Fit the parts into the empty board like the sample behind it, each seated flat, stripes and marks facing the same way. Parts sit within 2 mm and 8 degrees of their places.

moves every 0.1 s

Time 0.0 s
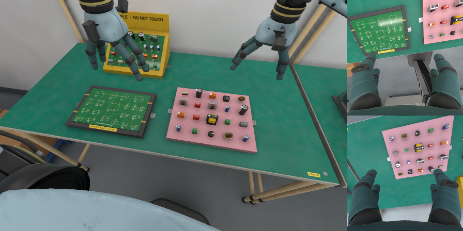C555 R563573348500600500406500534112t519434631i519566631m481566631r481434631e588530276 L465564337500600500594500466112t519566631i519434631m481434631r481566631e404509290 E520555

R500499498 L500499498
B501503501
B503510503
L499500500 B505520506
R497500501 B508530509
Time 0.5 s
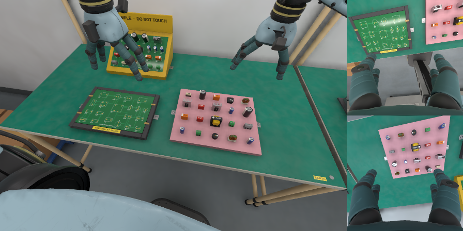C555 R563573348499600500406500534112t519434631i519566631m481566631r481434631e588530276 L465564337500600500594500466112t519566631i519434631m481434631r481566631e404509291 E520555

B510539512
L496501501 B512546515
B513552517
B514557518
B515560518
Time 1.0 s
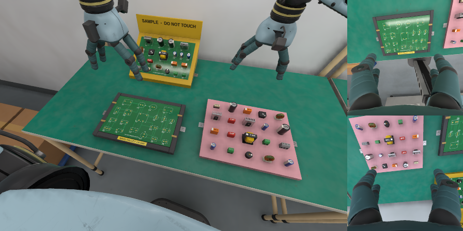C555 R563573348500600500406500534112t519434631i519566631m481566631r481434631e591530274 L465564337500600500594500466112t519566631i519434631m481434631r481566631e407509289 E520555

B516561518
B515560519
B515558518
B514554517
B512548515
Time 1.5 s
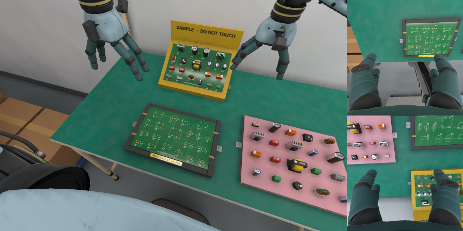C555 R563573348500600500406500534112t519434631i519566631m481566631r481434631e591530274 L465565337500600500594500466112t519566631i519434631m481434631r481566631e407509289 E520555

B510541513
B509533510
B507524508
B504514505
hold
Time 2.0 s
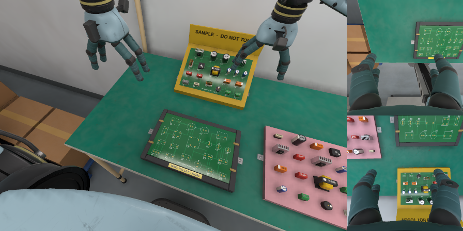C555 R564573348500600499406500534112t519434631i519566631m481566631r481434631e590530275 L466565337500600500594500466112t519566631i519434631m481434631r481566631e406509289 E520555

hold
hold
hold
hold
hold
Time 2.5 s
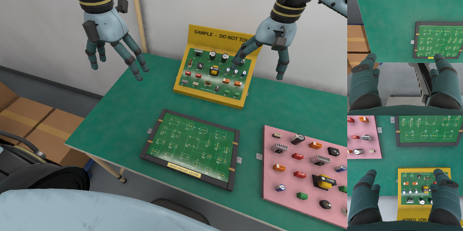C555 R563573348500600500406500534112t519434631i519566631m481566631r481434631e588530276 L465564337500600500594500466112t519566631i519434631m481434631r481566631e404509291 E520555

hold
hold
hold
E488499
E462495
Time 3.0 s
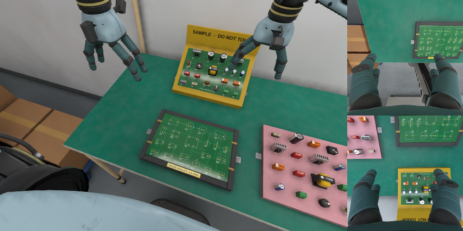C555 R560573350500600500405500532112t519434631i519566631m481566631r481434631e587530279 L462564336500600500595500468112t519566631i519434631m481434631r481566631e402509288 E518555

E428491
E398488
E381486
E382486
E402488
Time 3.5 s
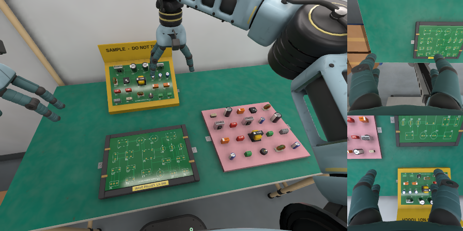C551 R491574363500600500403500477112t519434631i519566631m481566631r481434631e551531316 L415565300500600500597500523112t519566631i519434631m481434631r481566631e389510228 E487551

E436492
hold
hold
hold
hold
hold
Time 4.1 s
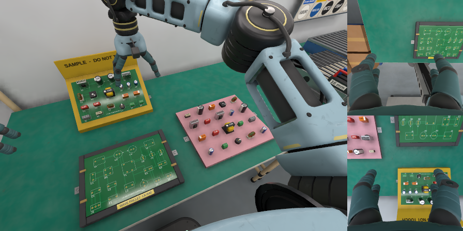C550 R471575359500600500408500462112t519434631i519566631m481566631r481434631e537531323 L406566285500600500592500539112t519566631i519434631m481434631r481566631e392510209 E477550

hold
R510503502500499500500t500503500i500497500m500497500r500503500 L500499498
R521507505500497500500t500512500i500488500m500488500r500512500 L498499497
R538513510500489500500 L496499495
R553519514500480500500t500511500i500489500m500489500r500511500 L494500494
R565523518500470500500t500511499i500490499m500490499r500510499 L491500492
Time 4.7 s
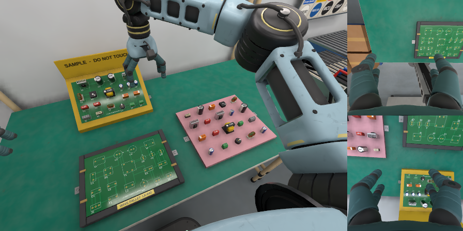C550 R480578362500600500412500452092t519446631i519555632m481555632r481446632e547533326 L404566284500600500592500539112t519566631i519434631m481434631r481566631e392511208 E477550

R572526520500463500500t500511500i500489500m500489500r500511500 L488500489
R575527520499458500500t500511500i500489500m500489500r500511500 L485499487
R576527520499456500500t500512500i500488500m500488500r500512500 L482499485
R576527520500455500500t500512500i500489500m500489500r500511500 L480499484
R576527520500455499500t500512500i500489500m500489500r500511500 L479500483
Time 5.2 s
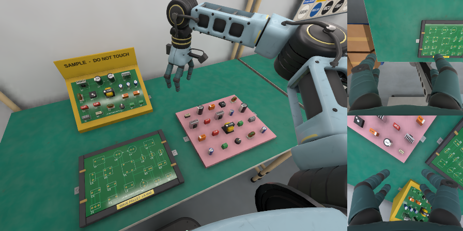C550 R506588370499600500446499416063t519461631i519541631m481541631r481459631e572540326 L398566280500600500592499539112t519566631i519434631m481434631r481566631e388516203 E477550

R576528520500455499500t500511500i500488500m500488500r500512500 L478500483
R576528520500455499500t500505500i500490500m500490500r500510500 L478500483
R575529520500455500500t500504500i500495500m500495500r500505500 L478500483
R575530521501456500500t500503499i500496499m500496499r500504499e529511486 L480500484
R574532520501463500500t500510498i500487497m500487497r500513497 L481500484
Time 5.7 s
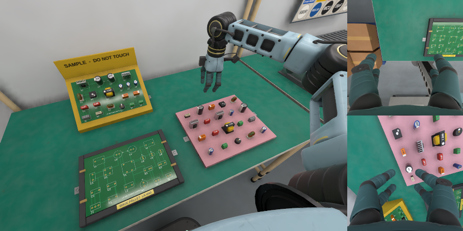C550 R540601380499600499513499401038t519474631i519528631m481528631r481472631e588547320 L388566273501600501592499539112t519566631i519434631m481434631r481566631e386524197 E477550

R569537519501471500500t500501500i500498500m500498500r500502500 L483499486
R550549513501482499500 L485499488
R529559507t500495501 L488500490
R512557503 L491500492
R503547501t500499500 L494500494
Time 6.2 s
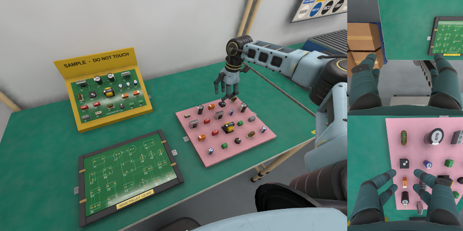C550 R559621385500600499538499408035t519474631i519525631m481525631r481475631e592553318 L382565268500600500592499539112t519566631i519434631m481434631r481566631e384530194 E477550

R500530499
hold
L500500498
hold
hold
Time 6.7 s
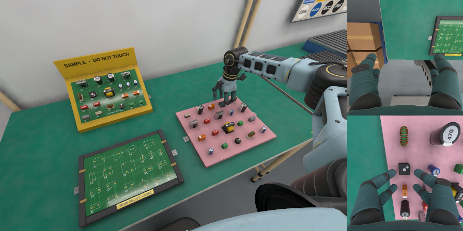C550 R559629385500600500539500408035t519474631i519526631m481526631r481474631e591556318 L381566268500600500592500539112t519566631i519434631m481434631r481566631e384531193 E477550

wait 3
L501499497
R500499499
hold
hold
R500499499
hold
hold
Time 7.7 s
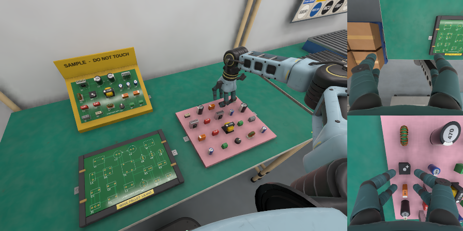C550 R559629385500600500539500408035t519474631i519526631m481526631r481474631e591556318 L381565267500600500592500539112t519566631i519434631m481434631r481566631e384531193 E477550

R499502498
R498506498
R498511498
R499514499
R500513499
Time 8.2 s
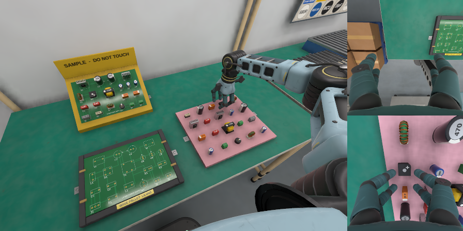C550 R558632385500600500538500408035t519474631i519526631m481526631r481474631e591557319 L381565267500600500592500539112t519566631i519434631m481434631r481566631e384531193 E477550

R500511499
R501507499
hold
hold
hold
Rt500506500i500494500m500494500r500506500
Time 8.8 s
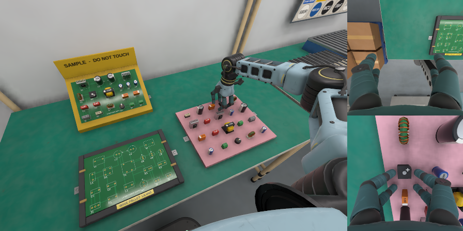C550 R559635385500600500539500408035t519474631i519526631m481526631r481474631e590558319 L381565267500600500592500539112t519566631i519434631m481434631r481566631e384531193 E477550

Rt500512500i500488500m500488500r500513500
Rt500512500i500487500m500487500
Rt500502500i500496499m500496499r500504499
Rt500506497i500487495m500491496r500509496
Rt500513494i500478490m500485492r500515492
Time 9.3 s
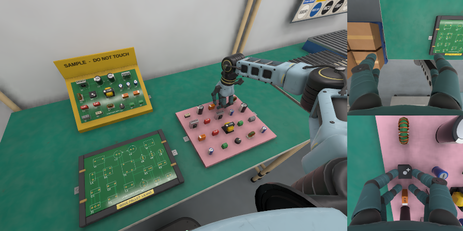C550 R559635385500600500539500408023t519480631i519520632m481513630r481487630e590558319 L381565267500600500592500539112t519566631i519434631m481434631r481566631e384531193 E477550

Rt500516493i500475488m500481490r500519490
R500498499t500518493i500474488m500484492r500516492
R500496499m500489495r500511495
R500493499
R500489499
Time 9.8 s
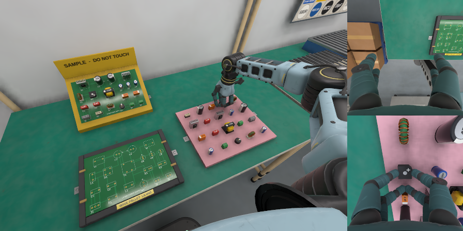C550 R558634385500600500538500408022t519481631i519519631m481506627r481494627e590557319 L381565267500600500592500539112t519566631i519434631m481434631r481566631e384531193 E477550

R499484498
R494475495
R486468490
R470468478
R454475466e502489498
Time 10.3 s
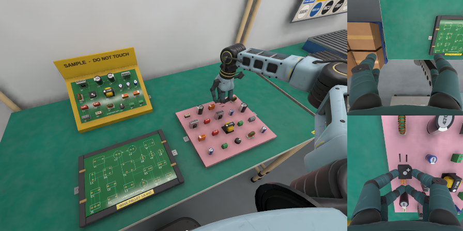C550 R552623381500600500538500408022t519481631i519519631m481506627r481494627e592554317 L381565267500600500592500539112t519566631i519434631m481434631r481566631e384531193 E477550

R442484458e497492502
R436491454e491494506
R434496452e487495508
R433498452e480495512
R433499451
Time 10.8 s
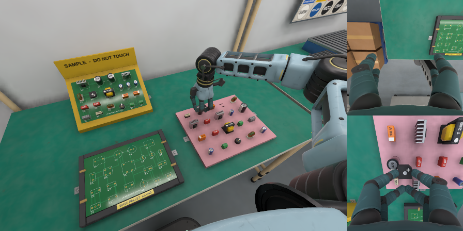C550 R527620363501600501538500408022t519481631i519519631m481506627r481494627e589552319 L381566267500600500592500539112t519566631i519434631m481434631r481566631e384531193 E477550

R433500451
R433500451
R433500451
R434500451
R434500452
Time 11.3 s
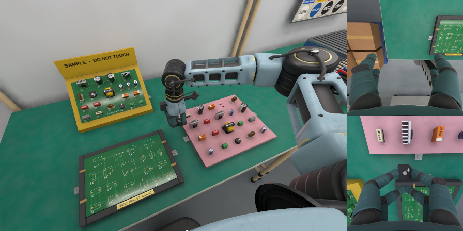C550 R499620344501600500538500408022t519481631i519519631m481506627r481494627e574551326 L381566267500600500592500539112t519566631i519434631m481434631r481566631e384531193 E477550

R433500452e444498511
R433500451
R434500452
R434499452
R435500452
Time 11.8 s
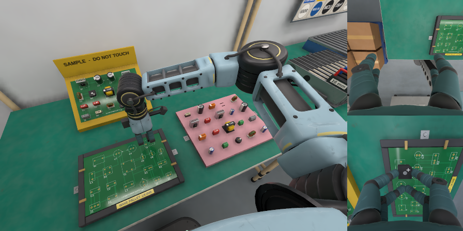C550 R472619325501600500538500408022t519481631i519519631m481506627r481494627e550549329 L381564267500600500592500539112t519566631i519434631m481434631r481566631e384530193 E477550

R434500451
R434502452
R435506452
R439513455
R446520460
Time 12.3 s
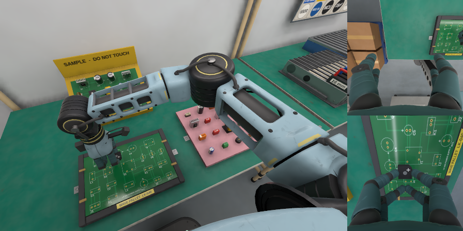C550 R446622306501600500539499408022t519481631i519519631m481506627r481494627e522553322 L382564267500600500592500539112t519566631i519434631m481434631r481566631e385530194 E477550

R463525471
R479526483
R492519493
R498510498
hold
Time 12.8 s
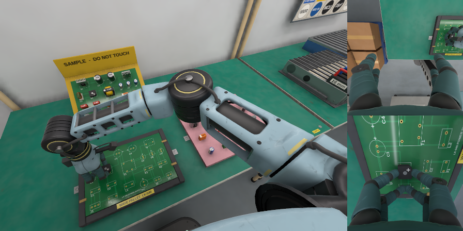C550 R438630301501600500539499408022t519481631i519519631m481506627r481494627e512558315 L382564267500600500592500539112t519566631i519434631m481434631r481566631e385530194 E477550

hold
R501500500500500501500
hold
hold
R501500500
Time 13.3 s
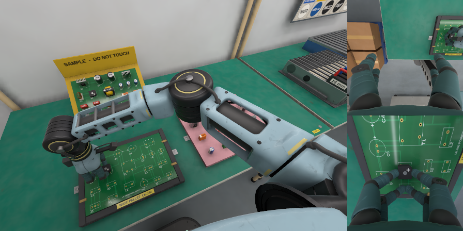C550 R438630301500600500539500408022t519481631i519519631m481506627r481494627e512558315 L382564267500600500592500539112t519566631i519434631m481434631r481566631e385530194 E477550

R501501500499500500500
R501502500
R501504500
R501505500
R501507500
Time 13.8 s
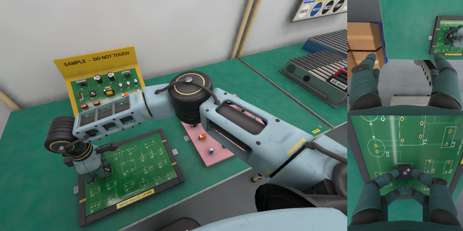C550 R438631301500600499538499408022t519481631i519519631m481506627r481494627e512559315 L382564267500600500592500539112t519566631i519434631m481434631r481566631e385530194 E477550

R502506499
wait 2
Rt500513496i500480492m500492496r500508496
R501500500t500504499i500493498m500497499r500503499
Rt500499500i500501500m500501500r500499500
R501499500t500497500i500503500m500503500r500497500
R501498499t500495500i500505500m500505500r500495500
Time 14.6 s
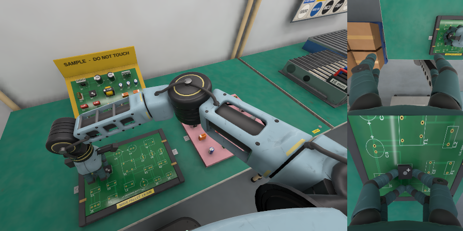C550 R438632301500600499538499408026t519479631i519521631m481507627r481493627e512560315 L382564267500600500592500539112t519566631i519434631m481434631r481566631e385530194 E477550

R501495499t500492500i500506500m500513502r500487502
R501491499t500495500i500504500m500514503r500485503
R503486500t500499500m500513503r500487503
R509478502r500491502
R518471504m500505501
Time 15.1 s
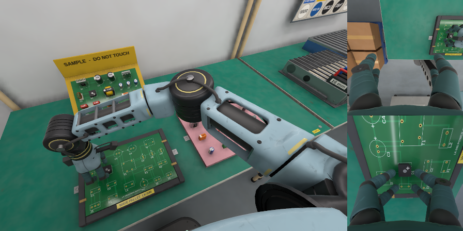C550 R439628301500600499538499408036t519474631i519526631m481522630r481477630e513558316 L382564267500600500592500539112t519566631i519434631m481434631r481566631e385530194 E477550

R536471509i500499500m500503501r500497501
R554475514
R567483517
R574489519
R576494519
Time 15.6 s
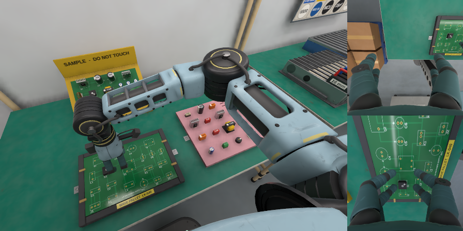C550 R458619307499600499539500408035t519475631i519525631m481525631r481475631e532551326 L382564267500600500592500539112t519566631i519434631m481434631r481566631e385530194 E477550

R577497519
R577499518
R578500519
R578500519
R578500519
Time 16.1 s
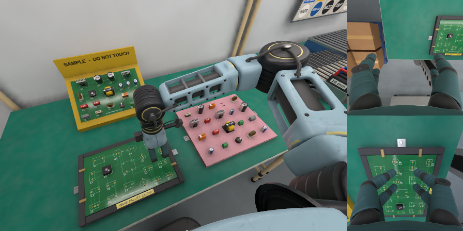C550 R489619315499600499539500408035t519475631i519525631m481525631r481475631e564550329 L381564267500600500592500539112t519566631i519434631m481434631r481566631e384530193 E477550

R577500519e577499477
R577500519
R577500518
R578501518501500499500
R577501519
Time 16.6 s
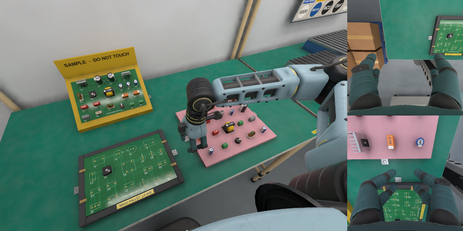C550 R517619322499600499538499408035t519475631i519525631m481525631r481475631e596551315 L381565267500600500592500539112t519566631i519434631m481434631r481566631e384531193 E477550

R577501519
R577500519
R578500519e540513439
R578501519e531513442
R577502518e523514446
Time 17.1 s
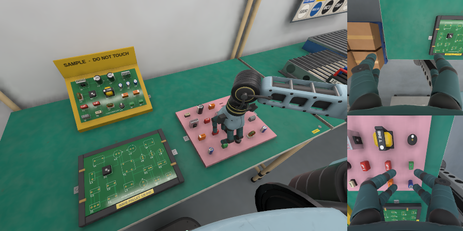C550 R550619331499600500538500408035t519475631i519525631m481525631r481475631e615555291 L381564267500600500592500539112t519566631i519434631m481434631r481566631e384530194 E477550

R574504518
R569507516
R556511513
R540514509
R524512505
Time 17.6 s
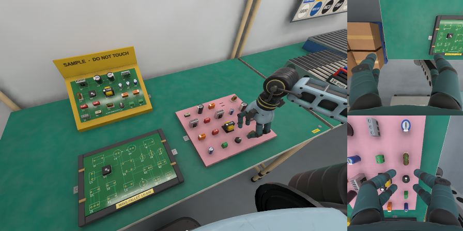C550 R575622338499600499539500408035t519475631i519525631m481525631r481475631e620558277 L381564267500600500592500539112t519566631i519434631m481434631r481566631e384530194 E477550

hold
R505502500501500499500
hold
hold
hold
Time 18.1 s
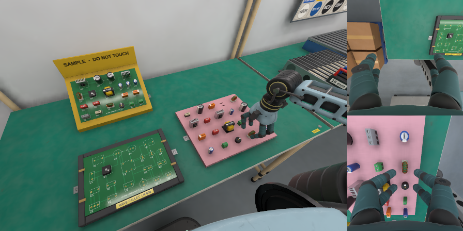C550 R578623339500600500539500408035t519475631i519525631m481525631r481475631e621558276 L381564267500600500592500539112t519566631i519434631m481434631r481566631e384530194 E477550

R499503499t500505500i500494500m500495500r500505500
R499507499500501500500
R499511499m500495500r500505500
R500514499i500495499m500496499r500504499
R500514499t500507498i500488496m500488497r500512497
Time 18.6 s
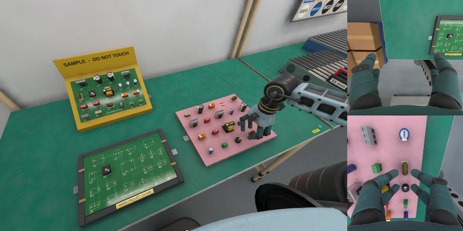C550 R578627339500600500538500407024t519479631i519520631m481520631r481480631e620558276 L381564267500600500592500539112t519566631i519434631m481434631r481566631e384530194 E477550

R500512499t500503500i500495499m500495499r500505499
R500507499t500500501i500502501m500501501r500499501
Rt500497501
R500501499i500505501
Ri500503500
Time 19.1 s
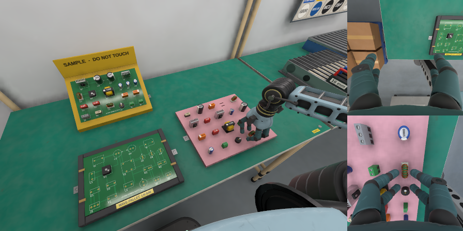C550 R578630339500600500538500407022t519480631i519519631m481519631r481481631e620558277 L381564267500600500592500539112t519566631i519434631m481434631r481566631e384530194 E477550

Rr500499500
Rm500501500
Rt500505500i500495500m500495500r500505500
Ri500495500
Rm500495500r500505500
Rt500505500i500495500m500495500r500505500
Rt500505500i500495500m500495500r500505500
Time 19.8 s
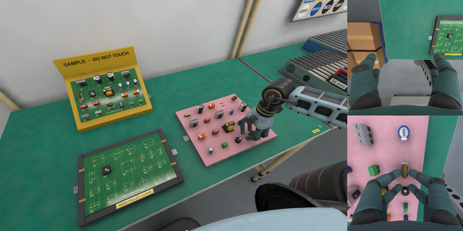C550 R578630339500600500538500407013t519485631i519515631m481514631r481486631e620558277 L381564267500600500592500539112t519566631i519434631m481434631r481566631e384530194 E477550

Rt500505500i500495500
Rt500503499i500494498m500495498r500505498
R500499499t500509496i500485493m500487494r500513494
R500498499t500514493i500477488m500480489r500520489
R500495499t500514493i500477488m500482490
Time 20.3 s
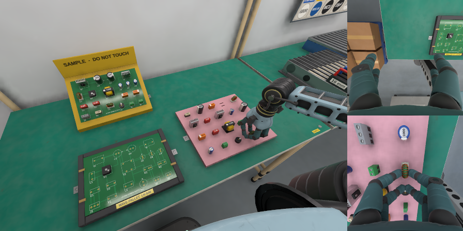C550 R578630339500600500538500407008t519488631i519513631m481506629r481494629e620558277 L381564267500600500592500539112t519566631i519434631m481434631r481566631e384530194 E477550

R500491499t500516492i500475487m500482490r500518490
R501487499
R494482497
R482476493
R465475487e497502510
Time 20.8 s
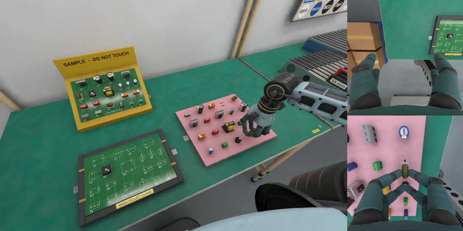C550 R576624338500600500538500407008t519488630i519512631m481505629r481495629e620558276 L381564267500600500592500539112t519566631i519434631m481434631r481566631e384530194 E477550

R446480480
R433486475
R426492471
R423496469
R422499468
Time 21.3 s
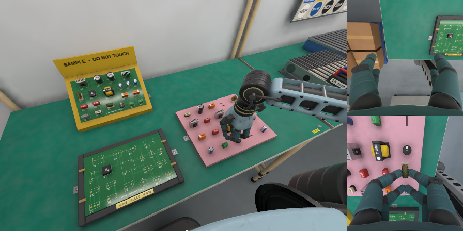C550 R550618329501600501538500407008t519488630i519512631m481505629r481495629e616556290 L381564267500600500592500539112t519566631i519434631m481434631r481566631e384530194 E477550

R422500467
R422500467e446485566
R422500466
R422500466
R423500465
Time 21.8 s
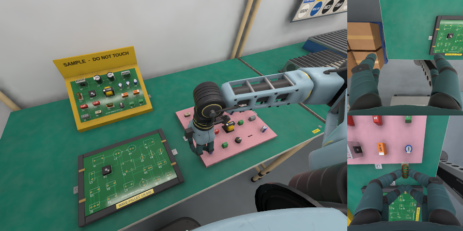C550 R519618316501600501538500407008t519488630i519512631m481505629r481495629e594550317 L381564267500600500592500539112t519566631i519434631m481434631r481566631e384530194 E477550

R423500464e413494541
R423500464e408496530
R423500463e408498520
R423501463
R423502462
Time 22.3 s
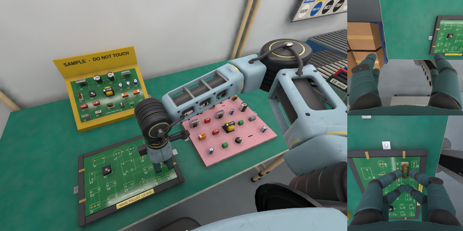C550 R491618304501600501538500407008t519488630i519512631m481505629r481495629e557548329 L381564267500600500592500539112t519566631i519434631m481434631r481566631e384530193 E477550

R425505462
R429509464
R442514470
R461520479
R479519488
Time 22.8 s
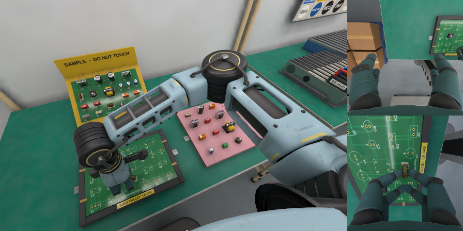C550 R463622291501600500538500407008t519488630i519512631m481505629r481495629e528553325 L382565267500600500592500539112t519566631i519434631m481434631r481566631e385530194 E477550

R491513494
R497506498
hold
hold
hold
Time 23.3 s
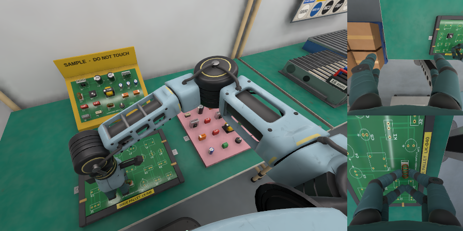C550 R459627289500600500538500407008t519488630i519512631m481505629r481495629e525555323 L382565267500600500592500539112t519566631i519434631m481434631r481566631e385530194 E477550

hold
hold
R502500500
R503500500
hold
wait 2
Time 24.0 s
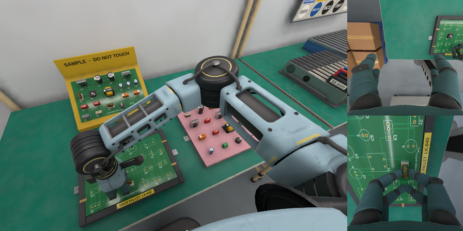C550 R459627289500600500538500407008t519488630i519512631m481505629r481495629e526555324 L382565267500600500592500539112t519566631i519434631m481434631r481566631e385530194 E477550

hold
R501500500499500499500t500515493i500475486
R500501500497500499500
R500503500
R501505500
R501506500
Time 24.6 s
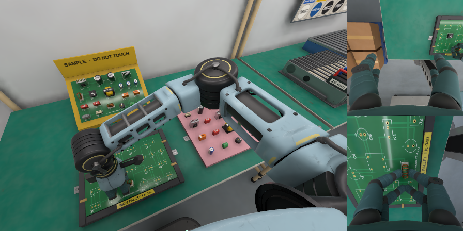C550 R459628289501600497538497407008t519488630i519512631m481505629r481495629e526556323 L382565267500600500592500539112t519566631i519434631m481434631r481566631e385530194 E477550

R501506500
R501504499
hold
R502501499
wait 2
Rt500508497i500487494m500491495r500509495
Rt500501500i500501500m500499500r500499500
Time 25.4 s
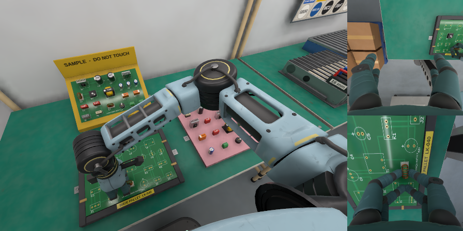C550 R459629289501600498538497407008t519488631i519513631m481505629r481494629e526557323 L382565267500600500592500539112t519566631i519434631m481434631r481566631e385530194 E477550

R502500500t500498500i500502500m500502500r500498500
R502499500t500496500i500504500m500504500r500496500
R501498499t500494500i500505500m500509501r500492501
R501495499t500493500i500506500m500510501r500491501
R501491499t500497500i500503500r500492501
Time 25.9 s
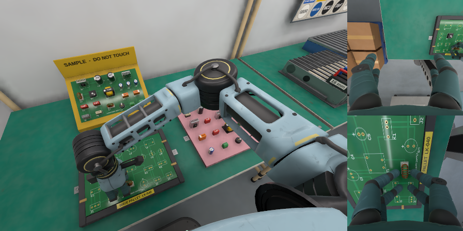C550 R459628289501600497538497407022t519481631i519519631m481514630r481486630e526557323 L382565267500600500592500539112t519566631i519434631m481434631r481566631e385530194 E477550

R502487501m500506501r500495501
R507483509r500497501
R515481520r500498501
R526483535
R535488548
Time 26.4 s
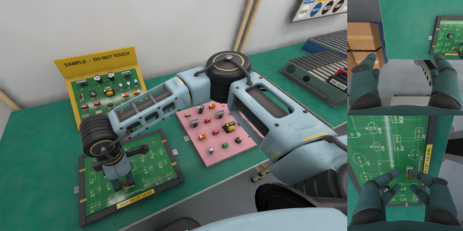C550 R464622296501600497538497407022t519481631i519519631m481518631r481482631e532554326 L382565267500600500592500539112t519566631i519434631m481434631r481566631e385530194 E477550

R541493557
R544496560501500500500
R545498561
R545499561e550494501
R545499562
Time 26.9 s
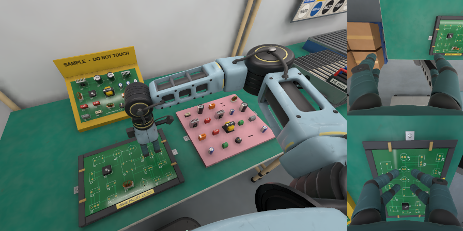C550 R481620321500600498538498407022t519481631i519519631m481518631r481482631e554551330 L381564267500600500592500539112t519566631i519434631m481434631r481566631e384530193 E477550

R545499562501499500500
R546499563
R546500562502500500500
R546501562
R545503562502500499500
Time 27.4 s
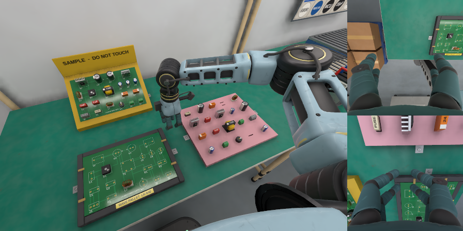C550 R499619347499600499538499408022t519481631i519519631m481518631r481482631e571550327 L381563267500600500592500539112t519566631i519434631m481434631r481566631e385529194 E477550

R544506560
R540509555e511504497
R532514543e506504498
R521517529
R512515515
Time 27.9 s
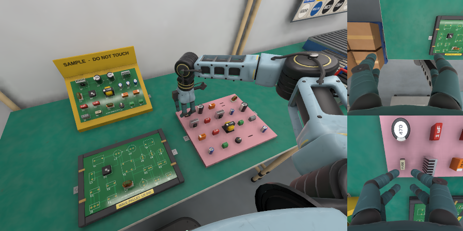C550 R512625364500600499538499408022t519481631i519519631m481518631r481482631e576553326 L381564267500600500592500539112t519566631i519434631m481434631r481566631e384530193 E477550

hold
hold
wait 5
R500499499
hold
hold
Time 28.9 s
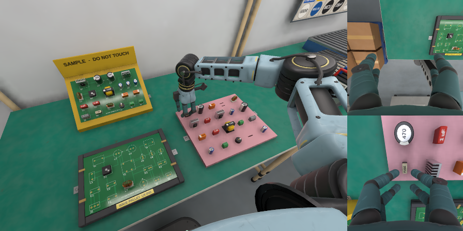C550 R513627366500600500539500408022t519481631i519519631m481518631r481482631e576554326 L381564267500600500592500539112t519566631i519434631m481434631r481566631e384530193 E477550

R500500499
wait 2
R500503499i500499500r500501500
R500506499t500503499i500493498m500494499r500507498e498499500
R500511499t500499500i500499500m500501500r500501500
R501513500t500504499i500493498m500493498r500507498
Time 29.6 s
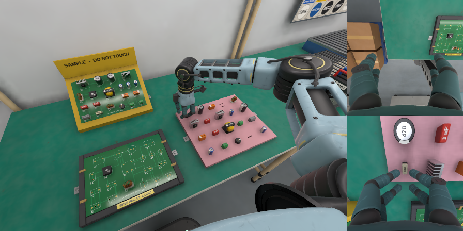C550 R513630366500600500538499408018t519482630i519516630m481516630r481485630e575555326 L381566267500600500592500539112t519566631i519434631m481434631r481566631e384531193 E477550

R501514499t500500501i500502501m500502501r500497501
R501512499501500501500
hold
hold
R501501499500500500500
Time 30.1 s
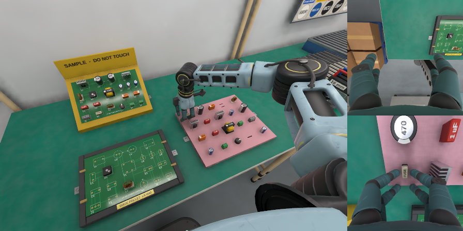C550 R513634366500600500538500408019t519482631i519518631m481517631r481482631e575557326 L381566267500600500592500539112t519566631i519434631m481434631r481566631e384531193 E477550

hold
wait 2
Rt500505500i500495500m500495500r500505500
hold
Rt500505500i500495500m500495500r500505500
Rt500505500i500495500m500495500r500505500
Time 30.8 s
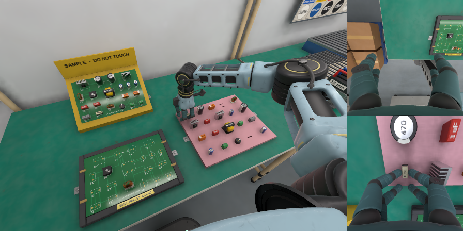C550 R513635366500600500539500408011t519487631i519514631m481513631r481486631e575557326 L381566267500600500592500539112t519566631i519434631m481434631r481566631e384531193 E477550

Rt500504499i500494498m500494498r500506498
R501499500t500509496i500485494m500486494r500514494
Rt500514493i500477488m500479489r500520489
R501498500t500515492i500476487m500482489r500518489
R501496499t500515493i500475487m500483490r500517490
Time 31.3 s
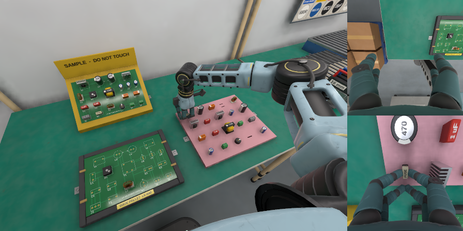C550 R513634366500600500539500408006t519489631i519512631m481505629r481494628e575557326 L381566267500600500592500539112t519566631i519434631m481434631r481566631e384531193 E477550

R501494499i500476487r500517491
R501490499
R500484498
R496474494
R491466487
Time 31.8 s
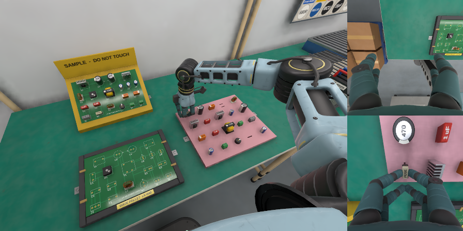C550 R513629366500600500539500408006t519490630i519512631m481505628r481495628e576555326 L381566267500600500592500539112t519566631i519434631m481434631r481566631e384531193 E477550

R480465473
R470468458
R461477447
R457485440e477489506
R455492438e471493507
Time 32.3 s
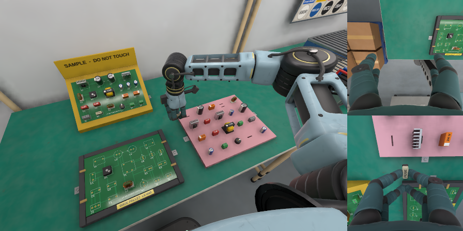C550 R500618350500600501538501408006t519490630i519512631m481505628r481495628e573551327 L381566267500600500592500539112t519566631i519434631m481434631r481566631e384531193 E477550

R454496437e467494507
R454499436
R454499436
R454500436
R454500436
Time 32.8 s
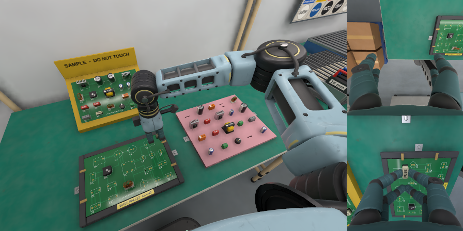C550 R483617327501600501538501408006t519490630i519512631m481505628r481495628e556549329 L381566267500600500592500539112t519566631i519434631m481434631r481566631e384531193 E477550

R454500436
R455500436
R455500436
R455501437
R455503437
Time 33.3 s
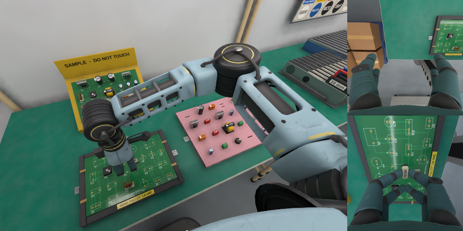C550 R462617299501600501538500408006t519490630i519512631m481505628r481495628e533550326 L381566267500600500592500539112t519566631i519434631m481434631r481566631e384531193 E477550

R456507439
R464519449
R474530462
R485535478
R494532490
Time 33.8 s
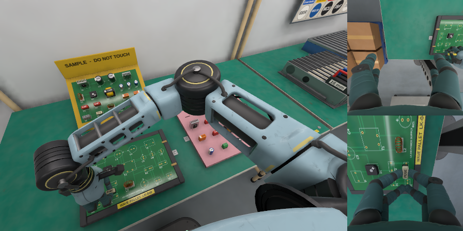C550 R449625280501600500539500408006t519490630i519512631m481505628r481495628e514555317 L382566267500600500592500539112t519566631i519434631m481434631r481566631e385531194 E477550

R499521496
hold
R501504499
hold
hold
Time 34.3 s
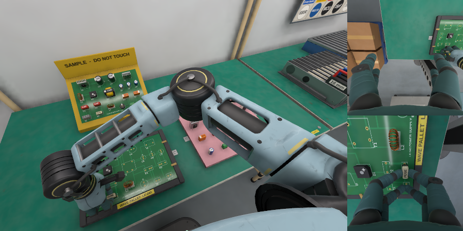C550 R448631279500600500538500408006t519490630i519512631m481505628r481495628e513558316 L382566267500600500592500539112t519566631i519434631m481434631r481566631e384531194 E477550

hold
R501499500
hold
hold
R502499500
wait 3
Rt500514494i500475487
R501500500499500500500
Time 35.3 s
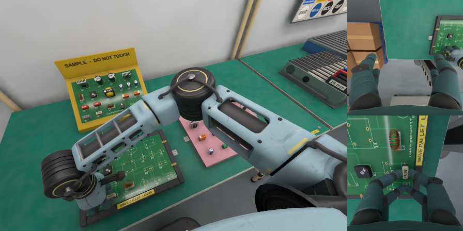C550 R448631279500600500539500408006t519489630i519512631m481505628r481495628e513558316 L382566267500600500592500539112t519566631i519434631m481434631r481566631e384531194 E477550

R501502501498500499500
R501503501
R501505501
R501506500
R501506499
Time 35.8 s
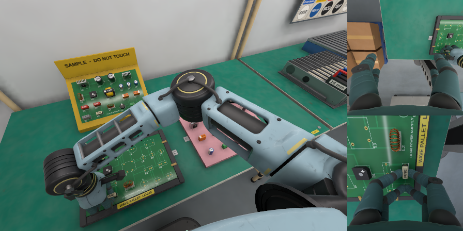C550 R448632280501600498538498408006t519489630i519511631m481505628r481495628e513559316 L382566267500600500592500539112t519566631i519434631m481434631r481566631e384531194 E477550

R501506499
R501500500
hold
hold
R501500499
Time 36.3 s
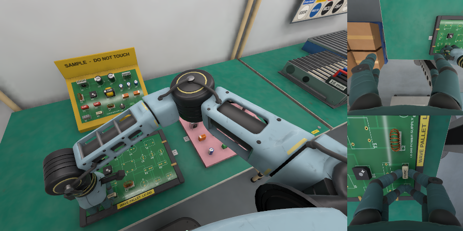C550 R448632280502600498538498408006t519489630i519511631m481505628r481495628e513559316 L382566267500600500592500539112t519566631i519434631m481434631r481566631e384531194 E477550

hold
hold
hold
R501497499
R501495499
R501496499
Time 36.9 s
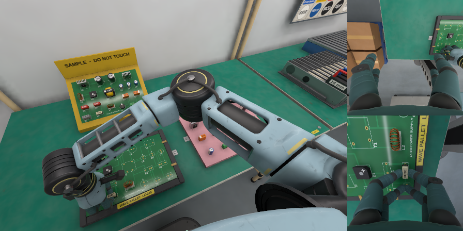C550 R448631280501600498538498408006t519489631i519511631m481505628r481495628e513559316 L382566267500600500592500539112t519566631i519434631m481434631r481566631e384531194 E477550

R502499500
hold
hold
R501500499
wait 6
R501500499
hold
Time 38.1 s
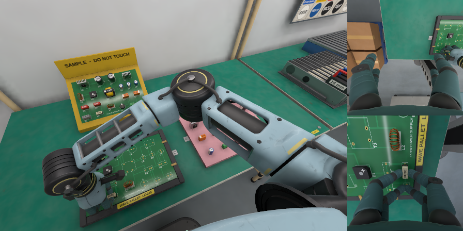C550 R448631280501600498538498408006t519489631i519511631m481505628r481495628e513559316 L382566267500600500592500539112t519566631i519434631m481434631r481566631e384531194 E477550

R501502499499500500500
R501504499
R501505499
R501506499
R502505499
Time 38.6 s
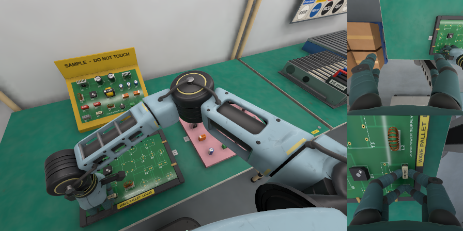C550 R448633279501600497539497408006t519489631i519511631m481505628r481495628e513560316 L382566267500600500592500539112t519566631i519434631m481434631r481566631e384531194 E477550

hold
R502502499
hold
hold
R501499500
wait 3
R501501499t500509497i500484493m500490495r500511495
Rt500502499i500497499m500498499r500502499
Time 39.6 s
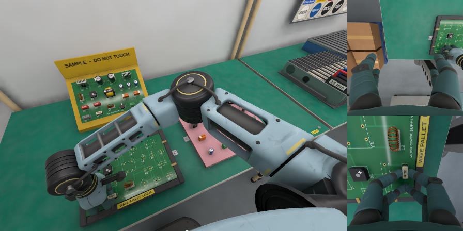C550 R448633280501600497539497408006t519489631i519511631m481505628r481494629e513560316 L382566267500600500592500539112t519566631i519434631m481434631r481566631e384531194 E477550

Rt500498500i500502500m500502500r500498500
Rt500496500i500504500m500504500r500495500
R502499499t500493500i500507500m500508501r500492501
R502496499t500493500i500507500m500509501r500491501
R502491500t500496500i500504500m500508502r500492502
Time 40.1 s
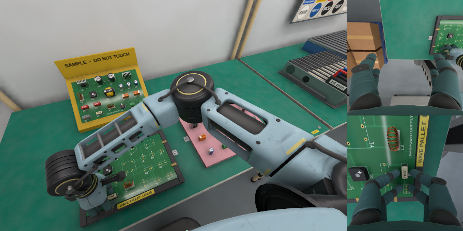C550 R448633279501600497538497408021t519481631i519518631m481514630r481486630e513560316 L382566267500600500592500539112t519566631i519434631m481434631r481566631e384531194 E477550

R502485500m500506501
R506477503m500504501r500496501
R514470507
R532472518
R549478527
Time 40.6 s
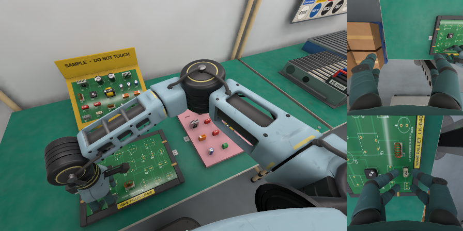C550 R452624282501600498539497408022t519481631i519519631m481518631r481481631e518555319 L382566267500600500592500539112t519566631i519434631m481434631r481566631e385531194 E477550

R562486535
R568492538
R570496539501500499500
R571498539
R571499539
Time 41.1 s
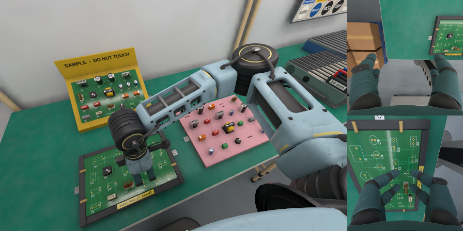C550 R480621299500600498539498408022t519481631i519519631m481518631r481481631e546551329 L381566267500600500592500539112t519566631i519434631m481434631r481566631e384531193 E477550

R572500539
R572500539
R572500539e583496481
R572500539e581500472
R572501539e575501465
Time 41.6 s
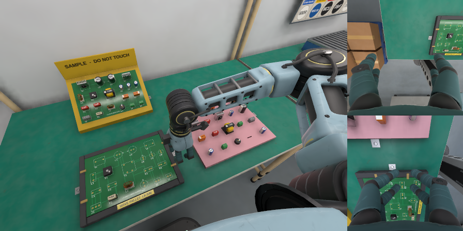C550 R508621315500600498538498408022t519481631i519519631m481518631r481481631e580551324 L381566267500600500592500539112t519566631i519434631m481434631r481566631e384532193 E477550

R571501539501500499500e570505459
R571500540501500500500e562505454
R571500539
R572501539
R572501539
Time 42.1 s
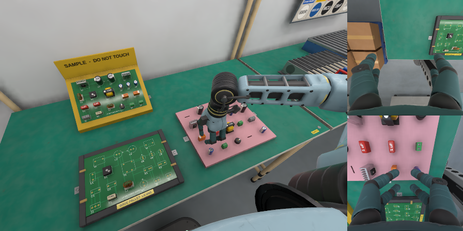C550 R536621331499600499539499408022t519481631i519519631m481518631r481481631e605552306 L381566267500600500592500539112t519566631i519434631m481434631r481566631e384531194 E477550

R572501540
R572500540
R572500540501500499500
R572502539
R572504539
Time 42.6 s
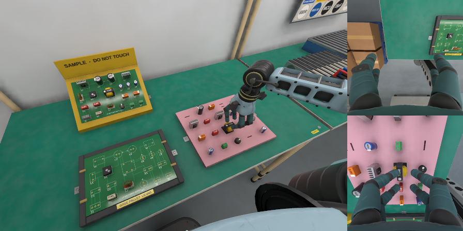C550 R565621348499600499539499408022t519481631i519519631m481518631r481481631e615555292 L381566267500600500592500539112t519566631i519434631m481434631r481566631e384531194 E477550

R569508538
R564512535
R550518527
R535520518
R520516509
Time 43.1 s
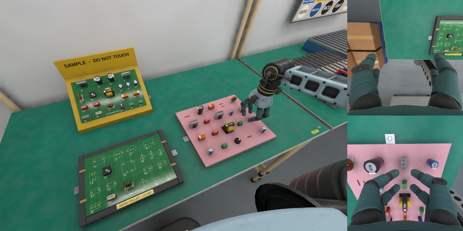C550 R585626359499600499539499408022t519481631i519519631m481518631r481481631e615555291 L381566267500600500592500539112t519566631i519434631m481434631r481566631e383531193 E477550

hold
hold
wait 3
R500500499
R499500499
hold
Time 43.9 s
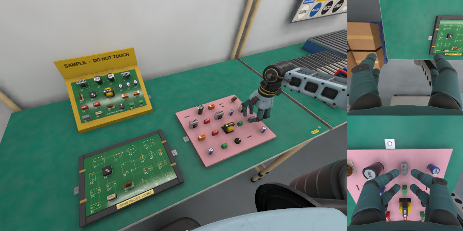C550 R587628360500600499539499408022t519481631i519519631m481518631r481481631e615556292 L381566267500600500592500539112t519566631i519434631m481434631r481566631e384531194 E477550

R499500499
hold
hold
R499503499
R499507499501500500500
R499511500
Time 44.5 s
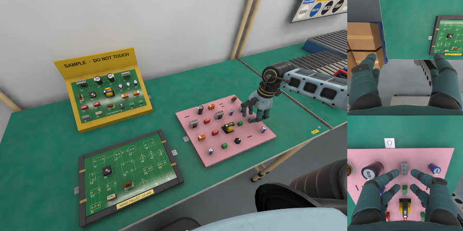C550 R587630360500600499539499408022t519481631i519519631m481518631r481481631e615556292 L381566267500600500592500539112t519566631i519434631m481434631r481566631e384531194 E477550

R500513500
R500513499
R500512499
hold
hold
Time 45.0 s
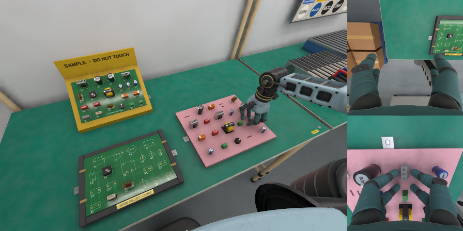C550 R587635361500600500539500408022t519481631i519519631m481518631r481481631e614556293 L381566267500600500592500539112t519566631i519434631m481434631r481566631e384531193 E477550

hold
hold
Rt500504500i500495500m500496500r500504500
hold
Rt500504500i500495500r500504500
Rt500504500i500495500m500496500r500505500
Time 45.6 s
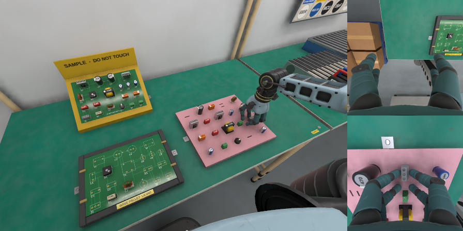C550 R586635361500600500539500408014t519484631i519515631m481515631r481484631e614556293 L381566267500600500592500539112t519566631i519434631m481434631r481566631e384531194 E477550

Rt500504500i500495500m500496500
Rt500505500i500495500r500504500
Rt500501500i500499499r500502500
R500499499t500506498i500490496m500493497r500508497
R500497499t500511494i500481490m500485492r500516492
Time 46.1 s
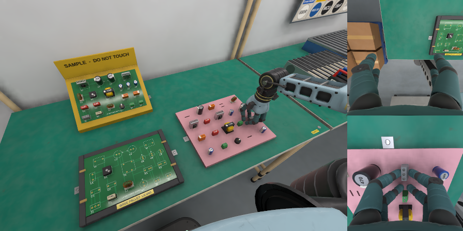C550 R586635361500600500539500408010t519487631i519513631m481509630r481491630e614556293 L381566267500600500592500539112t519566631i519434631m481434631r481566631e384531194 E477550

R500494499t500516492i500474487m500479489r500521488
R500489499i500476487m500484491r500516491
R499484498i500475487m500484491r500516491
R492476494
R482469488
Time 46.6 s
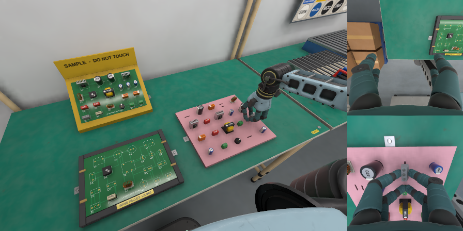C550 R585629360500600500539500408008t519488630i519512631m481506628r481495628e615556292 L381566267500600500592500539112t519566631i519434631m481434631r481566631e383531193 E477550

R464470478
R448476470
R437484463
R432490460
R430495458
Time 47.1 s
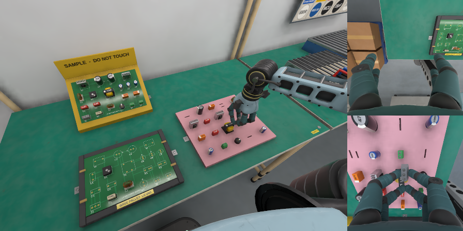C550 R563621347501600501539501408008t519488630i519512631m481506628r481495628e615555291 L381566267500600500592500539112t519566631i519434631m481434631r481566631e384531194 E477550

R430498458
R429500457e480494532 Le500500500
R429500457
R430499457
R430500457
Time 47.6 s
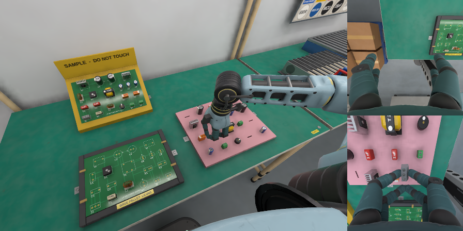C550 R534621331501600501539501408008t519488630i519512631m481506628r481495628e607553304 L381566267500600500592500539112t519566631i519434631m481434631r481566631e384531194 E477550

R430500457
R429500457499499501500e439491548
R429500457e431492545
R429500457e424494539
R429500456e420496532
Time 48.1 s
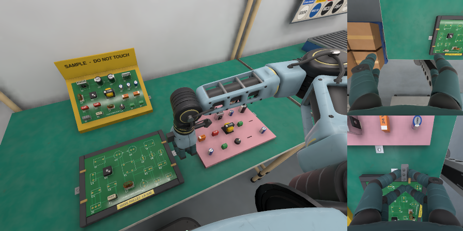C550 R506621314501600501539500408008t519488630i519512631m481506628r481495628e582550323 L381566267500600500592500539112t519566631i519434631m481434631r481566631e384531193 E477550

R429500456
R429500456
R429500456
R429500456
R429500457
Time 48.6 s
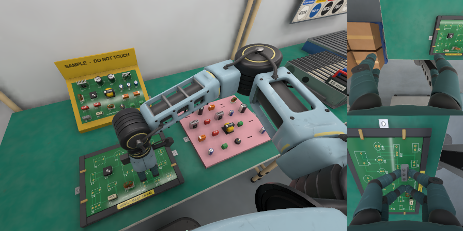C550 R477621298501600500539500408008t519488630i519512631m481506628r481495628e548551329 L381567267500600500592500539112t519566631i519434631m481434631r481566631e384531193 E477550

R429500457
R430501457
R430503456
R431506457
R435512460
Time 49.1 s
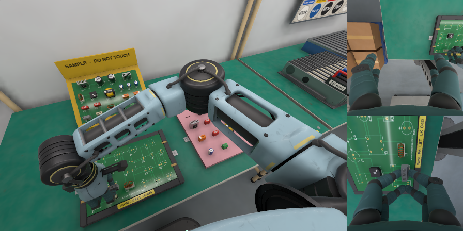C550 R449623281502600500539499408008t519488630i519512631m481506628r481495628e517555319 L382566267500600500592500539112t519566631i519434631m481434631r481566631e384531194 E477550

R443519464
R461525474
R479526485
R492519494
R498511498
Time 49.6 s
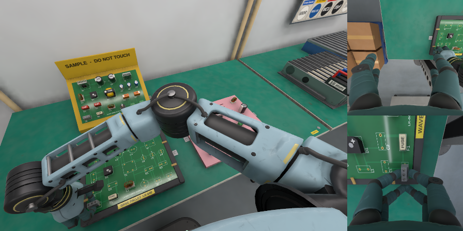C550 R436631273501600500539500408008t519488630i519512631m481506628r481495628e503561307 L382566267500600500592500539112t519566631i519434631m481434631r481566631e384531194 E477550

hold
hold
hold
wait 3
R502499500
hold
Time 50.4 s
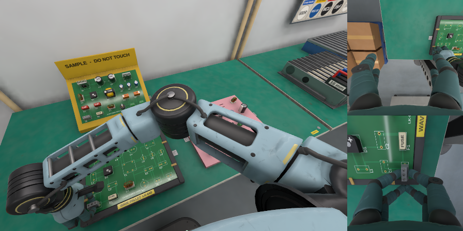C550 R436632273500600500539500408008t519488630i519512631m481506628r481495628e503561306 L382566267500600500592500539112t519566631i519434631m481434631r481566631e384531194 E477550

R502499500
R502499500
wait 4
R501501500499501500500
R501502500
R501504500
R501505499
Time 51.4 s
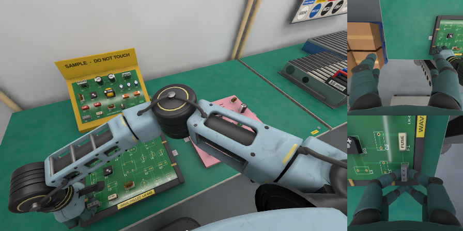C550 R436633273500600499539499408008t519488630i519512631m481506628r481495628e503562307 L382566267500600500592500539112t519566631i519434631m481434631r481566631e384531194 E477550

R502506499
R502505499
hold
R501501500
hold
hold
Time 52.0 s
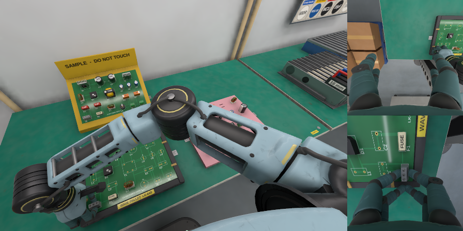C550 R436635273500600499538499408008t519488630i519512631m481506628r481495628e503562306 L382566267500600500592500539112t519566631i519434631m481434631r481566631e384531194 E477550

Rt500511496i500481491m500488494r500512494
Rt500504498i500493497m500496498r500504498
Rt500499500i500501500m500501500r500499500
R501499499t500497500i500503500m500503500r500497500
R501498499t500495500i500505500m500505500r500495500
R501495499t500488501i500511500m500513502r500487502
R502491499t500490500m500513502r500486502
R503486501t500494500i500507500m500512502r500488502
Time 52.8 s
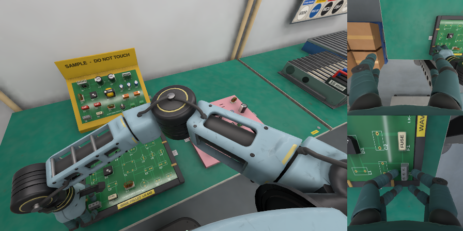C550 R436633273500600499538499408028t519477631i519522631m481516629r481484630e503562306 L382566267500600500592500539112t519566631i519434631m481434631r481566631e384531194 E477550

R509480506t500499500r500492501
R518475512500499500500m500504501
R534476523500495500500
R549481533500490500500m500502501
R559488539500484500500
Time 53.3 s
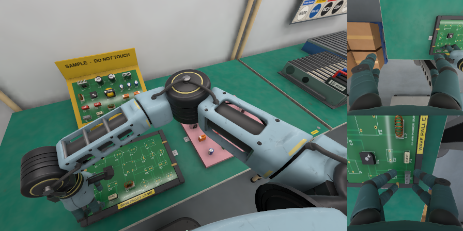C550 R445625280500600499543500410032t519476631i519524631m481523631r481477631e512557315 L382567267500600500592500539112t519566631i519434631m481434631r481566631e384531194 E477550

R565493541499478499500
R568496540500474499500
R569498539500472499500
R570499537500472499500
R571500536500472499500
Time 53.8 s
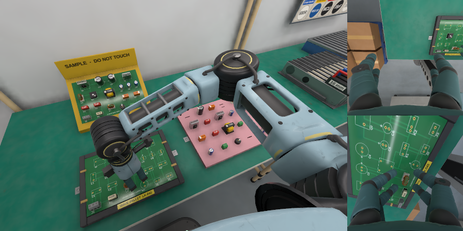C550 R471623296499600499571500429032t519476631i519524631m481524631r481477631e540553328 L382566267500600500592500539112t519566631i519434631m481434631r481566631e384532193 E477550

R572500534500471499500e576490505
R572500533500471499500e579491498
R573500531500471499500
R574500530500471499500
R574500528500471499500
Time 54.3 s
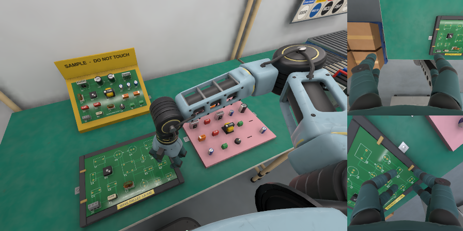C550 R499623310499600499593500463032t519476631i519524631m481524631r481477631e572550327 L381566267500600500592500539112t519566631i519434631m481434631r481566631e384532193 E477550

R575500527500471499500
R576500525501471499500
R576501524501471499500
R577501521501471499500
R577501520500471499500
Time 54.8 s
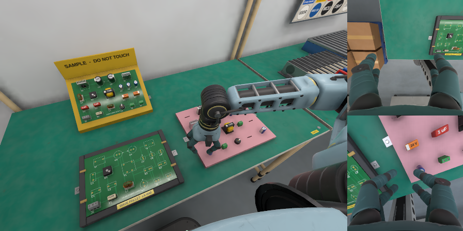C550 R529623321499600500600501502032t519476631i519524631m481524631r481477631e604553308 L381566267500600500592500539112t519566631i519434631m481434631r481566631e384532193 E477550

R577502519500472499500
R577503517500474499500e538515431
R576506515500479499500e529516435
R570509512500484499500
R555514508
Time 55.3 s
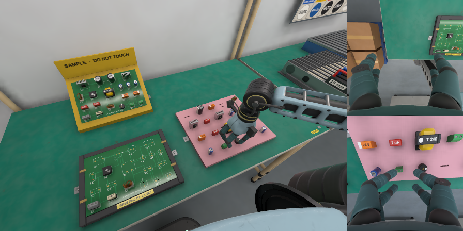C550 R559624328499600500594501535032t519476631i519524631m481524631r481477631e619558282 L381566267500600500592500539112t519566631i519434631m481434631r481566631e384531194 E477550

R539518505
R523515502
hold
hold
hold
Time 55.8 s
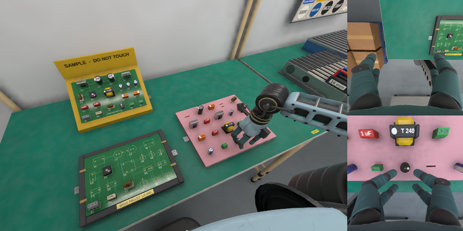C550 R569629330500600499592500539032t519476631i519524631m481524631r481477631e621559275 L381566267500600500592500539112t519566631i519434631m481434631r481566631e384531194 E477550

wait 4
R499500499
hold
hold
hold
R500503499
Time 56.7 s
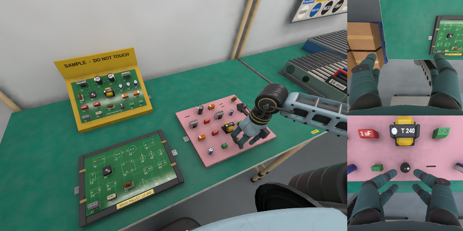C550 R569629330500600499592500538032t519476631i519524631m481524631r481477631e621559276 L381566267500600500592500539112t519566631i519434631m481434631r481566631e384531194 E477550

R500506499501500500500
R500511499
R501513499
R501513499
R501511500
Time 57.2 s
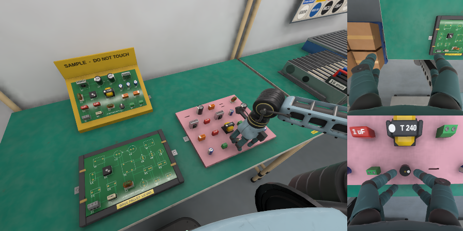C550 R569633330500600500592500538032t519476631i519524631m481524631r481477631e620559277 L381566267500600500592500539112t519566631i519434631m481434631r481566631e384531194 E477550

R500507499
hold
hold
hold
Rt500506500i500494500m500493500r500505500
Rt500512500i500488500m500487500r500511500
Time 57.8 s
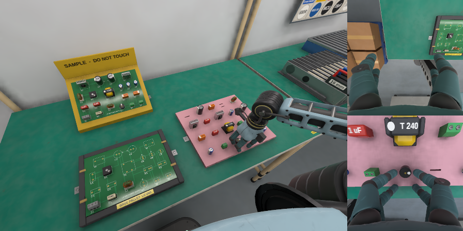C550 R569635330500600500592500538027t519479631i519522631m481522631r481478631e620558277 L381566267500600500592500539112t519566631i519434631m481434631r481566631e384531194 E477550

Rt500512500i500488500
Rt500505500i500495500m500494500r500509500
Rt500499499i500500499m500496499r500504500
Rt500505498i500492497m500496498r500502499
Rt500512496i500482494m500487495r500510496
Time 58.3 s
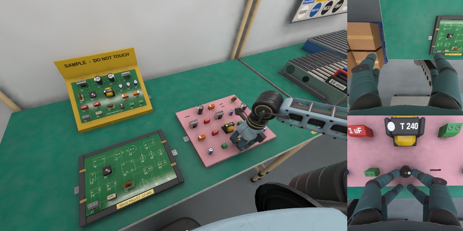C550 R569635330500600500592500538020t519483631i519519632m481511630r481488630e620558277 L381566267500600500592500539112t519566631i519434631m481434631r481566631e384531194 E477550

R501499499t500518493i500474489m500480490r500518491
R501497499t500519492i500471487m500479489r500520490
R500494499m500484491r500516491
R500489499
R498485499i500472487
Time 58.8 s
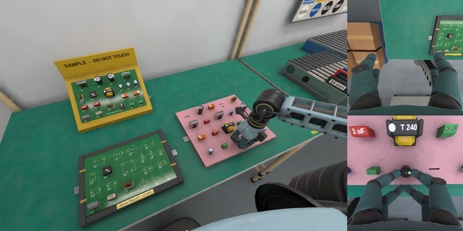C550 R569633330500600500592500538017t519485631i519519632m481504628r481493628e620558277 L381566267500600500592500539112t519566631i519434631m481434631r481566631e384531194 E477550

R488479498500499500500
R475475496500496500500
R455477493500487500500
R439483489500476500500
R428490485500467500500
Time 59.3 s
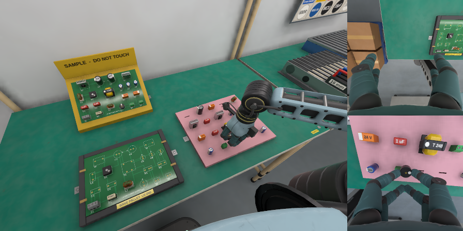C550 R554624328501600501585499553017t519485631i519519632m481504628r481493628e618557285 L381566267500600500592500539112t519566631i519434631m481434631r481566631e384531194 E477550

R424494482499460501500
R423497478499457501500e455485569 Le500500500
R423499474499455501500
R425499471500455501500
R426500468500455501500
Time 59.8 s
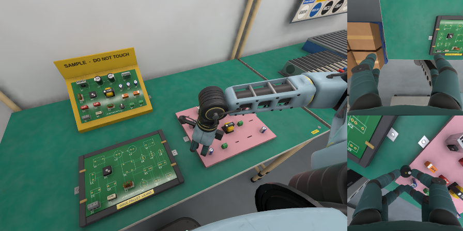C550 R523623318501600500539499592017t519485631i519519632m481504628r481493628e599551312 L381566267500600500592500539112t519566631i519434631m481434631r481566631e384531193 E477550

R427500465500455501500
R427501463499455501500e417493540
R429502460499455501500e412495530
R431503458499457501500
R436507457499465502500
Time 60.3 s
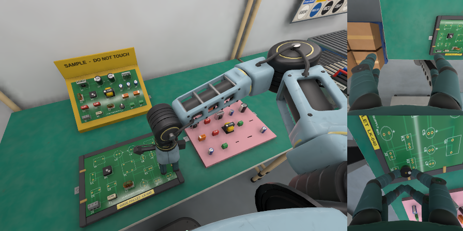C550 R497624305502600500484500599017t519485631i519519632m481504628r481493628e566549328 L381566267500600500592500539112t519566631i519434631m481434631r481566631e384531193 E477550

R443512459499474502500
R459518469499484502500
R475520480
R489516490
hold
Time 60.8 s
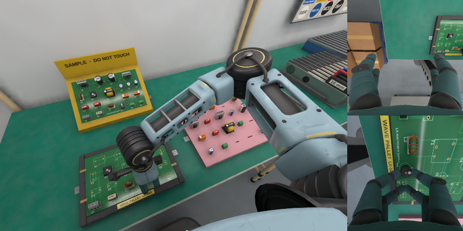C550 R481630294501600500461501592017t519485631i519519632m481504628r481493628e545553329 L382566267500600500592500539112t519566631i519434631m481434631r481566631e384531194 E477550

hold
hold
hold
R501500499501500500500
R502501499502500501500
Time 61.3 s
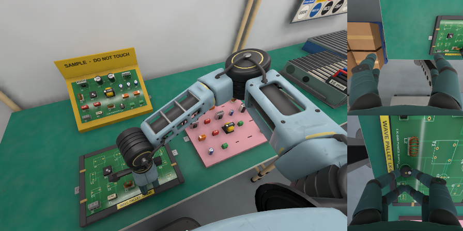C550 R480631293500600500461500592017t519485631i519519632m481504628r481493628e544554329 L381566267500600500592500539112t519566631i519434631m481434631r481566631e384531194 E477550

R503502498503500502500
R503503498503500502500
R502504499
R501506499501500500500
R501507499
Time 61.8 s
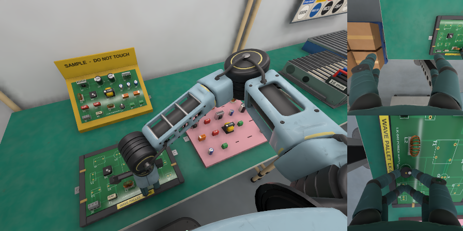C550 R480632293498600503461497592017t519485631i519519632m481504628r481493628e544554329 L381566267500600500592500539112t519566631i519434631m481434631r481566631e384531194 E477550

hold
R501500500500500500500t500516494r500515492
hold
hold
hold
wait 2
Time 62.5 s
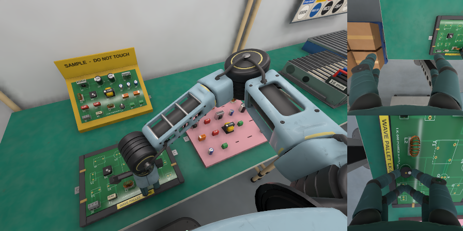C550 R480632293498600503461497592017t518485631i519519632m481504628r481493628e544554329 L381566267500600500592500539112t519566631i519434631m481434631r481566631e384531194 E477550

R502497500
R502495500
hold
R501499499
hold
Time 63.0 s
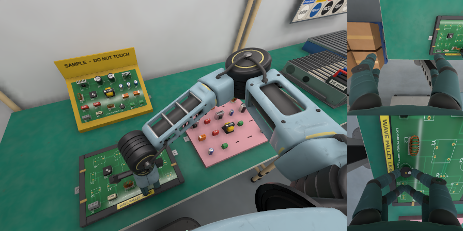C550 R481631293498600503461497592017t518485631i519519632m481504628r481493628e544553329 L381566267500600500592500539112t519566631i519434631m481434631r481566631e384531193 E477550

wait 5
R502500500
hold
hold
hold
R502500499
hold
hold
R502502500
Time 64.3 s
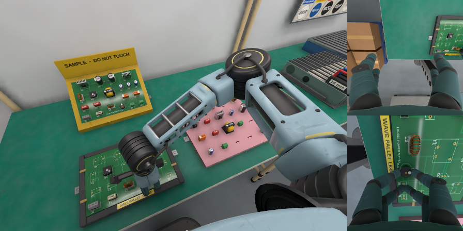C550 R481632293498600503461497592017t518485631i519519632m481504628r481493628e544554329 L381566267500600500592500539112t519566631i519434631m481434631r481566631e384531194 E477550

R502504500
R502506500
R501507499
R501507499500501499500
hold
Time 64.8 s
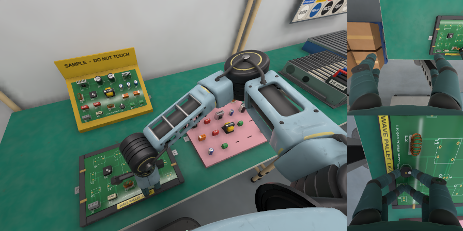C550 R481634293498600503461497592017t519485631i519519632m481504628r481493628e544555329 L381566267500600500592500539112t519566631i519434631m481434631r481566631e384531194 E477550

hold
R502501500
hold
hold
R501500500500500500500
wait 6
Rm500486491r500514492
Rt500512496i500479492m500491495r500509495
Rt500503499i500494498m500499499r500501499
R502501499501499500500t500499500i500501500m500504500r500496500
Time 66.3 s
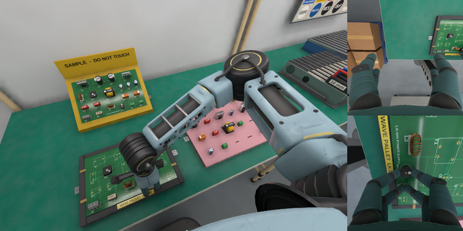C550 R481634293499600502462497592019t519484631i519519632m481505628r481492628e544555329 L381566267500600500592500539112t519566631i519434631m481434631r481566631e384531194 E477550

Rt500497500i500504500m500506500r500494500
R502500499t500495500i500505500m500509501r500492501
R501497500t500491500i500508499m500515502r500487502
R501495500t500490500i500504499m500514502r500489502
R501490500t500495500i500500499m500511502r500491502
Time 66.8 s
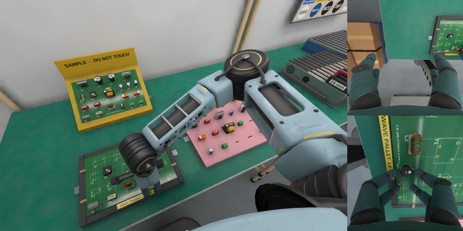C550 R481633293499600503461497592034t519476631i519526631m481518630r481481630e544554329 L381566267500600500592500539112t519566631i519434631m481434631r481566631e384531193 E477550

R503486501t500500499i500497500
R509479506t500502500
R519475514t500502500
R534477527
R547482538499501499500
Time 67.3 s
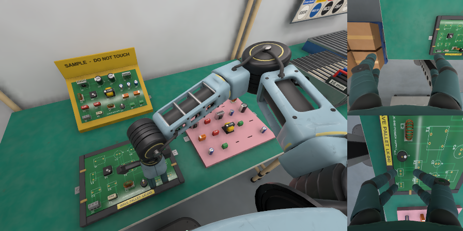C550 R488625299498600503461496592031t519476631i519524631m481524631r481476631e553550330 L381566267500600500592500539112t519566631i519434631m481434631r481566631e384531194 E477550

R555489545
R559493548499500499500
R561497549499500499500
R561499549499500499500
R562501549499500499500
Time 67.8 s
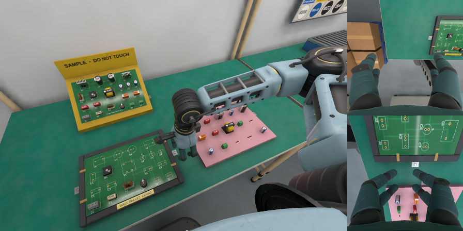C550 R511622319499600501461498592031t519476631i519524631m481524631r481476631e583549323 L381566267500600500592500539112t519566631i519434631m481434631r481566631e384531193 E477550

R561502549
R560504548499500499500e543504468
R555507544
R544511534
R531514524
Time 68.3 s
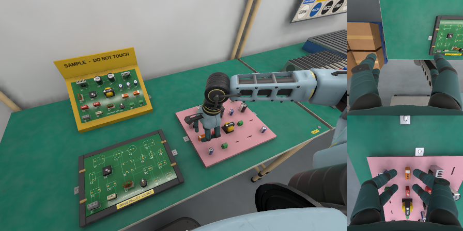C550 R532625336499600499461500592031t519476631i519524631m481524631r481476631e601551310 L381565267500600500592500539112t519566631i519434631m481434631r481566631e384531193 E477550

R518511514
hold
hold
hold
R501500499500500499500
hold
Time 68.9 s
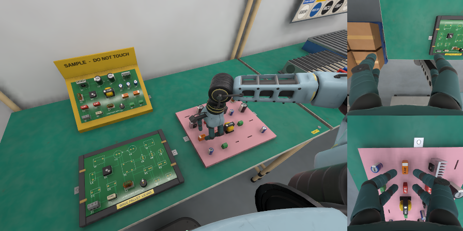C550 R535627339500600500461500592031t519476631i519524631m481524631r481476631e603552309 L381565267500600500592500539112t519566631i519434631m481434631r481566631e384531194 E477550

hold
hold
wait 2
R499499499
hold
hold
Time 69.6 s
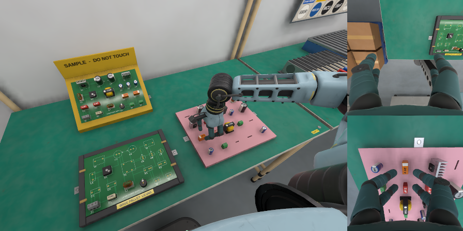C550 R535627339500600500461500592031t519476631i519524631m481524631r481476631e602552309 L381565267500600500592500539112t519566631i519434631m481434631r481566631e384531193 E477550

hold
R500500499t500501500i500498500m500499500r500501500
R500503499t500505500i500496500m500496500r500504500
R500507499i500496500
R501511499t500501500i500498499m500499500r500501500
R501514499t500505498i500491497m500492498r500508498
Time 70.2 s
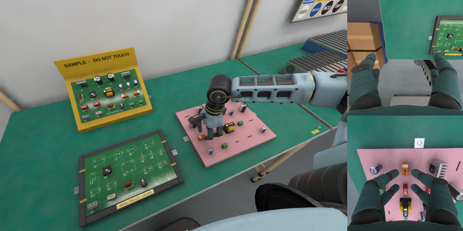C550 R535629339500600500461501592023t519480631i519520631m481521631r481479631e602552310 L381565267500600500592500539112t519566631i519434631m481434631r481566631e384531194 E477550

R501514500t500501500i500499500m500500501r500501500
R501512500t500505499i500493498m500493498r500507498
Rt500498501i500503501m500501501r500498501
R500503499
Rr500497501
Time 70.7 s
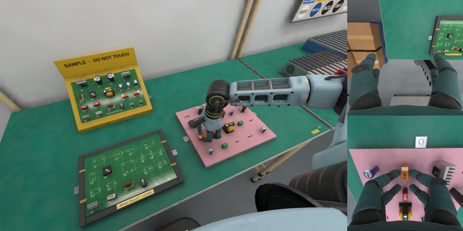C550 R535633339500600500461500592019t519482631i519517630m481517630r481483631e601553310 L381565267500600500592500539112t519566631i519434631m481434631r481566631e384531193 E477550

hold
hold
Rt500505500i500496500m500495500r500505500
hold
Rt500505500
Rt500505500i500496500m500495500r500505500
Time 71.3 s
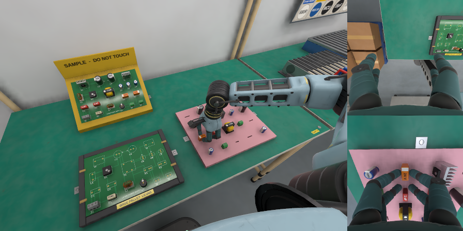C550 R535633339500600500461500592014t519485631i519515631m481514631r481485631e601553310 L381565267500600500592500539112t519566631i519434631m481434631r481566631e384531193 E477550

Rt500505500i500496500m500495500r500505500
Rt500502500
Rt500505498i500492497m500493497r500507497
R501499500t500510495i500483493m500486493r500514493
R501497500t500515492i500476488m500480488r500520488
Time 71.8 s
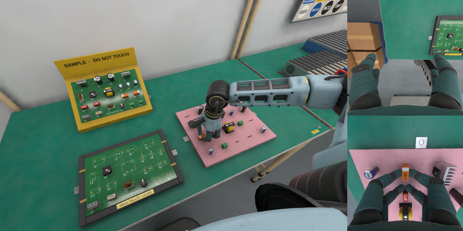C550 R535633339500600500461500592010t519488631i519514631m481508630r481492630e601553310 L381565267500600500592500539112t519566631i519434631m481434631r481566631e384531194 E477550

R501494499i500477488m500483490r500517490
R500489499t500515493i500476488m500483491r500517491
R499484498
R491478494501505500500
R482475488500513500500
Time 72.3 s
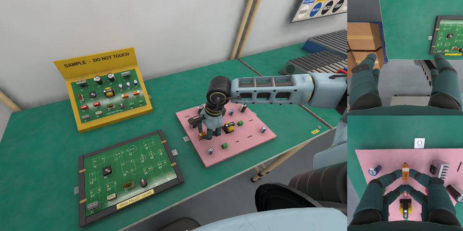C550 R534628338500600500463500593008t519489630i519513631m481505628r481494628e602552310 L381565267500600500592500539112t519566631i519434631m481434631r481566631e384531193 E477550

R475479483500528500500
R472485481500543500500e482492515
R472491481500554500500e480493516
R472494481500559501500e481494515
R473496481500561501500e479496515
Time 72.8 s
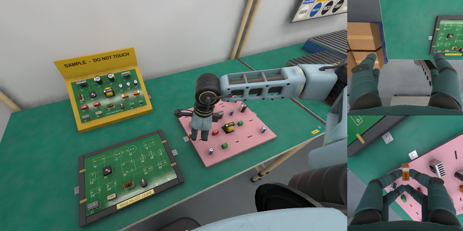C550 R523622331501600500519500598008t519489630i519513631m481505629r481494628e596550315 L381566267500600500592500539112t519566631i519434631m481434631r481566631e384531193 E477550

R473497482500561501500e478497515
R473498482500561500500e475497516
R473499482500562500500e476498515
R474500482500562500500e475499514
R474500482500562501500e473499513
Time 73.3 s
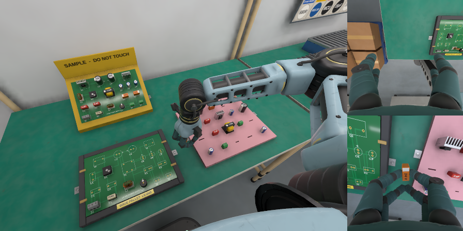C550 R513622325501600500582499557008t519489630i519513631m481505629r481494628e586549322 L381566267500600500592500539112t519566631i519434631m481434631r481566631e384531193 E477550

R473500482500561501500
R473500482500561501500
R473501481500561500500
R473501482500562500500
R474502482500562500500t500514494i500475487e470502509
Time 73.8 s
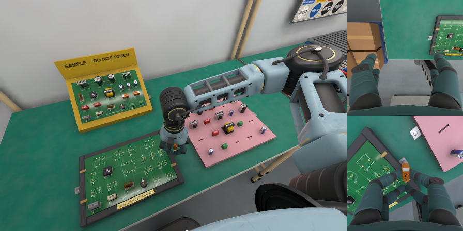C550 R500623317501600500594499466008t519489630i519513631m481505629r481494628e574550326 L381566267500600500592500539112t519566631i519434631m481434631r481566631e384531193 E477550

R474503482500561501500e468501507
R471506480500558501500
R469510478500551501500
R473516482500536500500
R482520487
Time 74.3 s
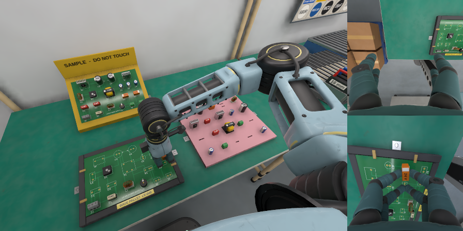C550 R489625310501600500545500411008t519489630i519513631m481505629r481494628e560551329 L381565267500600500592500539112t519566631i519434631m481434631r481566631e384531193 E477550

R491516493
hold
hold
hold
R501500500500500501500
hold
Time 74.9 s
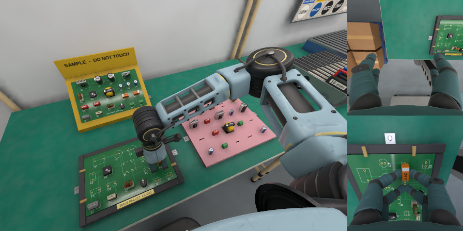C550 R486629308501600500539499408008t519489630i519513631m481505629r481494628e556553330 L381565267500600500592500539112t519566631i519434631m481434631r481566631e384531193 E477550

hold
hold
R501501500498500500500
R501502501497500500500
R501504501
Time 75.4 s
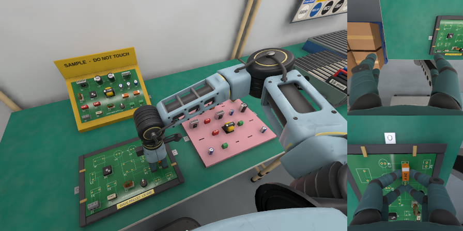C550 R486630308500600498538498408008t519489630i519513631m481505629r481494628e557554330 L381565267500600500592500539112t519566631i519434631m481434631r481566631e384531193 E477550

R502505500
R502506499
R501506499
hold
hold
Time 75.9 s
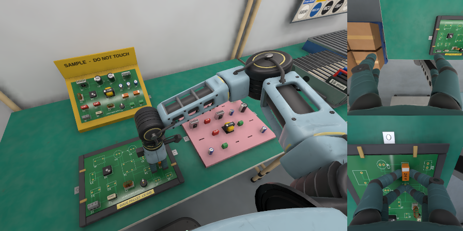C550 R486632308500600497539497408008t519489630i519513631m481505629r481494628e557555330 L381565267500600500592500539112t519566631i519434631m481434631r481566631e384531194 E477550

hold
Rt500507498i500487495m500491496r500509496
Rt500501500i500501500m500499500r500499500
R501500500t500498500i500502500m500502500r500498500
R501499500t500496500i500504500m500504500r500496500
R502498500t500495500i500504500m500505500r500496500
R502495499
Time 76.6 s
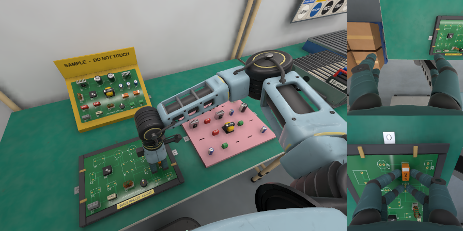C550 R486632308500600497539497408017t519484631i519517631m481509629r481490629e557555330 L381565267500600500592500539112t519566631i519434631m481434631r481566631e384531193 E477550

R502491499i500501500m500506501r500495501
R503486500t500499500m500507501r500494501
R512482506t500499500r500494501
R524479514m500505501r500495501
R542482525501500500500i500501500m500503501r500497501
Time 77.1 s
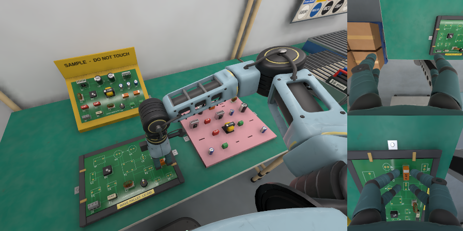C550 R491625311500600497539497408020t519482631i519518631m481517630r481483630e562552329 L381565267500600500592500539112t519566631i519434631m481434631r481566631e384531193 E477550

R557487533r500498501
R567493538e569493478
R572496541501500499500
R573499541
R573501541502500499500
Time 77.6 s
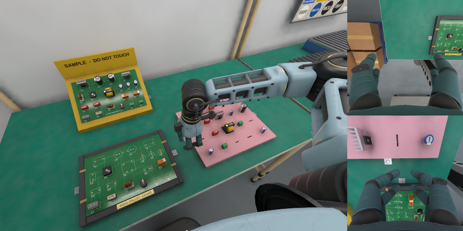C550 R517623327500600498539498408021t519482631i519519631m481518631r481482631e588551320 L381566267500600500592500539112t519566631i519434631m481434631r481566631e384531193 E477550

R572503541
R568506539
R555511531
R540514522501500499500
R524512512
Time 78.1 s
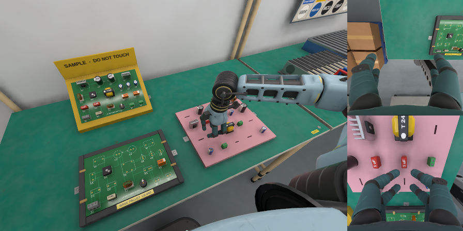C550 R539627340500600499539499408021t519482631i519519631m481518631r481482631e605554307 L381566267500600500592500539112t519566631i519434631m481434631r481566631e383531193 E477550

hold
hold
hold
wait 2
R500503500
R500507500
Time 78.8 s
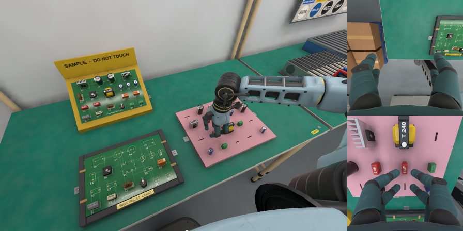C550 R541628341500600500539500408021t519482631i519519631m481518631r481482631e606554305 L381566267500600500592500539112t519566631i519434631m481434631r481566631e384531193 E477550

R500511500
R500514499
R500514499
R501512499
hold
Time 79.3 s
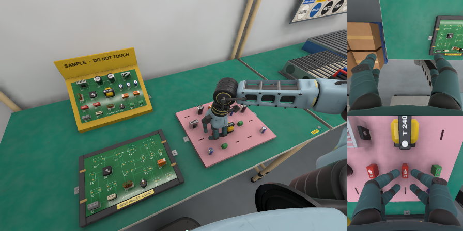C550 R541633341500600500539499408021t519482631i519519631m481518631r481482631e605555307 L381566267500600500592500539112t519566631i519434631m481434631r481566631e384531193 E477550

hold
R500501499
hold
hold
hold
Rt500504500i500495500m500495500r500505500
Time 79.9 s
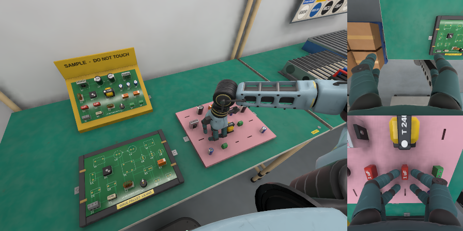C550 R541634341500600500539500408021t519482631i519519631m481518631r481482631e605555307 L381566267500600500592500539112t519566631i519434631m481434631r481566631e384531193 E477550

hold
Rt500504500
Rt500504500i500495500m500495500r500505500
Rt500504500i500495500m500495500r500505500
Rt500504500i500495500
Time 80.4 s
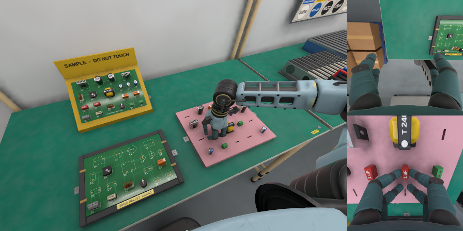C550 R541634341500600500539500408010t519487631i519514632m481511631r481489631e605555307 L381566267500600500592500539112t519566631i519434631m481434631r481566631e384531193 E477550

R501499500t500505498i500491497m500493497r500507497
R501498500t500510495i500483491m500486492r500514492
R501497500t500515492i500476486m500480488r500520488
R500494499t500514493i500477487m500483490r500517490
R500490499t500515493i500477488m500483491r500517491
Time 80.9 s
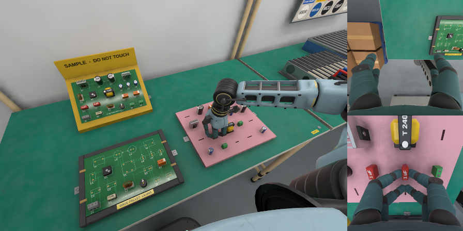C550 R541633342500600500539500408007t519489630i519512631m481505628r481494628e605555306 L381566267500600500592500539112t519566631i519434631m481434631r481566631e384531193 E477550

R499484498
R491477494
R479472488
R461474478e482489518
R446480470500500500500e470488529
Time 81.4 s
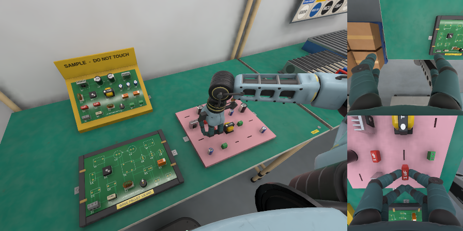C550 R533624337500600500539500408007t519489630i519512631m481505628r481494628e603553308 L381566267500600500592500539112t519566631i519434631m481434631r481566631e383531194 E477550

R435487464e456488537
R430492461e447490539
R429496460e438493538
R428499459e430494534
R428500459e427497529
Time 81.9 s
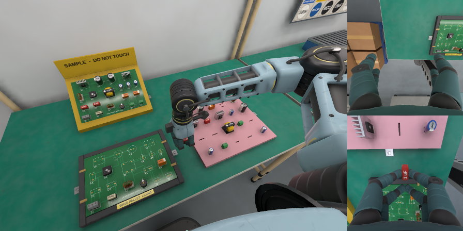C550 R508621324501600500539500408007t519489630i519512631m481505628r481494628e582549323 L381565267500600500592500539112t519566631i519434631m481434631r481566631e384531193 E477550

R428500459e423500522
R428500459e419503514
R427500459e418503506
R427500459
R428500459
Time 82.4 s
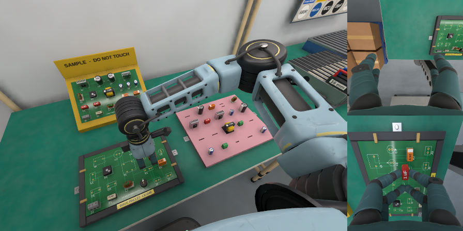C550 R475621306502600500539500408007t519489630i519512631m481505628r481494628e549549329 L381565267500600500592500539112t519566631i519434631m481434631r481566631e384531193 E477550

R428501459
R429504460
R432509462
R440515465
R459521476
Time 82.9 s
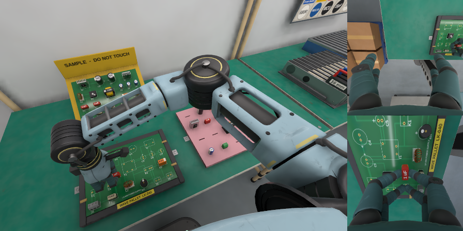C550 R450623293502600500539499408007t519489630i519512631m481505628r481494628e519553320 L382565267500600500592500539112t519566631i519434631m481434631r481566631e385531194 E477550

R478524486
R492519495
hold
hold
hold
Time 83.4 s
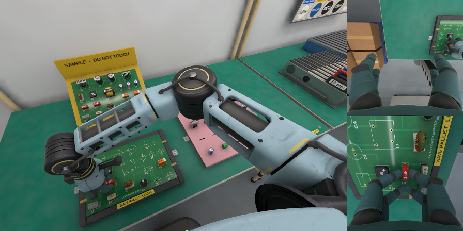C550 R444630289500600500539500408007t519489630i519512631m481505628r481494628e514557316 L382565267500600500592500539112t519566631i519434631m481434631r481566631e384530194 E477550

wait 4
R502499500
hold
hold
R502500500
hold
hold
hold
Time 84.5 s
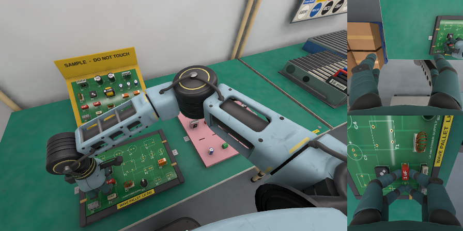C550 R445630290500600500539500408007t519489630i519512631m481505628r481494628e514557317 L382565267500600500592500539112t519566631i519434631m481434631r481566631e384531194 E477550

R501499499499499500500
R501500500498499499500
R500502500497499499500
R501504500
R501505499
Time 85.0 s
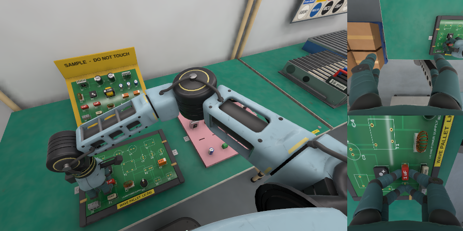C550 R444631290501600497540497408007t519489630i519512631m481505628r481494628e514558317 L382565267500600500592500539112t519566631i519434631m481434631r481566631e384531194 E477550

R501506499
R501506499
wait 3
Rt500511495i500482491m500487493r500513493
Rt500504499i500494498m500496498r500505498
Rt500499500i500501500m500501500r500499500
R502499500t500497500i500503500m500503500r500497500
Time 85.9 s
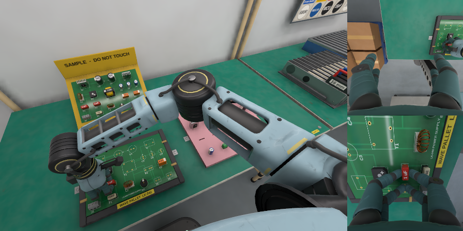C550 R444633290501600497540497408009t519488630i519513631m481506629r481494629e514559316 L382565267500600500592500539112t519566631i519434631m481434631r481566631e384531194 E477550

R502497500t500495500i500505500m500505500r500495500
R501495500t500489500i500510500m500513501r500487501
R501491499m500513502r500487502
R502486500t500494501i500506500m500511502r500489502
R506477504m500507501r500493501
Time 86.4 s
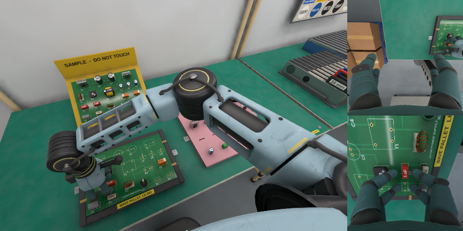C550 R445630289501600497540497408029t519477631i519523631m481519630r481481630e514558317 L382565267500600500592500539112t519566631i519434631m481434631r481566631e384531194 E477550

R513470511
R526470524
R539474537
R549482547
R554489552501500500500
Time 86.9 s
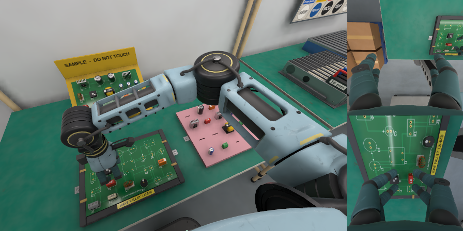C550 R455620300501600497540497408030t519477631i519523631m481523631r481477631e527552324 L382565267500600500592500539112t519566631i519434631m481434631r481566631e385531194 E477550

R556494553
R556497553
R556499553
R556500554
R557500554501501500500
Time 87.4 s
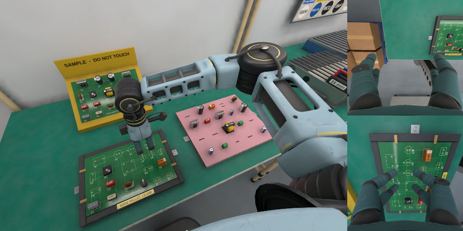C550 R477618322500600498540498408030t519477631i519523631m481523631r481477631e552550330 L381565267500600500592500539112t519566631i519434631m481434631r481566631e384531193 E477550

R557500554e554496496
R557500554
R556500554
R557500554501500499500
R557500554
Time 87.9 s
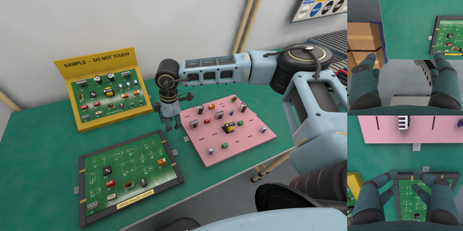C550 R499618344500600498539499408030t519477631i519523631m481523631r481477631e573550327 L381565267500600500592500539112t519566631i519434631m481434631r481566631e384531193 E477550

R556501553502500500500
R556502553
R554504551
R551506548
R540510538
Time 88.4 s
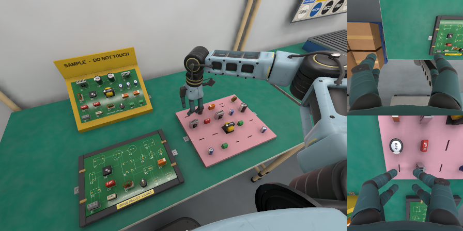C550 R519619364499600499539500408030t519477631i519523631m481523631r481477631e583552323 L381565267500600500592500539112t519566631i519434631m481434631r481566631e384531193 E477550

R528513526
R516511514
hold
hold
hold
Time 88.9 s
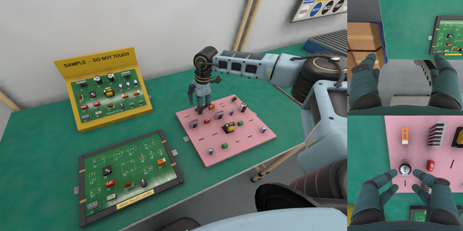C550 R528623373500600500539500408030t519477631i519523631m481523631r481477631e584553322 L381565267500600500592500539112t519566631i519434631m481434631r481566631e384531193 E477550

hold
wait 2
Re497496501
R499499499
hold
hold
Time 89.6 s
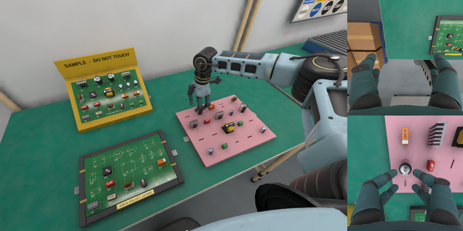C550 R528624373500600500539500408030t519477631i519523631m481523631r481477631e584553322 L381566267500600500592500539112t519566631i519434631m481434631r481566631e384531193 E477550

hold
R501500499
hold
Rt500496500i500504500m500504500r500496500
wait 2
R501503499500501500500
R501507499
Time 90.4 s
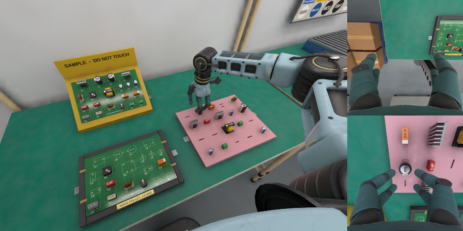C550 R528624373500600500539500408038t519473631i519527631m481526631r481473631e584553322 L381566267500600500592500539112t519566631i519434631m481434631r481566631e384531193 E477550

R501511499
R501514499
R500514499
R500512499
R500507499
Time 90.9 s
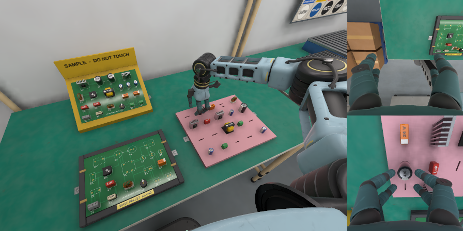C550 R528629373500600500538500408038t519473631i519527631m481527631r481473631e583555323 L381566267500600500592500539112t519566631i519434631m481434631r481566631e384531193 E477550

hold
hold
hold
Rt500507500i500494500m500495500r500506500
Rt500513500i500488500m500489500r500512500
Ri500488500m500489500
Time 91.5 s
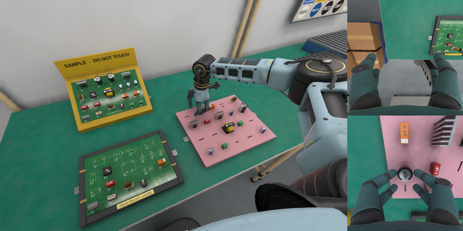C550 R528630373500600500538500408033t519476631i519525631m481525631r481475631e583555323 L381566267500600500592500539112t519566631i519434631m481434631r481566631e384531193 E477550

Rt500503500i500496500m500490500r500505500
Rt500499499i500500499m500495500r500505500
Rt500507498i500492498m500497499r500504499
Rt500514495i500482494m500489495r500513495
R501499500t500520493i500474490m500481491r500520491
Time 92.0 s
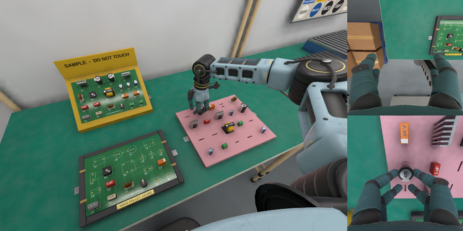C550 R528630373500600500538500408025t519481632i519522632m481513630r481487630e583555323 L381566267500600500592500539112t519566631i519434631m481434631r481566631e384531193 E477550

R501497499t500519492i500471488m500481490r500520490
R501494499m500487493r500513493
R500489499t500518493m500489494
R498484498
R490478492
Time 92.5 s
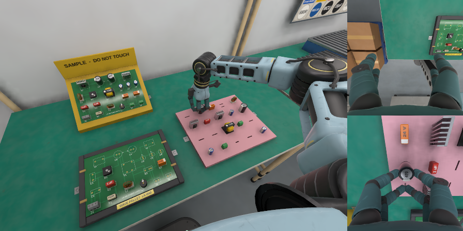C550 R528628373500600500538500408023t519483631i519522632m481506627r481495627e584554323 L381566267500600500592500539112t519566631i519434631m481434631r481566631e384531193 E477550

R478474485
R460477473
R445482464
R436489458
R432494455e460495513
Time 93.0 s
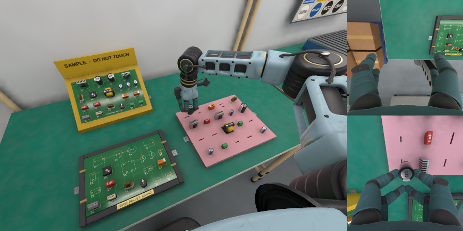C550 R511619362500600500538500408023t519483631i519522632m481506627r481495627e578552325 L381566267500600500592500539112t519566631i519434631m481434631r481566631e384531193 E477550

R431497454500500500500e455495512
R431499453
R431499453
R431500453
R431500453
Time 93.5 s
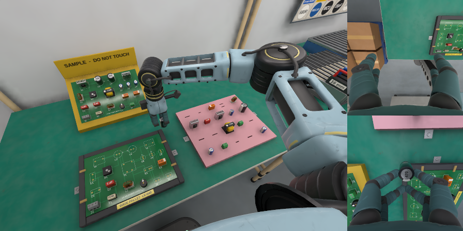C550 R483618344501600501538500408023t519483631i519522632m481506627r481495627e557550329 L381566267500600500592500539112t519566631i519434631m481434631r481566631e384531193 E477550

R431500453
R431501453
R432503454
R435507456
R440511460
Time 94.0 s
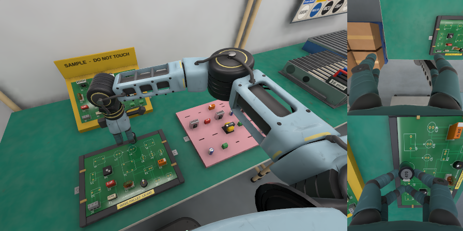C550 R455620325501600500538500408023t519483631i519522632m481506627r481495627e530552325 L381566267500600500592500539112t519566631i519434631m481434631r481566631e384531193 E477550

R456517470
R473520481
R488516491
hold
hold
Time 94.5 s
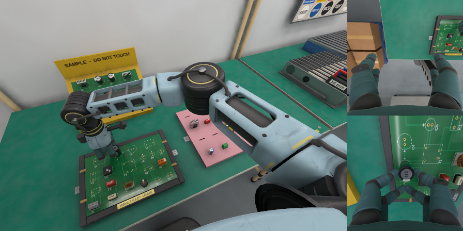C550 R443626317501600500538500408023t519483631i519522632m481506627r481495627e518557319 L382566267500600500592500539112t519566631i519434631m481434631r481566631e385531193 E477550

hold
hold
hold
hold
R503499500
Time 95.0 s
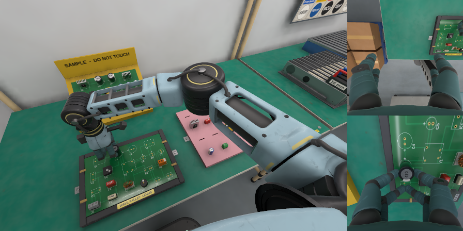C550 R443626317500600500538500408023t519483631i519522632m481506627r481495627e518557319 L382566267500600500592500539112t519566631i519434631m481434631r481566631e384531193 E477550

hold
hold
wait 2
R501500500499500500500
R500501501497500499500
R500502501497500498500t500517494i500471487
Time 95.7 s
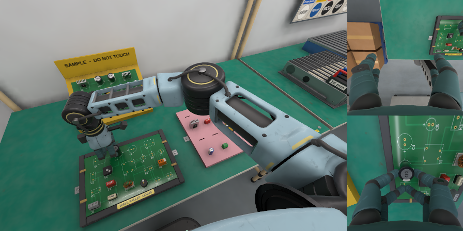C550 R443626318500600499538499408023t519483631i519522632m481506627r481495627e518557319 L382566267500600500592500539112t519566631i519434631m481434631r481566631e384531193 E477550

R500504501
R500505500
R501506500
R502505500
R502503500
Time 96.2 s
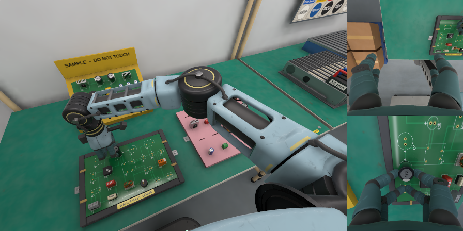C550 R443629318502600497538497408023t519482631i519522632m481506627r481495627e517559318 L382566267500600500592500539112t519566631i519434631m481434631r481566631e384531193 E477550

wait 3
Rt500509497i500485495m500494497r500506497
Rt500499500i500499500m500499500r500499500
Rt500498500i500502500m500502500r500498500
R501499500t500496500i500504500m500504500r500496500
R501498500t500491500i500508500m500513502r500487502
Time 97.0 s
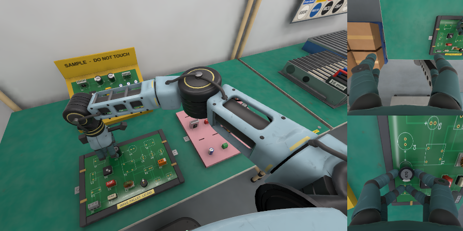C550 R443629318502600497538497408029t519480631i519525632m481508627r481492627e517559318 L382566267500600500592500539112t519566631i519434631m481434631r481566631e384531194 E477550

R501495499i500508499m500515503r500485503
R502491499t500495500i500503499m500514503r500485503
R504486500i500498500m500510502r500490502
R513482506t500501500i500496500m500506501r500494501
R525480514m500504501
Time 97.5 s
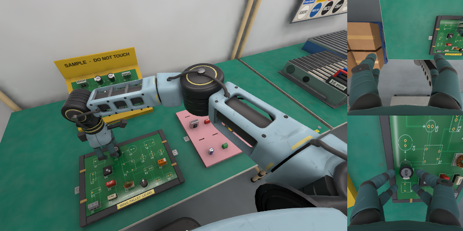C550 R443626318502600498538497408041t519473631i519529631m481523630r481476631e518557319 L382566267500600500592500539112t519566631i519434631m481434631r481566631e384531193 E477550

R543483525
R557488534
R567493539500500500500r500499500e563490522
R572496541e566491517 Le500498500
R573498542500500500500e568492511
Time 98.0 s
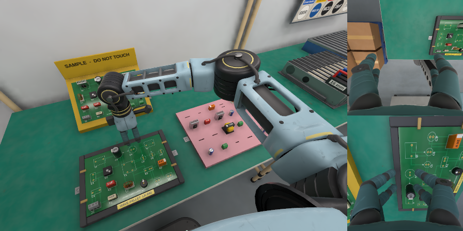C550 R465621332501600498538498408038t519473631i519527631m481526631r481474631e540553328 L382566267500600500592500539112t519566631i519434631m481434631r481566631e384531193 E477550

R573500542
R573500542501500500500
R574499542
R574500542
R574500542
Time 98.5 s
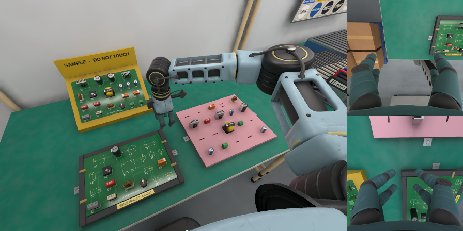C550 R491620347500600499538499408038t519473631i519527631m481526631r481474631e566551328 L381565267500600500592500539112t519566631i519434631m481434631r481566631e384531193 E477550

R573500543
R573500543501500500500
R573501542e538501485
R573502542e531499486
R571505541
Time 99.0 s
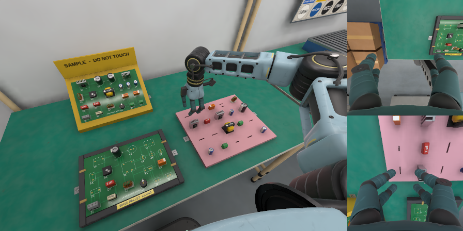C550 R520620365500600499538499408038t519473631i519527631m481526631r481474631e584552322 L381565267500600500592500539112t519566631i519434631m481434631r481566631e384531193 E477550

R566509538
R552515530
R537519520501500499500
R521515511
hold
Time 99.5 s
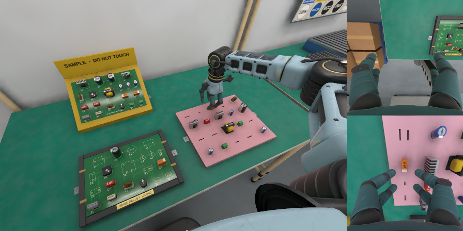C550 R543626379500600499538499408038t519473631i519527631m481526631r481474631e589554320 L381566267500600500592500539112t519566631i519434631m481434631r481566631e384531193 E477550

hold
R501501499501500500500
R500500499
hold
R499501499t500506500i500494500m500495500r500505500
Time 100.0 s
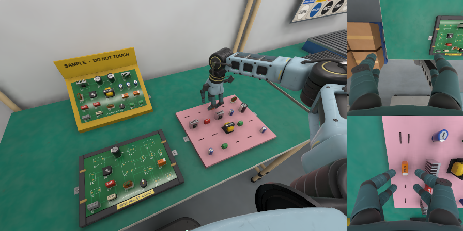C550 R544627379500600500538500408038t519473631i519527631m481526631r481474631e589555320 L381566267500600500592500539112t519566631i519434631m481434631r481566631e384531193 E477550

R499504499
R499509499i500494500m500495500
R499513499t500502499i500497499m500497499
R500514499t500507498i500490497m500490497r500509498
R500513499t500501500i500499500m500499500r500502500
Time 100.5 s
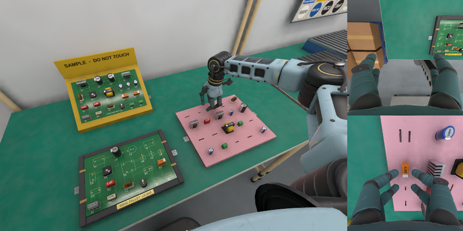C550 R543631379500600500538500408023t519480631i519520631m481520630r481479631e588556320 L381566267500600500592500539112t519566631i519434631m481434631r481566631e384531193 E477550

R501509499
Rt500497501
R501502499
hold
hold
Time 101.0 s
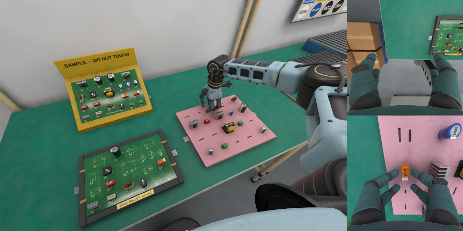C550 R543633379500600500538500408024t519480631i519520631m481520631r481481631e588557320 L381566267500600500592500539112t519566631i519434631m481434631r481566631e384531193 E477550

hold
hold
R500499499
R499499499
hold
R499499498
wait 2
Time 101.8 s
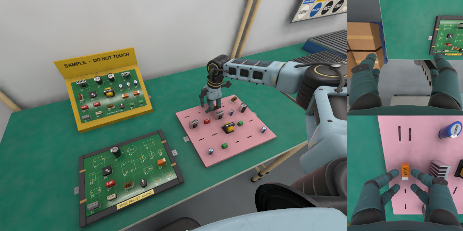C550 R543633379500600500538500408024t519480631i519520631m481520631r481481631e588557320 L381566267500600500592500539112t519566631i519434631m481434631r481566631e384531193 E477550

hold
Rt500505500i500495500m500495500r500504500
hold
Rt500505500i500495500m500495500
Rt500505500i500495500m500495500r500504500
Rt500505500i500495500m500495500r500504500
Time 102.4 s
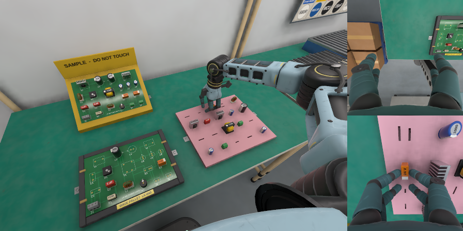C550 R543633379500600500538500408014t519485631i519515631m481515631r481484631e588557320 L381566267500600500592500539112t519566631i519434631m481434631r481566631e384531193 E477550

Rt500505500i500495500m500495500r500504500
Rt500500499i500500499m500496500r500504500
R500498500t500504498i500494498m500497499r500503499
R500497500t500510496i500485494m500489495r500511496
R500494499t500516494i500477489m500481490r500518491
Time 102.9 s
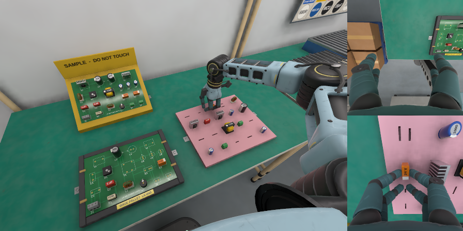C550 R543633379500600500538500408010t519488631i519514631m481508630r481491630e588557320 L381566267500600500592500539112t519566631i519434631m481434631r481566631e384531193 E477550

R501489499t500517493i500474487m500480489r500519490
R500484498t500516492
R494475492
R487469484
R473470470
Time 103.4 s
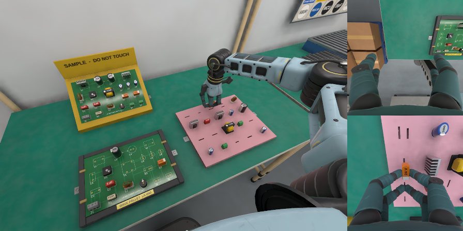C550 R541626377500600501538500408008t519489630i519513631m481504628r481494629e589554319 L381566267500600500592500539112t519566631i519434631m481434631r481566631e384531193 E477550

R461475457
R453483447e499491500
R449490442e493493504
R447495440e486493508
R447498439
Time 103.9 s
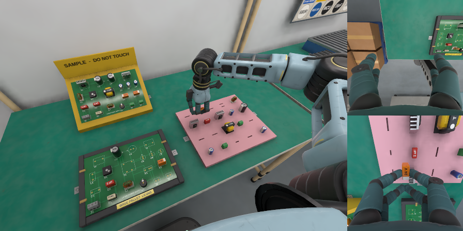C550 R525619360500600501538501408008t519489630i519513631m481504628r481494629e589551320 L381565267500600500592500539112t519566631i519434631m481434631r481566631e384531193 E477550

R446499439
R446500439
R446500439499499501500
R447501439
R447501439
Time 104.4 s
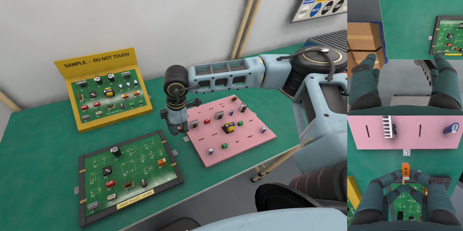C550 R501619333500600501539501408008t519489630i519513631m481504628r481494629e576550326 L381566267500600500592500539112t519566631i519434631m481434631r481566631e384531193 E477550

R447501439e443499512
R446502438
R447505440
R453512446
R462521455
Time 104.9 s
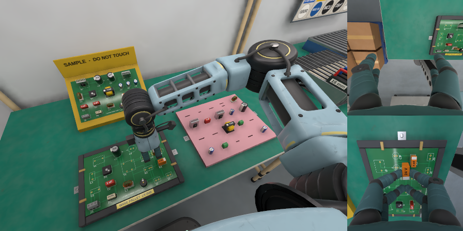C550 R480619310501600501539501408008t519489630i519513631m481504628r481494629e552549329 L381565267500600500592500539112t519566631i519434631m481434631r481566631e385530194 E477550

R475527469
R488527483
R496520493
hold
hold
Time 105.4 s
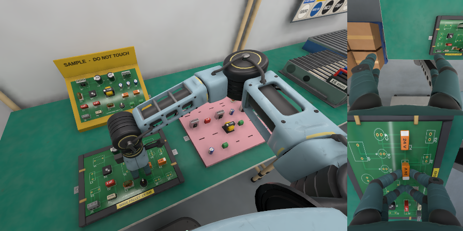C550 R473628302500600500539500408008t519489630i519513631m481504628r481494629e543554329 L381565267500600500592500539112t519566631i519434631m481434631r481566631e385530193 E477550

hold
hold
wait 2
R502500500t500515494i500474486
hold
R502500500
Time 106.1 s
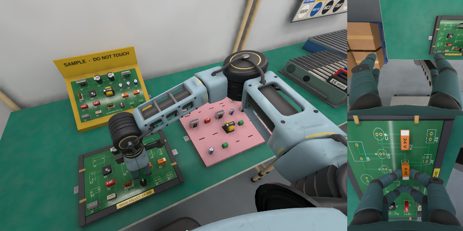C550 R473628303500600500539500408008t519489631i519513631m481504628r481494629e543555329 L381565267500600500592500539112t519566631i519434631m481434631r481566631e385530193 E477550

hold
hold
R501500500499500499500
R501501500498500498500
R501503500497501498500
R501504500
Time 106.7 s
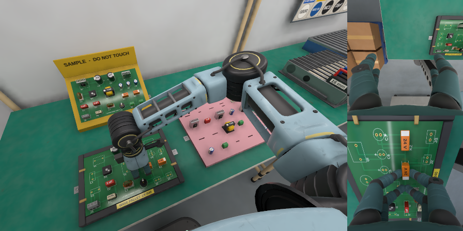C550 R473629303501600498539498408008t519489631i519513631m481504628r481494629e542555329 L381565267500600500592500539112t519566631i519434631m481434631r481566631e385530193 E477550

R501505500
R501506500
R502506499
hold
hold
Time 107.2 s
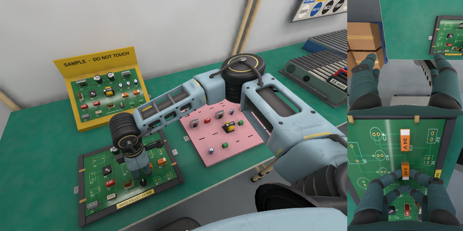C550 R473631303502600497538497408008t518489631i519513631m481504628r481494629e542556329 L381565267500600500592500539112t519566631i519434631m481434631r481566631e385530194 E477550

hold
R501500500
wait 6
Rm500485490r500515491
Rt500511495i500481491m500490494r500510494
Rt500503499i500494498m500499499r500502499
Rt500499500i500501500m500504500r500496500
Rt500497500i500503500m500506500r500494500
Rt500494500i500505500m500508501r500492501
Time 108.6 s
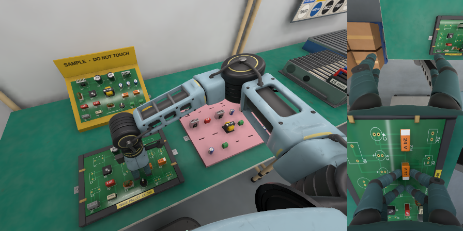C550 R473631303502600497538497408012t518487631i519515631m481508628r481491629e542556329 L381565267500600500592500539112t519566631i519434631m481434631r481566631e385530194 E477550

R502498499t500490500i500509500m500512502r500489502
R501495499t500492500i500507500m500511502r500490502
R501490499t500496500i500503500m500509502
R504486500
R514479503500499500500
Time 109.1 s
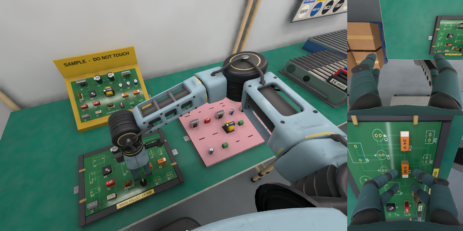C550 R474628303502600497538497408027t518479631i519522631m481521631r481479630e543555329 L381565267500600500592500539112t519566631i519434631m481434631r481566631e385530193 E477550

R527476508500497500500
R547478514500491500500
R564484519500485500500m500499500
R575490522500478500500
R580495523500472500500
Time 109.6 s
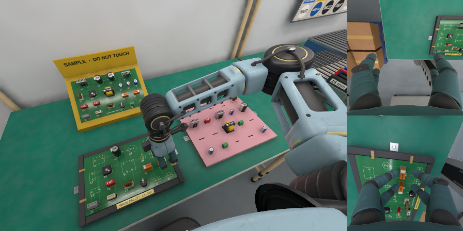C550 R495621310501600498554498416027t518479631i519522631m481521631r481479631e564551329 L381565267500600500592500539112t519566631i519434631m481434631r481566631e384530193 E477550

R581498523500468500500m500501500
R581499524500466500500m500501500
R582500523500466499500
R582500524500465499500
R582500523500465499500
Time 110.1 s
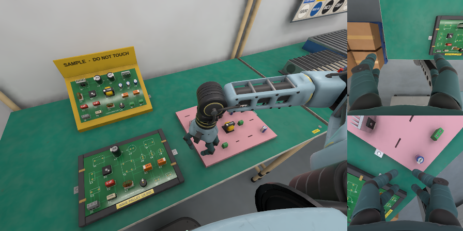C550 R527620320501600499587499450027t518479631i519522631m481521631r481479631e599552313 L381564267500600500592500539112t519566631i519434631m481434631r481566631e384530193 E477550

R582500523500465500500
R582500524500466500500
R583501524500466499500
R583501524501466499500e526512437
R583501524501466500500
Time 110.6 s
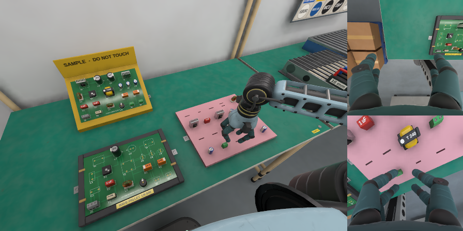C550 R560620331500600499600500496027t518479631i519522631m481522631r481479631e618556285 L381565267500600500592500539112t519566631i519434631m481434631r481566631e384530194 E477550

R582501523501466500500
R582502523500467500500
R580504523501472500500e504505475
R575506522501478499500e502504485
R560511517501486499500
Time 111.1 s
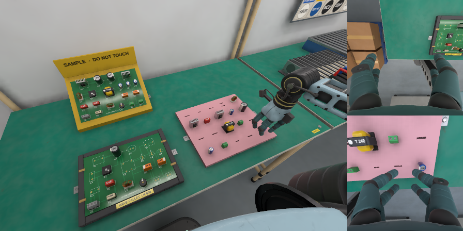C550 R591622340499600499594501535027t518479631i519522631m481522631r481479631e621559271 L381564267500600500592500539112t519566631i519434631m481434631r481566631e384530194 E477550

R543514511
R525511506
hold
R505502500
hold
hold
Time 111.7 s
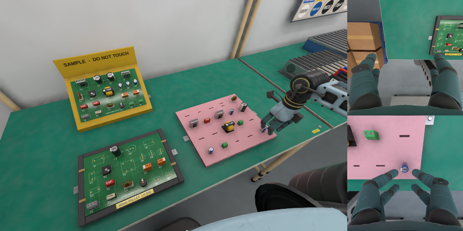C550 R600625343500600500592500539027t518479631i519522631m481522631r481479631e621559270 L381564267500600500592500539112t519566631i519434631m481434631r481566631e384530194 E477550

hold
hold
hold
R499499499
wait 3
R499503499
R499507499
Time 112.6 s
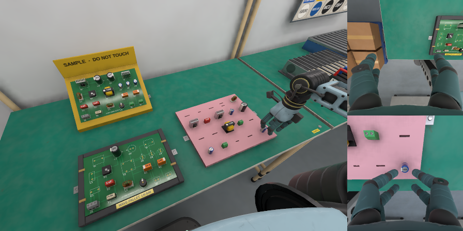C550 R599625343500600500592500539027t518479631i519522631m481522631r481479631e621559270 L381564267500600500592500539112t519566631i519434631m481434631r481566631e384530194 E477550

R500511499
R500513499
R500513499
R500511499
R500507499
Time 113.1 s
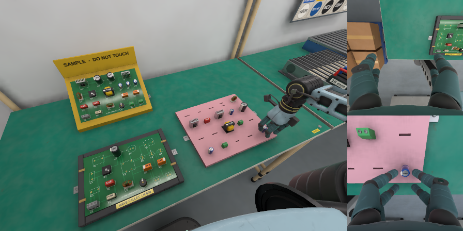C550 R599630342500600500592500539027t518479631i519522631m481522631r481479631e621559271 L381564267500600500592500539112t519566631i519434631m481434631r481566631e384530194 E477550

hold
R500501499
hold
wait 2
Rt500505500i500494500m500495500r500504501
hold
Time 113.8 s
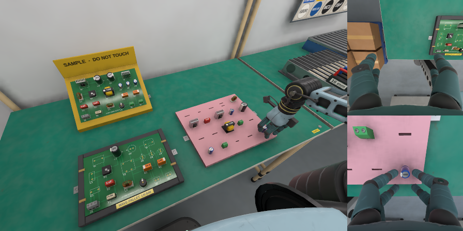C550 R599631342500600500592500539025t518479631i519521631m481521631r481479631e621559271 L381564267500600500592500539112t519566631i519434631m481434631r481566631e384530194 E477550

Rt500505500i500494500m500495500
Rt500505500i500494500m500495500r500505500
Rt500505500i500494500m500495500r500506500
Rt500501500i500499500m500495500r500506500
R500499499i500499499m500495500r500505500
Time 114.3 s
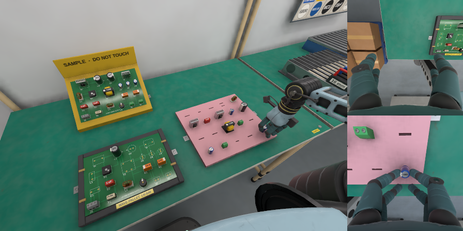C550 R599631343500600500592500539015t518485632i519516632m481514631r481486631e621559271 L381564267500600500592500539112t519566631i519434631m481434631r481566631e384530194 E477550

R500498499t500506498i500491497m500495498r500505498
R500497499t500512495i500481492m500488494r500513493
R500494499t500517492i500474487m500481489r500520488
R500489499t500517492i500473486m500482490r500518489
R499484499r500515492
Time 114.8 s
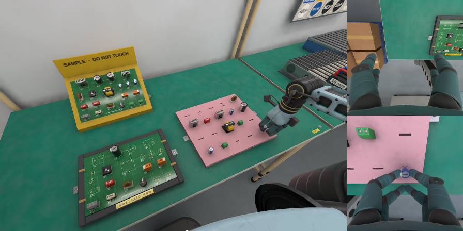C550 R599630342500600500592500539012t518487631i519515632m481506628r481495628e621558271 L381564267500600500592500539112t519566631i519434631m481434631r481566631e384530194 E477550

R490479497500501500500t500514494i500477489m500488494r500511494e500502498
R477476495500502500500t500509497i500484493m500495498r500505498e500504499
R458478491500508500500t500507498i500486495m500498499r500503499
R442483488500515500500t500509497i500483493m500495498r500505498
R432489486500523500500t500511496i500481492m500492497r500508497
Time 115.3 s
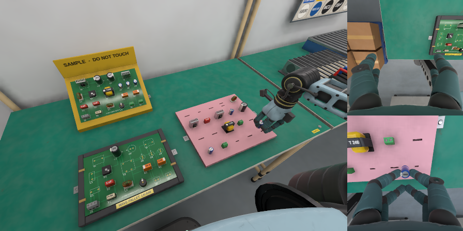C550 R588622341500600500595500532013t518486631i519515632m481507628r481494628e621559272 L381564267500600500592500539112t519566631i519434631m481434631r481566631e384530194 E477550

R427493485500529501500t500513495i500479490m500490495r500510495
R425497485500533501500t500515494i500476489m500488494r500512494
R424499484500535501500t500516493i500474487m500486492r500514492
R424500484499536501500t500517493i500473487m500485492r500515492
R424500484500536501500
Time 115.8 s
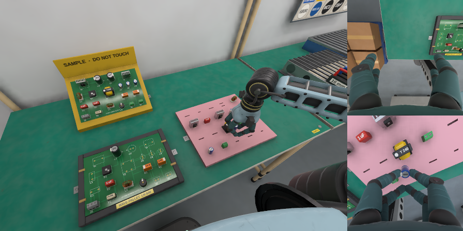C550 R558620335501600500599499488012t518486631i519514632m481506628r481495628e617556288 L381564267500600500592500539112t519566631i519434631m481434631r481566631e384530194 E477550

R424500484500536501500e466490559
R423500484500536501500e458487560 Le500499500
R423499484500535502500e450486559
R424500484500535501500
R424500484500536501500
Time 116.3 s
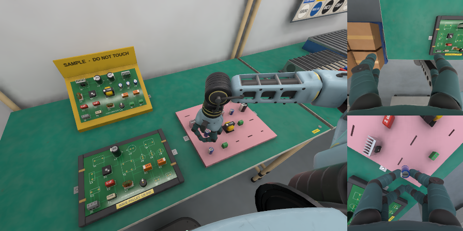C550 R527620329501600500581500442012t518487631i519514632m481506628r481495628e600551312 L381564267500600500592500539112t519566631i519434631m481434631r481566631e384530194 E477550

R424500484500536501500
R423502484500535501500
R424504484500532502500
R428508485500525502500e426502522
R436512486500518502500
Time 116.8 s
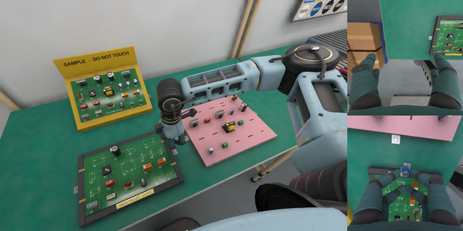C550 R499620324501600500549500413012t518487631i519514632m481506628r481495628e571550327 L381564267500600500592500539112t519566631i519434631m481434631r481566631e385530193 E477550

R454517490
R472519493
R487516497
hold
Rt500514494i500477489m500488494r500512494
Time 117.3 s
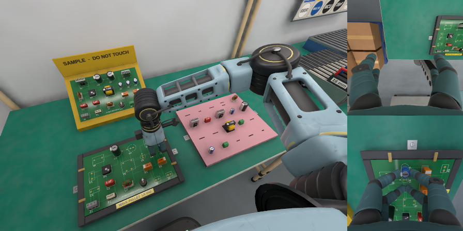C550 R484626321500600500539500408012t518487631i519514632m481506628r481495628e558551329 L381563267500600500592500539112t519566631i519434631m481434631r481566631e385529193 E477550

Rt500509497i500483493m500495498r500505498
Rt500507498i500486495m500497499r500503499
Ri500486494
Rt500508497
hold
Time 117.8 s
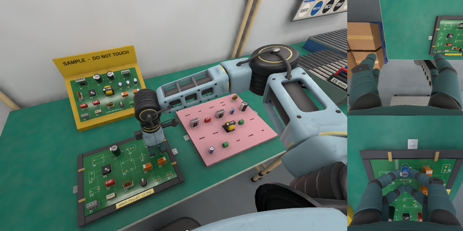C550 R484626321500600500539500408013t518486631i519515632m481507629r481494629e558551329 L381563267500600500592500539112t519566631i519434631m481434631r481566631e385529194 E477550

R503499500
hold
hold
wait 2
R501500499
R500501499501501500500
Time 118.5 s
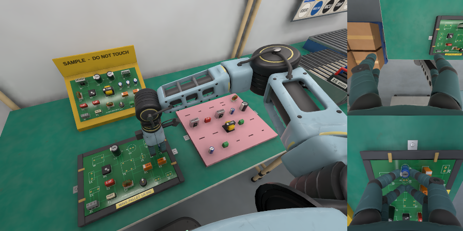C550 R484626321500600500539500408013t518486631i519515632m481507629r481494629e558551329 L381563267500600500592500539112t519566631i519434631m481434631r481566631e385529193 E477550

R500502499502501501500
R500503499
R501503499
R501503499
R501503499
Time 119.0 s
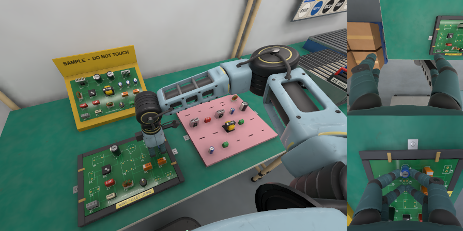C550 R484627321499600502538502408013t518486631i519515632m481507629r481494629e558552329 L381563267500600500592500539112t519566631i519434631m481434631r481566631e385529194 E477550

R501505500
R501505500
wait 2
Rt500510496i500484494m500494497r500506497
Rt500512495i500482492m500492496r500508496
R501500500t500514494i500479490m500489494r500511494
Rt500515494i500477489m500488493r500512493
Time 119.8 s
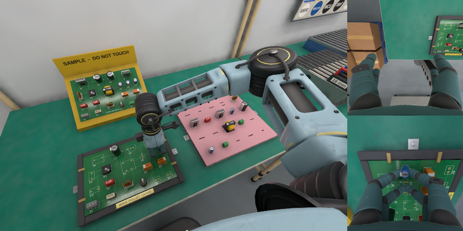C550 R484629321499600502538502408012t518486631i519514631m481506628r481495628e557553330 L381563267500600500592500539112t519566631i519434631m481434631r481566631e385529194 E477550

hold
Rm500488494
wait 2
Rt500513495i500479491m500489495r500511495
R501499499t500506498i500490497m500495498r500505498
Rt500499500i500501500m500501500r500499500
R501498499t500497500i500503500m500503500r500497500
R501497500t500496500i500504500m500504500r500496500
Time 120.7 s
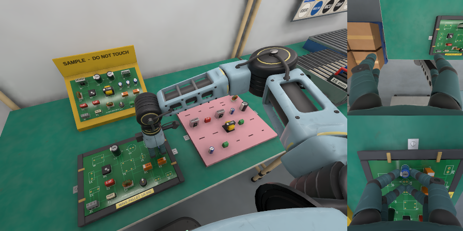C550 R484629321499600502538502408017t518484631i519517632m481508629r481493629e557552329 L381563267500600500592500539112t519566631i519434631m481434631r481566631e385529194 E477550

R501495500t500494500i500506499m500509501r500491501
R502491499i500504499m500510502r500490502
R503487499t500498500m500509502r500490502
R511482500500502500500
R521479502500507500500m500504501r500496501
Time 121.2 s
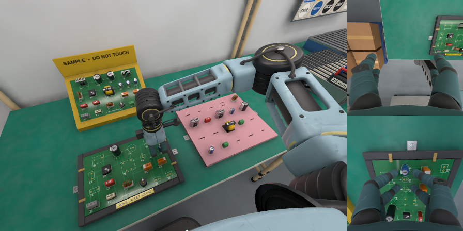C550 R485625321499600502538502407026t518479631i519521631m481518630r481482630e559551329 L381563267500600500592500539112t519566631i519434631m481434631r481566631e385529193 E477550

R534481503500521500500
R545486504499536500500
R551491504499547500500r500499500
R553495504499552500500
R553498504499555500500i500499500e551500480
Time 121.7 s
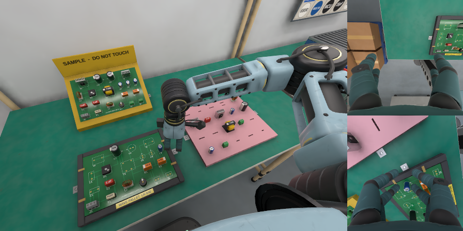C550 R503619323499600502484502401025t518479631i519521631m481520631r481480631e577549325 L381563267500600500592500539112t519566631i519434631m481434631r481566631e385529193 E477550

R554499504499556500500
R554500504499556500500
R554502504499555500500
R554504504498553499500
R552507504498548499500
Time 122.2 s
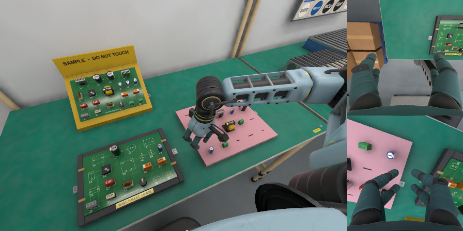C550 R525619325499600501420500441025t518479631i519520631m481520631r481480631e598551314 L381563267500600500592500539112t519566631i519434631m481434631r481566631e385529194 E477550

R543511503499534499500
R532514502500520499500
R519511501
hold
hold
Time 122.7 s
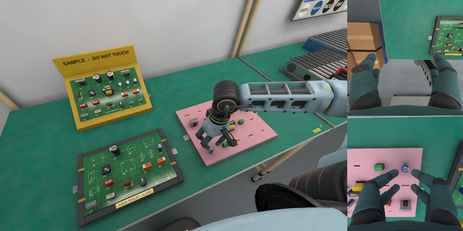C550 R535624326500600500408500462025t518479631i519520631m481520631r481480631e607554304 L381563267500600500592500539112t519566631i519434631m481434631r481566631e385529194 E477550

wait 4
R500500499
hold
hold
R500503499e498494502
R500506499499500501500
R500511499
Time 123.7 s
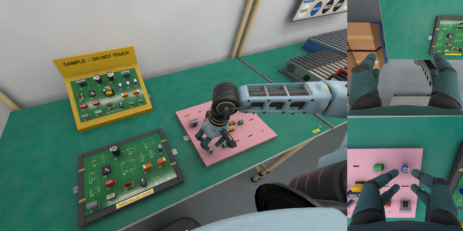C550 R535626326500600500408500461025t518479631i519520631m481520631r481480631e607554305 L381564267500600500592500539112t519566631i519434631m481434631r481566631e384530194 E477550

R501514499
R501514499
R501511499
R500507499
hold
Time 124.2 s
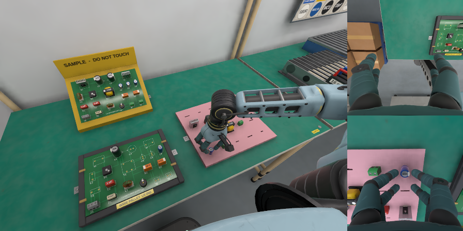C550 R535631325500600499408499461025t518479631i519520631m481520631r481480631e606555306 L381565267500600500592500539112t519566631i519434631m481434631r481566631e384530193 E477550

hold
hold
Rt500506500i500496500m500496500r500504500
hold
Ri500496500m500495500r500504500
Rt500506500i500496500m500496500r500504500
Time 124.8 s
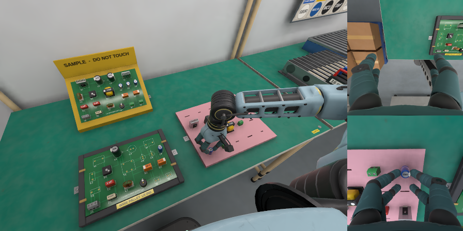C550 R535632325500600499408499461017t518484631i519517631m481517631r481483631e606555306 L381565267500600500592500539112t519566631i519434631m481434631r481566631e384530194 E477550

Rt500501499i500498500m500496500r500504500
Ri500501500m500496500r500504500
Rt500500499m500496500r500504500
R501499500t500502500i500498500m500499500r500501500
R501497500t500507498i500488496m500492497r500508497
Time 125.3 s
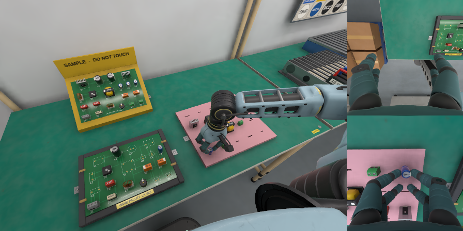C550 R535632326500600499408499461017t518485631i519518631m481512631r481488631e606555306 L381565267500600500592500539112t519566631i519434631m481434631r481566631e384530194 E477550

R501494499t500513495i500479492m500484492r500516492
R500489499t500516493i500475488m500479489r500521489
R499484499t500516493m500484491r500516491
R495475498t500516493i500476489m500485492r500515492
R487467497500497500500
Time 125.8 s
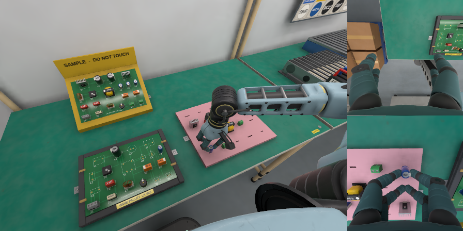C550 R535628326500600499408499461012t518487631i519515631m481505628r481494628e606555305 L381565267500600500592500539112t519566631i519434631m481434631r481566631e384530193 E477550

R471466495500484500500
R455470493500469500500
R444478492500456500500e452485541
R439486491500449500500e444486541
R438492490500445500500e440488537
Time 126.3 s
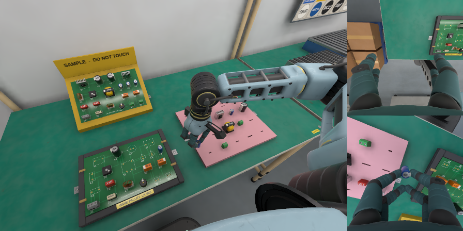C550 R520616324500600499426500432012t518487631i519515631m481505628r481494628e592550318 L381565267500600500592500539112t519566631i519434631m481434631r481566631e384530194 E477550

R438496489500444501500e438491531
R438499489500443501500e436496526
R437500490500443501500e434498520
R436503490500445501500
R437507490500449501500
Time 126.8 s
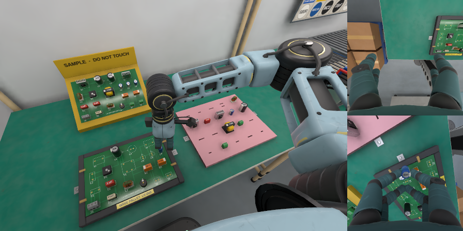C550 R491615320501600499504499400012t518487630i519515631m481505628r481494628e566547328 L381565267500600500592500539112t519566631i519434631m481434631r481566631e384530193 E477550

R447518491500463502500
R461529493501478502500
R478534496501490502500
R490531498
R498521500
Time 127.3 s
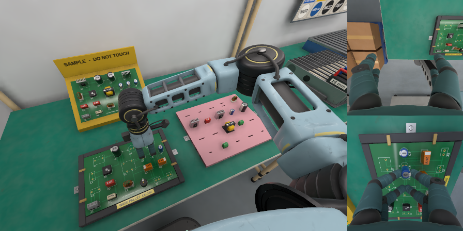C550 R476625317501600500538499407012t518487630i519515631m481505628r481494628e550552329 L381564267500600500592500539112t519566631i519434631m481434631r481566631e385530193 E477550

R501511500
hold
hold
R501500500500500500500
R501500500
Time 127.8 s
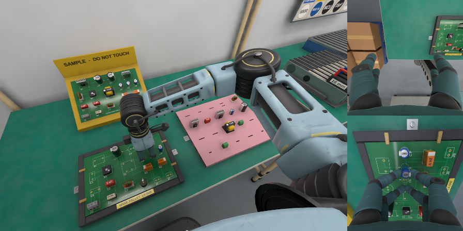C550 R476627317500600500538500407012t518487630i519515631m481505628r481494628e549554329 L381564267500600500592500539112t519566631i519434631m481434631r481566631e385530193 E477550

hold
hold
hold
hold
R502499500
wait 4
R501501500497499499500
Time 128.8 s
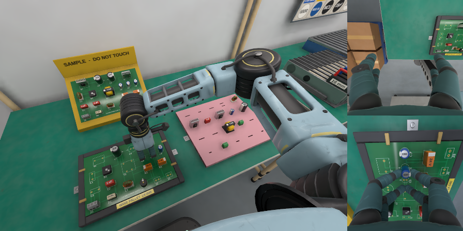C550 R476627317500600500538500407012t518487630i519515631m481505628r481494628e549554329 L381564267500600500592500539112t519566631i519434631m481434631r481566631e385530193 E477550

R501502501495499498500
R501504501495499498500
R501505501
R501506500
R501506499
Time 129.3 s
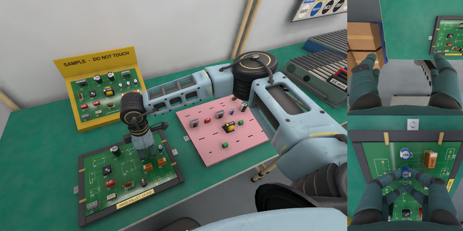C550 R476629318502600495539494408012t518487630i519515631m481505628r481494628e549555329 L381564267500600500592500539112t519566631i519434631m481434631r481566631e385530193 E477550

R501505499
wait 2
Rt500512495i500481492m500488494r500511494
Rt500504499i500494498m500496498r500504498
R501500499t500499500i500501500m500501500r500499500
R501499499t500497500i500503500m500503500r500497500
R501498499t500495500i500505500m500505500r500495500
R501495499t500482500i500517500m500520502r500481502
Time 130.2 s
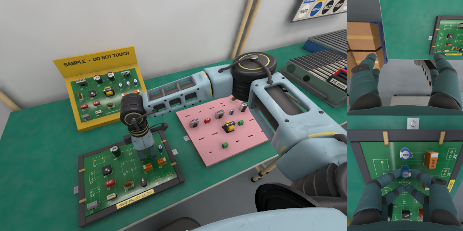C550 R476630317503600495539494408018t518484631i519518631m481508628r481492628e548556329 L381564267500600500592500539112t519566631i519434631m481434631r481566631e385530193 E477550

R501491500t500483500i500515500m500521502r500479502
R503486500t500488500i500510500m500518502r500482502
R508479504500499500500i500503500m500511501r500489501
R516473509500495500500
R530474518500481500500
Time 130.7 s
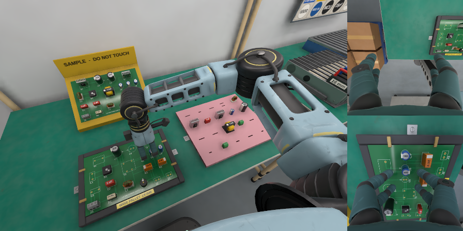C550 R478624319502600495540495409047t518468631i519532631m481530631r481471631e551553330 L381564267500600500592500539112t519566631i519434631m481434631r481566631e385530193 E477550

R542479526500466501500
R550486531500454502500e547492496
R553491532500447502500e550494492
R554496533500444501500e548496490
R554498532500443501500e547500487
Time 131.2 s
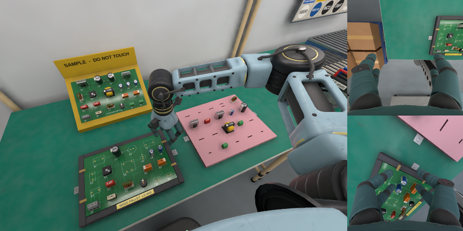C550 R496618331502600496585496447047t518468631i519531631m481531631r481470631e570550328 L381565267500600500592500539112t519566631i519434631m481434631r481566631e384530193 E477550

R554499533501443502500e547500484
R554501532501443502500
R553503532502446502500
R551506531502451502500
R542510525501465501500
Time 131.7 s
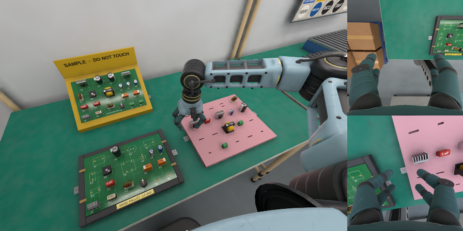C550 R517619344501600499598500522047t518468631i519531631m481531631r481470631e588551320 L381565267500600500592500539112t519566631i519434631m481434631r481566631e384530193 E477550

R531514518501480501500
R518511510
R509506505
hold
hold
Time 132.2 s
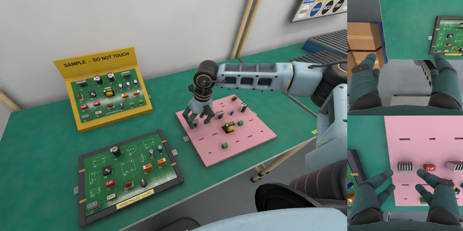C550 R525623349500600500592500538047t518468631i519531631m481531631r481470631e593553317 L381565267500600500592500539112t519566631i519434631m481434631r481566631e384530193 E477550

R501500499
hold
R500502499
R500505499
R500509499500499499500
R500513499
R500514499
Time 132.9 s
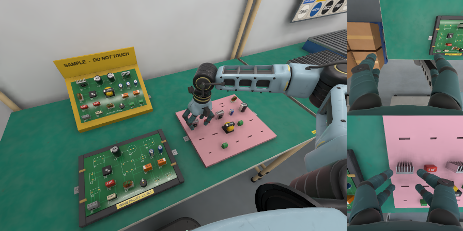C550 R525626349501600500592500539047t518468631i519531631m481531631r481470631e593554318 L381565267500600500592500539112t519566631i519434631m481434631r481566631e384530193 E477550

R500513499
R501509499
R501505499
hold
hold
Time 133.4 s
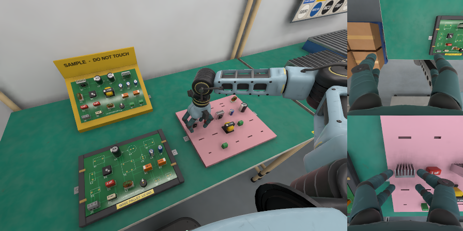C550 R525629349501600500592499539047t518468631i519531631m481531631r481470631e592555318 L381565267500600500592500539112t519566631i519434631m481434631r481566631e384530193 E477550

hold
Rt500512500i500488500m500488500r500511500
hold
Rt500512500i500488500m500488500r500511500
Rt500501499i500495498m500497499r500503499
Rt500507497i500484494m500491496r500509496
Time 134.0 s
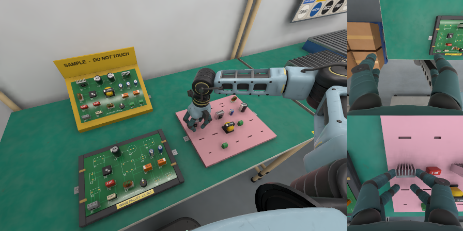C550 R525629349501600500592499539034t518475632i519526632m481519631r481480630e592555318 L381565267500600500592500539112t519566631i519434631m481434631r481566631e384530193 E477550

Rt500513494i500475490m500484492r500517492
Rt500515495m500483493r500517493
R501498499t500518494i500474490m500485494r500515494
R501496499m500492498r500507498
R500494499m500494498
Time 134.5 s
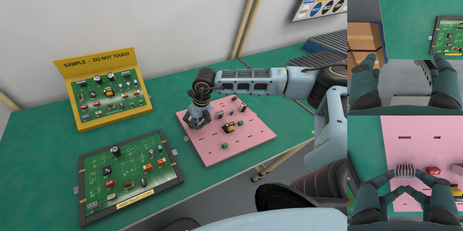C550 R525629349501600500592499539032t518476630i519524631m481506626r481494625e592555318 L381565267500600500592500539112t519566631i519434631m481434631r481566631e384530193 E477550

R500489499
R499485499500501501500
R491478497500506500500
R481475494500514500500
R474478492500529500500e482491511
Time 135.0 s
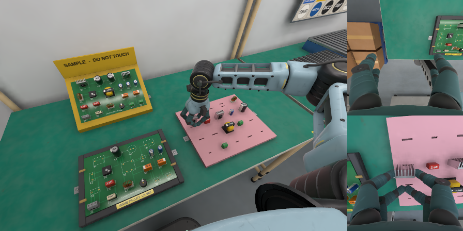C550 R521622348500600500595500530032t518476630i519524631m481506626r481494626e591553318 L381565267500600500592500539112t519566631i519434631m481434631r481566631e384530193 E477550

R471484491500544500500e479491512
R471491490500554500500
R471494491500558500500
R472496491500560500500
R472497491500561501500
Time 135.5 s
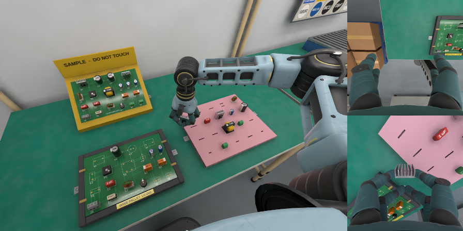C550 R511618345501600500593499464032t518476630i519524631m481506626r481494626e583551323 L381565267500600500592500539112t519566631i519434631m481434631r481566631e384530193 E477550

R472498490500561501500
R472499491500561501500e475496509
R472499491500561500500e473497509
R472499491500561500500e473496508
R473500491500561500500e474499507
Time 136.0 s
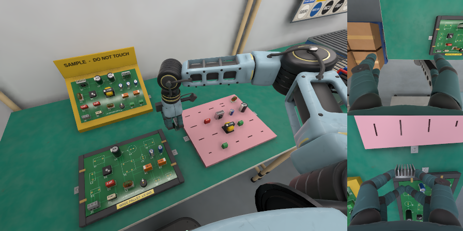C550 R498618341500600500525499403032t518476630i519524631m481506626r481494626e573550327 L381565267500600500592500539112t519566631i519434631m481434631r481566631e384530193 E477550

R473501491500560500500
R473501491500561500500
R473501491500561501500
R472502491501561501500
R472503491501560501500
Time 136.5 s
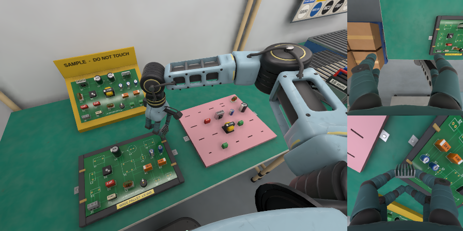C550 R486619338500600500443500418032t518476630i519524631m481506626r481494626e562550329 L381565267500600500592500539112t519566631i519434631m481434631r481566631e384530193 E477550

R469506490500557500500
R467510489500551500500
R473516491500536501500
R482519493500520501500
R491515496
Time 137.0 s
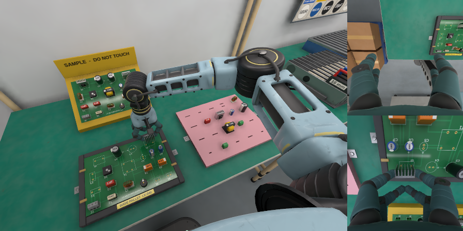C550 R475624335500600500408500460032t518476630i519524631m481506626r481494626e551553329 L381565267500600500592500539112t519566631i519434631m481434631r481566631e385530193 E477550

hold
hold
hold
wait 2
R502501500
R502502499500500501500
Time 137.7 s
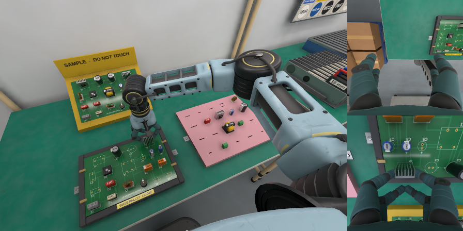C550 R475626335500600500408500461032t518476630i519524631m481506626r481494626e550554329 L381565267500600500592500539112t519566631i519434631m481434631r481566631e384530193 E477550

R502504499
R501505499
R501506500
R501506500
R501505499
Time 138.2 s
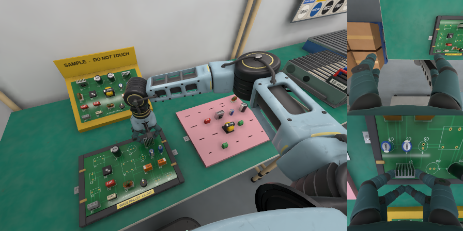C550 R475628335499600500408499461032t518476630i519524631m481506626r481494626e550555329 L381565267500600500592500539112t519566631i519434631m481434631r481566631e384530193 E477550

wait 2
Rt500513497i500480494m500496498r500505498
Rt500504499i500493498m500499499r500502499
R501500500t500499500i500501500m500501500r500499500
R501499500t500497500i500503500m500503500r500497500
R501498500t500495500i500505500m500505501r500495501
R501495500t500492500i500508500m500517503r500483503
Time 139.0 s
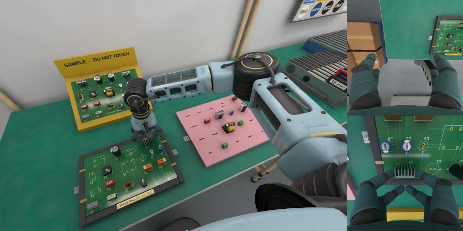C550 R475628335499600500408499461040t518472630i519528631m481510626r481490626e550556329 L381565267500600500592500539112t519566631i519434631m481434631r481566631e384530193 E477550

R502491499i500505500m500519504r500482504
R503486499t500499501i500502500m500517504r500483504e502491501
R509479502500499500500m500511502r500489502e509486500
R518473506500496500500m500506501r500494501
R535476513500482500500
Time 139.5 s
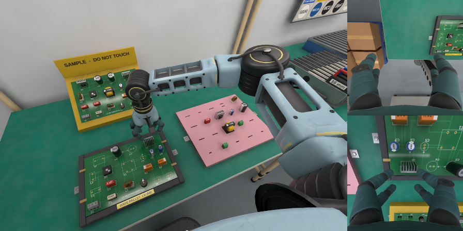C550 R478621336499600500409499458046t518469631i519531631m481529631r481471630e553552330 L381565267500600500592500539112t519566631i519434631m481434631r481566631e385530193 E477550

R551483518500467500500r500498501
R563490522500453500500
R568495524500446500500
R569498524501442499500
R568500524501440499500
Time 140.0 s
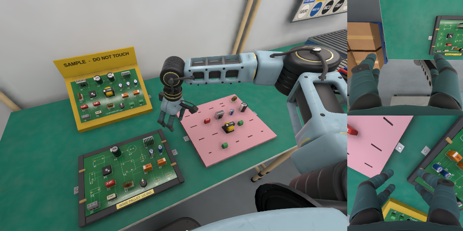C550 R502617345498600500455499411046t518469631i519531631m481530631r481470631e574550326 L381565267500600500592500539112t519566631i519434631m481434631r481566631e384530193 E477550

R568502524501439499500
R568505524501440499500
R567510524501446499500e540503477
R563516522501454498500
R549522517500469499500
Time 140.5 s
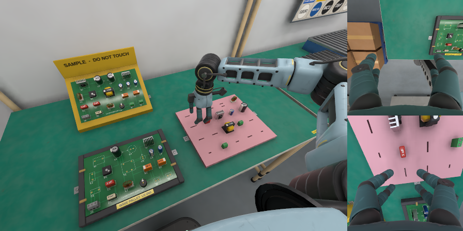C550 R529621355499600500529500404046t518469631i519531631m481530631r481470631e593552317 L381565267500600500592500539112t519566631i519434631m481434631r481566631e384530193 E477550

R532525510500483499500
R517519505
hold
hold
hold
R500500499
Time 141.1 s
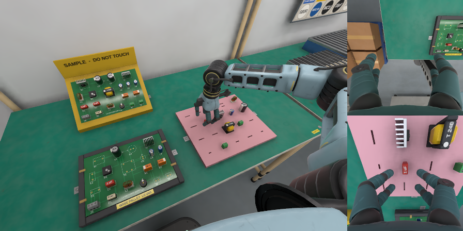C550 R535627357500600500539500408046t518469631i519531631m481530631r481470631e596554315 L381565267500600500592500539112t519566631i519434631m481434631r481566631e384530193 E477550

hold
hold
hold
R499499499
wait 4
Rt500512500i500488500m500489501r500512500
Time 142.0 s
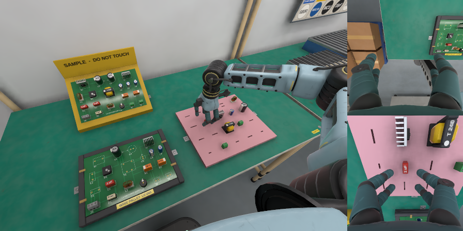C550 R534627357500600500539500408046t518469631i519531631m481530631r481470631e596554315 L381565267500600500592500539112t519566631i519434631m481434631r481566631e384530193 E477550

hold
Rt500506500i500495500m500496500r500505500
Rt500506498i500491498m500491498r500509498
Rt500502500i500497500m500497500r500503500
Rt500507498i500491497m500490497r500510497
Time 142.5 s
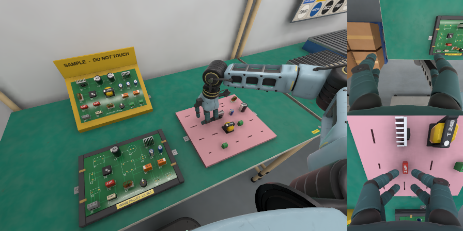C550 R534627357500600500539500408022t518481631i519519630m481519631r481482631e596554315 L381565267500600500592500539112t519566631i519434631m481434631r481566631e384530193 E477550

Rt500511496i500485494m500484494r500516494
Rt500499501i500501501m500501501r500499501
R501502499
R501505499t500493502
R501509499m500505501r500495501
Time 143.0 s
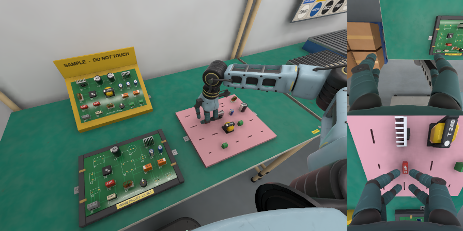C550 R534627357500600500539500408017t518483631i519516630m481515630r481485631e596554315 L381565267500600500592500539112t519566631i519434631m481434631r481566631e384530193 E477550

R501513499t500499500
R501514499
R501513499
R500509499
R500505499
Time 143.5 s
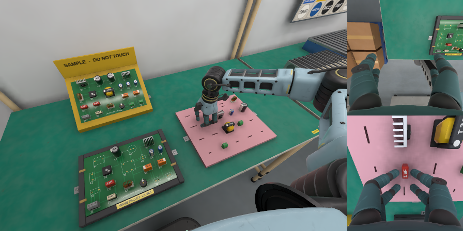C550 R534633357500600500539500408021t518481631i519519631m481518631r481482631e595556316 L381565267500600500592500539112t519566631i519434631m481434631r481566631e384530193 E477550

hold
hold
hold
Rt500505500i500495500m500496500r500505500
hold
Rt500506500i500495500m500496500
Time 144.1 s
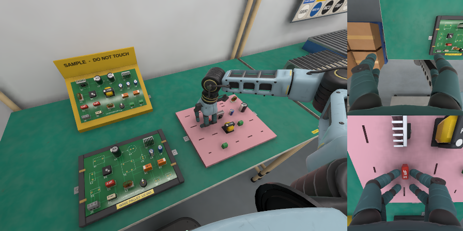C550 R534633357500600500539500408015t518484631i519516631m481516631r481485631e595556316 L381565267500600500592500539112t519566631i519434631m481434631r481566631e384530193 E477550

Rt500506500i500494500m500496500r500505500
Ri500495500m500496500r500505500
Rt500500499i500499499m500496500
Rt500504498i500494497m500496498r500504498
R501499500t500510495i500485493m500489495r500511494
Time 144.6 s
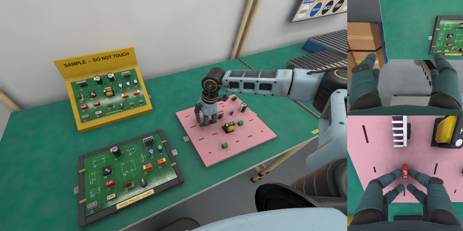C550 R534633357500600500539500408010t518487631i519514631m481511631r481490631e595556316 L381565267500600500592500539112t519566631i519434631m481434631r481566631e384530193 E477550

R501497500t500516493i500477489m500481490r500518490
R501494499t500517492i500475487m500482490r500518490
R500489499t500516493
R499484498
R493476494
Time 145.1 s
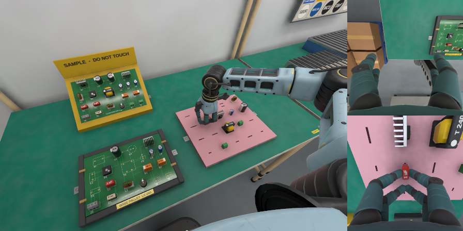C550 R534631357500600500539500408007t518489630i519512631m481506628r481495628e595555315 L381565267500600500592500539112t519566631i519434631m481434631r481566631e384530193 E477550

R484470488
R469470477
R455476467e479491514
R444484460e471492519
R439490456500500500500e462492522
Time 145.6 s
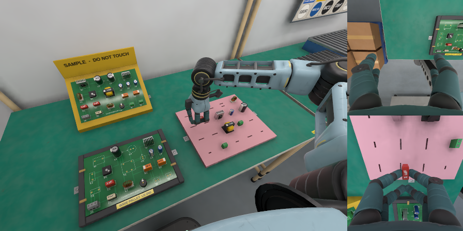C550 R521620348500600500539500408007t518489630i519512631m481506628r481495628e591552319 L381565267500600500592500539112t519566631i519434631m481434631r481566631e384530193 E477550

R438494455
R438497454
R438499453
R437500453
R437500453
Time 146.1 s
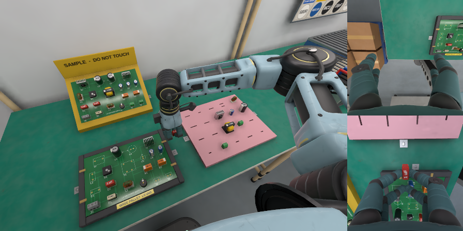C550 R496619330501600500539500408007t518489630i519512631m481506628r481495628e571551327 L381565267500600500592500539112t519566631i519434631m481434631r481566631e384530193 E477550

R437500454e433498508
R437500454e433498503
R437500454e430502497
R437499454e429504491
R437500454
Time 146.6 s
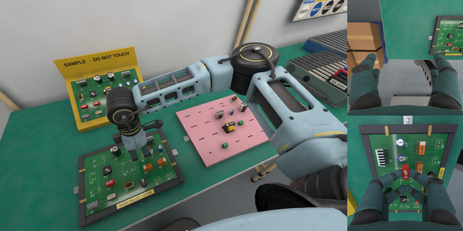C550 R470619311501600500539500408007t518489630i519512631m481506628r481495628e543551329 L381565267500600500592500539112t519566631i519434631m481434631r481566631e385530193 E477550

R437500453
R437501453
R437502454
R439504455
R446512460
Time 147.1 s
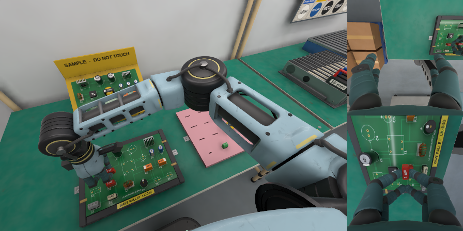C550 R446620295501600500539500408007t518489630i519512631m481506628r481495628e515554317 L382565267500600500592500539112t519566631i519434631m481434631r481566631e385530193 E477550

R456520467
R472526478
R486526489
R496519497
R500510500
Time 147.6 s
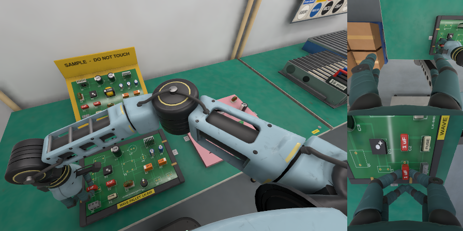C550 R432629284501600500539500408007t518489630i519512631m481506628r481495628e504559307 L382565267500600500592500539112t519566631i519434631m481434631r481566631e385530194 E477550

R501504500
hold
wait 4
R502499500
hold
R502499500
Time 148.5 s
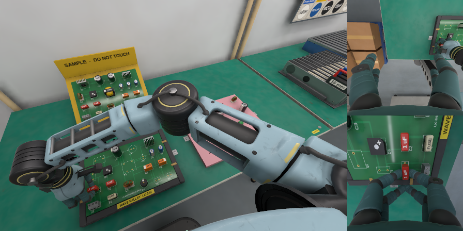C550 R432630284500600500539500408007t518489630i519512631m481506628r481495628e504560307 L382565267500600500592500539112t519566631i519434631m481434631r481566631e385530194 E477550

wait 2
R502500500499499500500
R502501501497499499500
R502502501496499499500
R501504500
R501505500
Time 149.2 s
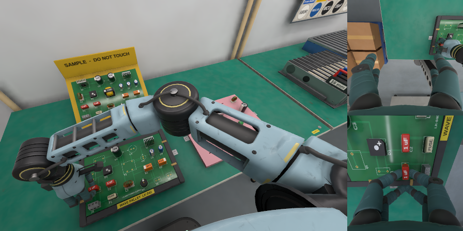C550 R432631285501600497539497408007t518489630i519512631m481506628r481495628e504561308 L382565267500600500592500539112t519566631i519434631m481434631r481566631e385530194 E477550

R501506499
R502505500
hold
R502501500
hold
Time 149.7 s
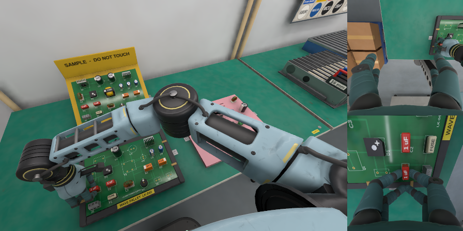C550 R432632285501600496540496408007t518489630i519512631m481506628r481495628e504562307 L382565267500600500592500539112t519566631i519434631m481434631r481566631e385530194 E477550

hold
Rt500507497i500487494m500492496r500508496
Rt501500500i500501500m500501500r500501500
Rt500498500i500502500m500502500r500498500
R501499500t500496500i500504500m500504500r500496500
R501497499t500493500i500506500m500507501r500491501
R501495499t500493500i500506500m500508502r500490502
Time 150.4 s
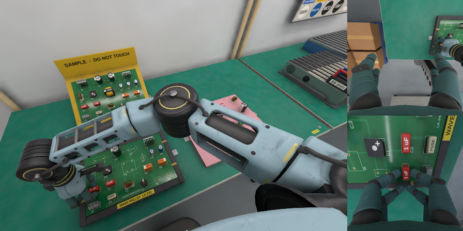C550 R432632285501600496540496408018t518484631i519518631m481511629r481490629e504562307 L382565267500600500592500539112t519566631i519434631m481434631r481566631e385530194 E477550

R501490499i500503500m500508502r500491502
R502486500m500506502r500493502
R508478505m500504501
R517473511500501500500
R533473523500506500500
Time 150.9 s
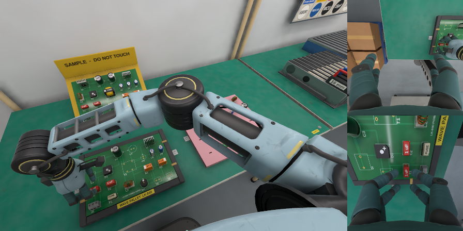C550 R434626286501600497539496408024t519480631i519520631m481518631r481482631e507558310 L382565267500600500592500539112t519566631i519434631m481434631r481566631e385530194 E477550

R547478533499512499500m500501500r500499500
R558485541499521499500
R563490545499529499500
R565495546499536499500
R566498546499541499500
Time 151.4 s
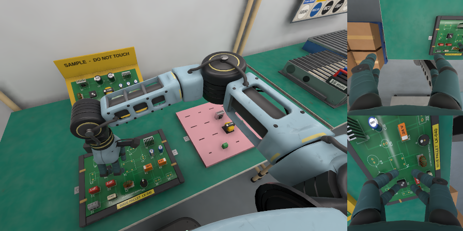C550 R455620302499600495510496401024t519480631i519520631m481519631r481481631e529553325 L382565267500600500592500539112t519566631i519434631m481434631r481566631e385530193 E477550

R566499546499544498500
R566500546499545498500
R566500546499546498500
R566500546499546498500
R566500546500546498500
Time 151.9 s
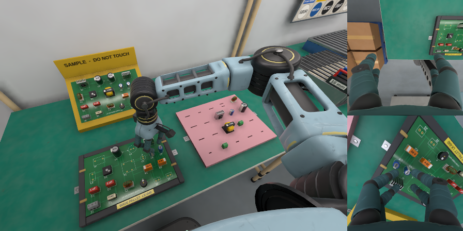C550 R484619323497600495445494417024t519480631i519520631m481519631r481481631e558552329 L381565267500600500592500539112t519566631i519434631m481434631r481566631e384530193 E477550

R566500546500546498500
R566500546500546498500e558498485
R566501546500546498500e554498482
R566501546500546498500e548497480
R566501546500546498500
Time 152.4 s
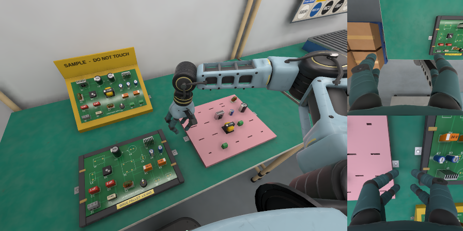C550 R510620342496600497406495467024t519480631i519520631m481519631r481481631e582552323 L381565267500600500592500539112t519566631i519434631m481434631r481566631e384530193 E477550

R566500546500545498500
R565500546500545498500
R565500546500541498500
R565500546500537498500
R565500546500533498500
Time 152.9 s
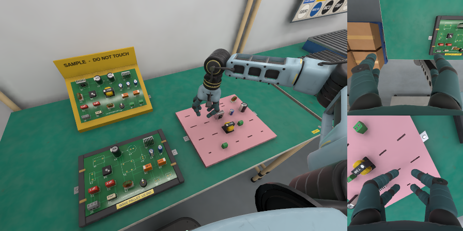C550 R536619361497600498403497525024t519480631i519520631m481519631r481481631e596552315 L381565267500600500592500539112t519566631i519434631m481434631r481566631e384530193 E477550

R565500546501531498500
R565500546501531497500
R565500546501532497500
R565500546501533497500e493500505
R564501546501535498500e488499509
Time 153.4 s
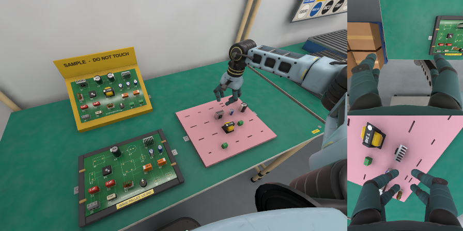C550 R562620380499600498424500565024t519480631i519520631m481519631r481481631e598553313 L381565267500600500592500539112t519566631i519434631m481434631r481566631e384530193 E477550

R562503544501537498500
R558505541501537498500
R546510533501531498500
R532513523502523498500
R518511513
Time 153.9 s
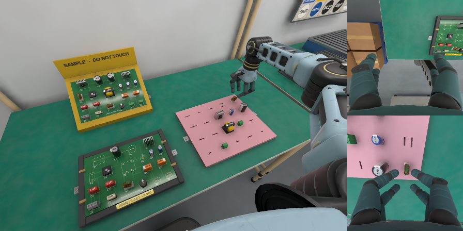C550 R581623394499600499459501591024t519480631i519520631m481519631r481481631e590555319 L381565267500600500592500539112t519566631i519434631m481434631r481566631e384530193 E477550

R508506506502506499500
hold
R501500500
hold
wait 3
R499499498
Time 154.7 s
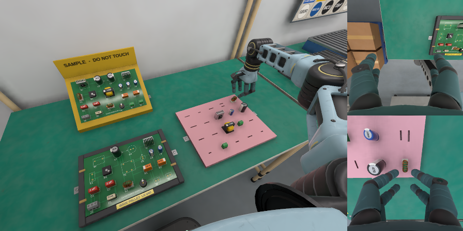C550 R583624396500600500461500592024t519480631i519520631m481519631r481481631e588556320 L381565267500600500592500539112t519566631i519434631m481434631r481566631e384530193 E477550

R498499498
hold
hold
hold
R500503499
R500506499499501500500
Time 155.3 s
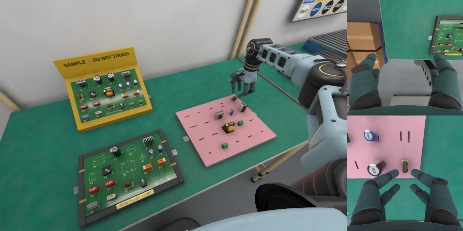C550 R582624395500600500461500592024t519480631i519520631m481519631r481481631e589556320 L381565267500600500592500539112t519566631i519434631m481434631r481566631e384530193 E477550

R500511499
R500514498
R500514498
R500512499
hold
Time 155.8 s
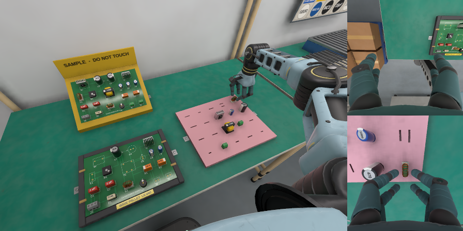C550 R582629395500600499462501593024t519480631i519520631m481519631r481481631e587558321 L381565267500600500592500539112t519566631i519434631m481434631r481566631e384530193 E477550

hold
hold
hold
Rt500504500i500495500m500495500r500505500
hold
Ri500495500
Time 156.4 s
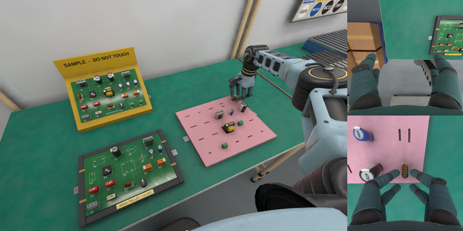C550 R582631395500600499462501593018t519483631i519517631m481517631r481483631e586559321 L381565267500600500592500539112t519566631i519434631m481434631r481566631e384530193 E477550

Rt500504500i500495500m500495500r500505500
Rt500504500i500495500m500495500r500505500
Ri500495500r500505500
Rt500501500i500496499m500497499r500503499
R500498499t500507497i500487494m500489495r500511495
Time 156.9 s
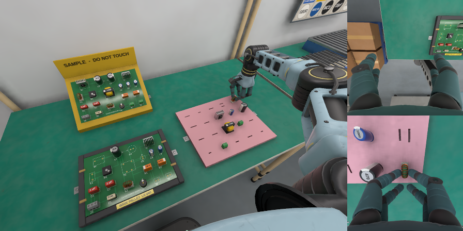C550 R582631395500600499462501593011t519486631i519513632m481511631r481490631e586559321 L381565267500600500592500539112t519566631i519434631m481434631r481566631e384530193 E477550

R500497499t500513494i500479489m500482490r500518490
R500494499t500515493i500477487m500481489r500519489
R500489498t500515493i500477488m500483491r500517491
R499483497501499500500
R494474494501496500500
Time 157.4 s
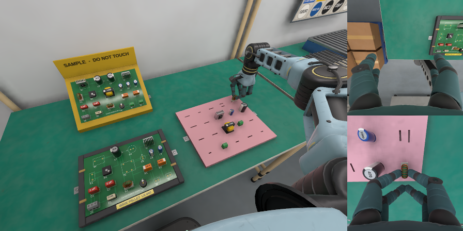C550 R582628395500600499462501593008t519487630i519511631m481505628r481495628e588557320 L381565267500600500592500539112t519566631i519434631m481434631r481566631e384530193 E477550

R485467490500490500500i500477488
R469467480500480500500
R453471471500471500500
R441479463500466500500
R436486459499465501500
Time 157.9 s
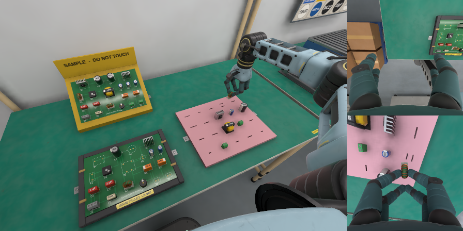C550 R569616387501600501438500578008t519487630i519511631m481505628r481495628e595552316 L381565267500600500592500539112t519566631i519434631m481434631r481566631e384530193 E477550

R434493458499466501500e503494497
R432497458499467501500
R432499457499468500500
R432500457499469500500
R432500457499470501500
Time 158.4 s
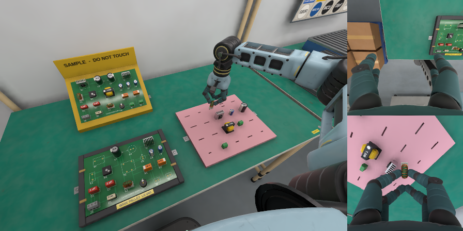C550 R542615371501600501409501542008t519487630i519511631m481505628r481495628e594551316 L381565267500600500592500539112t519566631i519434631m481434631r481566631e384530193 E477550

R432500457499471501500
R432500457499472501500e472497517
R432500457499473501500e465494519
R432500457499474501500
R432500457499475501500
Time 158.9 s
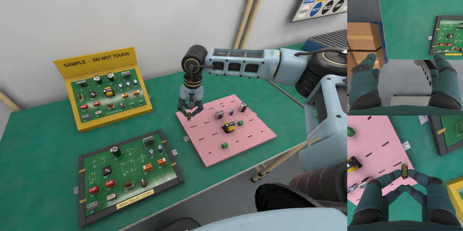C550 R514615354501600500400501504008t519487630i519511631m481505628r481495628e583549323 L381565267500600500592500539112t519566631i519434631m481434631r481566631e384530193 E477550

R433500457499477501500
R433500457499478501500
R433500457500480501500
R433499458500481501500
R433499458500483501500
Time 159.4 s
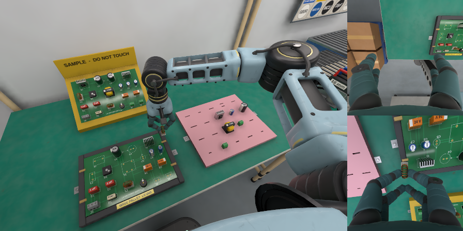C550 R487615337501600500403501474008t519487630i519511631m481505628r481495628e562549329 L381565267500600500592500539112t519566631i519434631m481434631r481566631e384530193 E477550

R433499457499485501500
R433500457500487501500
R433500457500490501500
R433500458500493501500e431500482
R433501458500495501500e431502476
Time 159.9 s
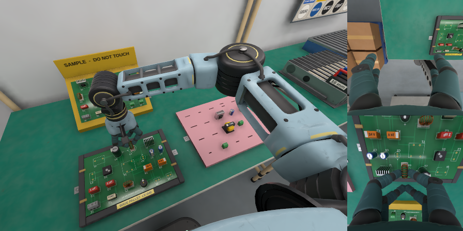C550 R459614321501600500410501457008t519487630i519511631m481505628r481495628e535550327 L381565267500600500592500539112t519566631i519434631m481434631r481566631e385530193 E477550

R434504458500498501500
R435508458500501501500
R440516461500505502500
R448524467500507502500
R465528477500506502500
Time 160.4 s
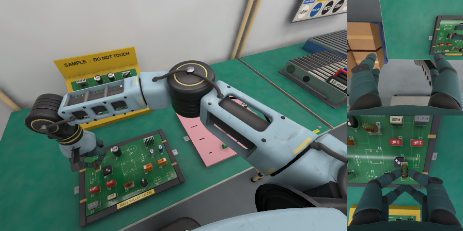C550 R434619305501600500409501459008t519487630i519511631m481505628r481495628e509554313 L382565267500600500592500539112t519566631i519434631m481434631r481566631e385530194 E477550

R481527487
R493519495
hold
R501504500500501501500
hold
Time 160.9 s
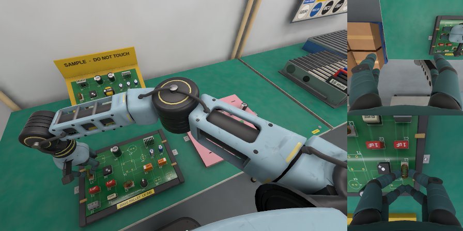C550 R428627302500600500408500462008t519487630i519511631m481505628r481495628e504558307 L382565267500600500592500539112t519566631i519434631m481434631r481566631e385530193 E477550

hold
hold
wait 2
R503499500
hold
hold
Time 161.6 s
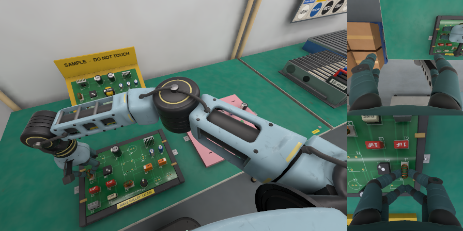C550 R429627302500600500407500462008t519487630i519511631m481505628r481495628e504558308 L382565267500600500592500539112t519566631i519434631m481434631r481566631e385530194 E477550

hold
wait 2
R500500499501499499500
R500502499
R500504499
R501505500
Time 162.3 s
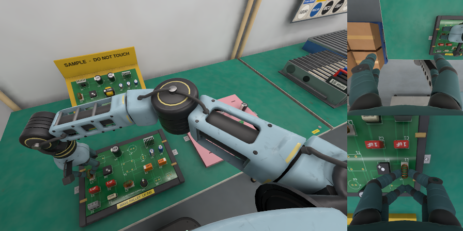C550 R429628302501600500408501462008t519487630i519511631m481505628r481495628e504558307 L382565267500600500592500539112t519566631i519434631m481434631r481566631e385530194 E477550

R501506500
R502506499
hold
hold
hold
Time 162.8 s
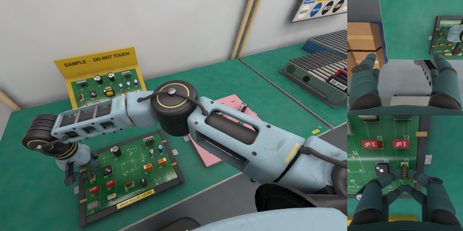C550 R428629302501600500408501462008t518487630i519511631m481506628r481495629e503559307 L382565267500600500592500539112t519566631i519434631m481434631r481566631e385530194 E477550

Rt500507497i500488495m500491496r500509496
Rt501500500i500499500m500499500r500499500
Rt500498500i500502500m500502500r500498500
R502499500t500496500i500504500m500504500r500496500
R502497500t500489500i500512500m500513501r500487501
R501495500t500481501i500521500m500521502r500479502
R501490499t500487501i500516500m500520502r500480502
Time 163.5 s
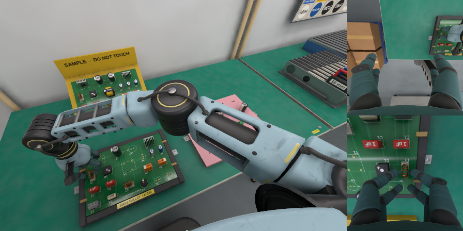C550 R429629302501600500408501462029t519476631i519522631m481516630r481483630e503559307 L382565267500600500592500539112t519566631i519434631m481434631r481566631e385530194 E477550

R503486500i500509500m500514501
R511479504500498500500m500508500r500493500
R522475511500496500500m500504500
R540477521500494500500r500498500
R555482530500493500500
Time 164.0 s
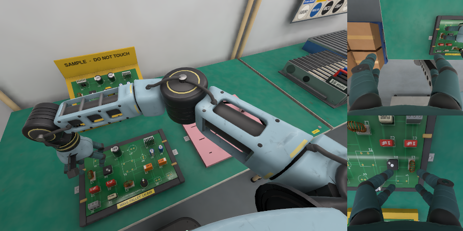C550 R433622304501600501409501459045t519469631i519531631m481530631r481470631e510554313 L382565267500600500592500539112t519566631i519434631m481434631r481566631e385530194 E477550

R566488536
R571492538
R573496538499501499500
R574498538499504499500
R574500539499506499500
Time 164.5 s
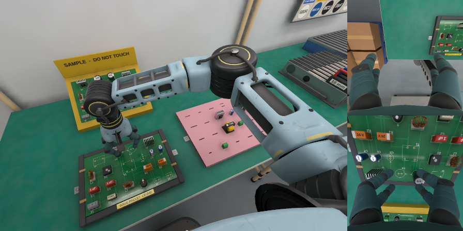C550 R458618319500600501411500455045t519469631i519531631m481531631r481469631e537550327 L382565267500600500592500539112t519566631i519434631m481434631r481566631e385530193 E477550

R574500539500507499500
R574500539500505499500
R574500539
R574500539
R574500539
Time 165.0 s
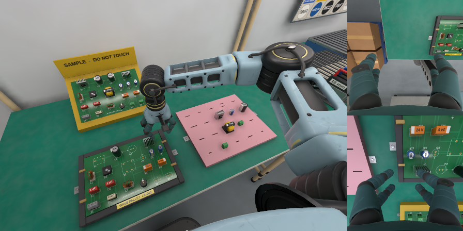C550 R487618335500600501408500461045t519469631i519531631m481531631r481469631e566550328 L381565267500600500592500539112t519566631i519434631m481434631r481566631e384530193 E477550

R574500540
R574501540e554500480
R574501540e549500478
R574501539e544501477
R574500539500500500500e537503478
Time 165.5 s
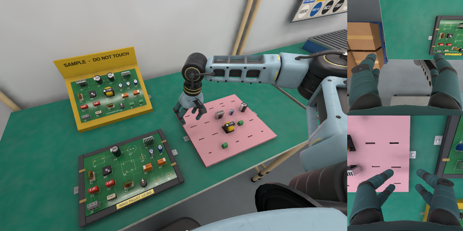C550 R519618353500600500408500461045t519469631i519531631m481531631r481469631e588550320 L381565267500600500592500539112t519566631i519434631m481434631r481566631e384530193 E477550

R574502539
R572504538
R568506536
R555510528
R540514520
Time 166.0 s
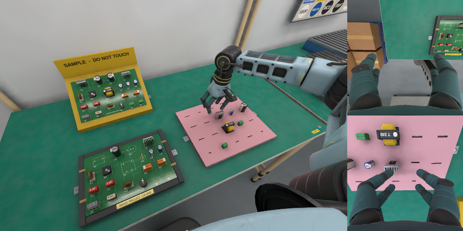C550 R546620368499600500408499461045t519469631i519531631m481531631r481469631e599552313 L381565267500600500592500539112t519566631i519434631m481434631r481566631e384530193 E477550

R523512511
R511507505
hold
hold
hold
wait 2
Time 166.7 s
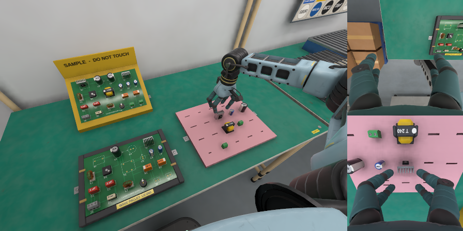C550 R552623371500600500408500461045t519469631i519531631m481531631r481469631e600553312 L381565267500600500592500539112t519566631i519434631m481434631r481566631e384530193 E477550

hold
R499499499
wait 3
R500500499
hold
hold
R500503499
R500506499
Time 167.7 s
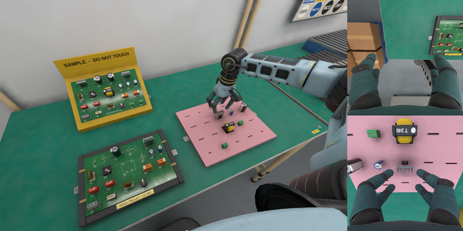C550 R552623371500600500408500461045t519469631i519531631m481531631r481469631e599553312 L381565267500600500592500539112t519566631i519434631m481434631r481566631e384530193 E477550

R500511499
R500514499
R500514499
R501511499
R501507499
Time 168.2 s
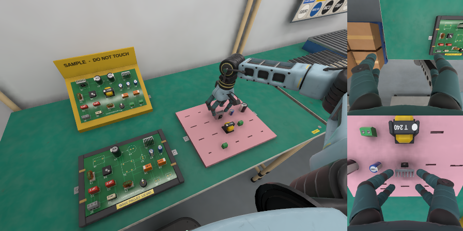C550 R552628371500600500408500461045t519469631i519531631m481531631r481469631e599555313 L381565267500600500592500539112t519566631i519434631m481434631r481566631e384530193 E477550

hold
hold
hold
hold
Rt500512500i500488500m500488500r500512500
hold
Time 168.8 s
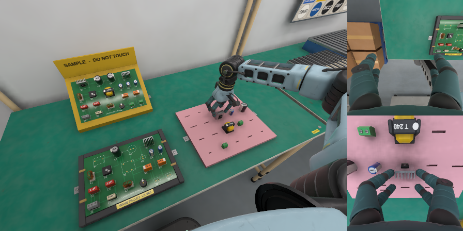C550 R552629371500600500408500461036t519474631i519527631m481527631r481474631e599555313 L381565267500600500592500539112t519566631i519434631m481434631r481566631e384530193 E477550

Rt500511500i500488500m500488500r500512500
Rt500502499i500494498m500497499r500503499
Rt500508496i500484494m500491496r500509496
Rt500514494i500475490m500483492r500517492
R500499500t500515494
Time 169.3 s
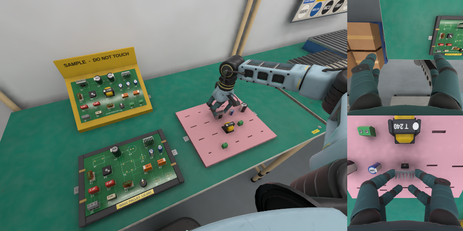C550 R552630371500600500408500461032t519476631i519524631m481510627r481490627e599555313 L381565267500600500592500539112t519566631i519434631m481434631r481566631e384530193 E477550

R500498499t500519494i500473490m500486494r500514494
R500496499m500493497r500507497
R500494499t500518495m500494498r500506498
R500489499
R500484499
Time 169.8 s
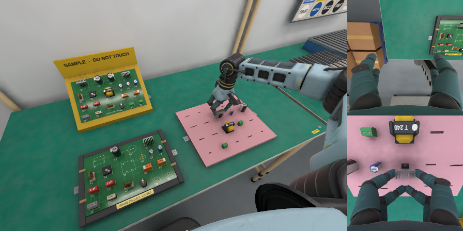C550 R552627371500600500408500461032t519477631i519525631m481506625r481494626e599555313 L381565267500600500592500539112t519566631i519434631m481434631r481566631e384530193 E477550

R495473497
R488465494
R471461487e493486505
R455464480
R441473474
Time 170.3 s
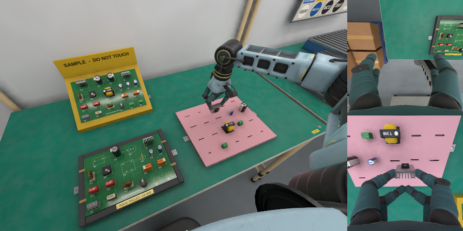C550 R542614367500600501408500461032t519477631i519525631m481506626r481494626e598551313 L381565267500600500592500539112t519566631i519434631m481434631r481566631e384530193 E477550

R434482470
R431490469
R429495468
R429498468
R429500467e450494522
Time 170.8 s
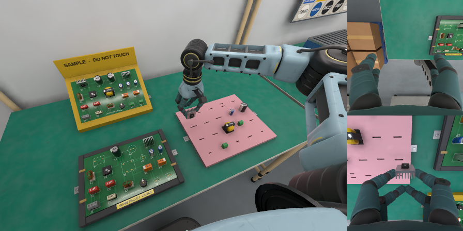C550 R513610354501600500408501461032t519477631i519525631m481506626r481494626e584548322 L381565267500600500592500539112t519566631i519434631m481434631r481566631e384530193 E477550

R429500467
R429500468
R429499468
R428500468
R428500468
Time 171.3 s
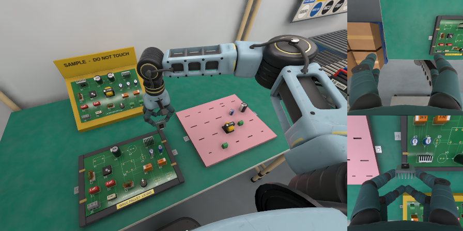C550 R484610342501600500408501461032t519477631i519525631m481506626r481494626e561546329 L381565267500600500592500539112t519566631i519434631m481434631r481566631e384530193 E477550

R428500468
R429499468
R429500468
R429501468
R429502468
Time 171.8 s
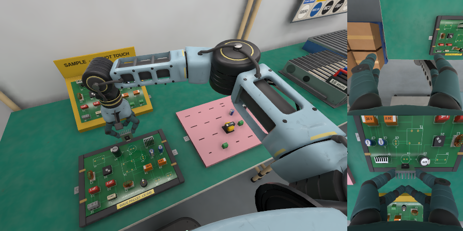C550 R455611329501600500408501461032t519477631i519525631m481506626r481494626e533548326 L381565267500600500592500539112t519566631i519434631m481434631r481566631e385530193 E477550

R429506468
R432511469
R443523474
R457533480
R475536488
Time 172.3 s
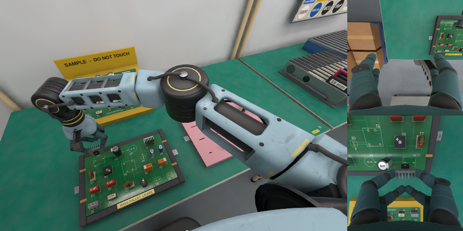C550 R432617319501600500408501461032t519477631i519525631m481506626r481494626e508554311 L382565267500600500592500539112t519566631i519434631m481434631r481566631e385530194 E477550

R488532495
R497521499
R500511500
hold
hold
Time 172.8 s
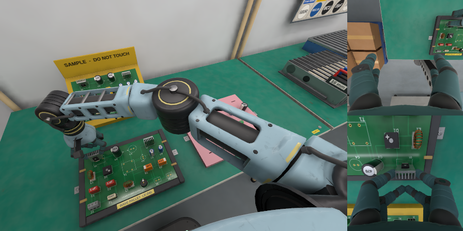C550 R429626318500600500408500461032t519477631i519525631m481506626r481494626e504558307 L382565267500600500592500539112t519566631i519434631m481434631r481566631e385530193 E477550

hold
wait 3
R503499500
hold
hold
hold
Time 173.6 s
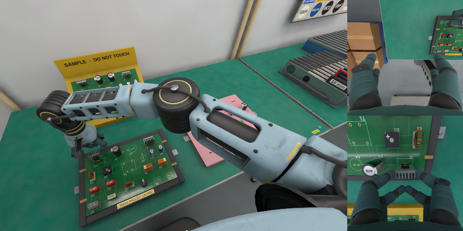C550 R429626318500600500408500461032t519477631i519525631m481506626r481494626e504558308 L382565267500600500592500539112t519566631i519434631m481434631r481566631e385530193 E477550

R502499499
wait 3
R503500499499500501500
R503502499
R503504500
R502505500
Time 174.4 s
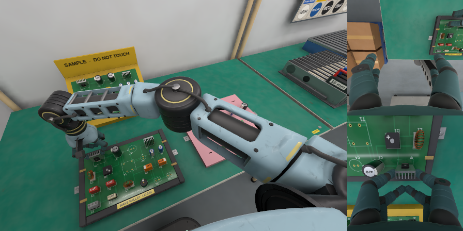C550 R429626318499600499408499461032t519477631i519525631m481506626r481494626e505559309 L382565267500600500592500539112t519566631i519434631m481434631r481566631e385530193 E477550

R501506500
R501506499
hold
R501499500
R501499500
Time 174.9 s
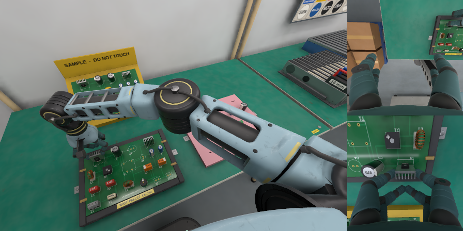C550 R429627318499600499408499461032t519477631i519525631m481506626r481494626e504559309 L382565267500600500592500539112t519566631i519434631m481434631r481566631e384530194 E477550

hold
hold
hold
hold
R502497499
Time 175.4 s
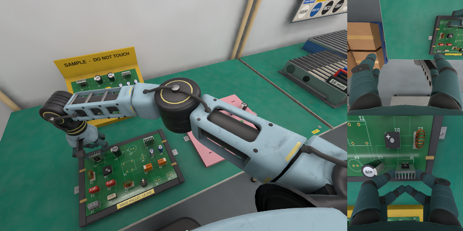C550 R429627318499600499408499461032t519477631i519525631m481506626r481494626e505559308 L382565267500600500592500539112t519566631i519434631m481434631r481566631e385530194 E477550

R502494499
R502495499500500501500
R502498499
hold
hold
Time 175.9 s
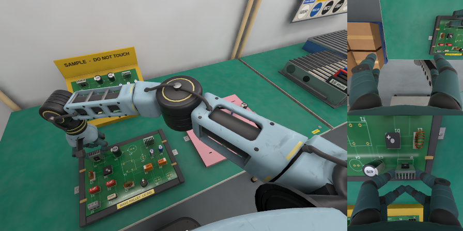C550 R429626318499600499408498461032t519477631i519525631m481506626r481494626e506558309 L382565267500600500592500539112t519566631i519434631m481434631r481566631e385530193 E477550

R501500499
hold
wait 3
R501500499
R501501499501500500500
R501503499
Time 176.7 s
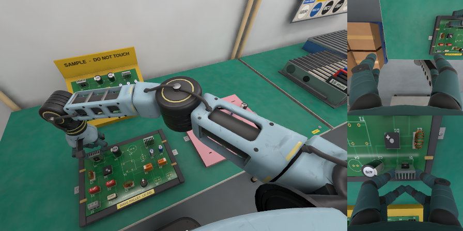C550 R429626318499600499408498461032t519477631i519525631m481506626r481494626e505559309 L382565267500600500592500539112t519566631i519434631m481434631r481566631e385530193 E477550

R501505500
R502506500
R502505499
R502503499t500517495i500472489
hold
hold
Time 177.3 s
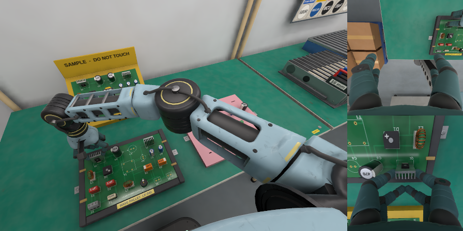C550 R429628318499600500408499461032t519477631i519525631m481506626r481494626e505560309 L382565267500600500592500539112t519566631i519434631m481434631r481566631e385530194 E477550

R501499499
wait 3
R502500499t500510497i500483494m500497498r500504498
R502501500t500502500i500497500m500499500r500501500
Rt500498500i500502500m500502500r500498500
R501500500t500496500i500504500m500504500r500496500
R501498499t500492500i500507500m500512502r500487502
R501495499t500491500i500508500m500517504r500482504
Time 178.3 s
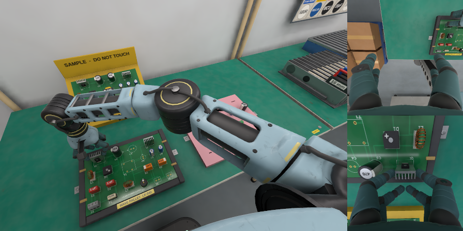C550 R429628318499600500408499461040t519472631i519529631m481510626r481490626e505560308 L382565267500600500592500539112t519566631i519434631m481434631r481566631e385530193 E477550

R502490499t500496500i500503499m500517504r500482504
R503485500t500501500i500499499m500513503r500487503
R509478502t500502500i500498500m500509502r500492502
R518473507
R537476515i500499500r500497501
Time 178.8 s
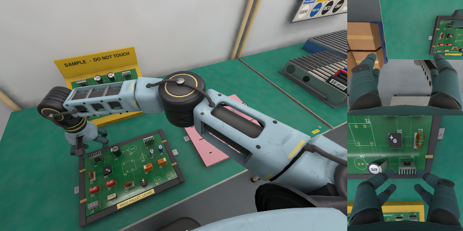C550 R431622319499600500408499461046t519469631i519531631m481529631r481471631e508556312 L382565267500600500592500539112t519566631i519434631m481434631r481566631e385530194 E477550

R555483522r500498500
R569490527m500501500
R575494529
R577497530
R577499530
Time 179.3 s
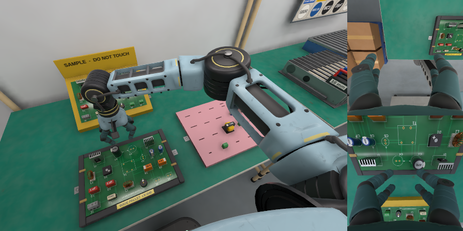C550 R453617328498600500408498461045t519469631i519530631m481530631r481470631e533551326 L382565267500600500592500539112t519566631i519434631m481434631r481566631e385530193 E477550

R577500530
R577500530
R577500530
R577500530
R577500530500500498500
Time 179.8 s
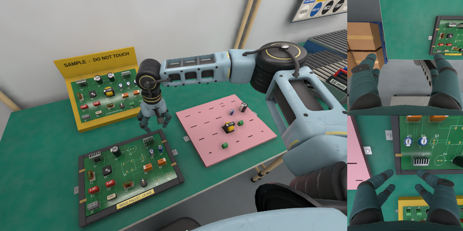C550 R486617342498600500408498461045t519469631i519530631m481530631r481469631e562550329 L381565267500600500592500539112t519566631i519434631m481434631r481566631e384530193 E477550

R577500531
R577501531e556498482
R577501531
R577501530
R577500530
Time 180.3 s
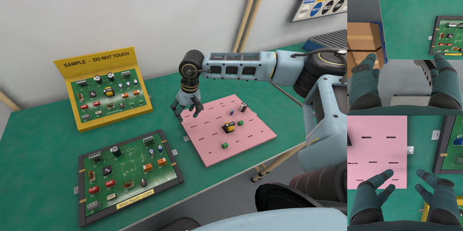C550 R517617355498600500408499461045t519469631i519530631m481530631r481469631e586550322 L381565267500600500592500539112t519566631i519434631m481434631r481566631e384530193 E477550

R577500530
R577501531500500498500
R577502530
R576504530
R574508529
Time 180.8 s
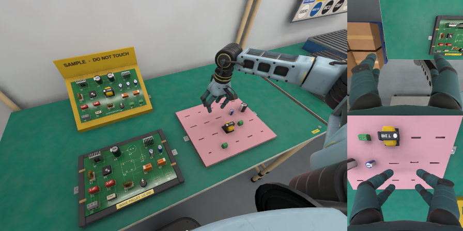C550 R547618367499600500408499461045t519469631i519530631m481530631r481469631e600552312 L381565267500600500592500539112t519566631i519434631m481434631r481566631e384530193 E477550

R569513527
R553519521
R536523513
R519518507
R509510503
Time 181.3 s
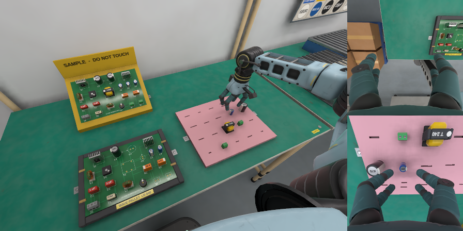C550 R567625376500600500408500461045t519469631i519530631m481530631r481469631e602554309 L381565267500600500592500539112t519566631i519434631m481434631r481566631e384530193 E477550

hold
hold
hold
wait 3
R498500498
hold
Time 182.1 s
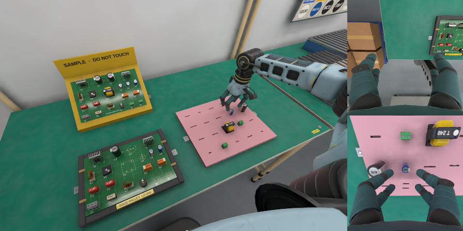C550 R568626376500600500408500461045t519469631i519530631m481530631r481469631e602555309 L381565267500600500592500539112t519566631i519434631m481434631r481566631e384530193 E477550

hold
hold
R500499499
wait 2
Rt500505500i500495500m500495500r500505500
hold
Rt500505500
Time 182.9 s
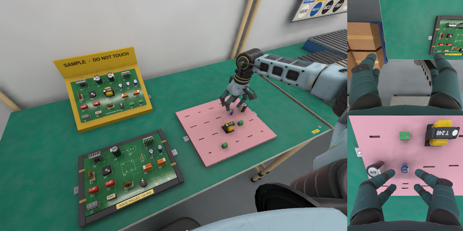C550 R567626376500600500408500461038t519473631i519527631m481527631r481473631e602555309 L381565267500600500592500539112t519566631i519434631m481434631r481566631e384530193 E477550

Rt500505500i500495500m500495500r500505500
Rt500505500i500495500m500495500r500505500
Rt500502500i500498500m500498500r500502500
Rt500505499i500493499m500493499r500507499
Rt500501500i500499500m500499500r500501500
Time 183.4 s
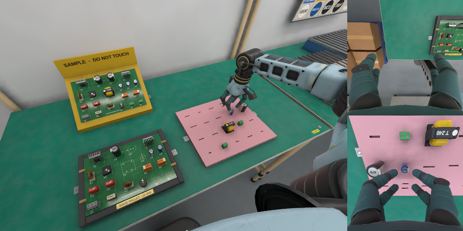C550 R567626376500600500408500461026t519479631i519521631m481521631r481479631e602555309 L381565267500600500592500539112t519566631i519434631m481434631r481566631e384530193 E477550

R500501499t500507498i500490497m500490497r500510497
R500504500500501500500t500499500i500501500m500501500r500500501e498498503
R500509500i500501501r500499501e497499503
R501512500t500497501e496500505
R501513499
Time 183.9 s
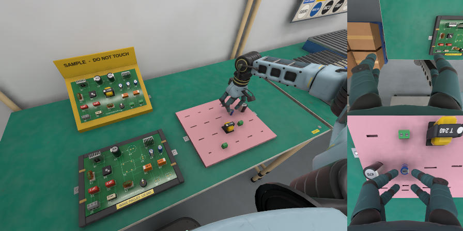C550 R567629376500600500408500462025t519479631i519520631m481520630r481480631e602555310 L381565267500600500592500539112t519566631i519434631m481434631r481566631e384530193 E477550

R501512499r500499500
R500509499
hold
hold
hold
hold
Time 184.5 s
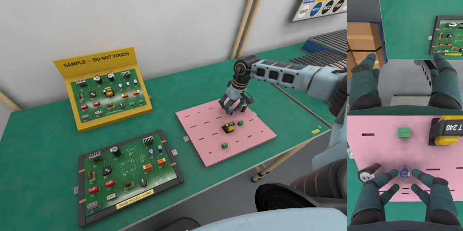C550 R567632376500600500408500462026t519479631i519521631m481521631r481479631e601555311 L381565267500600500592500539112t519566631i519434631m481434631r481566631e384530193 E477550

Rt500504500i500494500m500496501r500505500
hold
Rt500504500i500494500r500505500
Rt500504500i500494500m500495500r500505500
Rt500504500i500494500m500494500r500505500
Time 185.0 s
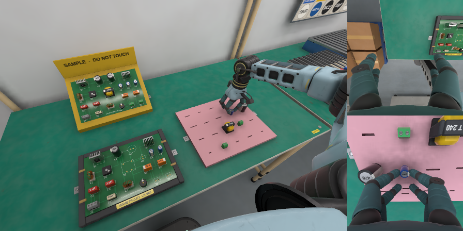C550 R567632376500600500408500462015t519483631i519515632m481516631r481485631e601555311 L381565267500600500592500539112t519566631i519434631m481434631r481566631e384530193 E477550

Rt500499500i500499500m500494500r500505500
R501499499t500501500i500497499m500498500r500501500
R501498499t500507497i500488495m500491496r500509496
R500496499t500514495i500480491m500484492r500516492
R500494499t500517492i500475487m500479488r500522488
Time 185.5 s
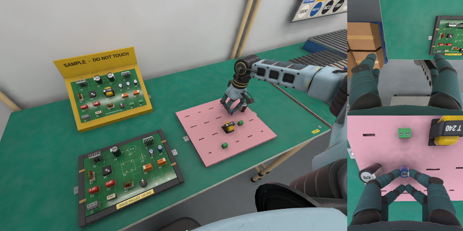C550 R568631376500600500408500462013t519484631i519513631m481507629r481493629e601555310 L381565267500600500592500539112t519566631i519434631m481434631r481566631e384530193 E477550

R500489499t500516493m500484491r500516491
R500484499i500475487r500515492
R495474496i500474487
R489466492500499500500
R473463482500494500500
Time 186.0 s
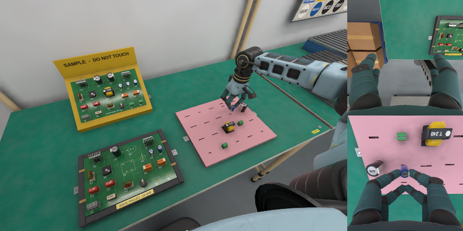C550 R565622375500600500408500461012t519485630i519513631m481506628r481495628e602554309 L381565267500600500592500539112t519566631i519434631m481434631r481566631e384530193 E477550

R458466473500489500500
R446474465500480500500
R439483461499473500500
R436491459499468500500e486495513
R435496459499466500500e481493517
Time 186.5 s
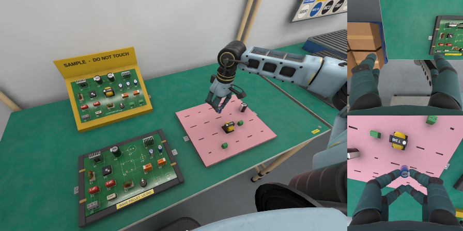C550 R543614361501600501425501434012t519485630i519513631m481506628r481495628e601551310 L381565267500600500592500539112t519566631i519434631m481434631r481566631e384530193 E477550

R435498458499465501500
R435499458499465501500
R434500457499465501500
R434500457499465501500
R434500457499465501500e454493525
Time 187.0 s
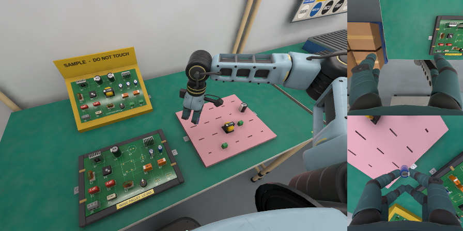C550 R516614344501600500464500407012t519485630i519513631m481506628r481495628e590550319 L381565267500600500592500539112t519566631i519434631m481434631r481566631e384530193 E477550

R435500457499465501500e449495524
R435500457500465501500e446495521
R435501457500465501500
R435501458500465501500
R435501458499466501500
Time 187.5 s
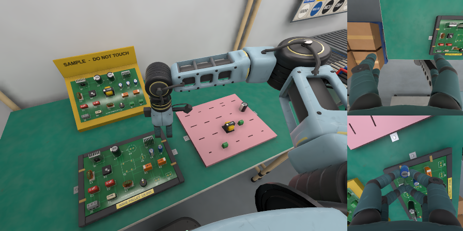C550 R490613328501600501513500401012t519485630i519513631m481506628r481495628e568547328 L381564267500600500592500539112t519566631i519434631m481434631r481566631e385530193 E477550

R435503458499470501500
R437508459499476501500
R450521466500485501500
R465534476
R482538486
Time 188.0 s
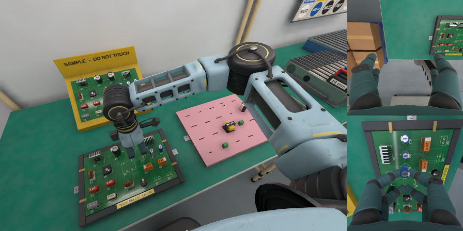C550 R469620315501600500538500407012t519485630i519513631m481506628r481495628e544550329 L382564267500600500592500539112t519566631i519434631m481434631r481566631e385529194 E477550

R493533494
R498522497
R500511499
hold
hold
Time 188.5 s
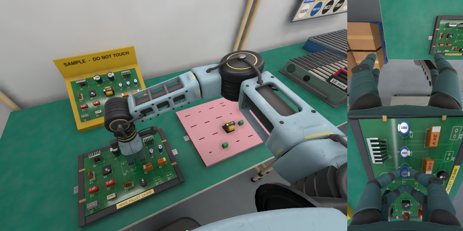C550 R467627314500600500538500408012t519485630i519513631m481506628r481495628e540554328 L381564267500600500592500539112t519566631i519434631m481434631r481566631e385530193 E477550

hold
hold
hold
hold
R502499500
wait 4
R501501499498499499500
R501502499497499499500
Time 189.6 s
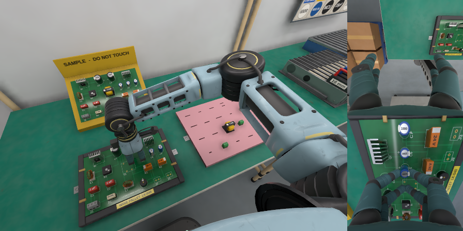C550 R468627314500600500538500408012t519485630i519513631m481506628r481495628e541555328 L381564267500600500592500539112t519566631i519434631m481434631r481566631e385530193 E477550

R501503499497499499500
R502505499
R502506499
R502506499
R501504500
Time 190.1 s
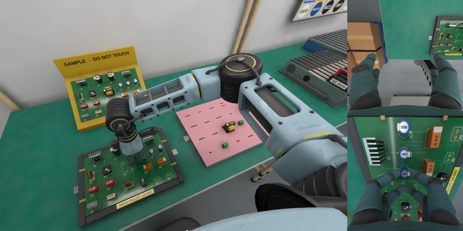C550 R468629313501600497539497408012t519485630i519513631m481506628r481495628e540556328 L381564267500600500592500539112t519566631i519434631m481434631r481566631e385530193 E477550

Rt500512496i500477488m500488494r500512494
Rt500507498i500484493m500495498r500505498
Rt500508498i500482492m500494497r500507497
Rt500511497i500480491m500491496r500509496
Rt500513495i500478489m500488494r500512494
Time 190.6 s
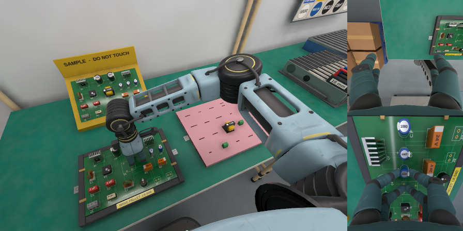C550 R468630314501600497539497408012t519485631i519513631m481506628r481494628e540556328 L381564267500600500592500539112t519566631i519434631m481434631r481566631e385529194 E477550

Rt500506498i500489495m500494497r500506497
Rt500499500i500501500m500501500r500499500
Rt500497500i500502500m500502500r500497500
Rt500495500i500504500m500504500r500496500
R501498499t500489500i500511499m500513501r500486501
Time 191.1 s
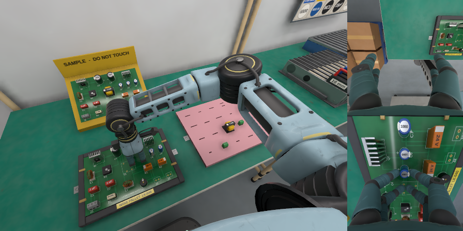C550 R468630314502600497539497408019t519481631i519516631m481509629r481491628e540556328 L381564267500600500592500539112t519566631i519434631m481434631r481566631e385529193 E477550

R501496499t500486500i500515499m500518502r500481502
R501492499t500492500i500512500m500517502r500483502
R501489499m500512501r500488501
R505482501i500502500
R512474503e511485502
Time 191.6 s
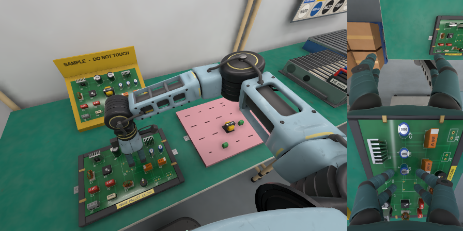C550 R468626314501600497539497408042t519471631i519529631m481528631r481472630e541555328 L381564267500600500592500539112t519566631i519434631m481434631r481566631e385530193 E477550

R528472508500495500500e529483504
R547476515500486500500e548484504
R564485521499476500500e563488501
R574491524499467500500e573493496
R578495524499461500500
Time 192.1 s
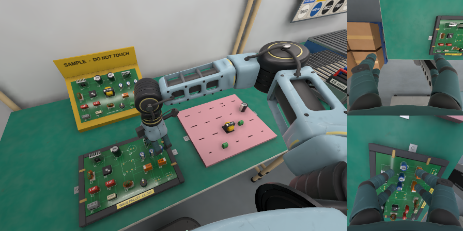C550 R489619321501600497562497422042t519471631i519529631m481528631r481472630e560550329 L381565267500600500592500539112t519566631i519434631m481434631r481566631e384530193 E477550

R580498524500457500500
R580500524500456500500
R580500524500455500500
R580500525500455500500
R580500525501455500500
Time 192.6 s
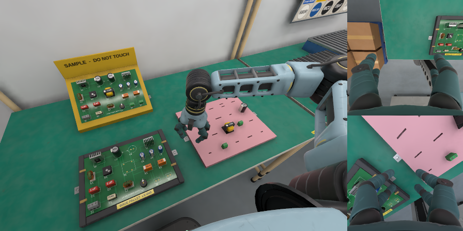C550 R518619330501600498594499467042t519471631i519529631m481528631r481472630e592551318 L381566267500600500592500539112t519566631i519434631m481434631r481566631e384531193 E477550

R580501525501455500500
R580502525501456500500
R579503524501459500500
R577505523501464500500
R568508520501473500500
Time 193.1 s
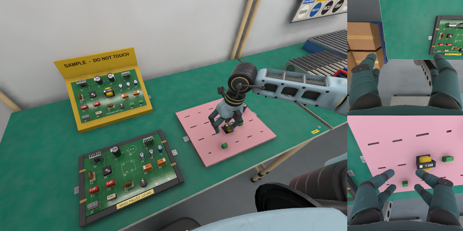C550 R552620342499600500596501529042t519471631i519529631m481528631r481472630e611554298 L381565267500600500592500539112t519566631i519434631m481434631r481566631e384531193 E477550

R552513515500483500500
R534513510
R518509505
R508504502501499499500
hold
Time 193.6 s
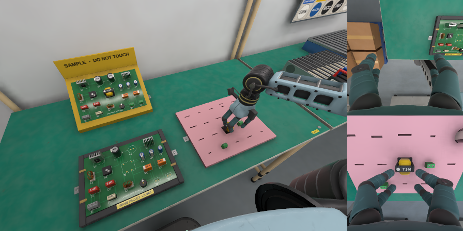C550 R563624345500600500592500539042t519471631i519529631m481528631r481472630e615555291 L381565267500600500592500539112t519566631i519434631m481434631r481566631e384530193 E477550

R501500499
hold
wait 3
R499500499
hold
hold
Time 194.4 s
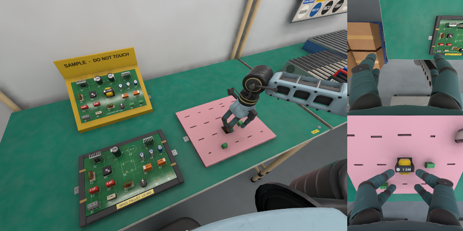C550 R563624345500600500592500539042t519471631i519529631m481528631r481472630e615555291 L381565267500600500592500539112t519566631i519434631m481434631r481566631e384530193 E477550

hold
Rt500495500i500505500m500506500r500494500
hold
R500503499
R500506499
R500511499
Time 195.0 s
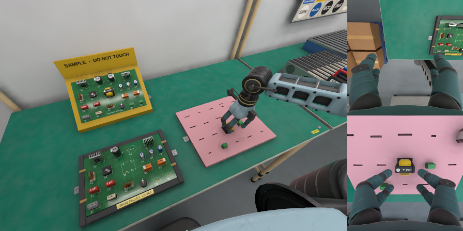C550 R563625345500600500592500539051t519466631i519533631m481534631r481466630e615555291 L381565267500600500592500539112t519566631i519434631m481434631r481566631e384530193 E477550

R500513499
R500514498
R500511499
R500507499
R501503499500501500500
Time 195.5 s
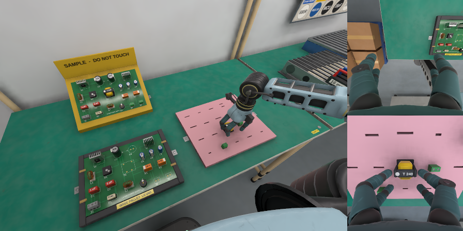C550 R562630345500600500592500539051t519466631i519534631m481534631r481466630e615556292 L381565267500600500592500539112t519566631i519434631m481434631r481566631e384530193 E477550

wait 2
R500500499500500500500
hold
Rt500512500i500488500m500488500r500512500
hold
Rt500511500i500488500m500488500r500512500
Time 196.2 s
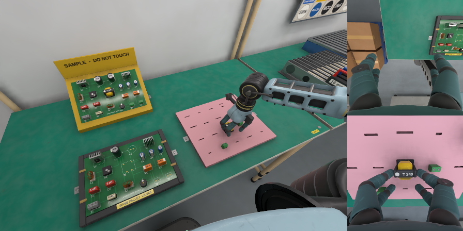C550 R562630345500600500592500538040t519473631i519529631m481527631r481473631e615556293 L381565267500600500592500539112t519566631i519434631m481434631r481566631e384530193 E477550

Rt500501499i500495498m500498499r500502499
Rt500507497i500485495m500492497r500508497
Rt500513495i500476492m500484494r500516494
Rt500515495i500476492m500483494r500517494
R500498499t500519495i500473491m500484494r500516494
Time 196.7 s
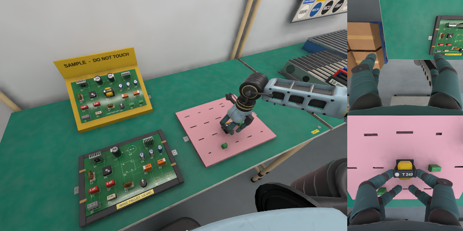C550 R562630345500600500592500538038t519473630i519527631m481512627r481488626e615556292 L381565267500600500592500539112t519566631i519434631m481434631r481566631e384530193 E477550

R500497499m500491497r500509497
R500495499m500496499r500504499
R501491499
R501487499
R497479498
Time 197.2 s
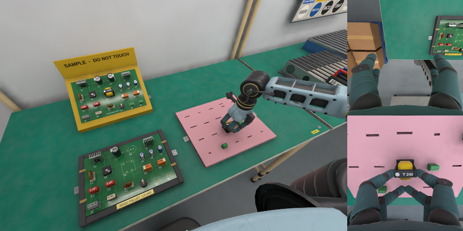C550 R563628345500600500592500538038t519474630i519528631m481507625r481493625e615556292 L381565267500600500592500539112t519566631i519434631m481434631r481566631e384530193 E477550

R490471495
R476466490
R459469482
R445475476
R436483472e477493536 Le501500500
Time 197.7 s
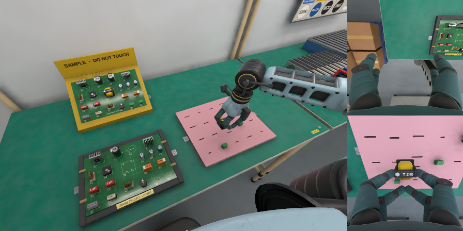C550 R551617341500600500592500538038t519474630i519528631m481507625r481493625e613554296 L381565267500600500592500539112t519566631i519434631m481434631r481566631e384530194 E477550

R432490470e469490542
R431495469
R431497468
R430499468
R430500468
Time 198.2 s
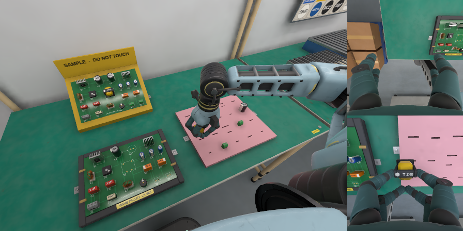C550 R523613329501600500592499538038t519474630i519528631m481507625r481493625e597550314 L381565267500600500592500539112t519566631i519434631m481434631r481566631e384530193 E477550

R430500468e435491539
R430500468e430492534
R430500469e425492527
R429500468
R429501469
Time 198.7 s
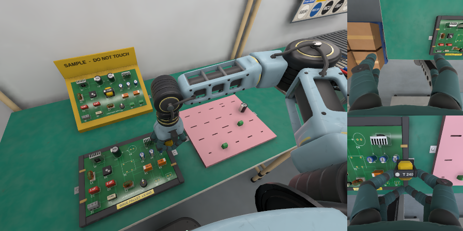C550 R495614316501600500592499538038t519474630i519528631m481507625r481493625e569547328 L381565267500600500592500539112t519566631i519434631m481434631r481566631e384530193 E477550

R429502468
R430504469
R436511471
R445521475
R460528482
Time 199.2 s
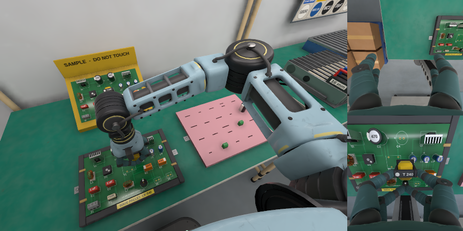C550 R468617305502600500592499538038t519474630i519528631m481507625r481493625e539549328 L381565267500600500592500539112t519566631i519434631m481434631r481566631e385530193 E477550

R477530489
R491524495
R498515499
hold
hold
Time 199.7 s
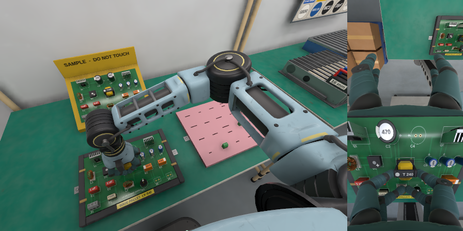C550 R462626302501600500592500538038t519474630i519528631m481507625r481493625e532554326 L382565267500600500592500539112t519566631i519434631m481434631r481566631e385530193 E477550

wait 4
R502499500
hold
R502499500
hold
hold
hold
R501500499501500500500
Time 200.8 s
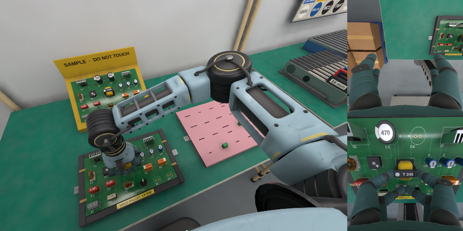C550 R462626302500600500592500538038t519474630i519528631m481507625r481493625e533554326 L382565267500600500592500539112t519566631i519434631m481434631r481566631e385530193 E477550

R501501499
R501503499
R501505499501500500500
R501506499
R501505499
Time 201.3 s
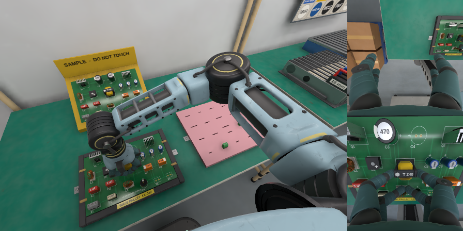C550 R462627302500600501592499538038t519474630i519528631m481507625r481493625e532554326 L382565267500600500592500539112t519566631i519434631m481434631r481566631e385530193 E477550

R502503500
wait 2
Rt500513497i500478494r500502499
Rt500504500i500493499m500499500r500501500
Rt500499500i500501500m500501500r500499500
R501499499t500497500i500503500m500503500r500497500
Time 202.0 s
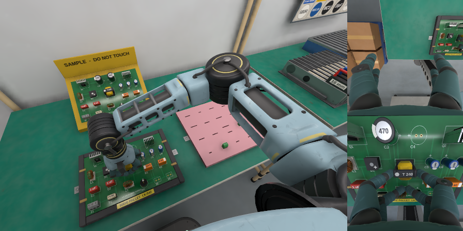C550 R462628302500600501592499538041t519472631i519529631m481507626r481493625e532555326 L382565267500600500592500539112t519566631i519434631m481434631r481566631e385530194 E477550

R501498499t500496500i500505500m500505501r500495501
R501495499t500492500i500509500m500519504r500481504
R501491500i500506500m500521505r500479505
R503486500t500498500i500501500m500519504r500481504
R511480504m500512502r500488502
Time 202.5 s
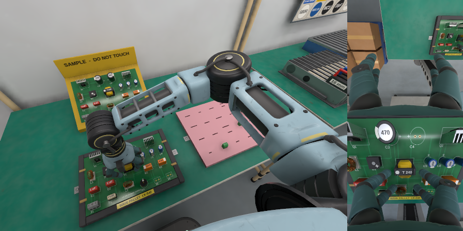C550 R462626302500600501592499538055t519464631i519536631m481526630r481474630e532554326 L382565267500600500592500539112t519566631i519434631m481434631r481566631e385530193 E477550

R522477508m500507501r500493501
R540480516
R557486524e558488509
R569492529e572491506
R575495530m500501500e577493499
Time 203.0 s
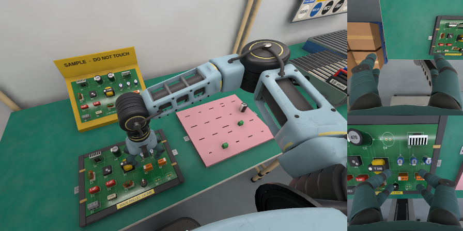C550 R481619311500600501592500538052t519466631i519534631m481533631r481467631e551549329 L382565267500600500592500539112t519566631i519434631m481434631r481566631e385530193 E477550

R577498530499500499500r500499500e581497492
R577499531e581499484
R577500531
R577501531
R577500531
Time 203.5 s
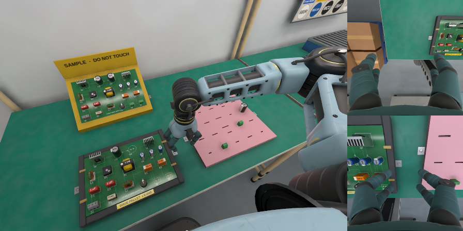C550 R511619324499600501592500538051t519466631i519534631m481533631r481467631e584549323 L381565267500600500592500539112t519566631i519434631m481434631r481566631e384530193 E477550

R577500531
R577500531
R577501531
R577501531
R578501531
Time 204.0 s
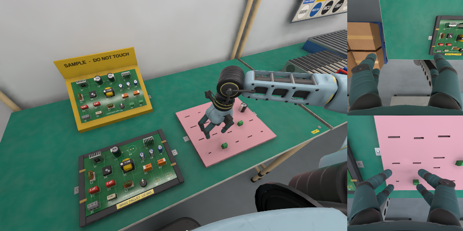C550 R539619336499600500592500538051t519466631i519534631m481533631r481467631e608553303 L381565267500600500592500539112t519566631i519434631m481434631r481566631e384530193 E477550

R578502531500500499500
R577504531
R575508530
R569513528e509506479
R554519521e504505488
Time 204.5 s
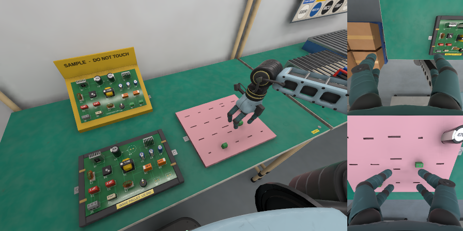C550 R571622349499600500592501538051t519466631i519534631m481533631r481467631e616555289 L381565267500600500592500539112t519566631i519434631m481434631r481566631e384530194 E477550

R537523514e502504494
R520518507e500503499
hold
hold
hold
R501500499
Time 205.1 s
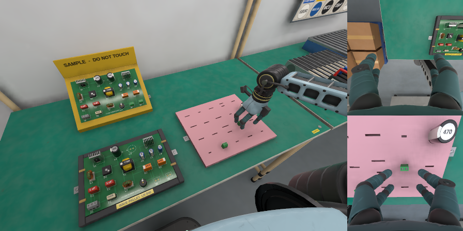C550 R578627352500600500592500538051t519466631i519534631m481533631r481467631e617556288 L381565267500600500592500539112t519566631i519434631m481434631r481566631e384530194 E477550

hold
hold
hold
R499500499
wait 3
R500499499t500506500i500494500m500494500r500506500
Rt500512500i500488500m500488500r500512500
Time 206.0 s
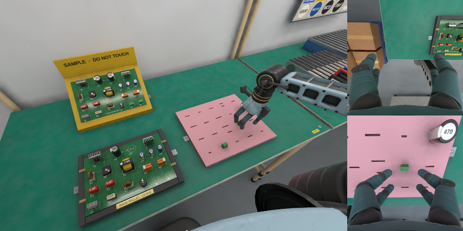C550 R578627352500600500592500538050t519467631i519533631m481533631r481467631e617556288 L381565267500600500592500539112t519566631i519434631m481434631r481566631e384530193 E477550

Rt500506500i500495500m500495500r500505500
Rt500505499i500492498m500492499r500508499
Rt500504500i500495500m500496500r500504500
Rt500505499i500492498m500493499r500507499
Rt500511498i500484496m500485496r500515496
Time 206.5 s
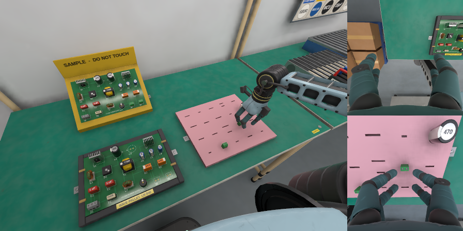C550 R578627352500600500592500538028t519478631i519522631m481522631r481478630e617556288 L381565267500600500592500539112t519566631i519434631m481434631r481566631e384530193 E477550

Rt500502499i500496499m500496499r500504499
R500500499t500499501i500503501m500503501r500498501
R499503499
R499507499m500505502r500495502
R499511499
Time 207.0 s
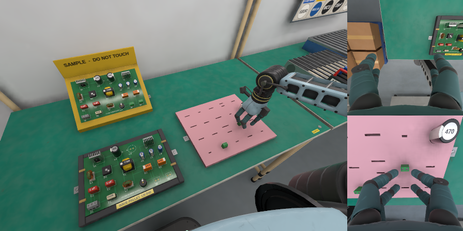C550 R577628352500600500592500538025t519479631i519520630m481521631r481480631e617556288 L381565267500600500592500539112t519566631i519434631m481434631r481566631e384530194 E477550

R500513499
R500513499
R500511499
hold
R500503499
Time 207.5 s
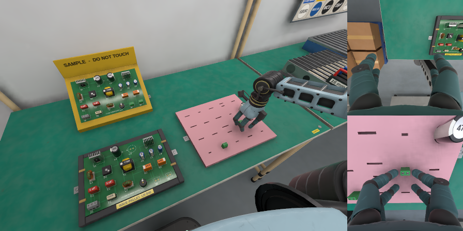C550 R577633352500600500592500538026t519479631i519521631m481521631r481479631e616556289 L381565267500600500592500539112t519566631i519434631m481434631r481566631e384530193 E477550

R500500499500500501500
hold
hold
R501500499500500500500
Rt500511500i500489500m500489500r500511500
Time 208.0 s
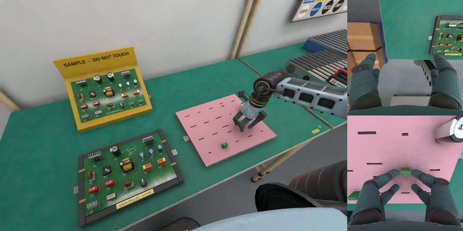C550 R577633352500600500592500538026t519479631i519521631m481521631r481479631e616556289 L381565267500600500592500539112t519566631i519434631m481434631r481566631e384530193 E477550

Rt500504499i500495499m500494498r500506498
R500499499t500504500i500497500m500496500r500504500
Ri500501500m500495500r500505500
Rt499500500m500497501r500503501
Rm500496500r500504500
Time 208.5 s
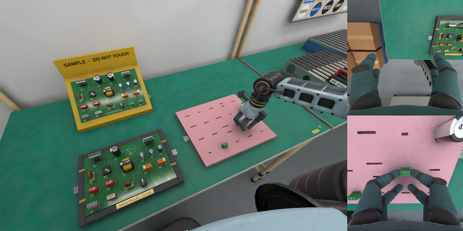C550 R577633352500600500592500538018t518484631i519518631m481513631r481488631e616556289 L381565267500600500592500539112t519566631i519434631m481434631r481566631e384530193 E477550

Rt500505498i500494498m500495498r500504498
Rt501512496i500484494m500486494r500513494
R500498499t501517493i500476489m500479489r500520489
R500495499i500476489m500482490r500518490
R500491499i500476489r500516491
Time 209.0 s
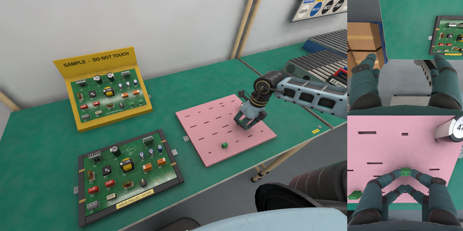C550 R577632352500600500592500538013t519487630i519516630m481505628r481494628e616556289 L381565267500600500592500539112t519566631i519434631m481434631r481566631e384530193 E477550

R500487499
R495482496
R485477491
R470476483
R453480473
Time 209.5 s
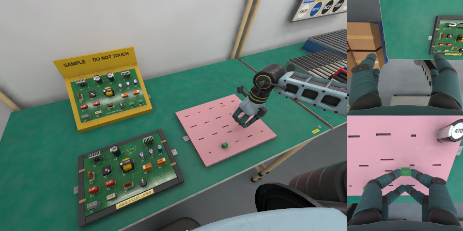C550 R571624349500600500592500538013t519487630i519516630m481505628r481494628e617556288 L381565267500600500592500539112t519566631i519434631m481434631r481566631e384530193 E477550

R442486466
R436492461
R434496459
R433498457
R433499456e475492539 Le500499500
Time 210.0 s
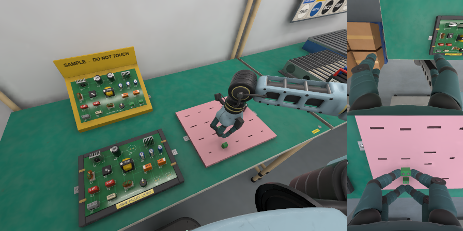C550 R545622333501600501592499538013t519487630i519516630m481505628r481494628e613555296 L381565267500600500592500539112t519566631i519434631m481434631r481566631e384530194 E477550

R434500455e467490544
R435500454i501476489e460488547
R436500453i501476489
R436500452i501476489
R436500451i501476489
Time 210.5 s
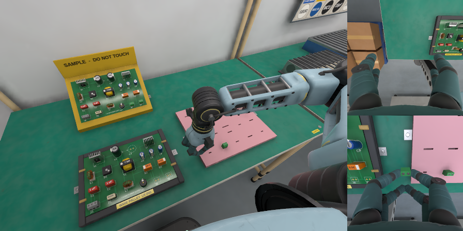C550 R519622315501600501592499538013t519487630i519516630m481505628r481494628e596551315 L381565267500600500592500539112t519566631i519434631m481434631r481566631e384530193 E477550

R437501450i502476489
R437503449t499514494i502476489
R440506449i502476489e416503526
R444510452i502476489e419507517
R455515460i502476489e433509509
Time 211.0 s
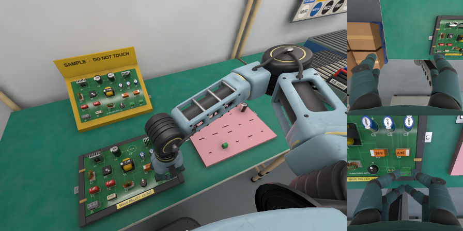C550 R495624296501600501592499538013t518487630i519516630m481505628r481494628e564551329 L381565267500600500592500539112t519566631i519434631m481434631r481566631e385530193 E477550

R470520472i502476489
R484519484i502476489
R494513493i502476489
Ri502476489
Ri502476489
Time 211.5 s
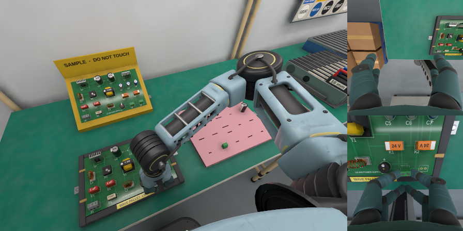C550 R489630291500600500592500538013t518487630i519516630m481505628r481494628e551555330 L381565267500600500592500539112t519566631i519434631m481434631r481566631e385530193 E477550

Ri502476489
Ri502476489
R501500499500500500500i502476489
R501501499501501498500i502476489
R500502499502501497500i502476489
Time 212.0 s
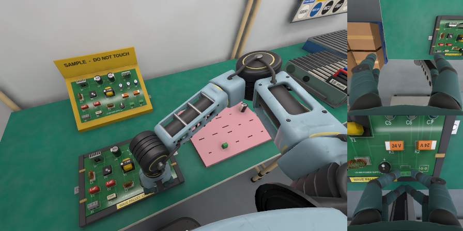C550 R489630291501600500593499538013t518487630i519516630m481505628r481494628e551555330 L381565267500600500592500539112t519566631i519434631m481434631r481566631e384530193 E477550

R500504499502501497500i502476489
R500505499i502476489
R501506500i502476489
R501506500i502476489
R501505499i502476489
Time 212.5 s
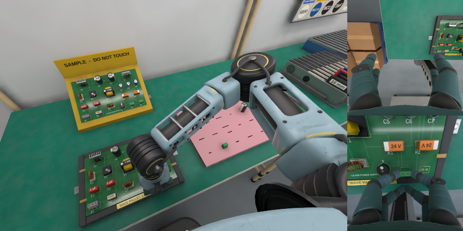C550 R488632291503600502593496537013t518487630i519516630m481505628r481494628e548556329 L381565267500600500592500539112t519566631i519434631m481434631r481566631e385530193 E477550

Ri502476489
Ri502476488
Ri502476489
Ri502476489
Ri502476489
R501500500i502476489
Ri502476489
Ri502476489
Ri502476488
Ri502476488
Ri502476488
Ri502476488
Rr500514491
Rt500510496i500482492m500491494r500510494
Rt500503499i500495498m500499498r500501498
Rt500499500i500501500m500504500r500496500
R501500499t500497500i500503500m500506501r500494501
R501499499t500494500i500505500m500508501r500491501
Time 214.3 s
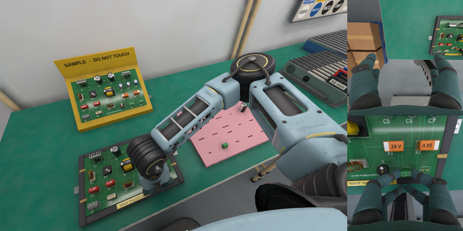C550 R488632291503600502593496537017t518485630i519518631m481508628r481491628e548556329 L381565267500600500592500539112t519566631i519434631m481434631r481566631e385530193 E477550

R501497499t500493500i500506500m500511502r500489502
R501495499t500495500m500510502r500490502
R501491499t501498501i500500501m500508502r500493502
R503486501
R508476506i500498500
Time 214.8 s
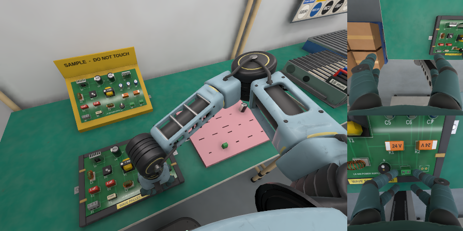C550 R488630291503600502593496537027t519479631i519522631m481520630r481480630e549555329 L381565267500600500592500539112t519566631i519434631m481434631r481566631e385530193 E477550

R516470514500502500500r500499501
R531470527500507500500
R544475539500514500500
R554483548500521500500
R559490552500528500500
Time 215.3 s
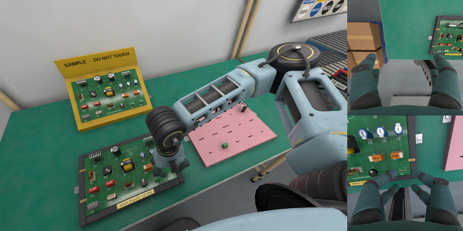C550 R500619302503600501597497525026t519479631i519521631m481521631r481479631e570550328 L381565267500600500592500539112t519566631i519434631m481434631r481566631e385530193 E477550

R560495554501532500500
R561498554501534500500
R561500554501534500500
R562500555501534500500
R562500555501534499500
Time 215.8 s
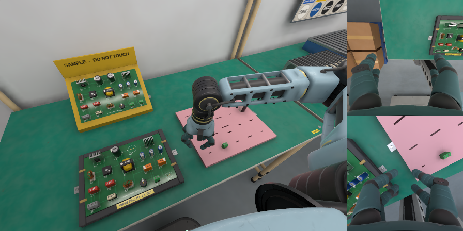C550 R524618324502600500598499480026t519479631i519521631m481521631r481479631e598552313 L381565267500600500592500539112t519566631i519434631m481434631r481566631e384530193 E477550

R562500555501535499500
R562501555501535500500
R562501555501535500500
R562501555501535500500
R562500555501535500500
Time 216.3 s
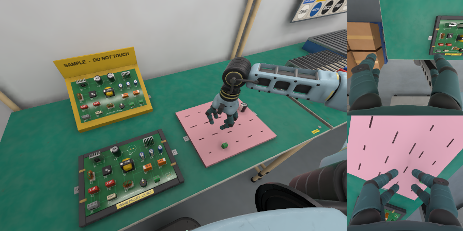C550 R548618347501600500577499437026t519479631i519521631m481521631r481479631e609554302 L381565267500600500592500539112t519566631i519434631m481434631r481566631e384530193 E477550

R562501555501534500500
R561502554501533500500
R559504553501528500500e494496508 Le500500500
R555506549501521500500
R544510539501513499500
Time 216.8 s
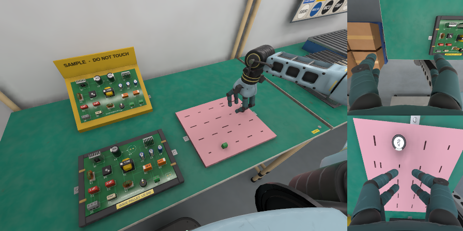C550 R572619369499600499544499410026t519479631i519521631m481521631r481479631e608553303 L381565267500600500592500539112t519566631i519434631m481434631r481566631e384530193 E477550

R532513527501507499500
R518511515
hold
hold
hold
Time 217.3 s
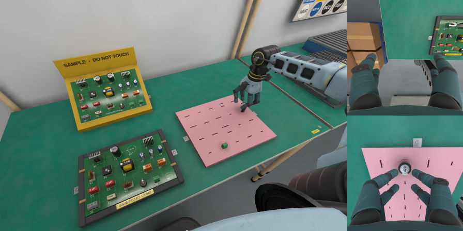C550 R580623376500600499539500408026t519479631i519521631m481521631r481479631e606553305 L381565267500600500592500539112t519566631i519434631m481434631r481566631e384530193 E477550

R501500499
Rt500499500i500501500m500501500r500499500
Rt500494500i500506500m500506500r500494500
hold
R500501499
R500505499
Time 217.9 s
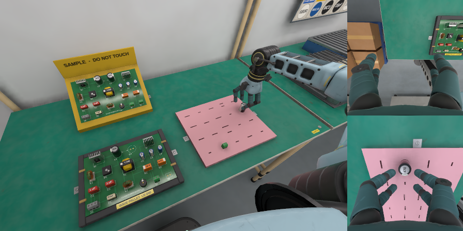C550 R580623376500600500539500408037t519473631i519526631m481526631r481473631e606553305 L381565267500600500592500539112t519566631i519434631m481434631r481566631e384530193 E477550

R500509499
R500513499
R500514500
R500513500
R500509499
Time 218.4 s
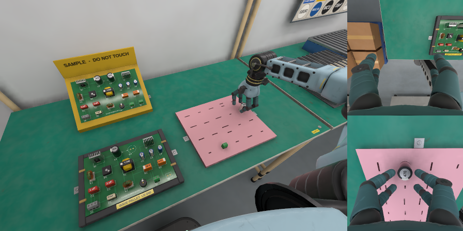C550 R580628376500600499539500408038t519473631i519527631m481527631r481473631e605554306 L381565267500600500592500539112t519566631i519434631m481434631r481566631e384530193 E477550

R500505499
hold
hold
hold
Rt500508500i500493500m500494500r500507500
Rt500512500i500488500m500489500r500512500
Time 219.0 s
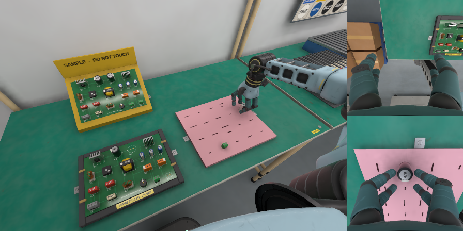C550 R580629376500600500539500408032t519476631i519524631m481525631r481475631e605555306 L381565267500600500592500539112t519566631i519434631m481434631r481566631e384530193 E477550

Rt500512500i500488500m500489500r500512500
Rt500501500i500499500m500491500r500505500
Ri500501499m500496500r500505500
Rt500507498i500492498m500497499r500504499
Rt500514496i500482495m500489496r500513495
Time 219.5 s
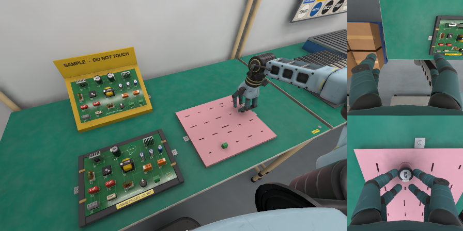C550 R580629376500600500539500408026t519480632i519523632m481515630r481486631e605555306 L381565267500600500592500539112t519566631i519434631m481434631r481566631e384530193 E477550

R500498499t500519493i500474490m500481491r500520490
R500496499t500519492i500471488m500480490r500520489
R500494499m500487493r500514493
R500489499r500512494
R499483498t500517493
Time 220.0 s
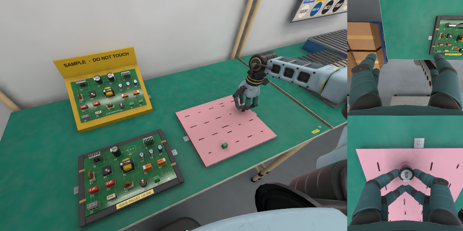C550 R580627376500600500539500408024t519482631i519522632m481506627r481495627e605554306 L381565267500600500592500539112t519566631i519434631m481434631r481566631e384530193 E477550

R494473496
R485466492501498500500
R467465485500489500500
R450469478500477500500
R439478474500463500500
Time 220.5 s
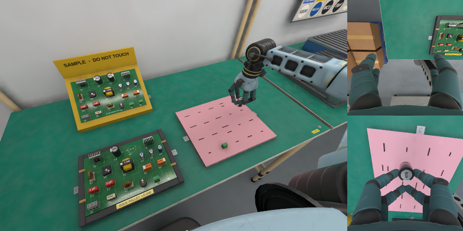C550 R569615371500600501552500415024t519482631i519522632m481506627r481495627e606553305 L381565267500600500592500539112t519566631i519434631m481434631r481566631e384530193 E477550

R435486472500452500500
R435493471499445500500e487492513
R435496471499441500500
R435498471499440500500
R435499470499440501500
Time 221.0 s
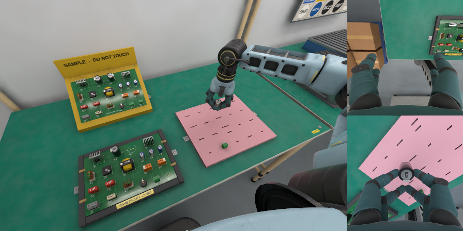C550 R542612360501600500597499476024t519482631i519522632m481506627r481495627e601550310 L381565267500600500592500539112t519566631i519434631m481434631r481566631e384530193 E477550

R435500470499440501500
R435500470500440501500
R435500470500440501500
R435500471500440501500e458493525
R435500471499440501500
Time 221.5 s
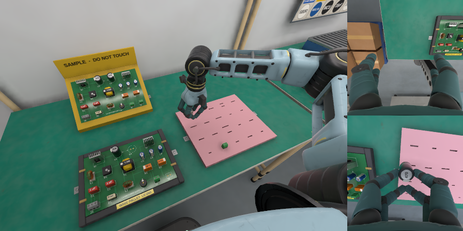C550 R519612350501600500587499549024t519482631i519522632m481506627r481495627e589548320 L381565267500600500592500539112t519566631i519434631m481434631r481566631e384530193 E477550

R435500471499440501500
R436500471499440501500
R436500471500440501500
R436500470500440501500
R435501470500441501500
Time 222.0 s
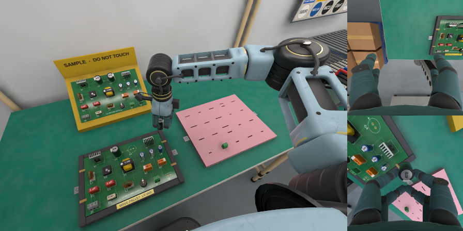C550 R493612339501600500521500598024t519482631i519522632m481506627r481495627e568547328 L381565267500600500592500539112t519566631i519434631m481434631r481566631e384530193 E477550

R432503470500446501500
R432507470500454501500
R442517473500468501500e439508497
R456529479500482501500
R474534487500492501500
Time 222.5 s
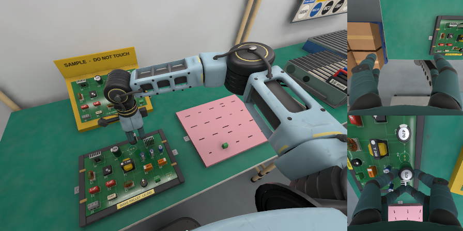C550 R466619327501600500462500593024t519482631i519522632m481506627r481495627e543550329 L381565267500600500592500539112t519566631i519434631m481434631r481566631e385530193 E477550

R488531493
R497522497
hold
hold
hold
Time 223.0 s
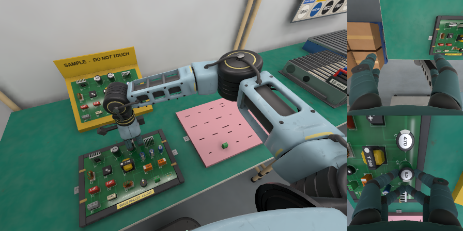C550 R464626326500600500461500592024t519482631i519522632m481506627r481495627e539554328 L381565267500600500592500539112t519566631i519434631m481434631r481566631e385530193 E477550

hold
hold
hold
hold
R502499500
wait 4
R502500499502500501500
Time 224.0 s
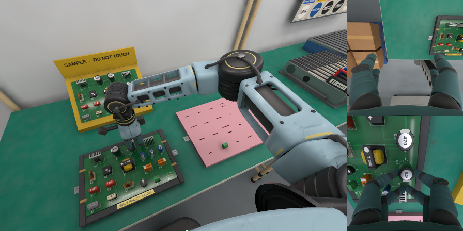C550 R464626326500600500461500592024t519482631i519522632m481506627r481495627e539554328 L381565267500600500592500539112t519566631i519434631m481434631r481566631e385530193 E477550

R503501497503501502500
R503503497503501502500
R502505498502501501500t500516494i500471487
R501506499
R501506499
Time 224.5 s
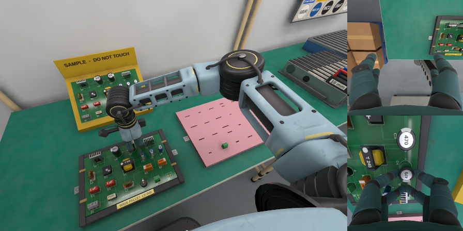C550 R465627326498600503462496592024t519482631i519522632m481506627r481495627e540554328 L381565267500600500592500539112t519566631i519434631m481434631r481566631e384530193 E477550

R501506499
R501500500500500500500
hold
hold
hold
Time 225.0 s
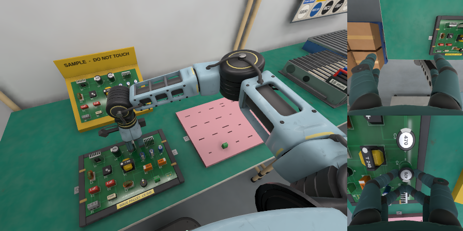C550 R465627326498600503462496592024t519482631i519522631m481506627r481495627e540554328 L381565267500600500592500539112t519566631i519434631m481434631r481566631e385530193 E477550

hold
hold
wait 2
R501501499
R501503499
R502504499
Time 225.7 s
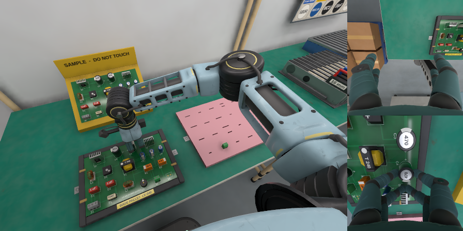C550 R465628326498600503462496592024t519482631i519522631m481506627r481495627e540554328 L381565267500600500592500539112t519566631i519434631m481434631r481566631e385530193 E477550

R502503500
hold
hold
Rt500512496i500479492m500492496r500508496
Rt500504499i500494498m500498499r500502499
Rt500499500i500501500m500501500r500499500
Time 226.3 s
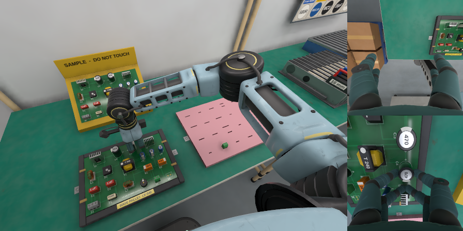C550 R465628326498600503462496592025t519481631i519523631m481507627r481494627e540555328 L381565267500600500592500539112t519566631i519434631m481434631r481566631e385530193 E477550

R501499499t500496500i500503500m500503500r500497500
R501497499t500494500i500505500m500507501r500493501
R501495499t500491499i500508499m500514502r500485502
R501491499t500494500i500506500m500515503r500484503
R503487500t500498500i500500499m500512503r500486503
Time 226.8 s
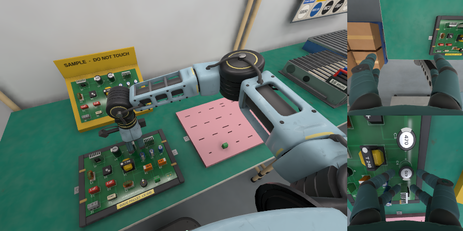C550 R465627326498600503462496592041t519473631i519530631m481520630r481480630e540554328 L381565267500600500592500539112t519566631i519434631m481434631r481566631e385530193 E477550

R512483500i500497500m500508502
R525481500r500495501
R543484501
R559488502500500499500
R570493502499500499500m500501500
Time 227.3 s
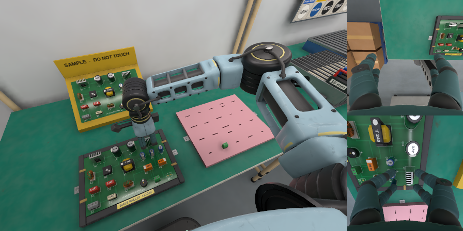C550 R479620327498600504462496592037t519474631i519527631m481526631r481474631e552550329 L382565267500600500592500539112t519566631i519434631m481434631r481566631e385530193 E477550

R575496502
R576498502498500499500
R576499502
R577500502e572500471
R577500502498500498500
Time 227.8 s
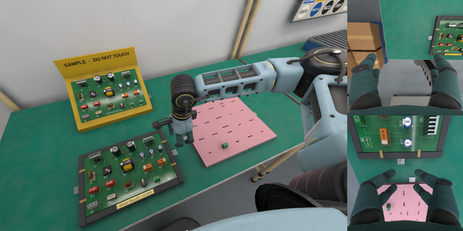C550 R509619328498600502462497592037t519474631i519527631m481526631r481474631e582550323 L381565267500600500592500539112t519566631i519434631m481434631r481566631e384530193 E477550

R577500501
R576501501
R577502501
R576504501499500499500
R573508501
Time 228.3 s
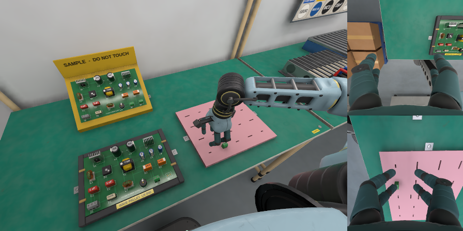C550 R539620329498600501462499592037t519474631i519527631m481526631r481474631e608553302 L381565267500600500592500539112t519566631i519434631m481434631r481566631e384530193 E477550

R567513501499500498500
R552518501
R535520500
R519516500
hold
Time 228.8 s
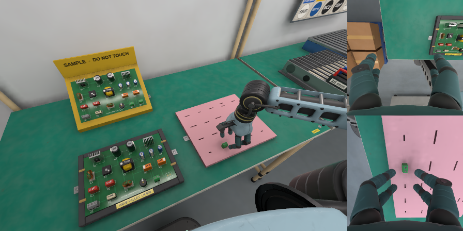C550 R556626330500600500462500592037t519474631i519527631m481526631r481474631e617556286 L381565267500600500592500539112t519566631i519434631m481434631r481566631e384529194 E477550

hold
hold
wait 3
R500500499
R499500499
hold
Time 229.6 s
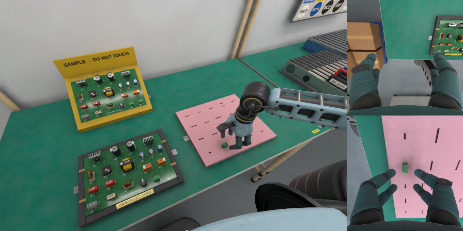C550 R556627330500600500462500592037t519474631i519527631m481526631r481474631e618556286 L381565267500600500592500539112t519566631i519434631m481434631r481566631e384530194 E477550

hold
hold
R500503499t500505500i500495500m500495500r500505500
R501507499
R501512499t500505500i500495500m500495500
R501515499t500502500
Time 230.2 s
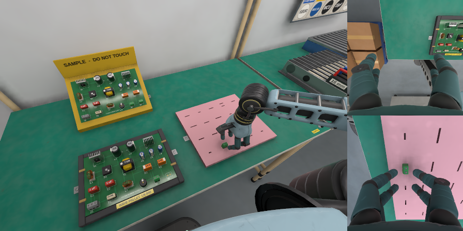C550 R556629329500600500462500592028t519478631i519523631m481522631r481478631e617556287 L381565267500600500592500539112t519566631i519434631m481434631r481566631e384530194 E477550

R500515500t500507498i500490497m500490497r500510497
R501512499t500503499i500496499m500495499r500504499
R500508500t500508497i500488496m500488496r500512496
Rt500497501i500503501m500504501r500497501
R500501499
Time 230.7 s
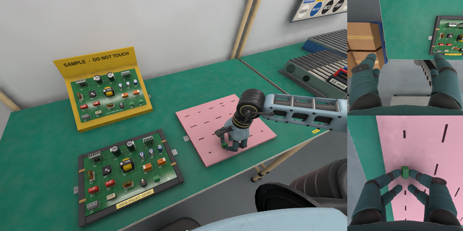C550 R556634330500600500462500592013t519485629i519514629m481513629r481487629e617557288 L381565267500600500592500539112t519566631i519434631m481434631r481566631e384530194 E477550

hold
hold
Rr500498501
Rt500505501i500496501m500496501r500503501
Rt500505500
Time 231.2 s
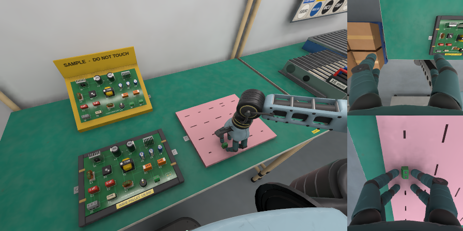C550 R556634330500600500462500592020t519482631i519518631m481519631r481482631e617557288 L381565267500600500592500539112t519566631i519434631m481434631r481566631e384530194 E477550

Rt500505500r500505500
Rt499506500i500495500m500495500r500505500
Rt499505500i500494500m500494500r500505500
Rt500505500i500494500m500494500r500505500
Rt500503498i500495498m500496498r500504498
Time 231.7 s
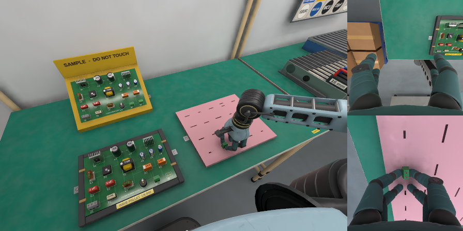C550 R556634330500600500462500592011t518487632i519514632m481511631r481488631e617557288 L381565267500600500592500539112t519566631i519434631m481434631r481566631e384530194 E477550

Rt500509495i500486493m500488494r500512494
R501498499t500515493i500478488m500481490r500519490
R501496499t500516493i500476487m500481490r500519490
R500491499
R500487499t500515493i500476488
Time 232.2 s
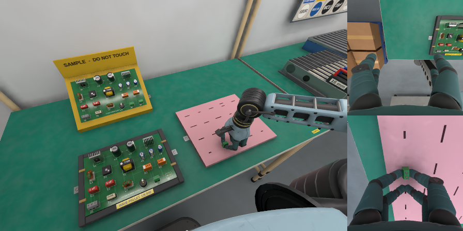C550 R556632329500600500462500592008t519489630i519513631m481505628r481495628e617557288 L381565267500600500592500539112t519566631i519434631m481434631r481566631e384530194 E477550

R495482498
R486477497
R470477493
R453480488
R441486482e472491549
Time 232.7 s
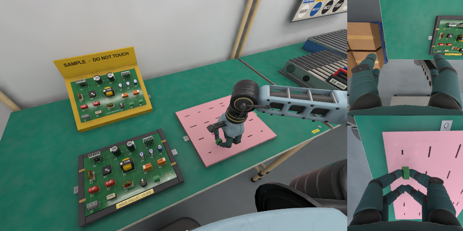C550 R546624327500600500462500592008t519489630i519513631m481505628r481495628e614556293 L381565267500600500592500539112t519566631i519434631m481434631r481566631e384530194 E477550

R435491477e463488554 Le499500500
R434495472500499501500e455488555
R435498467e449491553
R437501463e441491550
R439503459
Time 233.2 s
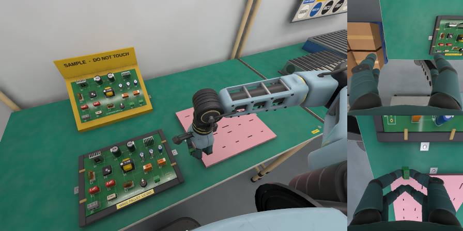C550 R519623315501600501461500592008t519489630i519513631m481505628r481495628e596552315 L381565267500600500592500539112t519566631i519434631m481434631r481566631e384530193 E477550

R443507458
R449511458
R460515464
R475519475
R488518487
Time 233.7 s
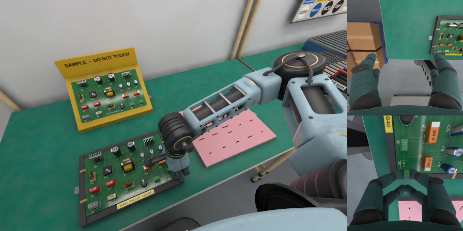C550 R503628302501600500461500592008t519489630i519513631m481505628r481495628e572554327 L381566267500600500592500539112t519566631i519434631m481434631r481566631e384530193 E477550

hold
R500505498
hold
hold
hold
R501501499501500501500
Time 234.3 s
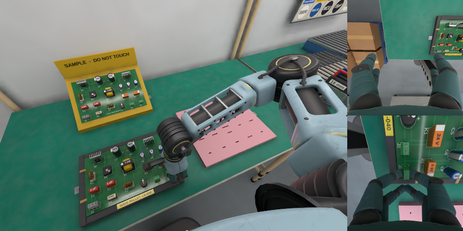C550 R501631301500600500461500592008t519489630i519513631m481505628r481495628e570556328 L381566267500600500592500539112t519566631i519434631m481434631r481566631e384531193 E477550

R501502498503501501500
R501503498503501501500
R501504498
R501506499
R501507499
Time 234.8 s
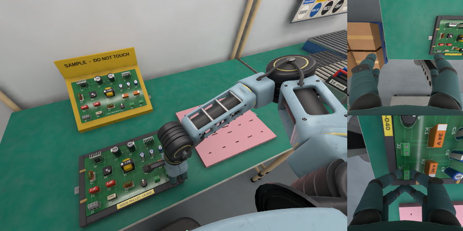C550 R501632301499600503462497592008t518489630i519513631m481505628r481495628e570556328 L381566267500600500592500539112t519566631i519434631m481434631r481566631e384531193 E477550

R501506500
R501500500
hold
hold
Rt500514494i499475487
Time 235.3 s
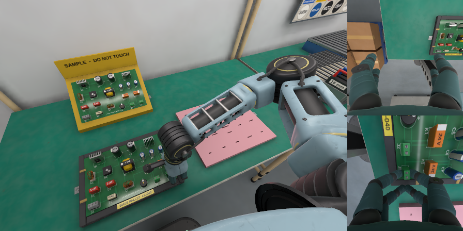C550 R501632301499600503462497592008t518489630i519513631m481505628r481495628e570557328 L381566267500600500592500539112t519566631i519434631m481434631r481566631e384530194 E477550

hold
hold
R501497500
R502495500
R501496500
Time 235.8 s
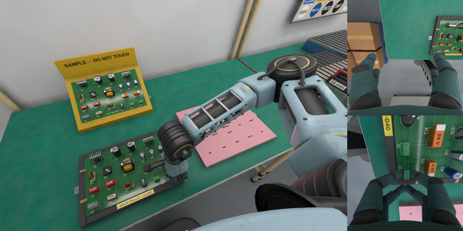C550 R501631301499600503462497592008t518489630i519513631m481505628r481495628e570556328 L381566267500600500592500539112t519566631i519434631m481434631r481566631e384531193 E477550

R501499499
R501501499
hold
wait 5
R502500500
hold
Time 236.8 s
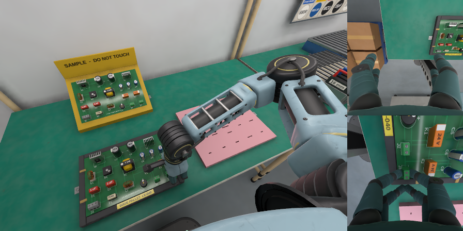C550 R501632301499600503462497592008t518489630i519513631m481505628r481495628e570556328 L381566267500600500592500539112t519566631i519434631m481434631r481566631e384531193 E477550

hold
hold
hold
R501500499501500501500i499475486
R501500499502500501500
R502502499
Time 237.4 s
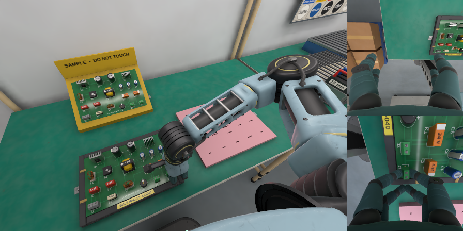C550 R502632301498600504462496592008t518489630i519513631m481505628r481495628e570556328 L381566267500600500592500539112t519566631i519434631m481434631r481566631e384531193 E477550

R502504499
R501506499i499475486
R501507500i499475487
Ri499475487
R501497500i499475487
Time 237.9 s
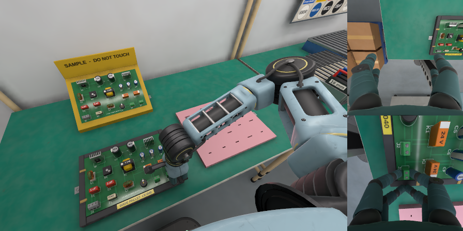C550 R502634301498600504462495592008t518489630i519513631m481505628r481495628e570557328 L381566267500600500592500539112t519566631i519434631m481434631r481566631e384531193 E477550

Ri499475487
Ri499475487
Ri499475487
Ri499475487
Ri499475487
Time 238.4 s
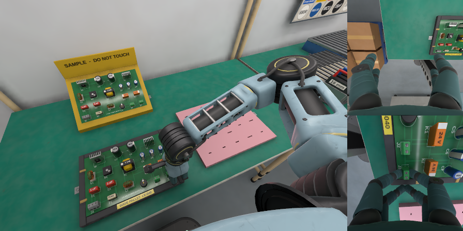C550 R502632301498600505462495592008t518489630i519513631m481505628r481495628e570557328 L381566267500600500592500539112t519566631i519434631m481434631r481566631e384531193 E477550

R501499499i499475487
R501496499i499475487
R501495499i499475487
R501497500i499475487
R501500500i499475487
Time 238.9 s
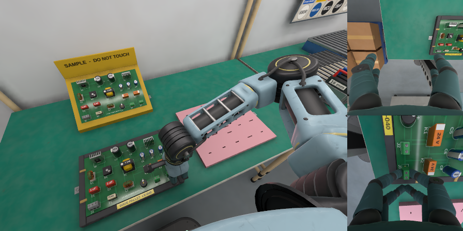C550 R502631301498600505462495592008t518489630i519513631m481505628r481495628e570556328 L381566267500600500592500539112t519566631i519434631m481434631r481566631e384531193 E477550

Ri498475487
Ri498475487
R501500499i498475487
Ri498475487
Ri498475487
Ri498475487
R501500500499501499500i498475487
R501501500498501498500i498475487
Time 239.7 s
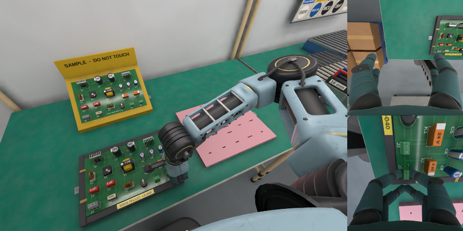C550 R502632301499600504462496592008t518489630i519513631m481505628r481495628e570556328 L381566267500600500592500539112t519566631i519434631m481434631r481566631e384531193 E477550

R500502500498501498500i498475486
R500504500i498475486
R501506500i498475486
R501507500i498475487
R501505500i498475487
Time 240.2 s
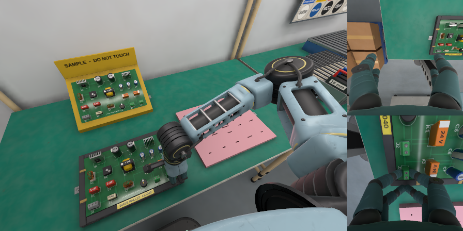C550 R502633301501600502463498593008t518489630i519513631m481505628r481495628e569557328 L381566267500600500592500539112t519566631i519434631m481434631r481566631e384531193 E477550

Ri498475486
Ri498475486
Ri498475486
Ri498475486
Ri498475487
R501500500i498475487
Ri498475487
Ri498475486
Ri498475486
Ri498475486
Ri498475487
Ri498475487
Rm500485491r500514491
Rt500511495i500480490m500489493r500511493
Rt500504499i500492497m500497498r500503498
R501501500t500499500i500501500m500503500r500497500
Rt500497500i500503500m500506501r500495501
R501500499t500496500i500505500m500507501r500493501
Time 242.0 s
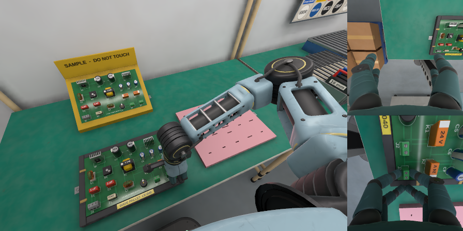C550 R502634301500600503463498593012t518486631i519514631m481508628r481492628e569557328 L381566267500600500592500539112t519566631i519434631m481434631r481566631e384531194 E477550

R501499499t500496500
R501496499i500502500m500503500r500497500
R501492499m500504501r500497501
R502486499i500501500m500505501r500496501
R502476500t500499500m500505502r500495502
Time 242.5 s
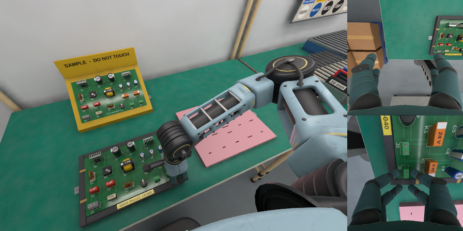C550 R502632301500600503463498593019t518482631i519518631m481515630r481486629e570556328 L381566267500600500592500539112t519566631i519434631m481434631r481566631e384531193 E477550

R501465500
R501452501r500497501
R501442502500502500500
R502440504500513500500
R502445505500527500500
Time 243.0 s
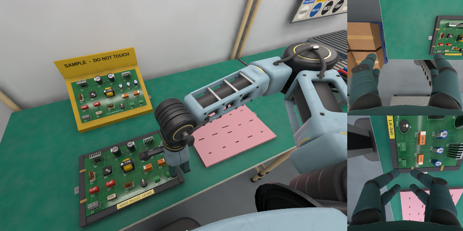C550 R502613302500600503466497594021t518482631i519518631m481518631r481482631e573548327 L381566267500600500592500539112t519566631i519434631m481434631r481566631e384531193 E477550

R503452508499541500500e507475494
R503457510499550501500
R504462515499555501500
R505467520500556501500
R507475527499556500500
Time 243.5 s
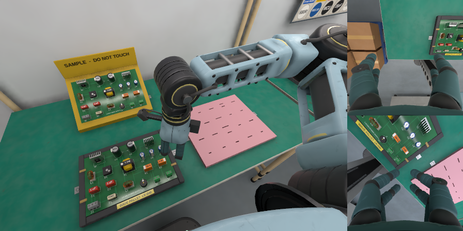C550 R502596306500600502524498597021t518482631i519518631m481518631r481482631e577540324 L381565267500600500592500539112t519566631i519434631m481434631r481566631e384530193 E477550

R508484532499556501500
R509493537499555501500e513498494
R509500538500553501500e512500495
R508507533500540500500e508502497
R506511526501525500500
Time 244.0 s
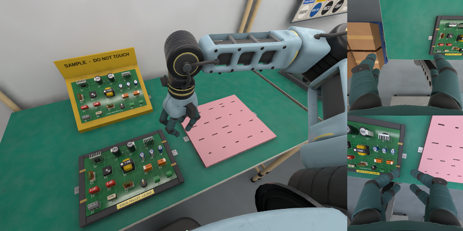C550 R505592321500600500588500548021t518482631i519518631m481518631r481482631e582539322 L381566267500600500592500539112t519566631i519434631m481434631r481566631e384531193 E477550

R504510515501512500500
R503506507
hold
R501501500500500500500
hold
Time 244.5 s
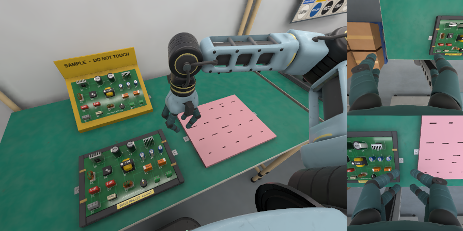C550 R506595325500600500592500538021t518482631i519518631m481518631r481482631e583540322 L381566267500600500592500539112t519566631i519434631m481434631r481566631e384531193 E477550

hold
hold
hold
hold
hold
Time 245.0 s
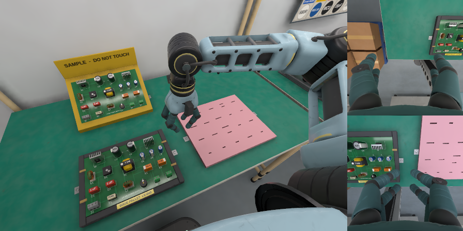C550 R506595325500600500592500538021t518482631i519518631m481518631r481482631e583540322 L381566267500600500592500539112t519566631i519434631m481434631r481566631e384530193 E477550

hold
hold
hold
hold
hold
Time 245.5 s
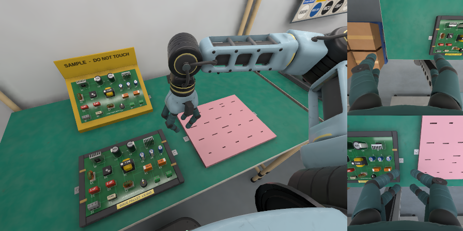C550 R506595325500600500592500538021t518482631i519518631m481518631r481482631e583540322 L381566267500600500592500539112t519566631i519434631m481434631r481566631e384531193 E477550

done
